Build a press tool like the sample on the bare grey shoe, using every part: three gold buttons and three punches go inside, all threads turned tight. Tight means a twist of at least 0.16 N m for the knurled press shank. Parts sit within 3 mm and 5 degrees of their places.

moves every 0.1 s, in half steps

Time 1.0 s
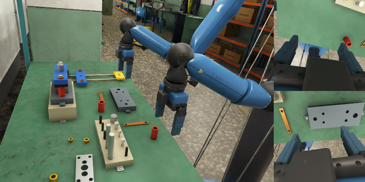C527 R492599491500600500459500591094e568565488 L534599389500600500459500591094e610564388

hold
B501499498
B505495494
B510490489
B515485484
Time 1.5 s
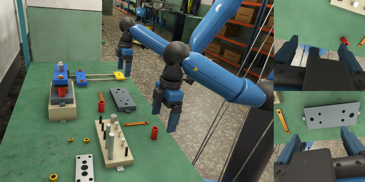C527 R491598495500600500460500592094e566565490 L531599392500600500461500592094e606564390

B519481478
B523477474
B526473470
B528470466
B530468464
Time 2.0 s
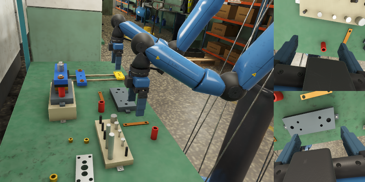C527 R479599518500600500470500596094e554565506 L508599412500600500471500596094e583564402

B532466462
B533465461
B533466461
B532467462
R502498499 B531468464
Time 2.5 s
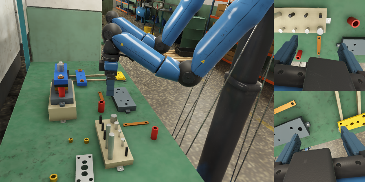C527 R467599557500600500486500599094e540565530 L478599447500600500486500599094e554564422

B529470466
B526473469
B523476473
B519480477
B515484482
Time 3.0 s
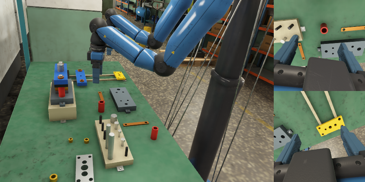C527 R463599583500600500497500600094e532565549 L462599473500600500497500600094e533564441

B511489488
B506494493
hold
hold
hold
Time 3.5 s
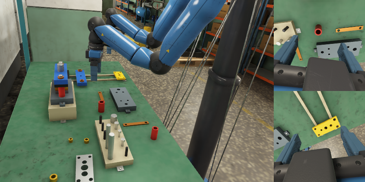C527 R463599587500600500499500600094e531565553 L460599476500600500499500600094e529564445

hold
hold
hold
L501494477502488504500
L506488447504472507496
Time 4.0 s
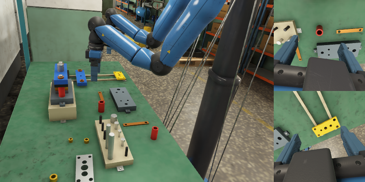C527 R462599587500600500499500600094e531565553 L460598473498600501492499600094e530565444

L510494420504460507500
L510506402502450504493
L509512396500446500500
L507514397499446498500
L506516400500446496500
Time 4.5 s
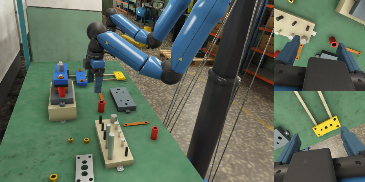C527 R463599587500600500499500600094e531565553 L463600446496600501446497584087e539569434

L506516400500446496495
L510516398498446496500
L511516395497446495500
L509516396500446496500
L508516399499446498495
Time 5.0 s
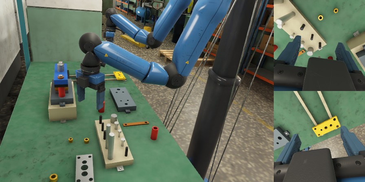C527 R463599587500600500499500600094e531565553 L465605417500600501411500545077e541570427

L508516399497446499500
L508520399498446501500
L507528401498448501500
L507538406500450500496
L506554416500456500500
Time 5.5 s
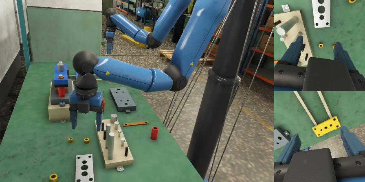C527 R463599587500600500499500600094e531565553 L468613390500600501400500496073e540569420

L505570427498462501500
L504584446498472501500
L503590462498482501500
L501580479498490501500
L500564491498496501500
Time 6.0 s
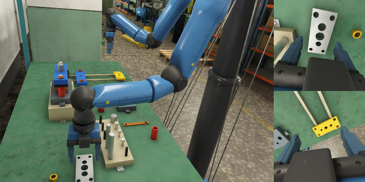C527 R462599587500600500499500600094e531565553 L469636379500600501403501476073e539568416

L499542498
L498522501498500501500
L499508503
hold
hold
hold
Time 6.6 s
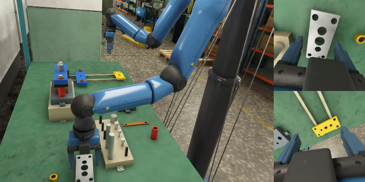C527 R463599587500600500499500600094e531565553 L469640379500600500403500476073e538568415

L499516498
L500530496500502500500
L500528496
L499520498
L500510500
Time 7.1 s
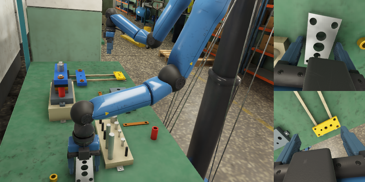C527 R462599587500600500499500600094e531565553 L468646378500600500403500476073e537567414

hold
L500500500
L500500500500500500460
L500500500500500500460
L500500500500500500460
hold
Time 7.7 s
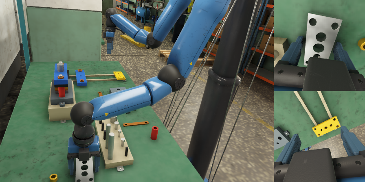C527 R462599587500600500499500600094e531565553 L468647378500600500403500476065e537567414

hold
L500498500500500500460
L500498500500500500490
L500498500500500500490
L500498500500500500490
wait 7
L500496500
hold
hold
L501470502
L499440507500504500500
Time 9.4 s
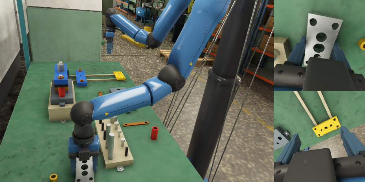C527 R462599587500600500499500600094e531565553 L469646378501600500403501476058e537567415

L495420525501516502500
L493410547500528500500
L490430573500542500500
L487458592500554500500
L493482603500562500500
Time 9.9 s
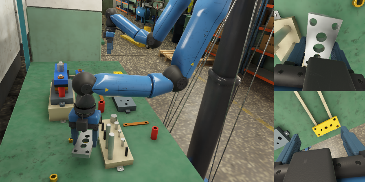C527 R462599587500600500499500600094e531565553 L466628394500600500400500508058e541569421

L498490605500564500500
L510496605502566499500
L519496605503568501500
L529494602501568502500
L533494602500566500500
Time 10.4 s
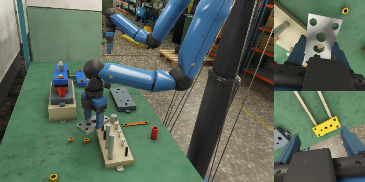C527 R462599587500600500499500600094e531565553 L469627422500600500425500566058e549572428

L535494601502566499500
L535494601502568499500
L537496600500568500500
L537496600500568500500
L537496600502568499500
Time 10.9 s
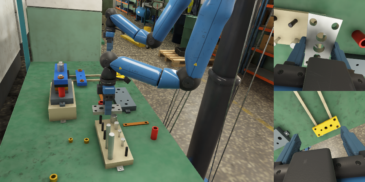C527 R462599587500600500499500600094e531565553 L478627448500600499474501597058e556572431

L537494600502566499500
L537494600502566499500
L535494601503568501500
L535496601501568502500
L537496600500568500500
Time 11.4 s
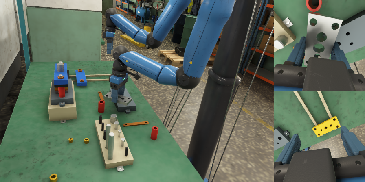C527 R462599587500600500499500600094e531565553 L488627478499600500544501590058e556572435

L535496601502568499500
L535498601502566499500
L534506600500566500500
L533514593500562500500
L527526574502548499500
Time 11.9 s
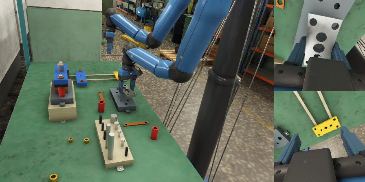C527 R462599587500600500499500600094e531565553 L498630505500600499589500546058e551570445

L518534552502534499500
L508526525503518501500
L502512508
L500502500500500500500
hold
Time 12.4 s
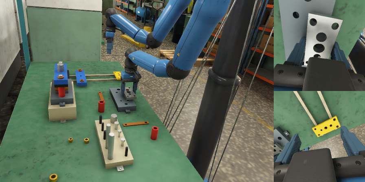C527 R462599587500600500499500600094e531565553 L500637512500600500595500532058e549569449

hold
hold
L478496493
L460498487
L460500487501500502500
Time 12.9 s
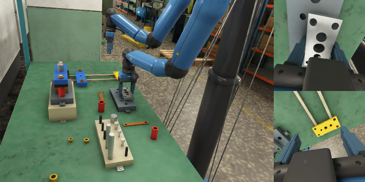C527 R463599587500600500499500600094e531565553 L496637511500600500595500532058e547569450

L469504489
L483504493
L496504497
hold
hold
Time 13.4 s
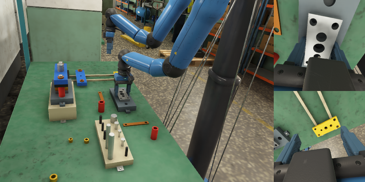C527 R462599587500600500499500600094e531565553 L491639509499600500595501532058e545568451

hold
hold
L500500500500500500510
L500500500500500500507
hold
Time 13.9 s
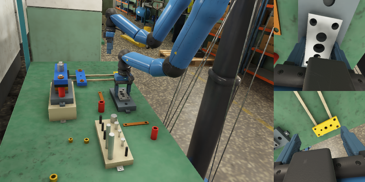C527 R462599587500600500499500600094e531565553 L491639509500600500595500532065e545568451

hold
L502498499
L501478497
L500458491500500500495
L491450469
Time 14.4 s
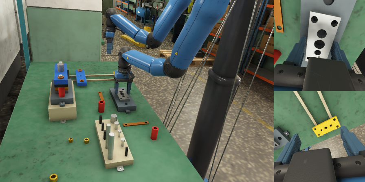C527 R462599587500600500499500600094e531565553 L491635508499600500595501532060e546569450

L483450441499500498494
L476464420
L473480408500500500494
L472490404
L472494404497500499494
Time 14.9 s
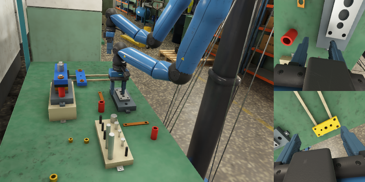C527 R463599587500600500499500600094e531565553 L485626487500600501595500531048e550571440

L471496405
L471498405498500501494
L471498405
L472500404500500500494
L471500405
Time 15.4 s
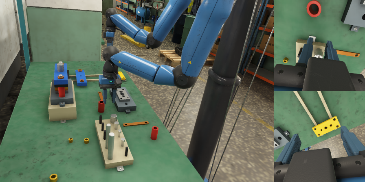C527 R463599587500600500499500600094e531565553 L477625461500600501595500531030e553572434

L473504408498500501496
L477508422
L483512441
L491512469
L495510491
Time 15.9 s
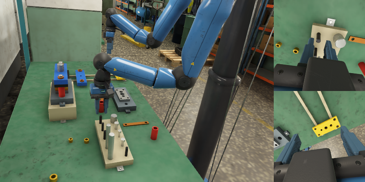C527 R462599587500600500499500600094e531565553 L472628442500600501595500531026e551572431

hold
L500500500
hold
hold
L500516500
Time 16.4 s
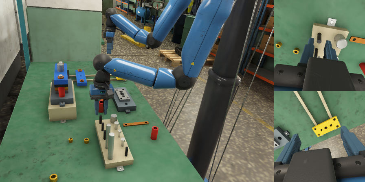C527 R463599587500600500499500600094e531565553 L472629442499600500595501531026e551572431

L502532499
L502534499
L500524500
L500512500
hold
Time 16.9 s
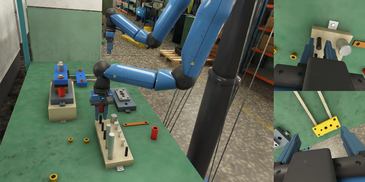C527 R462599587500600500499500600094e531565553 L472635442500600500595500531026e551572431

hold
L500498500500500500474
hold
hold
L500500500
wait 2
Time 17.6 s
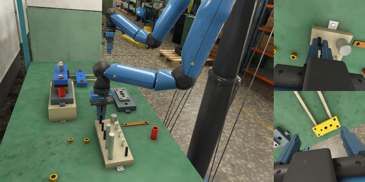C527 R463599587500600500499500600094e531565553 L472635442500600500595500531011e551572431

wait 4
L500502500
hold
hold
L500480500
L501458502
L503446519
L508442541
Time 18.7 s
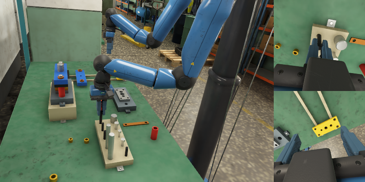C527 R462599587500600500499500600094e531565553 L472628444499600500595501531011e551572431

L510452567
L511468587
L514478596
L515486598
L515490598
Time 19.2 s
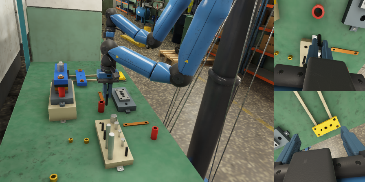C527 R463599587500600500499500600094e531565553 L475619467499600499595501531011e549571436

L515490598
L515492598
L515492598
L514492601
L513494599
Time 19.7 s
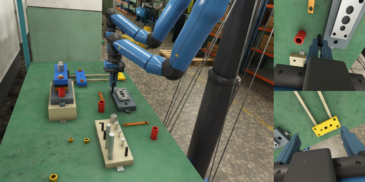C527 R463599587500600500499500600094e531565553 L479617495500600499595501531011e542568447

L515496598
L514496596
L513500581
L509506561
L506510533
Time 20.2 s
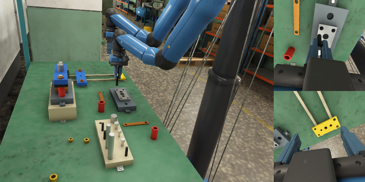C527 R463599587500600500499500600094e531565553 L483617518500600499595500532011e537563460

L501508511
L500504500
hold
hold
hold
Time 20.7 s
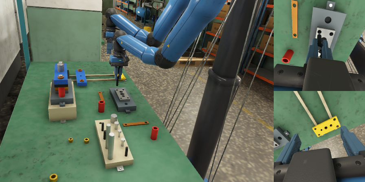C527 R463599587500600500499500600094e531565553 L483618520500600500595500531011e537563460

L500516500
L500532500
L499530498
L499518498
L502512499
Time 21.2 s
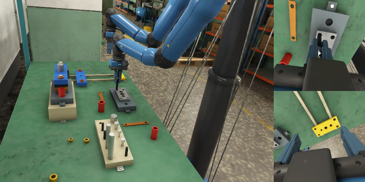C527 R462599587500600500499500600094e531565553 L483624520500600500595500531011e536563460

L502512499
L500518500
L500526500
L500530500
L502532499
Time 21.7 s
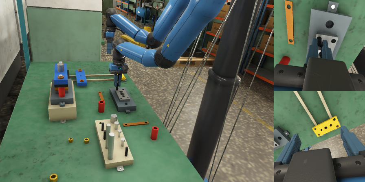C527 R463599587500600500499500600094e531565553 L483630520500600500595500531011e536562461

L500526500
L500516500
L500508500
hold
hold
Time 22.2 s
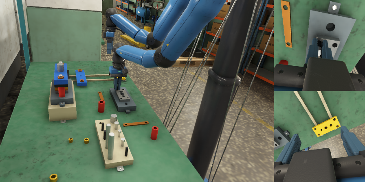C527 R463599587500600500499500600094e531565553 L483635520500600500595500531011e536562461

L500502500500500500510
L500502500500500500508
hold
hold
L502494499
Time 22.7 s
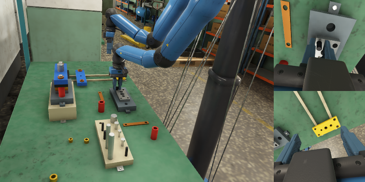C527 R462599587500600500499500600094e531565553 L483635520500600500595500531021e536562461

L501474497
L499456489
L497458456
L495470421
L493482400
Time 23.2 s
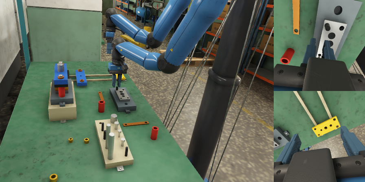C527 R463599587500600500499500600094e531565553 L482626508499600500595500531019e540566454

L491492392499500498503
L492498389
L493500391
L492500394
L492500394
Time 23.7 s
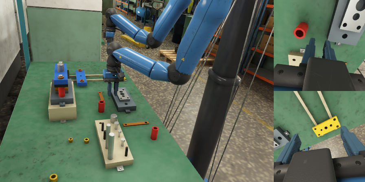C527 R463599587500600500499500600094e531565553 L480625478500600501595500531022e548571439

L493502391
L493502391
L491502392
L491502392498500501503
L491502392
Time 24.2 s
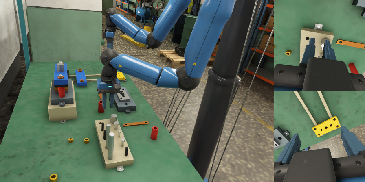C527 R463599587500600500499500600094e531565553 L478625448500600501595500532022e555572432

L493504395
L493510409
L493514427
L496512457
L499510485
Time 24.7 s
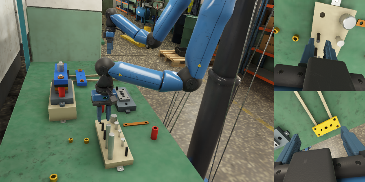C527 R463599587500600500499500600094e531565553 L477628429500600500595500532025e556572429

L499506498
L500502500
hold
hold
L499516498
L499532498
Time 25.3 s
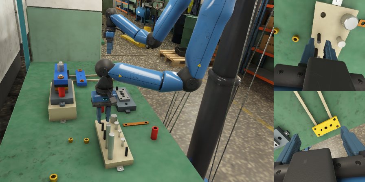C527 R463599587500600500499500600094e531565553 L476630429500600500595500531025e556572429

L499532498
L500524500
L500512500
hold
hold
L500500500500498500475
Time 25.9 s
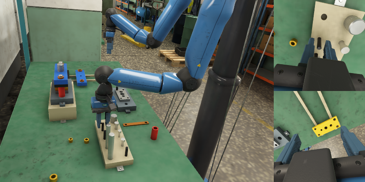C527 R463599587500600500499500600094e531565553 L476635429500600500595500532025e556572429

hold
hold
hold
hold
hold
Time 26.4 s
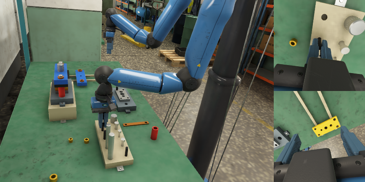C527 R462599587500600500499500600094e531565553 L476636429500600500595500532008e556572429

hold
hold
L500476500
L502450504
L507432517
L514426536
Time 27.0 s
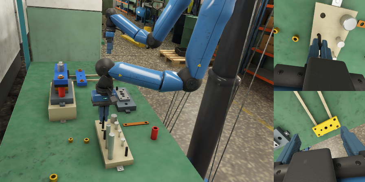C527 R462599587500600500499500600094e531565553 L477626430500600500595500532008e557572429

L524438564
L532458587
L536476599
L537488605
L537496605
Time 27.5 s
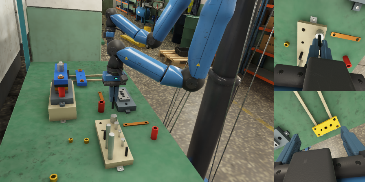C527 R463599587500600500499500600094e531565553 L485615454500600499595501532008e560573431

L537500605
L537500605
L538500607
L539502606
L537504602
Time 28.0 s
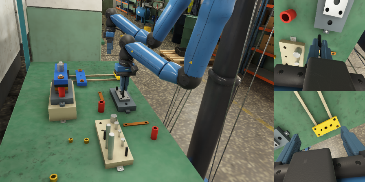C527 R463599587500600500499500600094e531565553 L495615483500600499595501532008e557572435

L531508590
L525512575
L516514544
L506512515
L501508502
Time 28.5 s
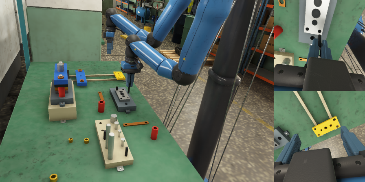C527 R463599587500600500499500600094e531565553 L500618499500600499595500532008e554571441

hold
hold
hold
L501516502
L500532500
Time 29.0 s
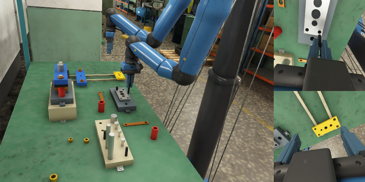C527 R463599587500600500499500600094e531565553 L500620499500600500595500532008e554571441

L500528500
L500518500
L500512500
L500512500
L502518499
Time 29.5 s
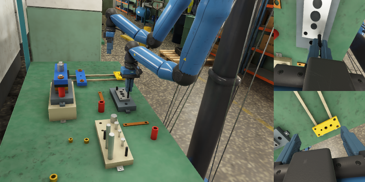C527 R463599587500600500499500600094e531565553 L500626499500600500595500532008e554572440

L502526499
L500530500
L500532500
L502526499
L500516500
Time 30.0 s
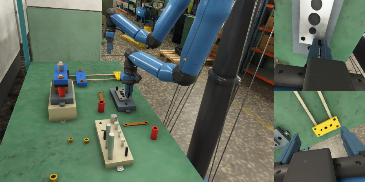C527 R463599587500600500499500600094e531565553 L500633498500600500595500532009e555572440

L500508500
L500502500
hold
hold
L500500500500502500510
L500500500500502500508
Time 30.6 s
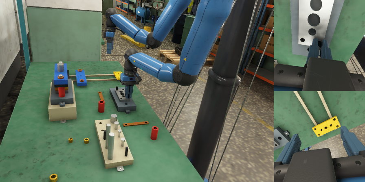C527 R463599587500600500499500600094e531565553 L500635498500600500595500532009e555572440

L500500500500500500500
hold
hold
hold
L502488499
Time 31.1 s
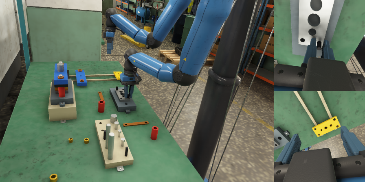C527 R463599587500600500499500600094e531565553 L500635498500600500595500532017e555572440

L502466499
L496456479500494500500
L486462447500484500500
L481474420500478500503
L478486406500476500500
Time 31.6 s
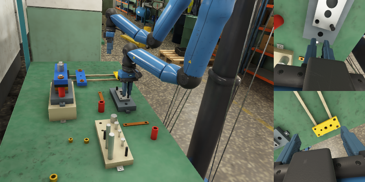C527 R463599587500600500499500600094e531565553 L497625485500600500590500543017e558572435

L476494402500474500504
L476496402500472500500
L476498402498472501504
L475500400498472501500
L475502400498472501500
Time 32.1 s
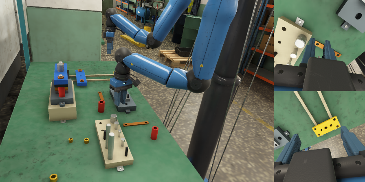C527 R463599587500600500499500600094e531565553 L491625458500600501575499566021e565573429

L478502401497474499500
L475500400497474499503
L475500400498472501500
L475502400498472501500
L475504400498474501500
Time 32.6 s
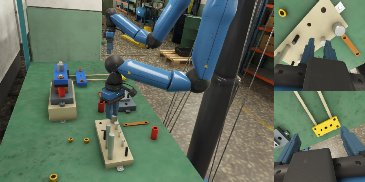C527 R463599587500600500499500600094e531565553 L484625430500600501556499583024e564573429

L476508411498476501500
L480512427497480499500
L486512451497486499500
L495512478
L499508494
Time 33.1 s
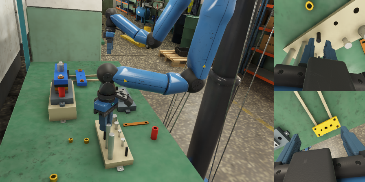C527 R462599587500600500499500600094e531565553 L481628416501600500545500589024e560573428

hold
hold
hold
hold
L497516499
L497532499
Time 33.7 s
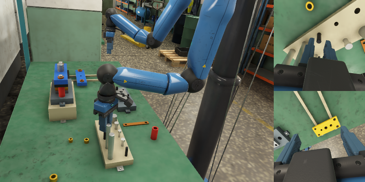C527 R463599587500600500499500600094e531565553 L481630416500600500545500589024e559573428

L500532500
L500524500
L500512500
hold
hold
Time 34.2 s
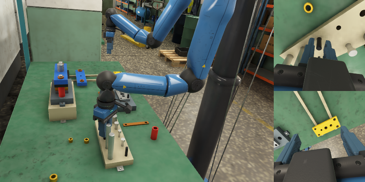C527 R463599587500600500499500600094e531565553 L480635416500600500545500589024e559573428

L500500500501500502476
hold
hold
hold
hold
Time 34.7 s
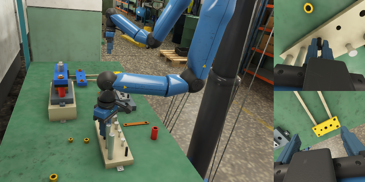C527 R463599587500600500499500600094e531565553 L480635416500600500545500589011e559573428

hold
hold
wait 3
L500476500
L502450504
L504434516
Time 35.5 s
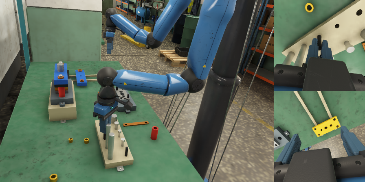C527 R462599587500600500499500600094e531565553 L480630416499600500545500589011e560573429

L505428536
L508438563
L510456589
L512474602
L513488606
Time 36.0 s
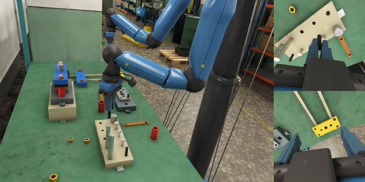C527 R463599587500600500499500600094e531565553 L483616435499600499545501589011e561573430

L513496608
L513500606
L513500606
L512500609
L512500609
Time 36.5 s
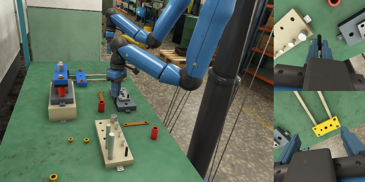C527 R463599587500600500499500600094e531565553 L486615465500600499545501589011e557572433

L512500609
L513500608
L513500608
L512500609
L512500609
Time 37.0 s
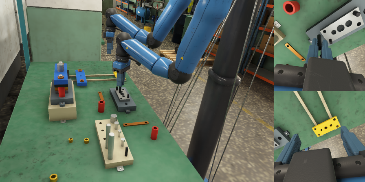C527 R463599587500600500499500600094e531565553 L489615495500600499545501589011e549570443

L513502608
L513504606
L510508592
L508512572
L506512542
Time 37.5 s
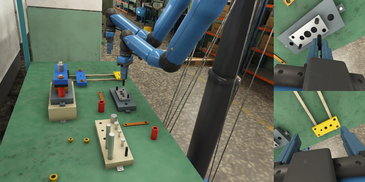C527 R462599587500600500499500600094e531565553 L492617521500600499545501589011e542565459

L503510514
hold
L499502498
hold
hold
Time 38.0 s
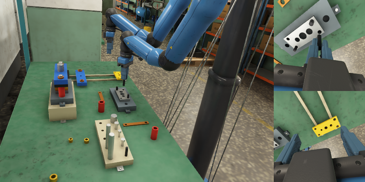C527 R463599587500600500499500600094e531565553 L492619523500600500545500589011e541564460

L500516500
L500530500
L500528500
L500518500
L500512500
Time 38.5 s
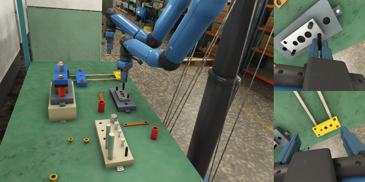C527 R462599587500600500499500600094e531565553 L492624523500600500545500589011e541564460

L500512500
L500518500
L500524500
L500530500
L500532500
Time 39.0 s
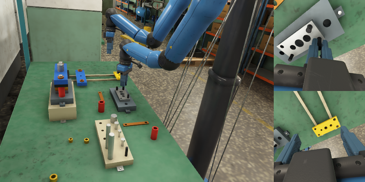C527 R463599587500600500499500600094e531565553 L492631523500600500545500589011e541564460

L500526500
L500518500
hold
hold
L500502500500500500510
L500502500500500500508
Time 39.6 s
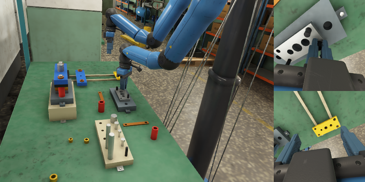C527 R463599587500600500499500600094e531565553 L492635523500600500545500589011e540564461

hold
hold
L501496497
L501474497
L502454490500502500500
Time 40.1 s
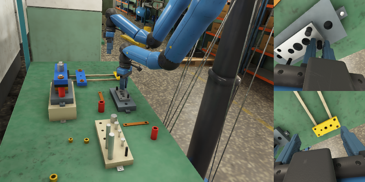C527 R462599587500600500499500600094e531565553 L492633523500600500545500589019e541564460

L505456457500516500500
L508468419500528500500
L510482398500534500500
L509492392499538498503
L510498389497540499500
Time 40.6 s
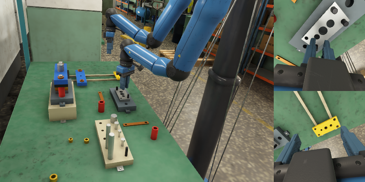C527 R463599587500600500499500600094e531565553 L494625502500600501566499575019e550570444

L511500391498538501500
L511500391500538500500
L509500392500540500500
L509502392498540501500
L511502391498538501500
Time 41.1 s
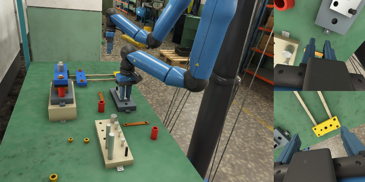C527 R463599587500600500499500600094e531565553 L497625472500600501589500546022e565573429

L511502391497538499500
L508500390497538499500
L508500390498538501500
L511502391498538501500
L511502391498540501500
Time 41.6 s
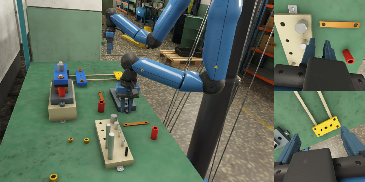C527 R463599587500600500499500600094e531565553 L499625441500600501599500511022e578572427

L509500392498540501500
L508500390498538501500
L510500389497538499503
L510502389496538500500
L507506393496538502500
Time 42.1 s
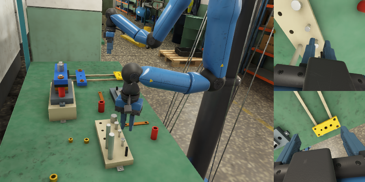C527 R463599587500600500499500600094e531565553 L502625414500600501598500478022e579572433

L507510406498534501500
L508512424497526499500
L504512455497516499500
L501512484
hold
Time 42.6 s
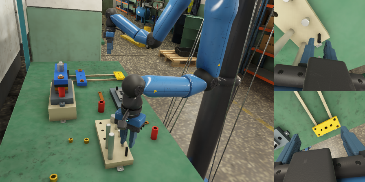C527 R462599587500600500499500600094e531565553 L504628395500600501589500455025e573572434

L500502500
hold
hold
L499516498
L498532496
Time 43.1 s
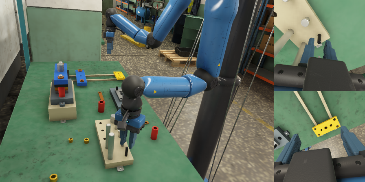C527 R463599587500600500499500600094e531565553 L504629395500600500590500455025e573572434

L500532496
L501524497
L500512500
hold
hold
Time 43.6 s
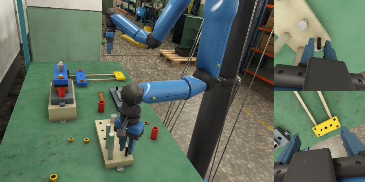C527 R463599587500600500499500600094e531565553 L504635395500600500590500455025e573572434

L500500500500500500475
hold
hold
hold
hold
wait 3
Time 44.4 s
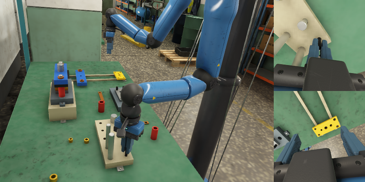C527 R463599587500600500499500600094e531565553 L504635395500600500590500455008e573572434

L500478500
L499454503
L500436513
L498430530
L494440557
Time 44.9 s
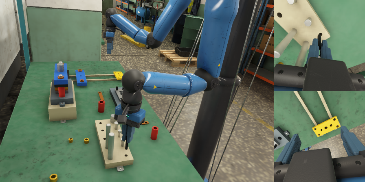C527 R463599587500600500499500600094e531565553 L503623398500600500590500455008e574572434

L491456582
L489472596
L488484603
L488494603
L488500603
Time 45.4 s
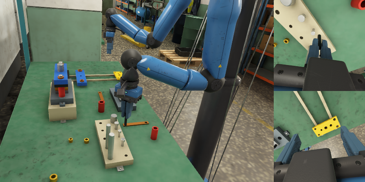C527 R463599587500600500499500600094e531565553 L500615423500600499589499455008e578572430

L488500603
L488500603
L487500604
L487500606
L487500606
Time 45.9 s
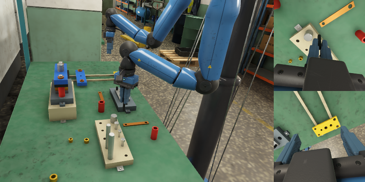C527 R463599587500600500499500600094e531565553 L496615452500600499590500455008e570573427

L488502603
L488500603
L488500603
L487502604
L487506601
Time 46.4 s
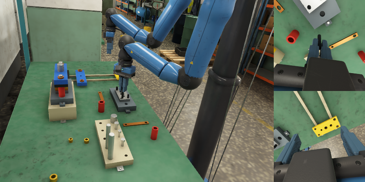C527 R463599587500600500499500600094e531565553 L493615480500600499590500455008e556572435

L490508589
L492512567
L494512537
L499510512
L501506502
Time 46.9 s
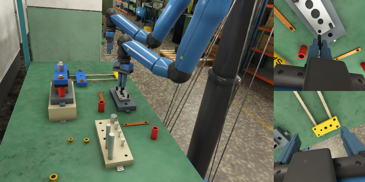C527 R462599587500600500499500600094e531565553 L491618495500600500590500455008e550571443

hold
hold
hold
L500516500
L500530500
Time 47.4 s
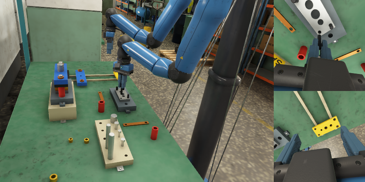C527 R463599587500600500499500600094e531565553 L491620495500600500590500455008e550571443

L502528499
L500518500
L500514500
L500512500
L503518501
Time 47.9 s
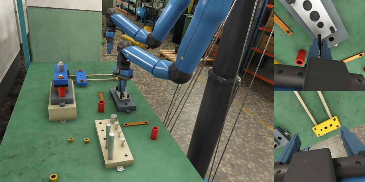C527 R463599587500600500499500600094e531565553 L491626495500600500590500455008e550571442

L500524500
L500530500
L500532500
L500526500
L500516500
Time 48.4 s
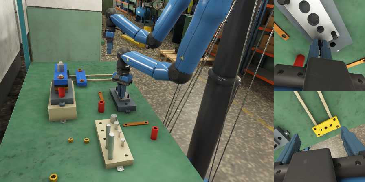C527 R463599587500600500499500600094e531565553 L491634495500600500590500455008e550571442

L500508500
hold
hold
L500500500500500500510
L500500500500500500509
hold
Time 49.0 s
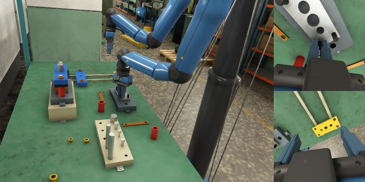C527 R463599587500600500499500600094e531565553 L491635495500600500590500455009e550571442

hold
hold
hold
L502488499
L501464497
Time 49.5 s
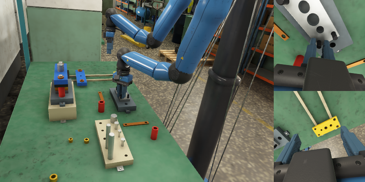C527 R462599587500600500499500600094e531565553 L491633495500600500590500455017e550571442

L490458476
L478472440
L470486412500500500503
L466496400
L464500397500500500505
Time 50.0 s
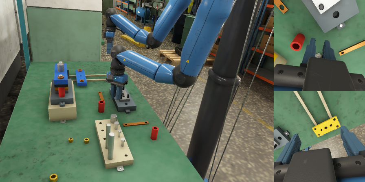C527 R463599587500600500499500600094e531565553 L484627475500600501589500455022e553572436

L465502399
L463506400
L463506400
L463504400498500501504
L463504400
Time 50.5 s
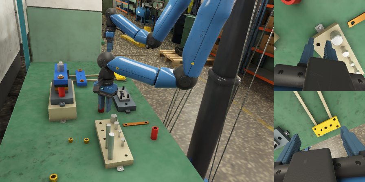C527 R463599587500600500499500600094e531565553 L475628450500600501589500455026e553572432

L464506397
L464506397
L463504398498500501503
L463504400
L463504400
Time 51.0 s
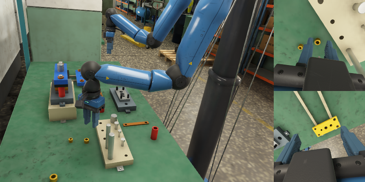C527 R463599587500600500499500600094e531565553 L466630422500600501589500455029e545571428

L463504398
L463504398498500501504
L465504399
L465506399
L463506398
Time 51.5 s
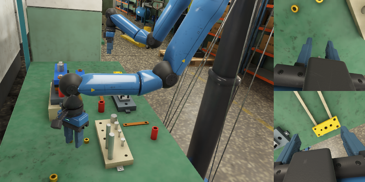C527 R463599587500600500499500600094e531565553 L455632391500600501589500455033e531566418

L463508400498500501504
L464514401
L469526415
L475536434
L485534458
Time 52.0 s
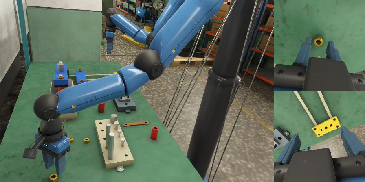C527 R462599587500600500499500600094e531565553 L447639368500600501589500455037e515553404

L493522483
L499510498
hold
hold
hold
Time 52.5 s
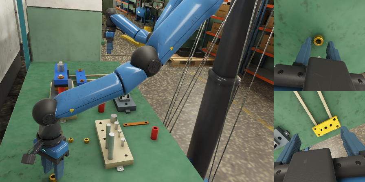C527 R463599587500600500499500600094e531565553 L447641367500600500589500455037e512550401

hold
L497512499
L496520500
L498518501
L500512500
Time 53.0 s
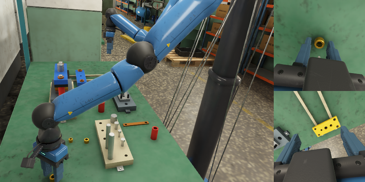C527 R462599587500600500499500600094e531565553 L446644367500600500589500455037e508547400

L500506500
hold
hold
L503500501500500500463
hold
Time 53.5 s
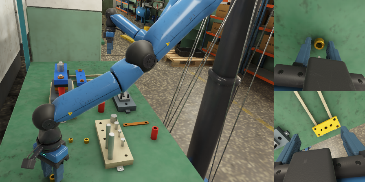C527 R463599587500600500499500600094e531565553 L446645367500600500589500455037e508546399

L500500500
hold
hold
hold
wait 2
L501476502
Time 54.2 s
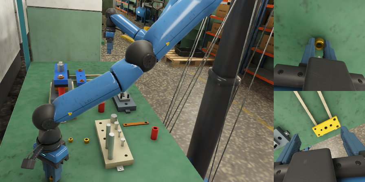C527 R462599587500600500499500600094e531565553 L446645367500600500590500455023e507546399

L502450504
L508444525
L517448550
L524456568
L530474588
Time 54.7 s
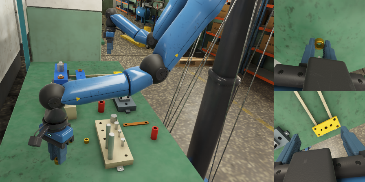C527 R463599587500600500499500600094e531565553 L449631377499600500590501455023e521559409

L534490600
L536496603
L535496606
L535496606
L536496603
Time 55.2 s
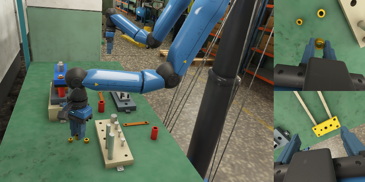C527 R462599587500600500499500600094e531565553 L458629405499600499589500455023e536568423

L536496603
L534496604
L534496604
L534496604
L534494604
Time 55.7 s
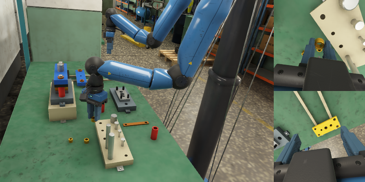C527 R463599587500600500499500600094e531565553 L467628434499600499590500455023e548571430

L536494603
L536496603
L534496604
L533494602
L534494604
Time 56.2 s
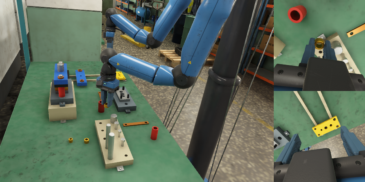C527 R463599587500600500499500600094e531565553 L477627462500600499590500455022e552572434

L532494605
L532494605
L534496604
L534496604
L534496604
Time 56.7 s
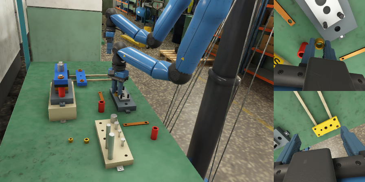C527 R463599587500600500499500600094e531565553 L486626491500600499590500455022e549571442

L530502597
L525520577
L517530550
L508524523
L501514506
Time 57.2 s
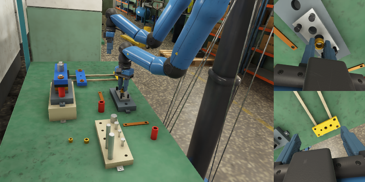C527 R463599587500600500499500600094e531565553 L492630508500600499589500455022e546568450

hold
hold
hold
L501504502
L501510502
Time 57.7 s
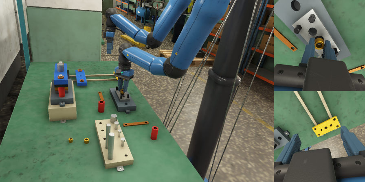C527 R463599587500600500499500600094e531565553 L492631509500600500590500455022e546568450

L500510500
L500508500
L500508500502500499500
L500510500
L500510500
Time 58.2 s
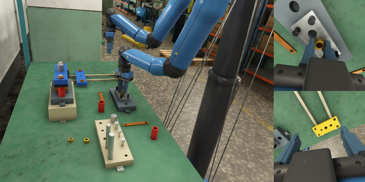C527 R463599587500600500499500600094e531565553 L492635509500600501589500455022e546568450

L500508500
L500506500
hold
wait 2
L500498500500500500510
L500498500500500500509
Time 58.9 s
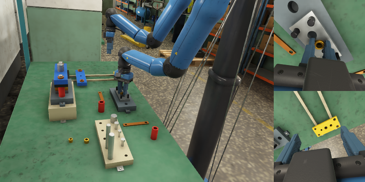C527 R463599587500600500499500600094e531565553 L492636509500600501589500455022e545568450

hold
hold
hold
hold
L499488494
L496464484500496500500
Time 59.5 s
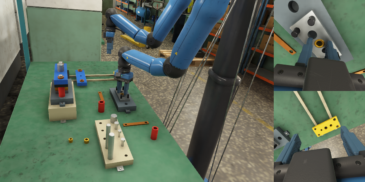C527 R463599587500600500499500600094e531565553 L492635509500600501589500455031e546568450

L489454461498490501500
L478458428498484501500
L472472407499478498500
L468484399499476498500
L467494398500476500500
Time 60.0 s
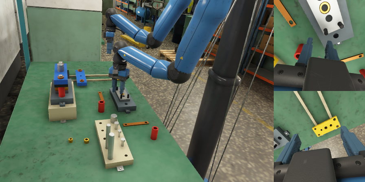C527 R463599587500600500499500600094e531565553 L486625492500600501595500468031e549571441

L467500398498474501500
L467500398498474501500
L467500398498476501500
L470502399497476499500
L469500397499476498500
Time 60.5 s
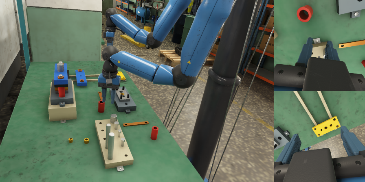C527 R463599587500600500499500600094e531565553 L477625461500600500600500494031e552572434

L467500398500476500500
L465500399498474501500
L465504399498474501500
L467510398498476501500
L468520399498476501503
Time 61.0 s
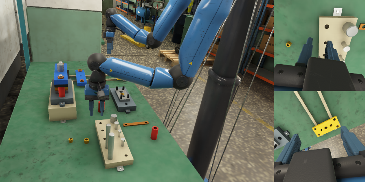C527 R463599587500600500499500600094e531565553 L468626435500600501599500515031e547571430

L469536406498478501500
L476550424498482501500
L485558454498488501500
L492550477
L498530492
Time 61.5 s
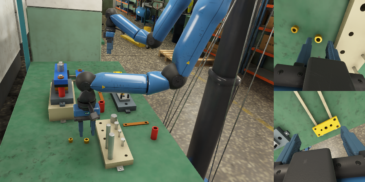C527 R462599587500600500499500600094e531565553 L462639415500600501595500531034e541570426

L500514500
hold
hold
hold
L499512498
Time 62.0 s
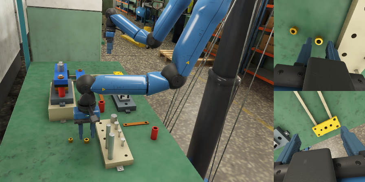C527 R463599587500600500499500600094e531565553 L462641415500600500595500531034e541570426

L499520498
L499518498
L500514500
hold
hold
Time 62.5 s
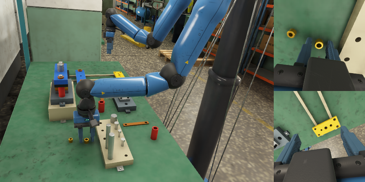C527 R462599587500600500499500600094e531565553 L462645415500600500595500531034e540569426

L500500500500500500466
L500500500
hold
hold
hold
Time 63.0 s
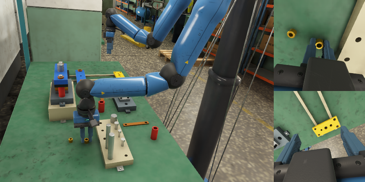C527 R462599587500600500499500600094e531565553 L462645415500600500595500531019e539569426

hold
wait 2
L502472504
L505444513
L512434541
L521438570
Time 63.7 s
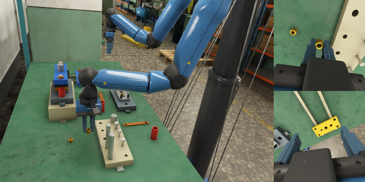C527 R462599587500600500499500600094e531565553 L464634422499600500595501531019e543570427

L527454590
L529474600
L529488604
L530496606
L530498606
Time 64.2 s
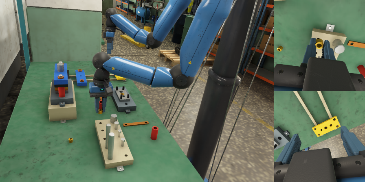C527 R463599587500600500499500600094e531565553 L471628449499600499595501531019e549571432

L530498606
L532500605
L533500607
L530498606
L530498606
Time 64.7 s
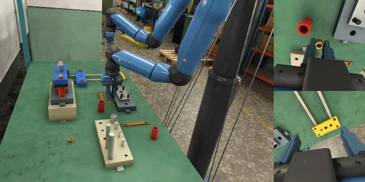C527 R463599587500600500499500600094e531565553 L479628478499600499595501531019e549571438

L530500606
L530500606
L531500608
L529502604
L525508591
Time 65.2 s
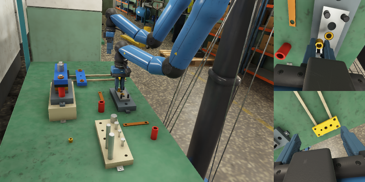C527 R463599587500600500499500600094e531565553 L487628507500600499595501531019e544568449

L522512572
L513512543
L506510515
L501506502
hold
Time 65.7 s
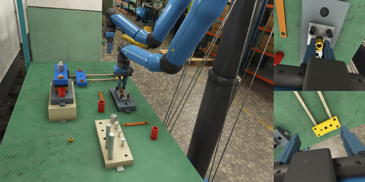C527 R463599587500600500499500600094e531565553 L490631515500600500595500531019e542566455

hold
hold
L500504500
L500510500
L500510500
L500508500
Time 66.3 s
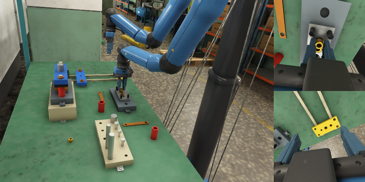C527 R463599587500600500499500600094e531565553 L490633515500600500595500531019e542566455

L500508500
L500510500
L500510500
L500510500
L500506500
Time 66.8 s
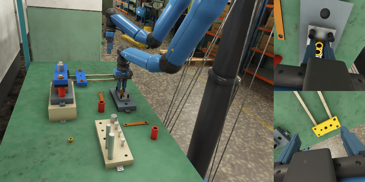C527 R463599587500600500499500600094e531565553 L489636515500600500595500531019e542566456

hold
hold
L500498500503500501510
L500500500502500499508
L502500499500498500500
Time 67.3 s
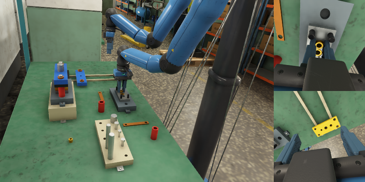C527 R463599587500600500499500600094e531565553 L489636515500600501595500531019e542566455

hold
hold
hold
L499496498
L494476489
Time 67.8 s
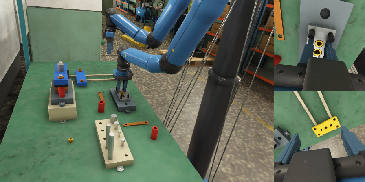C527 R463599587500600500499500600094e531565553 L489635515500600501595500532027e542566455

L490458476
L479464446499500498500
L464480417
L459494404
L458500402
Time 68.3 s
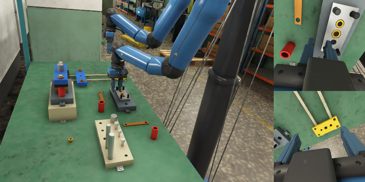C527 R463599587500600500499500600094e531565553 L482628498500600501595499532027e544569447

L458500402
L458500402498500501503
L458500402
L459500404
L458500402
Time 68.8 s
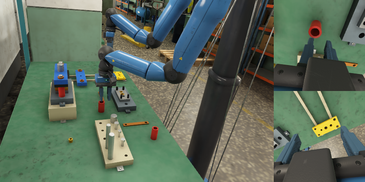C527 R463599587500600500499500600094e531565553 L471628471500600501595499532030e544570438

L458500402
L456500403
L456500403
L459500404
L459498404
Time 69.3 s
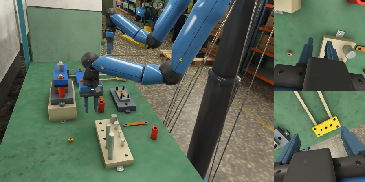C527 R463599587500600500499500600094e531565553 L459628444500600501595499532030e538569433

L456498403
L456502403
L458514407
L463526416
L476544445
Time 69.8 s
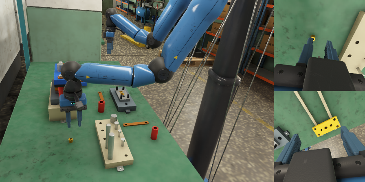C527 R463599587500600500499500600094e531565553 L448632418500600501595499532030e527564425

L489554474
L496540493
L499520498
hold
hold
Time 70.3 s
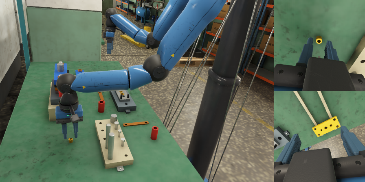C527 R463599587500600500499500600094e531565553 L446641414500600500595500532030e523563424

hold
L500512500
L498522501
L498520501
L500512500
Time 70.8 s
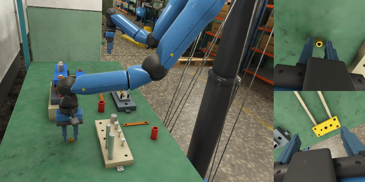C527 R462599587500600500499500600094e531565553 L446644414500600500595500532030e522562424

hold
L500500500
L500500500500502500470
hold
hold
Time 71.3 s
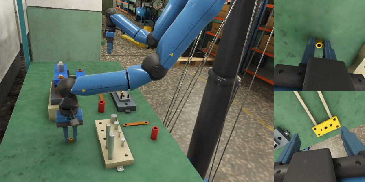C527 R463599587500600500499500600094e531565553 L446645414500600500595500531023e522562424

hold
hold
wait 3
L502470504
L506442511
L519436533
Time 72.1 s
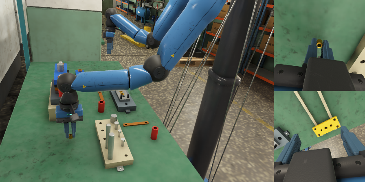C527 R462599587500600500499500600094e531565553 L446639415500600500595500531014e524563424

L534442561
L547462582
L553484592
L554494596
L554494598
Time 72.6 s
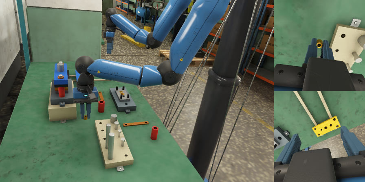C527 R463599587500600500499500600094e531565553 L458629437500600500595500531014e538569431

L553494597
L554494596
L554494596
L553494597
L553492597
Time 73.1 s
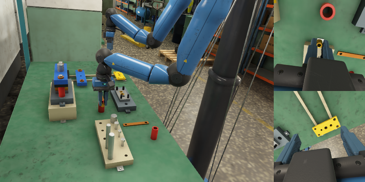C527 R463599587500600500499500600094e531565553 L473628463500600500595500531014e547571436

L554492596
L554494596
L553494597
L553494597
L551498593
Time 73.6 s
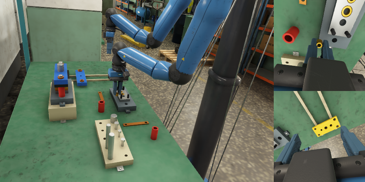C527 R463599587500600500499500600094e531565553 L487626490500600500595500531014e550571441

L542514577
L531528556
L517526527
L505516509
L500508500
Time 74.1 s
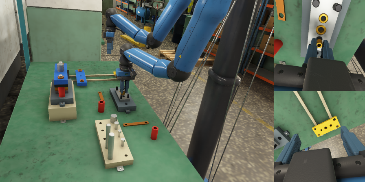C527 R463599587500600500499500600094e531565553 L494631503500600500595500531014e549570445

L500502500
hold
hold
L500504500
L500510500
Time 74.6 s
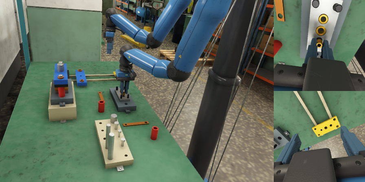C527 R463599587500600500499500600094e531565553 L494632503500600500595500531014e549570445

L500510500
L500510500
L501510502
L501508502
L500508500
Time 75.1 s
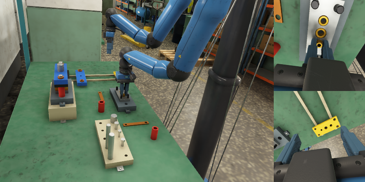C527 R463599587500600500499500600094e531565553 L494634503500600500595500531014e549570446

L500510500
hold
hold
L500500500
hold
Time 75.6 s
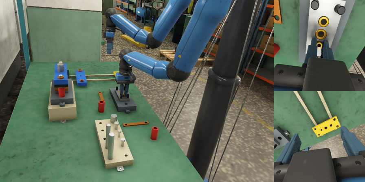C527 R463599587500600500499500600094e531565553 L494636503500600500595500531014e549570446

L500500500500498500510
L500500500500498500509
hold
hold
hold
hold
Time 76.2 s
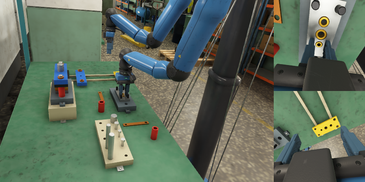C527 R463599587500600500499500600094e531565553 L494636503500600500595500532023e549570446

R500500496500502500494
R500502475501512502500
R500508448502526504485
R499524424501536502500
R498538411498544496484 L501494497500502500500
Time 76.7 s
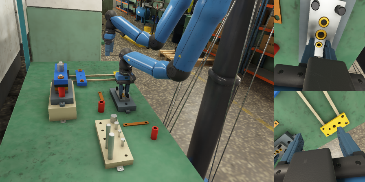C527 R462601576499600501516499599079e534567548 L494636503500600500595500532023e549570446

R498546406498548496500 L502474495500504500500
R497550407498548501492 L505456488500512500500
R498552406498546501500 L515456460500536500500
R498550406498546501491 L527468432500564500504
R497548404500546500500 L534486414500580500500
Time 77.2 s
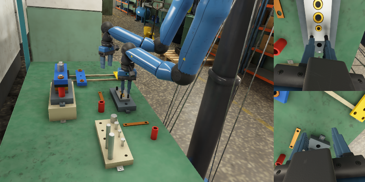C527 R462616550500600500558500581053e540570540 L497627495500600500600500504023e555572439

R497548404500546500491 L537500406500586500506
R498552406498548501500 L536506405498586501500
R498554409499546503492 L535508407498586501500
R498558413499544503500 L536508409498588501500
R499562420498542501496 L535510412500586500503
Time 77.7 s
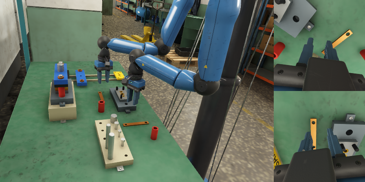C527 R462631524500600501587499548036e541570534 L507628469500600501570501429029e573572423

R497562438498532501500 L532530423499574498500
R498556458498520501500 L526554437498560501500
R498538479498510501500 L514560461498536501500
R497520495 L505554484498516501500
L501536497
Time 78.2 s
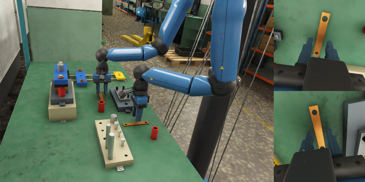C527 R461643514500600500595500532032e538569531 L513641455500600500531500405032e584570420

L500518500
L500506500
R502500499
hold
hold
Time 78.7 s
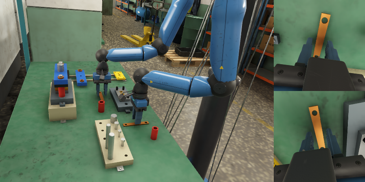C527 R461643514500600500595500533032e538569531 L513643454500600500531500405032e584570420

R498508496500502500500
R499516494
R500516496
R501512497
R500506500
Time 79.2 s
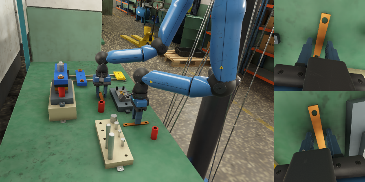C527 R461647513500600500595500532032e537569531 L513643455500600500531500405032e584570420

hold
hold
R500500500500500500468
hold
hold
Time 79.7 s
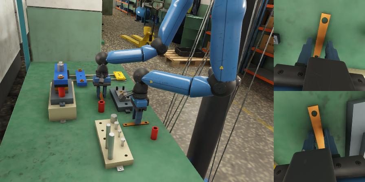C527 R461647513500600500595500532018e537569531 L513643455500600500531500405032e584570420

hold
hold
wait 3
R502472499500496500500
R506446499500486500500
R518434500500458500500
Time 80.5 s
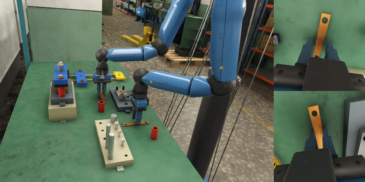C527 R462641513500600500593500536017e539569531 L513643455500600500531500405032e584570420

R530434498502428499500
R537448497502412499500
R539466498499408498500
R539478498499408498500
R538486498500408500500
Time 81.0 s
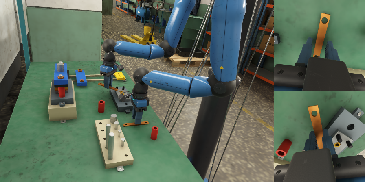C527 R470629513500600500547500588017e549572533 L513643454500600500531500405032e584570420

R538490498500406500500
R538492498502406499500
R538494498502408499500
R537496497500408500500
R538496496499406498500
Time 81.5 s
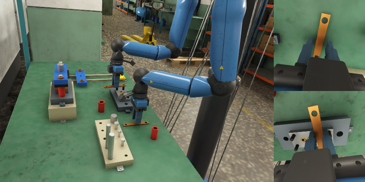C527 R482627512500600500452500588017e558573535 L513643455500600500531500405032e584570420

R539496498499406498500
R538496498500408500500
R538498498500408500500
R539498498500406500500
R537498497500410500500
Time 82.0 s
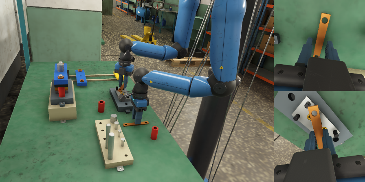C527 R493626512500600500401500516017e568573539 L513643455500600500531500405032e584570420

R530500498500422500500
R524504499500438500500
R515506499500464500500
R507508501499486498500
hold
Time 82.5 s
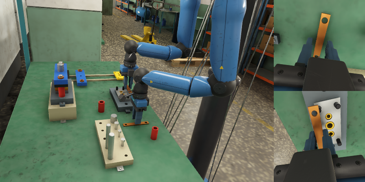C527 R498627511500600500405500469017e572572541 L513643455500600500531500405032e584570420

R499500498500500500500
hold
R500500500
R497500499 L500502500
R481500494 L500510500
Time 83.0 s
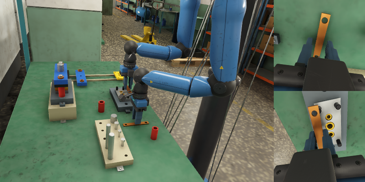C527 R498628511500600500405500469017e572572540 L513643455500600500531500405032e584570420

R462500488 L501518497
R454500486501498502500 L499518498
R454502486 L499514498500502500468
R468506490 L500508500
R485508497500500500500
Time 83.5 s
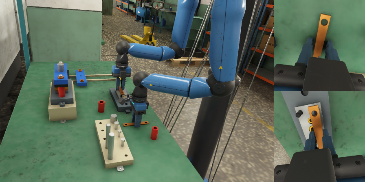C527 R487629508500600501405500468017e562573536 L513647454500600500530500405032e583571420

R497508499
R500510500
R500518500
R500524500
R500522500
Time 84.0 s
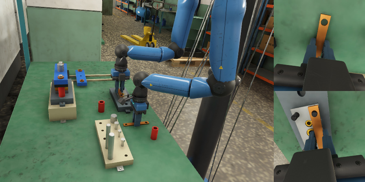C527 R487633508500600501405500468017e561573536 L513647454500600500530500405018e583571420

R500516500
hold
R500500500
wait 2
R500500500500500500510
R500500500500500500507
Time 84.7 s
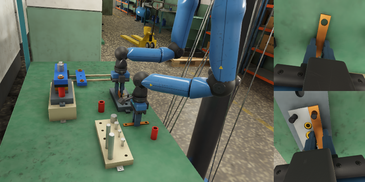C527 R487636508500600500405500468017e561573536 L513647454500600500530500405018e583571420

hold
hold
hold
hold
R500486504 L499486503500496500500
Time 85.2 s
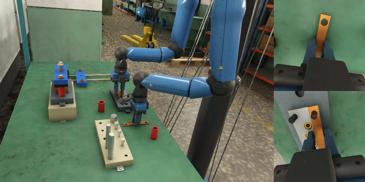C527 R487635508500600500405500468024e561573536 L513647454500600500530500405018e583571420

R501462511 L497464508500492500500
R500454534500500500508 L497450529500478500500
R496466570 L495448559500456500500
R494484596499500498514 L491454582500440500500
R494496605 L489464591501432497500
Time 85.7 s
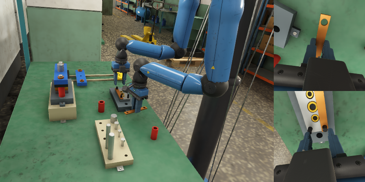C527 R486627524500600499405500468038e564573537 L511635468499600500564500423018e577572421

R493500607500500500507 L489472596501430497500
R493500607 L489476596502428499500
R495498607503500501506 L489478596500426500500
R495498607 L489480596500426500500
R493500607502500499507 L489480596502426499500
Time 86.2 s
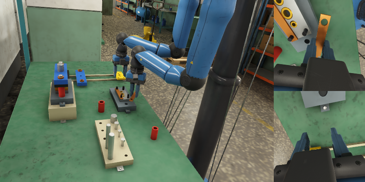C527 R484627554500600499405500468058e562573537 L508629495500600499598500482018e561573433

R493502607502500499500 L489482596502426499500
R493500607503500501506 L490488589500434500500
R492500606 L491496570500448500500
R494506605502500499506 L496502545503464501500
R494516600 L499504519503484501500
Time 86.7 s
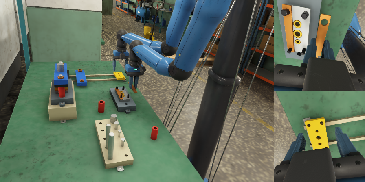C527 R481628583500600499405500468070e552572543 L506627514500600500595500531018e551570448

R494530580 L499504503500496500500
R498548548
R498548522 L502500499
R497530508 L502500499
R500514500
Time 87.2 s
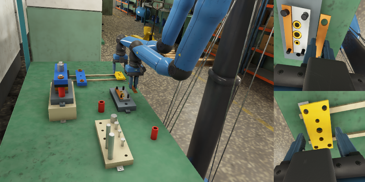C527 R481638593500600500405500468070e547571549 L506628514500600500595500531018e551570449

hold
hold
hold
R499514498 L483500493
R499526498 L464502487
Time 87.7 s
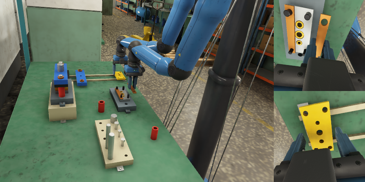C527 R481641593500600500405500468070e547571548 L503628513500600500595500531018e551570449

R499526498 L459502485
R499520498500500500460 L462502488
R502510499500500500460 L476506492497500499500
R502502499500500500460 L492508497
L499508498
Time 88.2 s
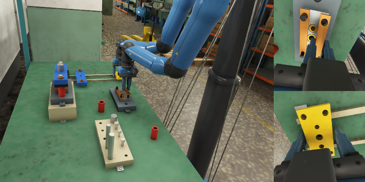C527 R481644592500600500405500468061e546570549 L496630511501600498595499531018e547569450

R500498500500500500460 L500510500
R500498500500500500490 L500518500
R500498500500500500490 L500524500
R500498500500500500490 L500520500
L500514500
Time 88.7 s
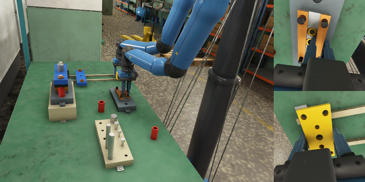C527 R481644592500600500405500468058e546570549 L496636511501600498595500531018e547568451

hold
L500502500
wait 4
R500496500
hold
hold
R499470498 L502502499500498500510
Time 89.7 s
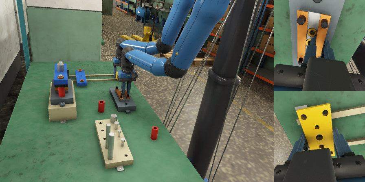C527 R481644592501600500405501468058e546570549 L496636511501600499595500531018e547569450

R503444492 L502502499500498500507
R507430469
R512426442
R515440420
R517460408 L499496498
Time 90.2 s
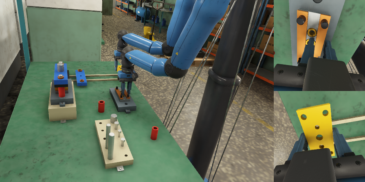C527 R484627578500600500405500468058e554572542 L496636511501600499595500532025e547569450

R521478401 L499476494
R520488399 L499452485
R522492399 L499446455501500502500
R522492399 L498452422501500502503
R522494399 L496464405
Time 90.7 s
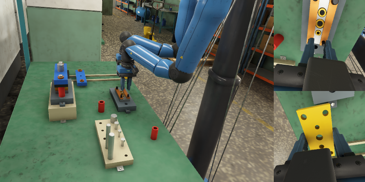C527 R489625551500600501405501468058e567573536 L495624498500600500595500532025e551571443

R522494399 L495474399
R521494397 L494480397
R519496398 L494484397
R520498399 L496486396
R522498403 L496486396
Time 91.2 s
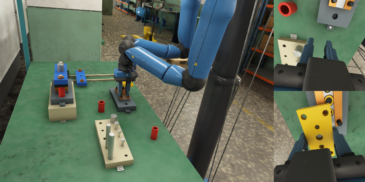C527 R495625523500600501405501468058e573572539 L494619470500600500595500532028e561573431

R519502416 L496486396
R513508434 L494486397500500500503
R506510463 L494486397
R500508487 L496486396
L494486397
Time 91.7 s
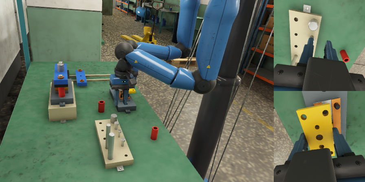C527 R498627511500600500405501468058e572572540 L492615442500600501595500532028e569573428

L494486397497500499504
L496486396
R502496499 L496486396498500501505
L496486396
L493486395
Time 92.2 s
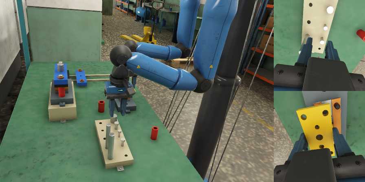C527 R498627511500600500405500468058e572572540 L491611414500600501595500532033e567573430

L493486395
L495490399
L495496412
L496502432
L499508460
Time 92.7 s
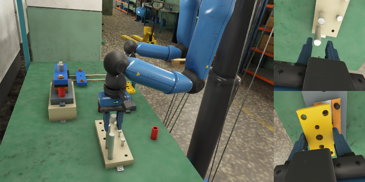C527 R498627511500600500405500468058e572572540 L489610391500600501595500532033e558573426

L501510484
hold
hold
hold
hold
hold
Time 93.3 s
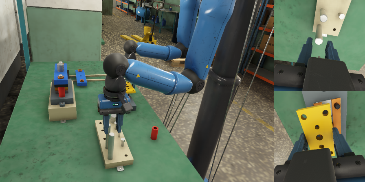C527 R498627511500600500405500468058e572572540 L489611390500600500595500532033e558573426

R501496497
hold
hold
hold
R484498495 L500522500
R468502490 L499544498
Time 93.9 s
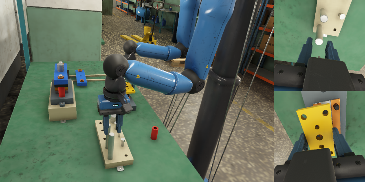C527 R496628510500600500405500468058e570573540 L489613390500600500595500532033e558573426

R469504489 L499552498
R480506492 L500552500
R491506496 L503544501
R498504501 L503532501498500501467
R503508501 L502516499
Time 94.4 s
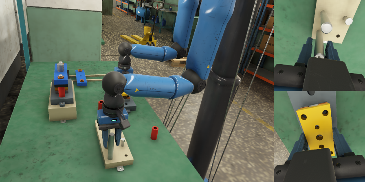C527 R491630509501600500405501468058e566573538 L489625390500600500595500532033e560573427

R503514501 L500504500500500500500
R500514500
R500512500
hold
hold
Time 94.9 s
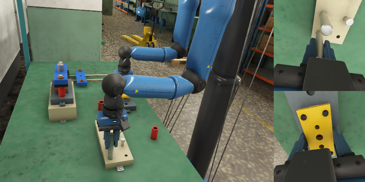C527 R491634509500600500405500468058e566573538 L489626390501600500595499532020e560573427

hold
hold
hold
R500500500500500500510 L500476500
R500500500500500500507 L501450502
L503428505
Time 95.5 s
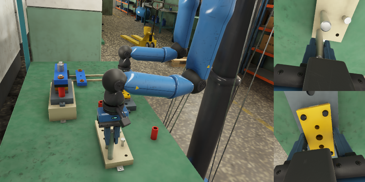C527 R491634509500600500405500468067e566573538 L489621390500600500595500532020e560573427

L506416515
L517422541497500504500
R503496501 L532440569497500508500
R505476504 L540468590
R506456515 L538488600
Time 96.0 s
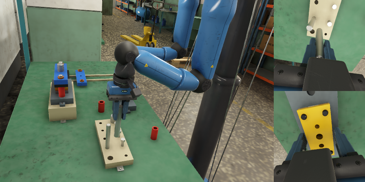C527 R491632509500600500405500468065e566573538 L495604404496600498595504532020e568573430

R513456547 L531498603
R521466579 L519500605504500498500
R526480597 L504498606504500500500
R526490602 L492498606
R527496603 L487500606
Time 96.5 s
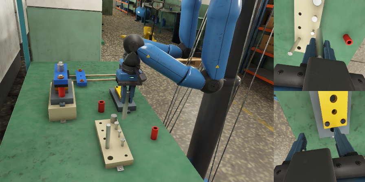C527 R497624530500600499405500468065e576572538 L498604433496600499595504532020e576572429

R527500603 L487500606504500500500
R527500603 L486498607
R527500603503500501500 L486498607
R529502604 L487498608
R528502605 L487498608504500498500
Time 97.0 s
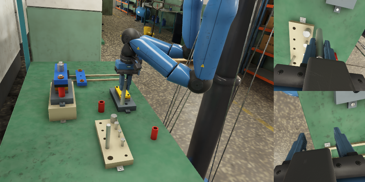C527 R504624558500600499405500468065e579571531 L495604462496600501595503532020e565573429

R528504605 L485498609
R528508601 L483498610501500497500
R521514579 L483498610500500496500
R513518556 L481498611497500495500
R507512530 L483496610
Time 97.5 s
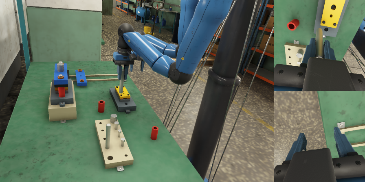C527 R510627582500600500405500468065e572572530 L490604492500600500595500532020e548570443

L485496609
L487496608502500499500
R502500499 L487500606
L487514601
R500500500 L489530591
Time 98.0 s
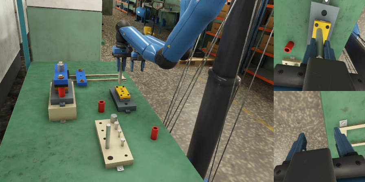C527 R511627583500600500405500468065e571572530 L486606521501600500595499532020e537562462

L492546563
L496554531
L498542510
L501520502
L502506499
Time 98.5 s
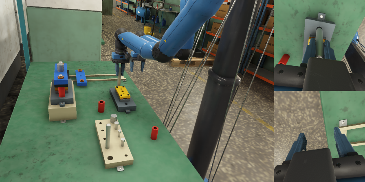C527 R510628583500600500405500468065e571572530 L485617530501600500595499532020e534559468

L500502500
hold
hold
L500504500
L501508497
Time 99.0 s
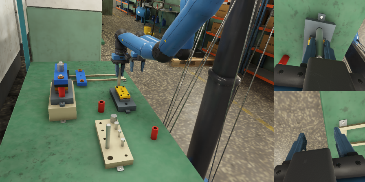C527 R510628583500600500405500468065e571572530 L484618530501600500595499532020e534558468

L501510497
L500510500
L500516500
L500522500
L500520500
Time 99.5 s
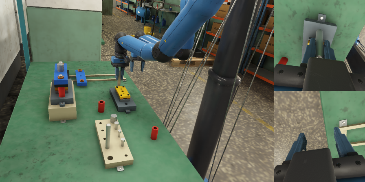C527 R511627583500600500405500468065e571572530 L485623530501600500595499532020e534558468

L500514500
L500508500
hold
hold
hold
L500500500500500500510
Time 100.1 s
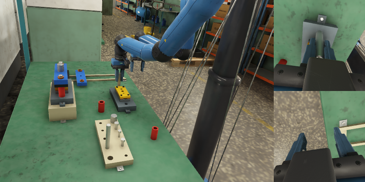C527 R511628583500600500405500468065e571572530 L485626530501600500595499532020e534558468

L500500500500500500507
hold
hold
hold
hold
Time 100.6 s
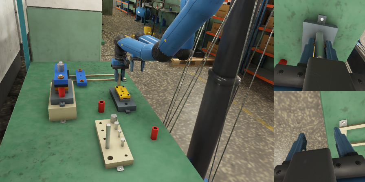C527 R511628583500600500405500468065e571572530 L484626530501600500595499532027e534558468

L502486499
L502464499
L500446500
L500436500
L501442479
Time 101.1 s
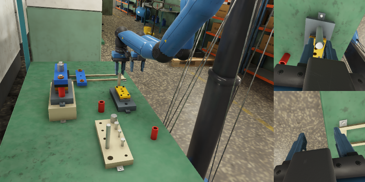C527 R511628583500600500405500468065e571572530 L485613530500600500595499532027e534559467

L500454444
L499470415
L498484397
L501494389
L501500389498500501500
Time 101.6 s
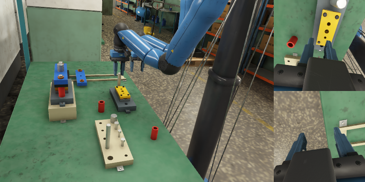C527 R511627583500600500405500468065e571572530 L485607507501600501595499532027e540566453

L499502390
L500502392
L500502392
L501502389
L500502387500500500503
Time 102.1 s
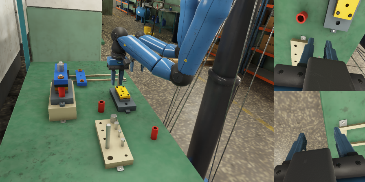C527 R511628583500600500405500468065e571572530 L485607474500600501595500532027e551571438

L501502389
L501502389
L499500390
L499500390
L499502390
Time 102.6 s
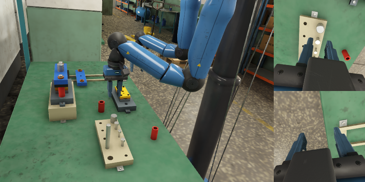C527 R511627583500600500405500468065e571572530 L485607444500600501595500532030e559573430

L499502390
L500502387
L500504387
L501504389
L501506398
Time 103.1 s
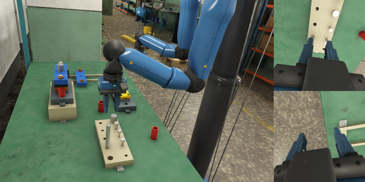C527 R511627583500600500405500468065e571572530 L485608414500600502595500532030e560573429

L499512412
L500514439
L500514470
L500510491497502499500
L499504498
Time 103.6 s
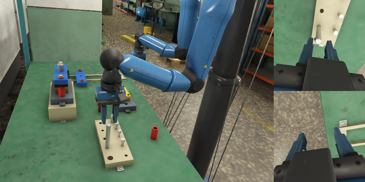C527 R511627583500600500405500468065e571572530 L485611403500600501595500531030e558573427

hold
hold
L499522498
L499544498
L499552498
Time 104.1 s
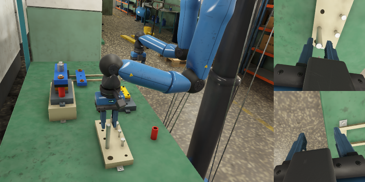C527 R511627583500600500405500468065e571572530 L485617403500600500595499531030e559573427

L500552500
L500546500
L500534500
L500518500
hold
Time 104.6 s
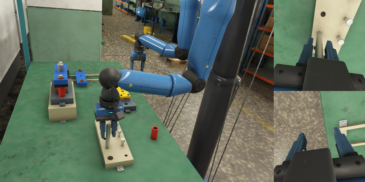C527 R511627583500600500405500468065e571572530 L485627403500600500595500531030e560573428

hold
L500498500500500500470
hold
hold
hold
hold
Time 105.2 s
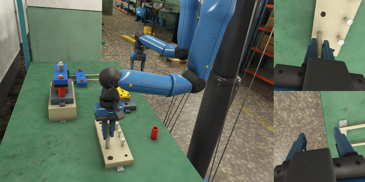C527 R511627583500600500405500468065e571572530 L485626403500600500595500531015e560573428

hold
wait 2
L500478500
L501454502
L503438514
L506432533
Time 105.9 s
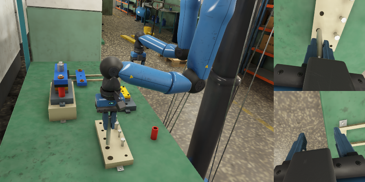C527 R510627583500600500405500468065e571572530 L485616405500600500595500531015e560573428

L511442560
L515460585
L517476597
L516488600
L516496600
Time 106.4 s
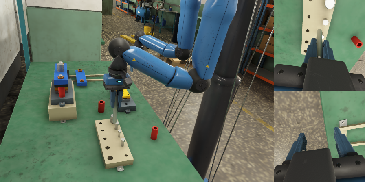C527 R511627583500600500405500468065e571572530 L489608429500600499595500531015e565573429

L519498601
L519498601
L517500602
L517500602
L517500602
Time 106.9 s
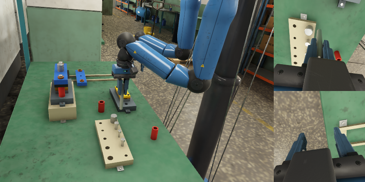C527 R511627583500600500405500468065e571572530 L494608457500600499595500531015e565573429

L515502603
L517506602
L516512600
L515522594
L511532573
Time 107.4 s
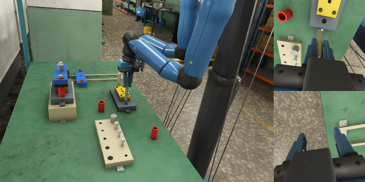C527 R511628583500600500405500468065e571572530 L498612484500600500595500531015e558572434

L507538548
L505530522
L503516505
L500506500
hold
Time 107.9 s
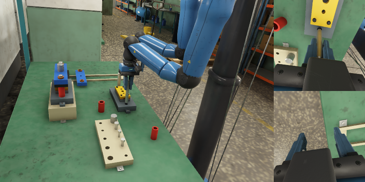C527 R511627583500600500405500468065e571572530 L499618488500600500595500531015e557572436

L500500500
hold
L500500500
L500504500
L500510500
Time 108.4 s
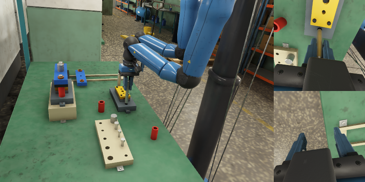C527 R511628583500600500405500468065e571572530 L498618488500600500595500531015e557572436

L501512502
L501512502
L500516500
L500522500
L500522500
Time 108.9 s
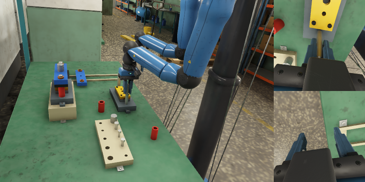C527 R511627583500600500405500468065e571572530 L498624488501600500595499531015e558572436

L500518500
L500510500
L500502500501498502500
hold
hold
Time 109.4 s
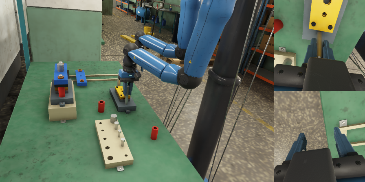C527 R511627583500600500405500468065e571572530 L499626488500600500595500532015e558572435

L500502500500500500510
L500502500500500500508
hold
hold
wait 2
L500496500
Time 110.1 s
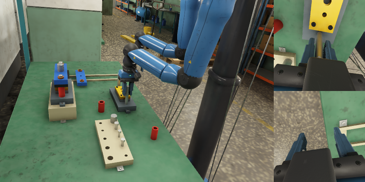C527 R511628583500600500405500468065e571572530 L498626488500600500595500532023e558572435

L500474500
L500452500
L500440500
L495440498500500500506
L467456488
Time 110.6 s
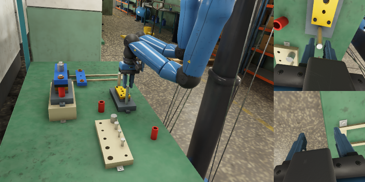C527 R511627583500600500405500468065e571572530 L498614488500600501595500532023e557572436

L436480477499500498514
L417508471
L408530467500500500506
L410546466
L419556470
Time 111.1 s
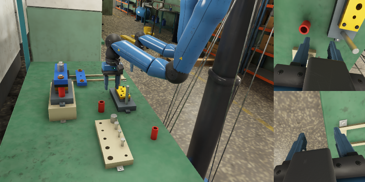C527 R510628583500600500405500468065e571572530 L479616481501600501595499532043e545570441

L441562479
L464560487
L486544494
L497522499499500503503
L501508502
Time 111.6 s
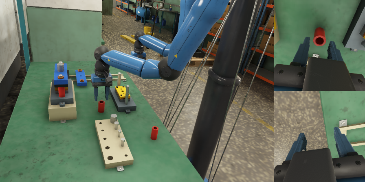C527 R510628583500600500405500468065e571572530 L467630477501600500595499532043e539568442

hold
L500500500
hold
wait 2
L502520499
L502540499
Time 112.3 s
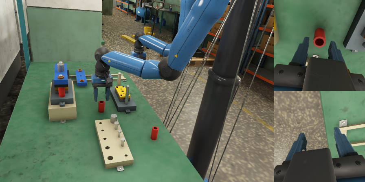C527 R511627583500600500405500468065e571572530 L467632477500600500595500532046e539568442

L502542499
L500532500
L500518500
hold
hold
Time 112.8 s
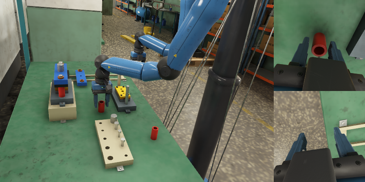C527 R510627583500600500405500468065e571572530 L467640477500600500595500532046e538568442

L502500499500500500460
L500500500500500500460
L500500500500500500460
hold
hold
L500498500500500500468
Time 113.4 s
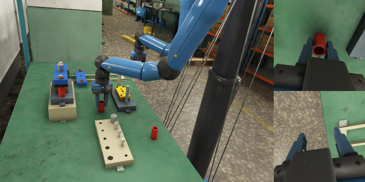C527 R511627583500600500405500468065e571572530 L467640477500600500595500532031e538568442

hold
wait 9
L502470504
L504442512
L512428532
L521424552
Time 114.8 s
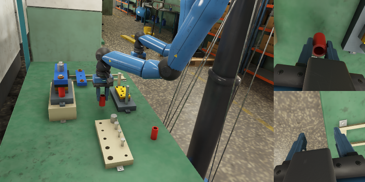C527 R510627583500600500405500468065e571572530 L468632479500600500595500532031e539568443

L524428571
L526438581
L526444585
L527448587
L529450586
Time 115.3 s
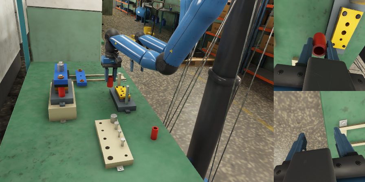C527 R510628583500600500405500468065e571572530 L475613502500600500595500532031e537565452

L530452588
L531456590
L530460588
L526476576
L520494560
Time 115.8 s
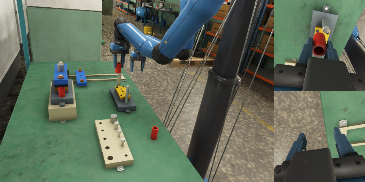C527 R511627583500600500405500468065e571572530 L483602524500600500595500532031e534559466

L510504533
L503506510
L501506497
L501502497
hold
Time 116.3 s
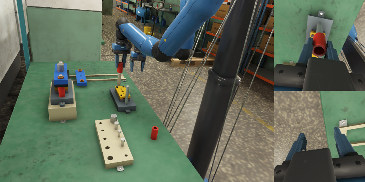C527 R510628583500600500405500468065e571572530 L485604530500600500595500532031e534558468

hold
L500498500
hold
L499500498
L501506497
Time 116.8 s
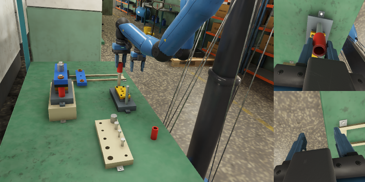C527 R511628583500600500405500468065e571572530 L484604530500600500595500532031e534558468

L502510499
L502510499
L502516499
L500524500
L500530500
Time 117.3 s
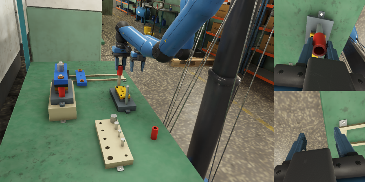C527 R511628583500600500405500468065e571572530 L485609530500600500595500532031e534558468

L500534500
L502536499
L500534500
L500532500
L500532500
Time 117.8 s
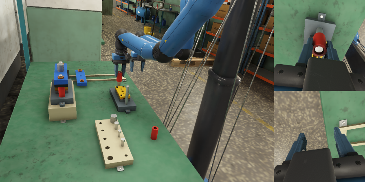C527 R511628583500600500405500468065e571572530 L485619530500600500595500532031e534559467

L502534499
L502534499
L500534500
L500534500
L500528500
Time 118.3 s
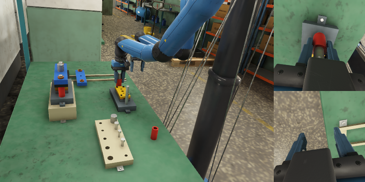C527 R511628583500600500405500468065e571572530 L485629530500600500595500532031e534558468

L500520500
L500512500
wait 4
L502500499
hold
hold
L502502499500500500510
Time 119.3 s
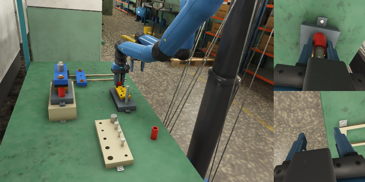C527 R511627583500600500405500468065e571572530 L485632530500600500595500532031e534558469

L500502500500500500508
hold
hold
hold
hold
L502486499
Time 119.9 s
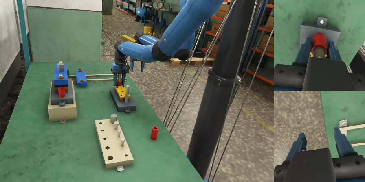C527 R511628583500600500405500468065e571572530 L485633530500600500595500532039e534558469

L502464499
L504454487
L512458462
L521470437
L528484415
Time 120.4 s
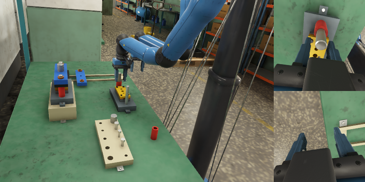C527 R510628583500600500405500468065e571572530 L487623522500600500595500532039e539563461

L531492405
L532498402
L532500402
L534502401
L532502402
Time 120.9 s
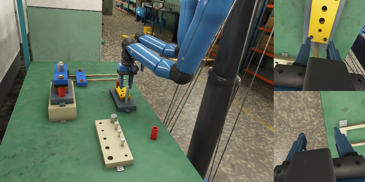C527 R511627583500600500405500468065e571572530 L496622496500600501595500532039e554572440

L532500402
L532500402497500499503
L532502402
L532502402
L533500404500500500500
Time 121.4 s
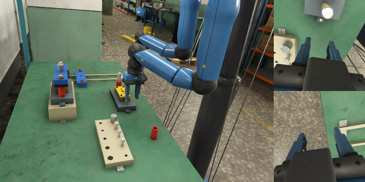C527 R511627583500600500405500468065e571572530 L506622469500600500595500532042e572572425

L536500405
L540502407
L549502412
L558500416
L565504426
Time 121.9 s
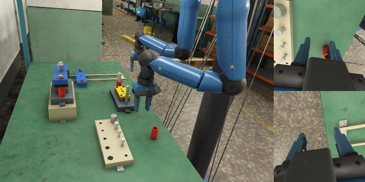C527 R511627583500600500405500468065e571572530 L518622444500600501595500532042e595567420

L573512433
L565526448
L546540467
L524540481
L507526492
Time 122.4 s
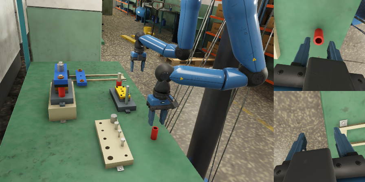C527 R511627583500600500405500468065e571572530 L533629432500600501595500532042e612560426

L499512498
hold
hold
hold
L501520497
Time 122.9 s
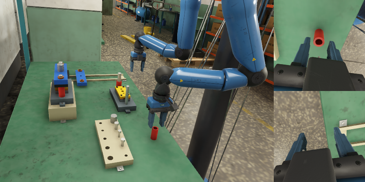C527 R511627583500600500405500468065e571572530 L533631431500600500595500532042e612560426

L500540496
L499540498
L500530500
L500518500
hold
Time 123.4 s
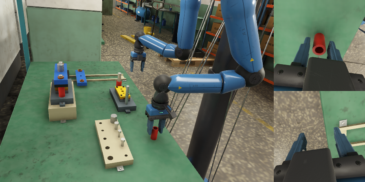C527 R510627583500600500405500468065e571572530 L533640431500600500595500532042e610561427

hold
L502498499500500500460
L502500499500500500460
L500500500500500500460
hold
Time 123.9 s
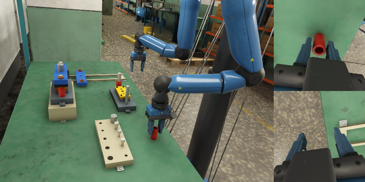C527 R511627583500600500405500468065e571572530 L533640431500600500595500532029e610561427

L500498500500500500471
hold
hold
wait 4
L499474503
L496448509
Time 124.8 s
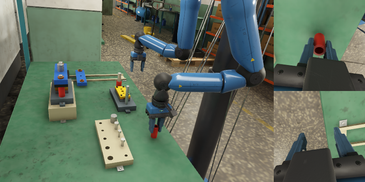C527 R511627583500600500405500468065e571572530 L533636431500600500595500532027e611560427

L483436529
L469434552
L459442569
L452454577
L452460581
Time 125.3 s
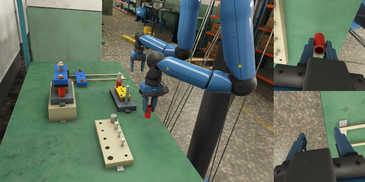C527 R511627583500600500405500468065e571572530 L523620448500600500595500532027e598565416

L453460583
L452458581
L452458581
L452458581
L454458580
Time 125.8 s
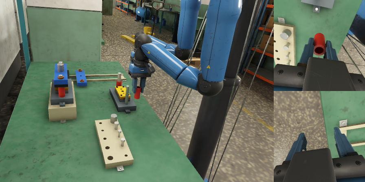C527 R511627583500600500405500468065e571572530 L511610468500600500595500532027e574572423

L453460579505500504500
L456462575509500509500
L464474564
L472488551
L483500529
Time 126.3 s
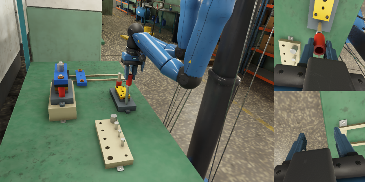C527 R511628583500600500405500468065e571572530 L499603488496600503595503532027e558572435

L494506510499500498500
hold
hold
hold
L500502500
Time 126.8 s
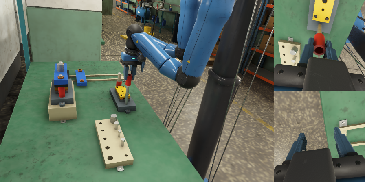C527 R511627583500600500405500468065e571572530 L499604488497600503595502532027e557572436

L500506500497500499500
L500508500496500497500
L500508500498500496500
L500510500498500496500
L500508500
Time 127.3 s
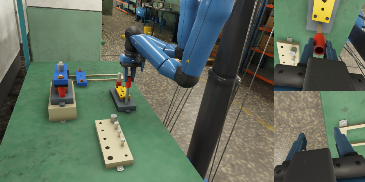C527 R510628583500600500405500468065e571572530 L499606488500600501595500532027e556572437

L500504500
hold
hold
L500514500
L500528500
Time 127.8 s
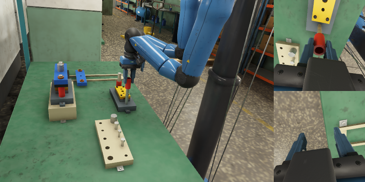C527 R511628583500600500405500468065e571572530 L499609488500600501595500532027e556572437

L500532500
L500534500
L500534500
L502534499
L502532499
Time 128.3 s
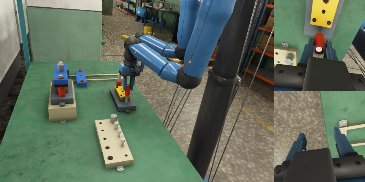C527 R511627583500600500405500468065e571572530 L499619488500600501595500532027e558572435

L500532500
L500534500
L502534499
L500534500
L500532500
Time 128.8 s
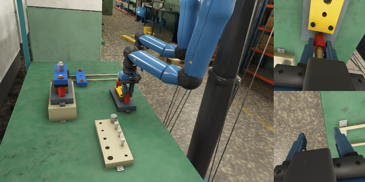C527 R511627583500600500405500468065e571572530 L499629488500600501595500532027e559572435

L500524500
L502514499
L502506499
hold
L500500500
hold
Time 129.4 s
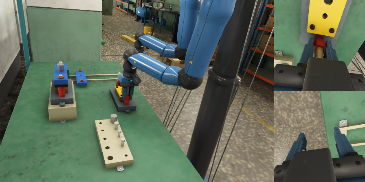C527 R511627583500600500405500468065e571572530 L499632488500600501595500532027e559572435

R497498499 L500500500499500498510
R478490496500502500500 L500500500499500498508
R455484492500506500500
R430486487500508500500
R411492481500510500503
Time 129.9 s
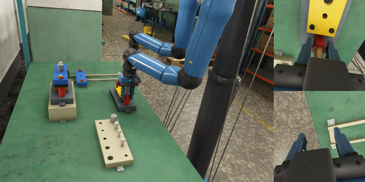C527 R499625580500600501404500473065e566573535 L499632488500600500595500532035e558572435

R404496480498512501500 L500500500
R402498481498512501504 L500496500
R401500479500512500500 L500478500
R401500479500512500505 L503460496
R404500480499512503500 L513460473500504500500
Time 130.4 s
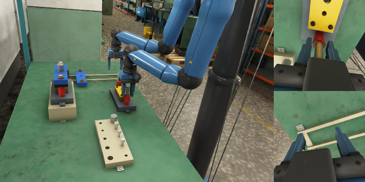C527 R471625574501600500401501484070e547571544 L499626487500600500595500532035e559572435

R404500480499512503500 L525472444500506500500
R404502480500512500500 L532488423500506500500
R404506480500512500500 L533496408500508500500
R406514479499510503500 L521500401500508500500
R412524483499510503503 L505502398498508501500
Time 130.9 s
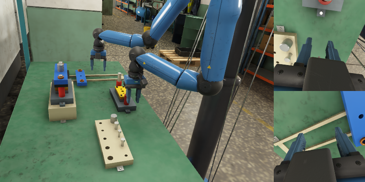C527 R444628568500600500400500495070e523563548 L506624463500600501597500525035e574572424

R438534489501508502500 L492502398498508501500
R466538495501504502500 L486500399497508499500
R486524498 L481500399497510499500
L480500400498510501497
L479500398498508501500
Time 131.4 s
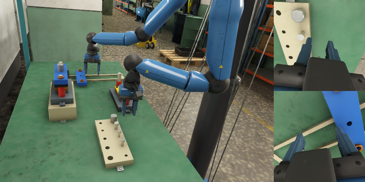C527 R437634567500600500400500498073e513557549 L503624438500600501599499517035e581571427

R502500499 L478500397498508501500
L476500398498510501500
L474500398498510501500
L475500400497508499500
L476502398497508499500
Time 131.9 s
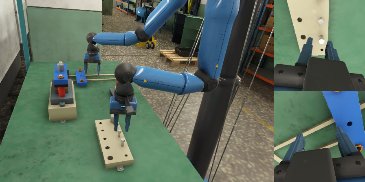C527 R437634567500600500400500498073e513557549 L496624408500600501600500508032e573572432

L478504397498510501500
L479506403498510501500
L483512423497506499500
L487518446497504499500
L492512472
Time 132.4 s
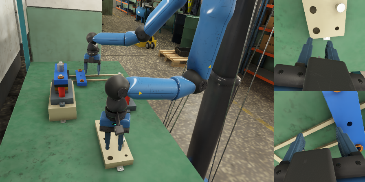C527 R437634567500600500400500498073e513557549 L492627387500600501600500501032e561573427

hold
hold
hold
hold
B502493507
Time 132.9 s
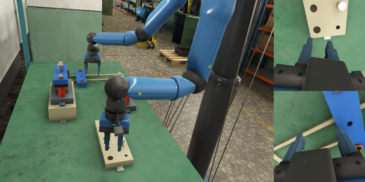C527 R437634567500600500400500498073e513557549 L492627387500600500600500501032e560573427

B507481518
B513468529
B517458539
B521450546
B523447550
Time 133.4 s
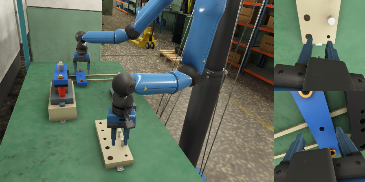C527 R417634567500600500401500484073e498557558 L496627396500600500599500515032e559573443

B523446551
B522449550
B519455544
B515464535
B510475524
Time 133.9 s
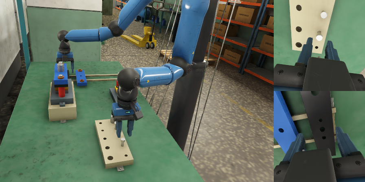C527 R394634563500600500405500468073e473557568 L500627407500600500595500531032e554573465

B505488512
hold
hold
hold
hold
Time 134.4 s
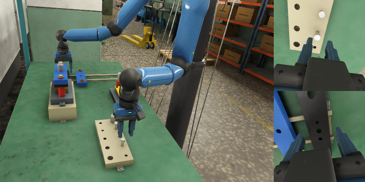C527 R393633561499600500406500467073e470557568 L501628407500600500595500533032e554573467

hold
R497516508
R501528511499502498500
R502532508
R501534502
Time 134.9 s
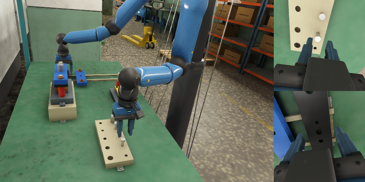C527 R392640564501600500405500468073e468555569 L500627408500600500595500532032e553573467

R502530499
R501522502
R499512503
hold
hold
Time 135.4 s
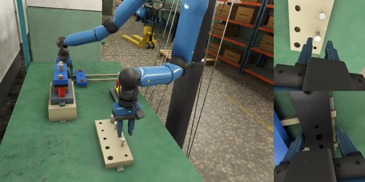C527 R393644564500600500405500468073e466553569 L500627408500600500595500533032e553573467

R502498499500502500460
R502498499500502500460
R502500499500500500460
R500500500
hold
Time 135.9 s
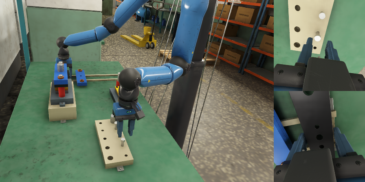C527 R393644564500600500405500468058e466553569 L500627408500600500595500533032e553573467

R500498500500500500460
R500500500500500500490
R500500500500500500490
R500500500500500500490
hold
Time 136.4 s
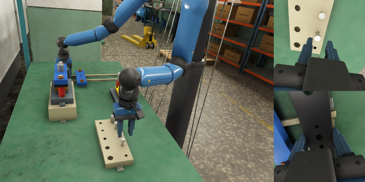C527 R393644564501600500405500468058e465553569 L500627408500600500595500533032e553573467

hold
hold
hold
R500472500 L495504503
R503442496 L490510503
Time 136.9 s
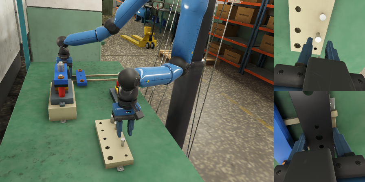C527 R394642564501600500405501468058e467555569 L499628408500600500595499533032e553573467

R506410490 L494510501498502501500
R526390480 L502508499
R546396467
R560414455
R572438447
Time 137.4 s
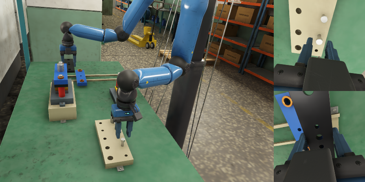C527 R405619555500600500405500469058e482563567 L499630408500600499595500532032e553573467

R579454443
R584468440 L500500500
R583476439
R585478438
R588478439
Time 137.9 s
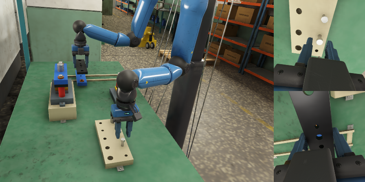C527 R428614539501600500405501469058e500570565 L499630408500600499595500532032e553573467

R589478438
R587478437
R585478438
R585478438
R588478439
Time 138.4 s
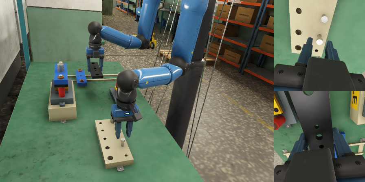C527 R452610523500600501405501469058e514572567 L499630408500600499595500532032e553573467

R588480439
R587482437
R585482438
R574488448
R559494458
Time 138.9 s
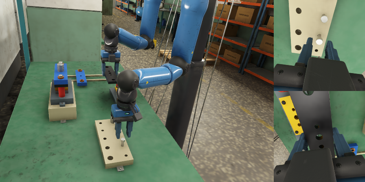C527 R474609508500600501405500469058e519573569 L499630408500600499595500532032e553573467

R534498473
R512500489
hold
R500492500
hold
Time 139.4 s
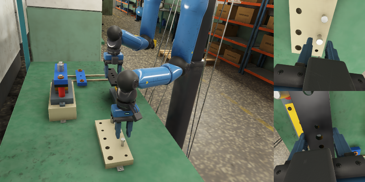C527 R477611505501600500405501468058e520573570 L499630408500600499595500532032e553573467

hold
hold
hold
L503498501
R502490499
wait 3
R523492506 L504512498
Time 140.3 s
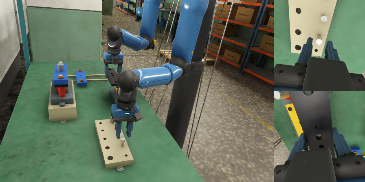C527 R477610505500600500405500469058e520573569 L499630408500600499595500532032e553573467

R542494512 L503524496502500499500
R553494515 L504524498
R553494515 L503516501500498500468
R546496514 L501508502
R532500510
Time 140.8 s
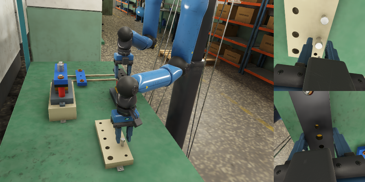C527 R490611509500600500405500468058e524573578 L499635408501600500595499533025e553573466

R516502505
R505504502
R500508500
R500512500 L502500499
R503520501
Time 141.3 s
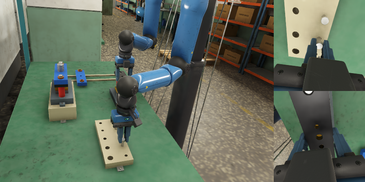C527 R491616509501600500405500468058e525572580 L499635408501600500595499533016e553573466

R503526501
R500530500
R500528500
R502520499
R502510499
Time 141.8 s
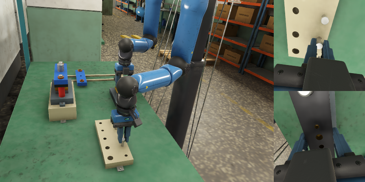C527 R492625509500600500405500468058e526572581 L499635408501600500595499533016e553573466

R502500499
hold
hold
R501500502500500500510 L500476500
R501500502500500500507 L502452504
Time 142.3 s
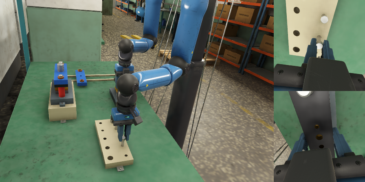C527 R492626509500600500405500468058e526572582 L499631408500600500595500533016e553573467

L499436519
L496428540
L494436566
R500496500 L493452590
R498476501 L493466603
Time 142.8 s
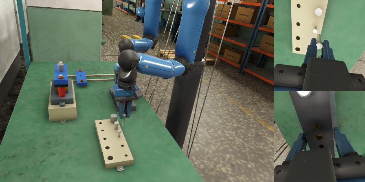C527 R492625509501600500405500468065e526572581 L498615424501600499595500533016e558573472

R489460501 L492476606
R455468505 L491482608
R420484510 L491484608
R405498516 L490486607
R403508526501500502503 L490486607
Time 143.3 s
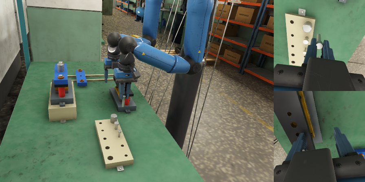C527 R474620512501600499405501468065e524573575 L495610454501600499595500533016e569572475

R410510547 L489484609
R421510564 L492484610
R427510572 L492484610
R429512575 L492484610503500501500
R430512577 L491486608504500503500
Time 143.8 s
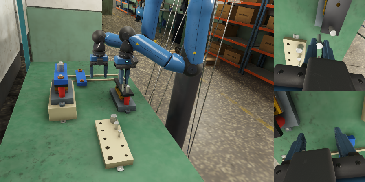C527 R452623530500600499405500468068e520573572 L493606484500600499595500532016e568572469

R429512575 L493488607505500504500
R429512575 L493490607505500504500
R429512575500500500503 L490494607
R429510575 L490506593503500496500
R427512576503500501504 L492518572501500493500
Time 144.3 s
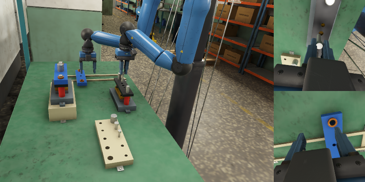C527 R432626551501600499405500468068e511572570 L490606511499600501595500532016e557573471

R429516575 L494518541500500496500
R435522570 L498514517
R453536549 L499508503
R472546528 L502502499
R489536513
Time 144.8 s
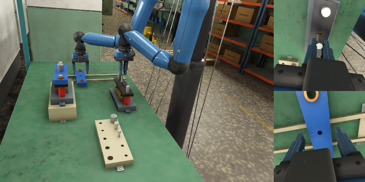C527 R419635564501600500405501468072e498570571 L490608514501600501595499532016e554573473

R497518504
R500508500
hold
hold
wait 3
L498500501
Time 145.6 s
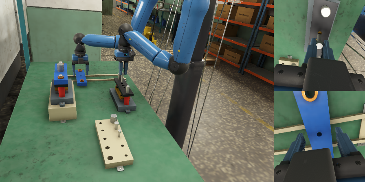C527 R419636565500600500405500468072e498570571 L490608514500600501595499532016e554573473

hold
hold
hold
L500504500
L501508502
L501510502
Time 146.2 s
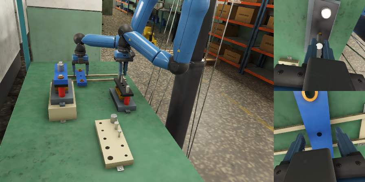C527 R419636565500600500405500468072e498570571 L489610515500600501595499532016e554573473

L501510502
L501508502
L500508500
L500508500
L500512500
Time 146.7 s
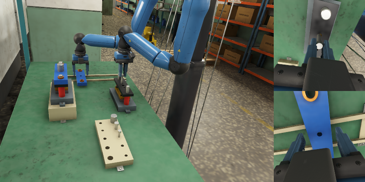C527 R419636565500600500405500468072e498570571 L490611515500600501595500532016e554573472

L500512500499502498500
hold
R498500501
hold
hold
L502504499
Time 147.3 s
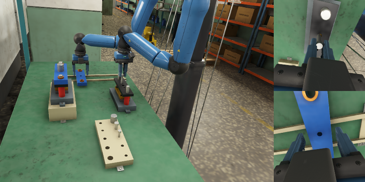C527 R419636565500600500405500468072e498570571 L489611515501600500595499532016e554573473

L502496499
L502488499
L500482500
L500486500
hold
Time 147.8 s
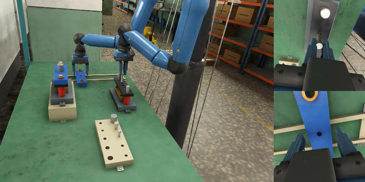C527 R419636565500600500405500468072e498570571 L490609515501600500595499532016e553573473

hold
hold
L500506500
L502510499501500502500
L503510501
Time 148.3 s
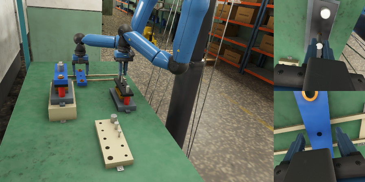C527 R419636565500600500405500468072e498570571 L490609515501600500595499532016e554573473

L503508501
L500508500
L500508500
L500508500
L500510500
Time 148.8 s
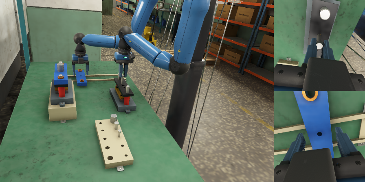C527 R419636565500600500405500468072e498570571 L490612515500600501595499532016e555573472

hold
hold
hold
L500514500
L500528500
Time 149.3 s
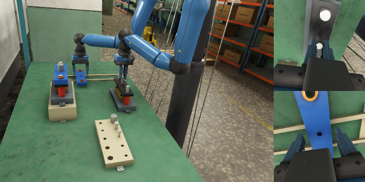C527 R419636565500600500405500468072e498570571 L490615515500600501595499532016e555573472

L500534500
L500534500
L500526500
L500516500
hold
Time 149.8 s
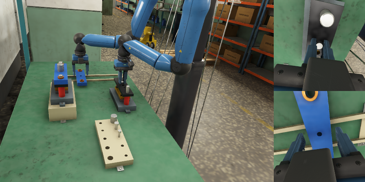C527 R419636565500600500405500468072e498570571 L490622515500600501595499532016e556573471

hold
L502502499500500500510
L502502499500500500508
hold
hold
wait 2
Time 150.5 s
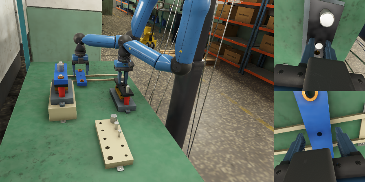C527 R419636565500600500405500468072e498570571 L490622515500600501595500532024e556573471

L499494498
L500472496
L500450487
L501446454
L505456419
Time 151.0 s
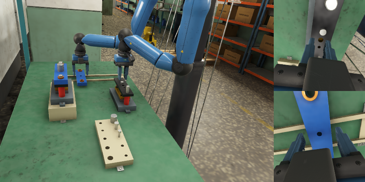C527 R419636565500600500405500468072e498570571 L490612508500600501595500532024e557573470

L505472398497500499500
L506486391497500499503
L506494391
L506498391
L506500391
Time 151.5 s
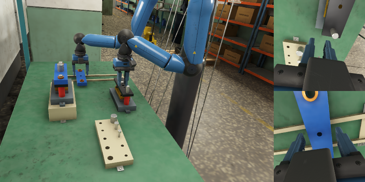C527 R419636565500600500405500468072e498570571 L492609478500600501595499532027e567572469

L506502391
L505502389
L505500389
L505502389
L505504389
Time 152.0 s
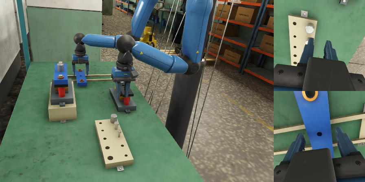C527 R419636565500600500405500468072e498570571 L494610448500600501595499532027e566572474

L504512392
L504524394
L504544403
L505562419
L504570446
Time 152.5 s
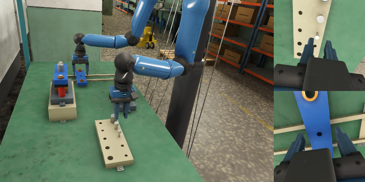C527 R419636565500600500405500468072e498570571 L495621423500600501595499532027e557573471

L503566471
L501546488
L501524497
L500508500
hold
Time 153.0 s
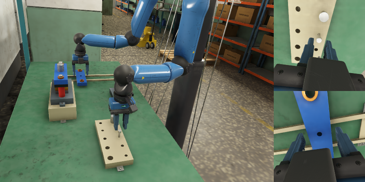C527 R419636565500600500405500468072e498570571 L495630420500600500595500532027e557573471

hold
L500514500
L498526501
L498524501
L499518503
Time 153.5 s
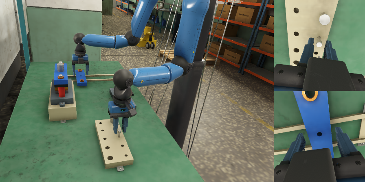C527 R419636565500600500405500468072e498570571 L495634420501600500595499532027e557573471

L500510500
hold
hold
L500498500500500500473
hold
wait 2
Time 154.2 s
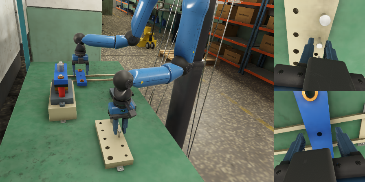C527 R419636565500600500405500468072e498570571 L495635420500600500595500532020e557573471

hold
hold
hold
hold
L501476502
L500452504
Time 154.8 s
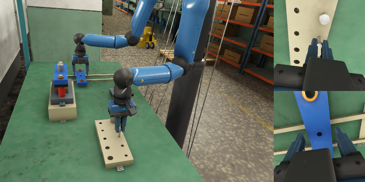C527 R419636565500600500405500468072e498570571 L495631421500600500595500532013e557573471

L495436516
L490430537
L482444566
L476464592
L472476602
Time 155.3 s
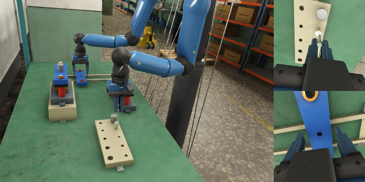C527 R419636565500600500405500468072e498570571 L490617437501600499595500532012e560573472

L471480605
L472482607
L476484605
L492482606
L508480606
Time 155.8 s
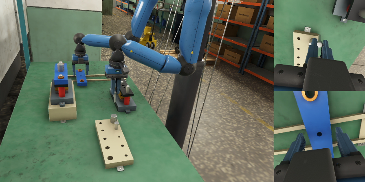C527 R419636565500600500405500468072e498570571 L485612466500600499595500532012e562573471

L521480606
L528482605
L530482606503498501500
L529484604
L525492591
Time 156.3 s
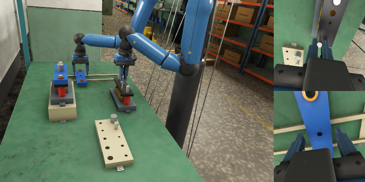C527 R419636565500600500405500468072e498570571 L492607495499600499595501532012e564573468

L517502572
L511510542
L504512516
hold
hold
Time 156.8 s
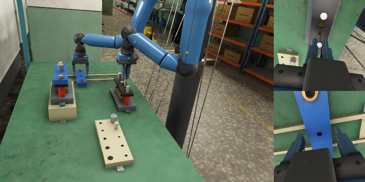C527 R419636565500600500405500468072e498570571 L494609502500600500595500532012e562573468

hold
L500504500504502503500
L502506499507502505500
L502508499506500503500
L502510499
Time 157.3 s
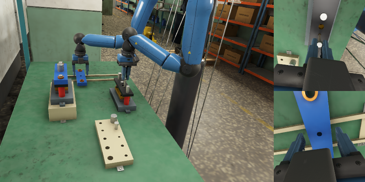C527 R419636565500600500405500468072e498570571 L494610502498600504595501532012e565572467

L500510500
L500510500
hold
hold
hold
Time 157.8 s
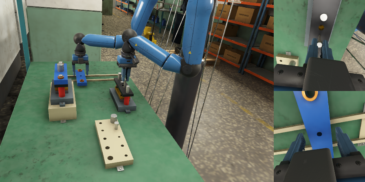C527 R419636565500600500405500468072e498570571 L494612502498600504595501532012e565572467

L500514500
L500530500
L502536499
L502532499
L500524500
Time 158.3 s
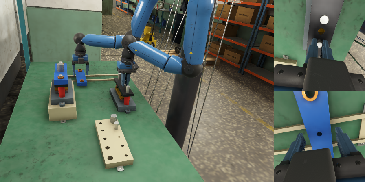C527 R419636565500600500405500468072e498570571 L494620502498600504595501532012e567572466

L500516500
L502508499
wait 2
L500500500500500500510
L500500500500500500509
hold
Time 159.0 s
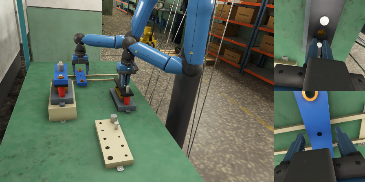C527 R419636565500600500405500468072e498570571 L494621502497600504595501532012e567572466

hold
hold
L500500500
L500496500
L501476497497500499500
L501452488496500497500
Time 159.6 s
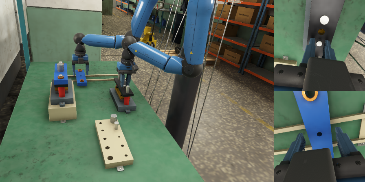C527 R419636565500600500405500468072e498570571 L494619502498600503595501532021e567572466

L498446462494500497500
L497452434494500497504
L496472414
L497492403499500498506
L495500399
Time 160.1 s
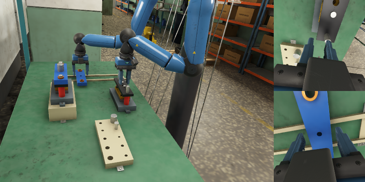C527 R419636565500600500405500468072e498570571 L493609484500600501595500532027e569572468

L495502399
L495502399
L493500400497500499504
L493500400
L495504399
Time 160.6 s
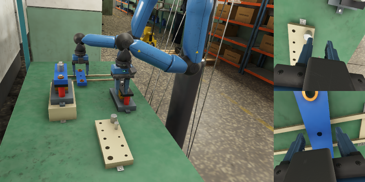C527 R419636565500600500405500468072e498570571 L492609456501600501595499532031e566572473

L495510399
L494522406498500501503
L495550430
L497576454
L499574476
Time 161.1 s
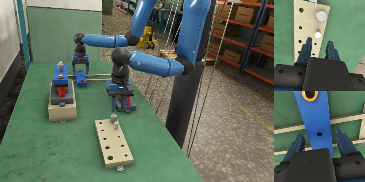C527 R419636565500600500405500468072e498570571 L491620434500600501595499532034e560573472

L500560491
L501540497
L500520500
L500508500
hold
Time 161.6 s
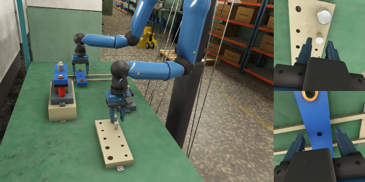C527 R419636565500600500405500468072e498570571 L491630433500600500595500532034e560573473

hold
hold
L499512503
L499524503
L499524503
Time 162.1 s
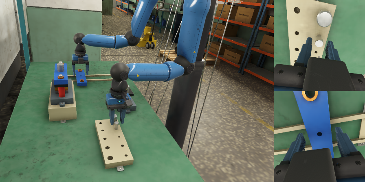C527 R419636565500600500405500468072e498570571 L491633434500600500595500532034e560573473

L500518500
hold
hold
L500500500500500500466
hold
hold
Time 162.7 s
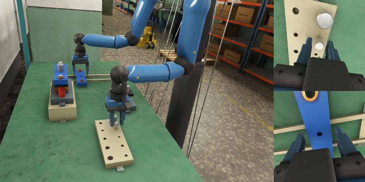C527 R419636565500600500405500468072e498570571 L490635434500600500595500532034e560573473

hold
hold
hold
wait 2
L500478500
L501454502
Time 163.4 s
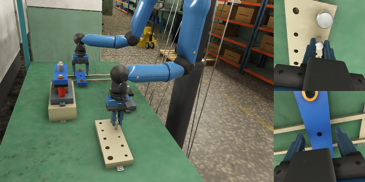C527 R419636565500600500405500468072e498570571 L490633434500600500595500532019e560573473

L501438515
L501432531
L502436555
L502446578
L502460591
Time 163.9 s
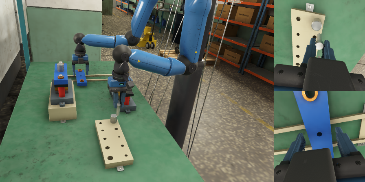C527 R419636565500600500405500468072e498570571 L491616445500600499595500532019e564573473

L503470597
L503476600
L503478600
L503480600
L503482600
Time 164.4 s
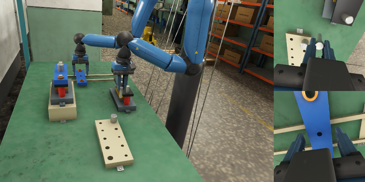C527 R419636565500600500405500468072e498570571 L491610470500600499595500532019e568572470

L504482602503500501500
L504482602504500503500
L504486602504500503500
L503492597
L501506580
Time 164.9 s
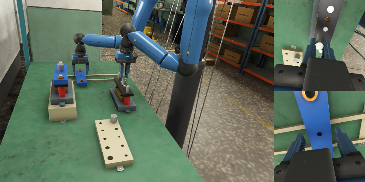C527 R419636565500600500405500468072e498570571 L492605500498600500595502532019e562573468

L498516562500500496500
L500516534
L499512512
hold
hold
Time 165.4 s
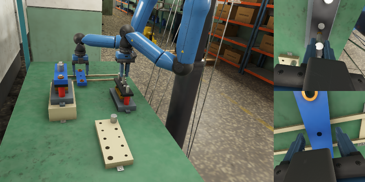C527 R419636565500600500405500468072e498570571 L492609509500600500595500532019e558573470

L500500500
hold
R500502500 L500502500
R499516503 L500506500
R500530504 L502510499
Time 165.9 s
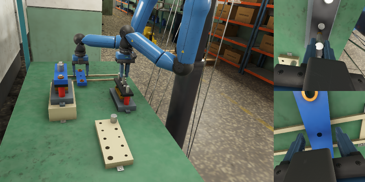C527 R419638565500600500405500468072e498570571 L492610509500600500595500532019e558573470

R502532504 L502510499
R501524502501500502460 L502510499
R500512500501500502460 L500512500
R500502500500500500460 L500514500
L502522499
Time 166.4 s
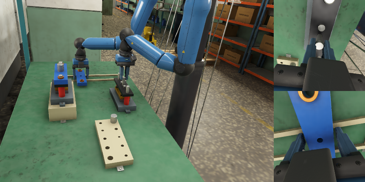C527 R419643565500600500405500468072e497569571 L492613508500600500595500532019e559573469

L500530500501498502500
R500500500500500500460 L500534500
R500500500500500500490 L500532500
R500500500500500500490 L500524500
R500500500500500500490 L500516500
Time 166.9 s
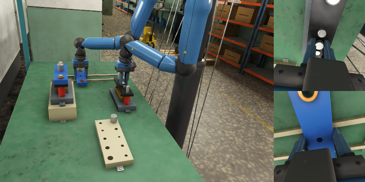C527 R419643565500600500405500468058e497569571 L492622508500600500595500533019e561573468

hold
hold
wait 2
L500502500500502500510
L500502500500502500508
hold
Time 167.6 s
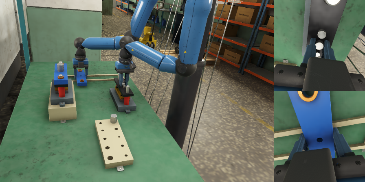C527 R419643565500600500405500468058e497569571 L492623508500600500595500532024e561573468

hold
hold
hold
L501488497500496500500
L500464496500494500500
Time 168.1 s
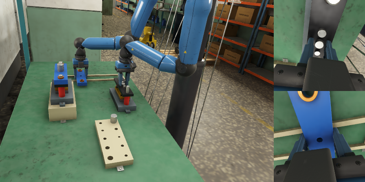C527 R419643565500600500405500468058e497569571 L492620508500600500594500534027e561573468

L500450482500472500500
L498450458500438500503
L498462440499416498504
L498478436499406498500
R504486498 L498488436500404500505
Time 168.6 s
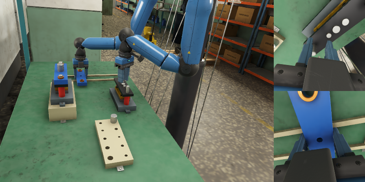C527 R419643565500600500405500468058e497569571 L492610495500600501551500586033e564573468

R510462493 L498492436500406500500
R521440475 L498494436497406499500
R545432456 L498496436497406499500
R562436441 L500498435498406501504
R569448433 L502500434498406501500
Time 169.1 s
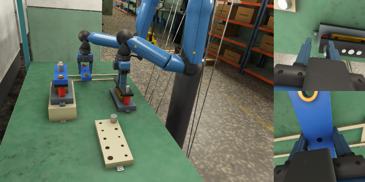C527 R430628555500600500405500468058e507572570 L491609476500600500463500593036e567572469

R572458431 L501500436500406500500
R572464431 L499500437500406500500
R572466431 L496502437498406501503
R572466431 L496504437498408501500
R573464428 L498506436498406501500
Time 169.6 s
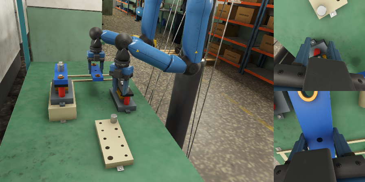C527 R450619536500600501405500469058e520573572 L490610459500600501404500528039e567572472

R573464428 L498510436497406499500
R573466428 L498520436500406500504
R573468428 L498532436500408500500
R573466428 L500544448498424501500
R573468428 L499550469498452501500
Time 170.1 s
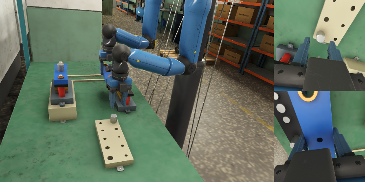C527 R471611516500600501405500469058e523573574 L490619443500600500414500450043e563573473

R567474434 L502540486498478501500
R558482443499498498500 L500518496
R540490461 L500504500500500500500
R519500481 L501500502500500500500
R505504493
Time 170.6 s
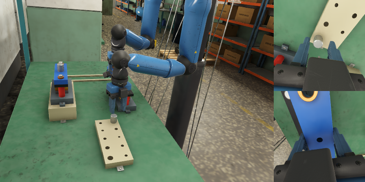C527 R482609505500600501405501468058e521573571 L490623441500600500417500445043e563573473

hold
hold
hold
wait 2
R520496508
R539498514
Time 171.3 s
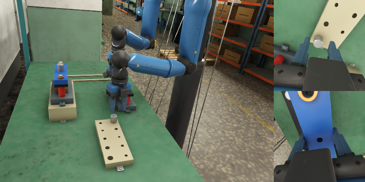C527 R483609506501600500405501468058e522573572 L490623441500600500417500445043e563573473

R544500515
R541500515
R528502510500500500500
R513506502
R504508498
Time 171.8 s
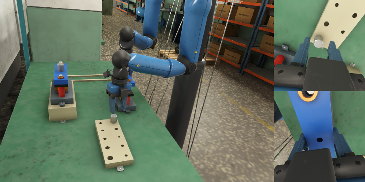C527 R492611509500600500405500468058e525573579 L490623442500600500417500445043e563573473

R500506500
R500504500
R501504502
hold
hold
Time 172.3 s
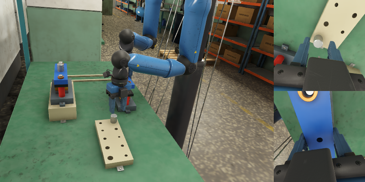C527 R492614509500600500405500468058e525573579 L490623442500600500417500445043e563573473

R500496500
hold
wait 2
R502508499
R502520499
R501526502
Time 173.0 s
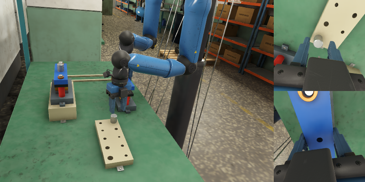C527 R492617509500600500405500468058e525573580 L490623442500600500417500445043e563573473

R501524502
R500516500
R500508500
hold
R501498502
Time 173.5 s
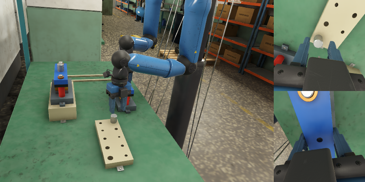C527 R492621509500600500405500468058e526572581 L490623442500600500417500445043e563573473

hold
hold
R501502502500500500510 L490502514
R501502502500500500507 L479508529
L482522525
L491532514
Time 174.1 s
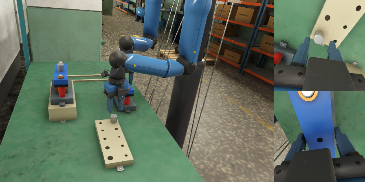C527 R492622509500600500405500468065e526572581 L487625446500600500417500445043e562573472

L496526505
R501496497 L498514501
R502478499 L500504500
R500460504
R499454528
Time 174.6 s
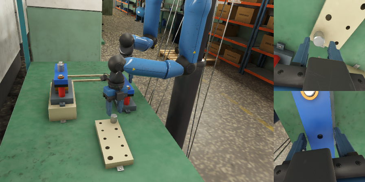C527 R492617509500600500405500468065e526572581 L486629446500600500417500445043e562573472

R499456555
R500470579 L501500502
R501484592
R499494598
R498498596
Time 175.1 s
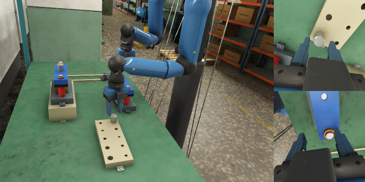C527 R491610531500600499405500468065e537569594 L486629447500600500417500445043e562573472

R498500596
R498502596
R500504595
R500508590
R501514572
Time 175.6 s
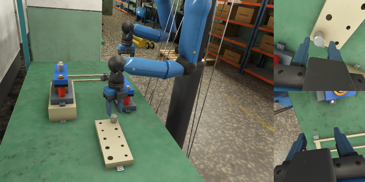C527 R491611557501600499405500468065e562561593 L486629446500600500417500445043e562573472

R501518549
R498514526
hold
R499500503
hold
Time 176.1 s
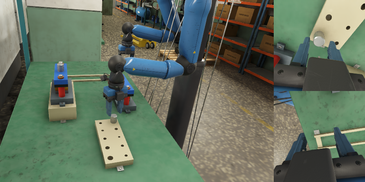C527 R491613563500600500405500468065e567560586 L486629446500600500417500445043e562573472

L500502500
L500518500
L498534501
L496538502
L498532501
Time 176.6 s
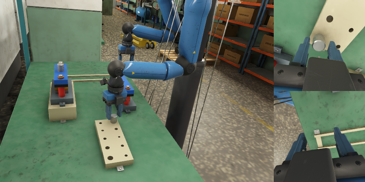C527 R491613563500600500405500468065e567559586 L486636447500600500417500445043e561573472

L500518500
hold
hold
L501498502500500500460
L500500500500500500460
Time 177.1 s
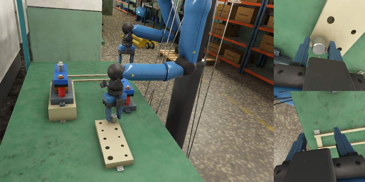C527 R491613563500600500405500468065e567559586 L486638447500600500417500445043e561573472

L500500500500500500460
hold
L500498500500500500466
hold
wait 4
L500476500
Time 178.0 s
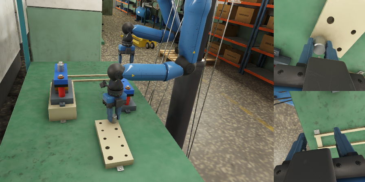C527 R491613563500600500405500468065e567560586 L486638447500600500417500445029e561573472

L502450504
L503430514500498500500
L503416528
L504418547499496498500
L506430567499494498500
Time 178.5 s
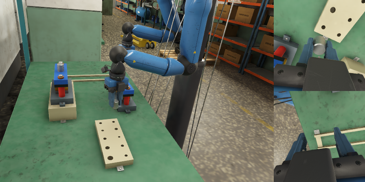C527 R491613563500600500405500468065e567560586 L487619453500600499418500443029e563573472

R500500500 L508448584502492499500
L510462592502492499500
L511474598502492499500
L510482601502492499500
L510486601503490501500
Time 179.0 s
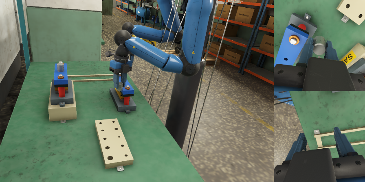C527 R491613563500600500405500468065e567560586 L489609478500600499422500437029e565572470

L510488601503490501500
L510490601502492499500
L511492598502492499500
L508498584500492500500
L506504564500494500500
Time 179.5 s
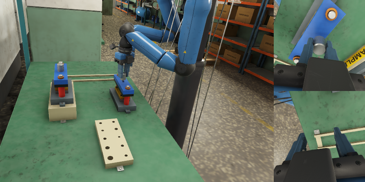C527 R491613563500600500405500468065e567560586 L491607504500600499428499431029e559573470

L503508537
L502510512
hold
L500500500
hold
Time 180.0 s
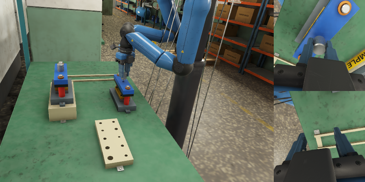C527 R491613563500600500405500468065e567560586 L492609509500600500428500430029e558573470

hold
L499504503
L497508504
L498510501499500498500
L500508500
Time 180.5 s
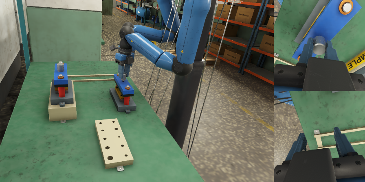C527 R491613563500600500405500468065e567560586 L491611509500600499428500430029e557573470

L500508500
L500506500
L498504501
hold
hold
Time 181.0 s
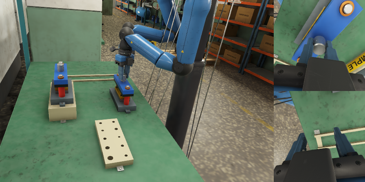C527 R491613563500600500405500468065e567559586 L491612509501600499428500430029e557573470

hold
L498502501500548500500
L498502501500598500500
L498502501500614500500
L498502501500614500500
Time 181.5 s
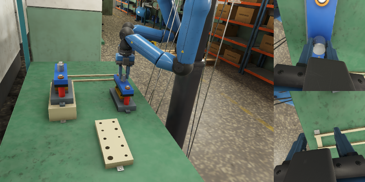C527 R491613563500600500405500468065e567560586 L492612509500600499400500492029e558573470

L498502501500614500500
L498502501500616500500
L498502501500616500500
L498502501500616500500
L498502501500616500500
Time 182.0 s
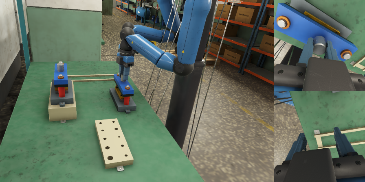C527 R491613563500600500405500468065e567560586 L492612509499600499447500585029e558573470

L498502501500616500500
L498502501500616500500
L498502501500616500500
L498502501500614500500
L498502501500614500500
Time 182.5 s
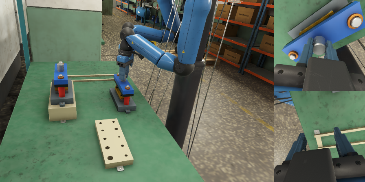C527 R491613563500600500405500468065e567560586 L492612509499600501551500586029e559573470

L498502501500616500500
L498502501500616500500
L498502501500616500500
L498502501500616500500
L498502501500616500500
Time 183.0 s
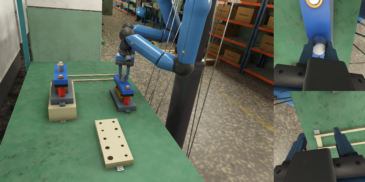C527 R491613563500600500405500468065e567560586 L492612509500600501600500503029e558573470

L498502501500616500500
L498502501500616500500
L498502501500616500500
L498502501500616500500
L499502503500616500500
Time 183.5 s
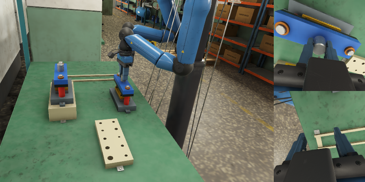C527 R491613563500600500405500468065e567560586 L491612509501600500538500408029e558573470

L499502503500614500500
L498502501500608500500
L498502501500568500500
hold
hold
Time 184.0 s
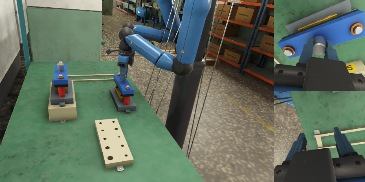C527 R491613563500600500405500468065e567560586 L491612509501600500477500403029e558573470

hold
L498504501500502500510
L498504501500502500509
hold
hold
hold
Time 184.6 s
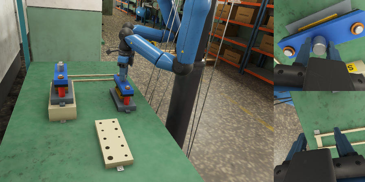C527 R491613563500600500405500468065e567560586 L491613509501600500477500403038e557573470

hold
L502500499500474500500
L502500499500426500500
L500498500498396501500
L500498500498388501500
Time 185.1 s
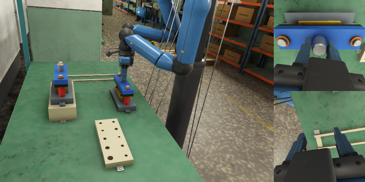C527 R491613563500600500405500468065e567560586 L491613509501600500524499403038e558573470

L500500500500386500500
L500500500500386500500
L500500500500386500500
L500500500500386500500
L500498500500386500500
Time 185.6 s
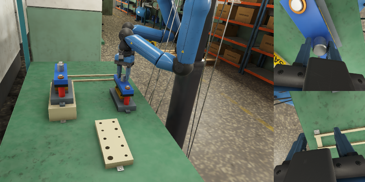C527 R491613563500600500405500468065e567560586 L491613509501600500594499467038e558573470

L500498500500386500500
L502500499500386500500
L500500500500386500500
L500500500500386500500
L500500500500386500500
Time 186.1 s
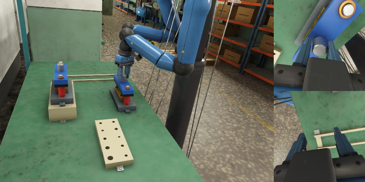C527 R491613563500600500405500468065e567560586 L491613509500600501564500577038e558573470

L501498502500386500500
L501498502500386500500
L500500500500386500500
L500500500500388500500
L500498500500386500500
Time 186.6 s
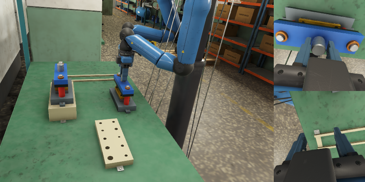C527 R491613563500600500405500468065e567560586 L491613509499600500461500592038e558573470

L500498500500386500500
L500500500500386500500
L500500500500386500500
L500500500500386500500
L500500500500386500500
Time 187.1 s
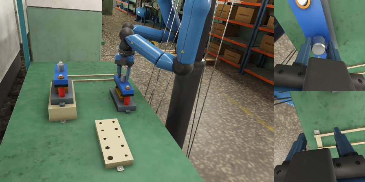C527 R491613563500600500405500468065e567560586 L491613509500600499400500507038e558573470

L500498500500386500500
L500498500500386500500
L500500500500412500462
L500500500500460500500
hold
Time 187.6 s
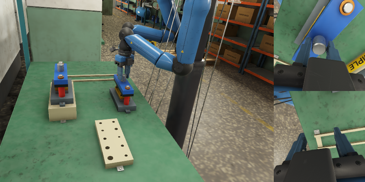C527 R491613563500600500405500468065e567560586 L491612509501600500428500431034e558573470

hold
hold
hold
L500500500500526500500
L500500500500572500500
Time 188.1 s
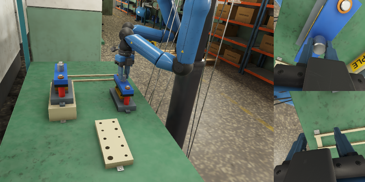C527 R491613563500600500405500468065e567560586 L491612509501600499418500443029e558573470

L500500500500604500500
L500500500500614500500
L500500500500614500500
L499500498500614500500
L497500499500614500500
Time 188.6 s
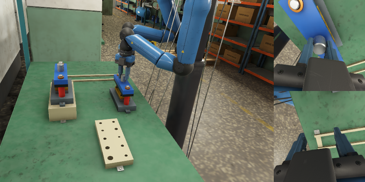C527 R491613563500600500405500468065e567560586 L492613509500600499411500546029e558573470

L497500499500614500500
L497500499501614502500
L497500499501614502500
L497500499500614500500
L496500500500614500500
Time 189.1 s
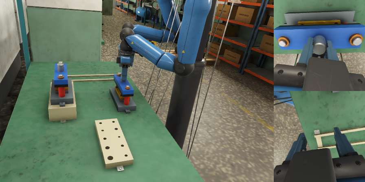C527 R491613563500600500405500468065e567560586 L492613509500600500501500600029e559573470

L496500502500614500500
L496500502501614502500
L496500502500614500500
L496500502500614500500
L497500504500614500500
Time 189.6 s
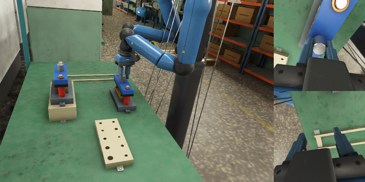C527 R491613563500600500405500468065e567560586 L492613509500600501589500545029e559573470

L497500504500614500500
L497500504500616500500
L497500504500616500500
L497502504500614500500
L497502504500614500500
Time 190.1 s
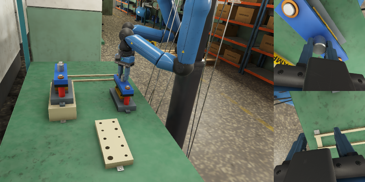C527 R491613563500600500405500468065e567559586 L491613509500600501580500440029e558573470

L499502503500614500500
L500502504500614500500
L499502503500614500500
L501502502500614500500
L501502502500588500500
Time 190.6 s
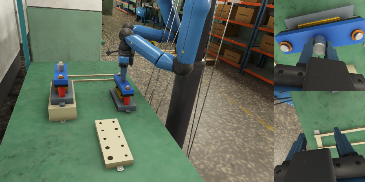C527 R491613563500600500405500468065e567560586 L491613509501600500486500401029e558573470

L501502502500542500500
hold
hold
L501502502500500500510
L501502502500500500509
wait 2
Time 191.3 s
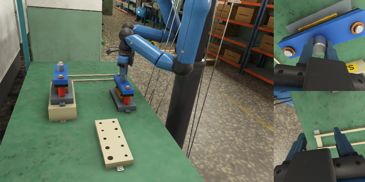C527 R491613563500600500405500468065e567560586 L491613509501600500475500403033e558573470

hold
hold
L500498500500490500500
L499498498500450500500
L499500498500408500500
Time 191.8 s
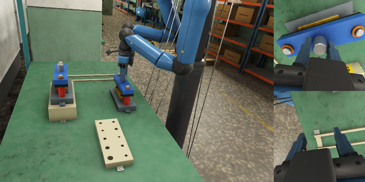C527 R491613563500600500405500468065e567560586 L491613509501600500492500400038e558573470

L500500500500390500500
L500500500500386500500
L500500500500386500500
L500500500500386500500
L500498500500386500500
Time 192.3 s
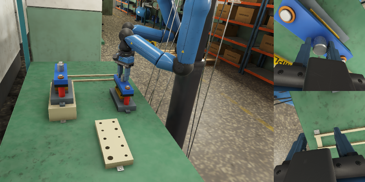C527 R491613563500600500405500468065e567560586 L491613509500600501585500447038e558573470

L502498499500386500500
L502500499500386500500
L500500500500386500500
L500500500500386500500
L500500500500386500500
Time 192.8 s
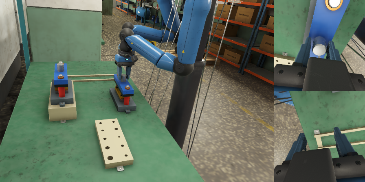C527 R491613563500600500405500468065e567560586 L491613509500600501586500551038e559573470

L500500500500386500500
L500498500500386500500
L500498500502386499500
L500500500500386500500
L500500500500386500500
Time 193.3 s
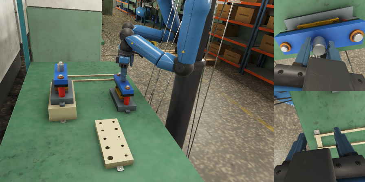C527 R491613563500600500405500468065e567560586 L491613509499600500494500600038e558573470

L501500502500386500500
L501500502500386500500
L500500500500386500500
L500498500500386500500
L500498500500386500500
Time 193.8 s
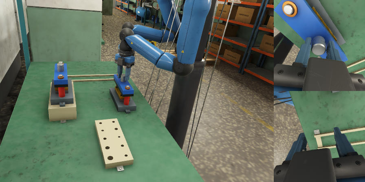C527 R491613563500600500405500468065e567560586 L491613509500600499408500540038e558573470

L500500500500386500500
L500500500500386500500
L500500500500386500500
L500500500498394501462
L500500500498434501500
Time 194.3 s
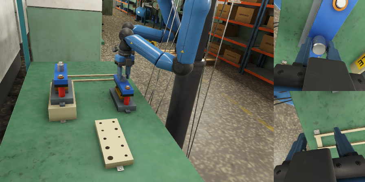C527 R491613563500600500405500468065e567560586 L491613509501600499416500446038e558573470

hold
hold
hold
hold
L500498500500508500500
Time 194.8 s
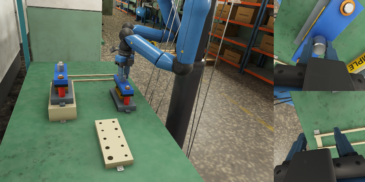C527 R491613563500600500405500468065e567560586 L491613509501600499428500431029e558573470

L500498500500548500500
L500500500500592500500
L500500500500610500500
L500500500502614499500
L499500498502614499500
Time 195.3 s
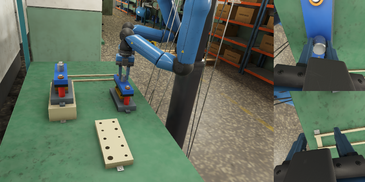C527 R491613563500600500405500468065e567560586 L492613510500600499400500504029e558573470

L499500498500614500500
L499500498500614500500
L497500499500614500500
L497500499500616500500
L497500499500614500500
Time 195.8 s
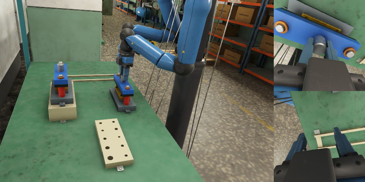C527 R491613563500600500405500468065e567560586 L492613509499600500448500586029e559573470

L497500499500614500500
L496500502500614500500
L496500502498614501500
L496500502498614501500
L496500502500614500500
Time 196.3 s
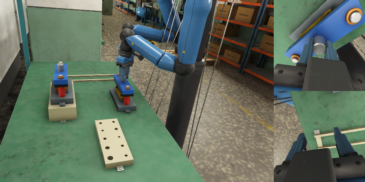C527 R491613563500600500405500468065e567560586 L492613509500600501562500579029e559573469

L496500502500616500500
L496500502498614501500
L497500504498614501500
L497500504500614500500
L497500504500614500500
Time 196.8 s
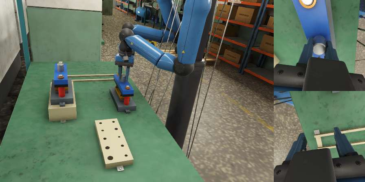C527 R491613563500600500405500468065e567560586 L491613509501600501598499480029e558573470

L497500504500614500500
L499500503500614500500
L499500503500614500500
L499500503500614500500
L499500503500616500500
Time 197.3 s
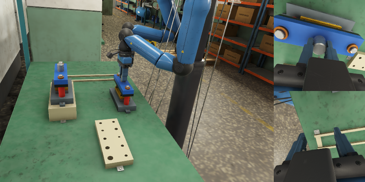C527 R491613563500600500405500468065e567560586 L491613509501600500527500404029e558573470

L501500502500608500500
L501500502500566500500
hold
hold
L501500502500500500500
L501500502500500500510
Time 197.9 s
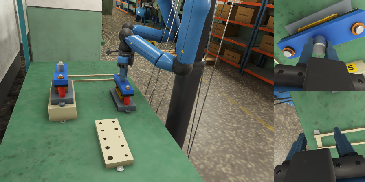C527 R491613563500600500405500468065e567560586 L491613509501600499476500403029e558573470

L501500502500500500509
hold
hold
L500500500500492500500
L499500498500452500500
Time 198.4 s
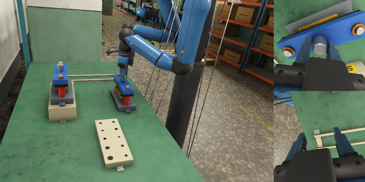C527 R491613563500600500405500468065e567560586 L491613510501600499484500401038e558573470

L499500498500408500500
L500500500500390500500
L500500500500386500500
L500498500500386500500
L500498500500386500500
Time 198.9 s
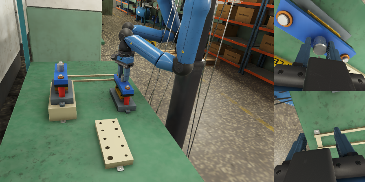C527 R491613563500600500405500468065e567560586 L491613509501600501578500437038e558573470

L502500499500386500500
L502500499500386500500
L500500500500386500500
L500500500500386500500
L500500500500386500500
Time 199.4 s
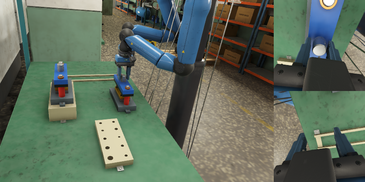C527 R491613563500600500405500468065e567560586 L491613509500600501591500541038e559573470

L500498500500386500500
L500498500500386500500
L500500500500386500500
L500500500500386500500
L500500500500386500500
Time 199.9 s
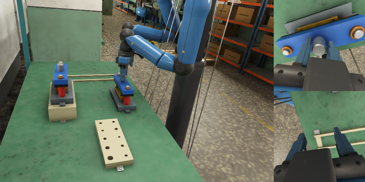C527 R491613563500600500405500468065e567560586 L491613509499600500505500600038e559573469

L500500500500386500500
L500500500500386500500
L501498502500386500500
L501498502500386500500
L500500500500386500500
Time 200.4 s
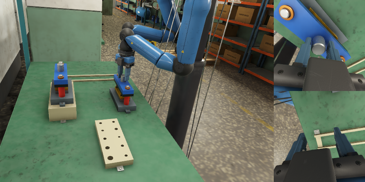C527 R491613563500600500405500468065e567560586 L491613510500600499413500550038e558573470

L500500500500386500500
L500500500501386502500
L500500500501386502500
L500500500500386500500
L500498500500394500462
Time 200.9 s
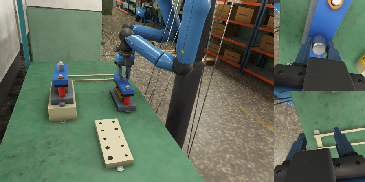C527 R491613563500600500405500468065e567560586 L491613509500600499416500446038e558573470

L500498500500434500500
L500500500500478500500
hold
hold
hold
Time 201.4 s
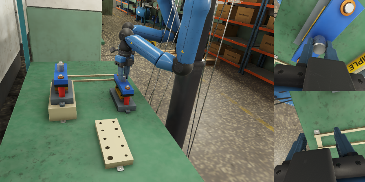C527 R491613563500600500405500468065e567560586 L491613509500600499428500431029e558573470

L500500500500508500500
L500500500500548500500
L500500500500592500500
L500500500500612500500
L499500498500614500500
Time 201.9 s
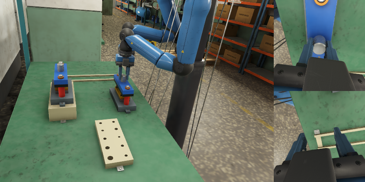C527 R491613563500600500405500468065e567560586 L492613510500600499400500494029e558573470

L499500498500614500500
L499500498500614500500
L499500498500614500500
L497500499500614500500
L497500499500614500500
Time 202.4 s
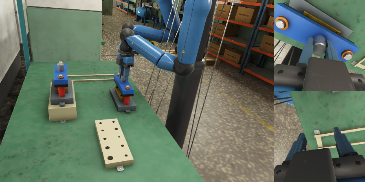C527 R491613563500600500405500468065e567560586 L492613509500600500449500586029e559573470

L497500499500614500500
L497502499500614500500
L496502500500614500500
L496502502500614500500
L496502502500614500500
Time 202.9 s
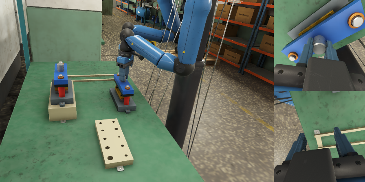C527 R491613563500600500405500468065e567559586 L492613509500600501543499590029e559573469

L496502502500616500500
L496502502500614500500
L497502504500614500500
L497502504500614500500
L497502504500614500500
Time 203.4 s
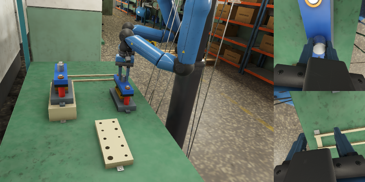C527 R491613563500600500405500468065e567560586 L492613509500600501600500491029e559573470

L497502504500614500500
L497502504500614500500
L500502504500614500500
L500502504500614500500
L499502503500614500500
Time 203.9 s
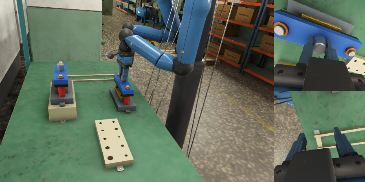C527 R491613563500600500405500468065e567560586 L491614509501600500537500407029e558573470

L499502503500614500500
L501502502500606500500
L501502502500566500500
L501502502500524500500
hold
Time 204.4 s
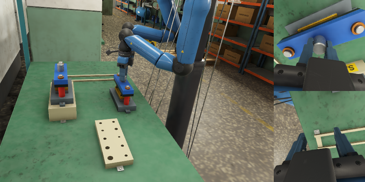C527 R491613563500600500405500468065e567560586 L491614509501600500476500403029e558573470

hold
L501502502500498500510
L501502502500498500509
hold
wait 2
L500500500
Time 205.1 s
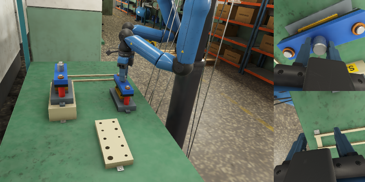C527 R491613563500600500405500468065e567560586 L491614510501600499476500403038e558573470

L500500500500492500500
L500500500500454500500
L500498500500412500500
L499498498500394500500
L500500500500390500500
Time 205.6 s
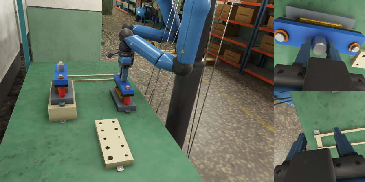C527 R491613563500600500405500468065e567560586 L491614509501600500541500409038e558573470

L500500500500390500500
L500500500500392500500
L502498499500390500500
L502498499500390500500
L500500500500390500500
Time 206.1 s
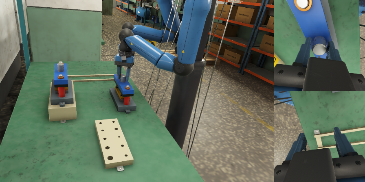C527 R491613563500600500405500468065e567560586 L491614509500600501600500491038e558573470

L500500500500392500500
L500500500500392500500
L500500500500390500500
L500500500499390498500
L502500499499398498462
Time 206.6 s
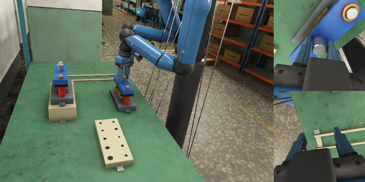C527 R491613563500600500405500468065e567560586 L491614509500600500558500582038e559573470

L500498500500438500500
L500498500500480500500
L500500500
L500500500500500500500
hold
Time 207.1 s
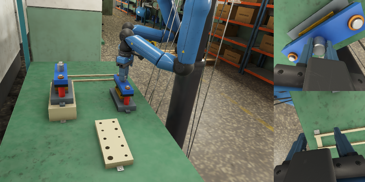C527 R491613563500600500405500468065e567560586 L491614509500600500542500591029e558573470

L500500500500508500500
L500500500500546500500
L500500500500588500500
L500500500500606500500
L500502500500610500500
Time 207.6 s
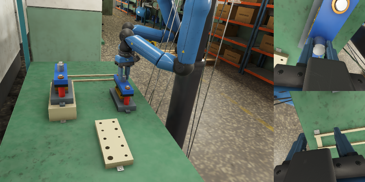C527 R491613563500600500405500468065e567560586 L491614509500600500584500555029e558573470

L499502498500610500500
L499502498500610500500
L499502498500608500500
L497502499500608500500
L497502499500610500500
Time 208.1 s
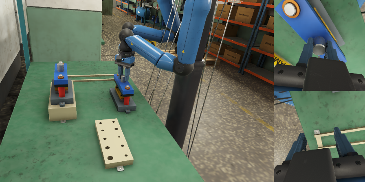C527 R491613563500600500405500468065e567559586 L492614509501600501584500445029e558573470

L497502499500610500500
L497502499500610500500
L498502501500610500500
L498502501500610500500
L498502501500606500500
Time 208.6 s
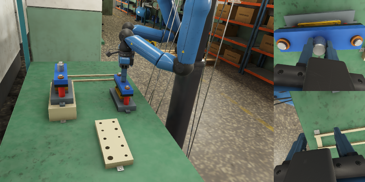C527 R491613563500600500405500468065e567560586 L492614509501600500496500400029e558573470

L496502502498568501500
L499502503500526500500
hold
hold
L501502502500502500510
L501502502500502500508
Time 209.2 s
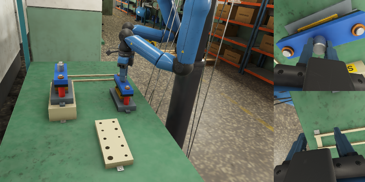C527 R491613563500600500405500468065e567560586 L491614509501600500477500403029e558573470

hold
hold
L500496500500502500500
L500476500
L501458497501498502500
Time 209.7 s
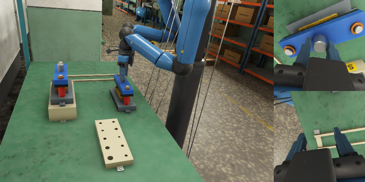C527 R491613563500600500405500468065e567560586 L491611509501600500476500403037e557573470

L511452478503490505500
L525456458505482509507
L539470437505474509500
L549484420502466504512
L551494412499462498500
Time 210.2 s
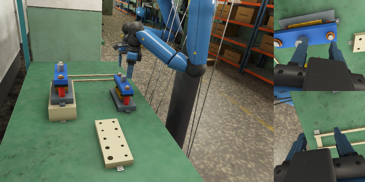C527 R491613563500600500405500468065e567560586 L501602494495600502499502400049e571572464

L551498412497462495504
L550500415498464492500
L549502416498464492505
L550504415497462495500
L550508418496464497500
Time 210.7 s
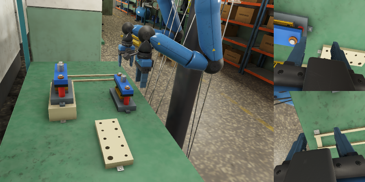C527 R491613563500600500405500468065e567560586 L513602472500600501531501405058e590566470

L541514436497472499500
L527518457499482498500
L513514477499490498500
hold
hold
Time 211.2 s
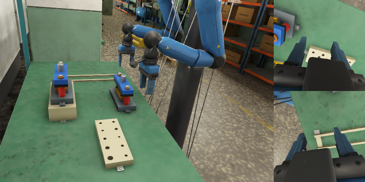C527 R491613563500600500405500468065e567560586 L520605462500600501545500411058e596564480

hold
hold
hold
hold
hold
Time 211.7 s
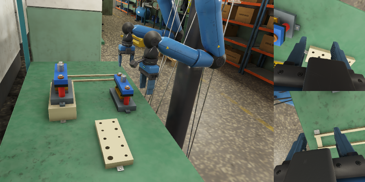C527 R491613563500600500405500468065e567560586 L520605462500600500545500411058e596564480

hold
hold
hold
hold
hold
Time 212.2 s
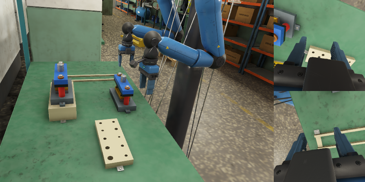C527 R491613563500600500405500468065e567560586 L520605462500600500545500411058e596564480

done
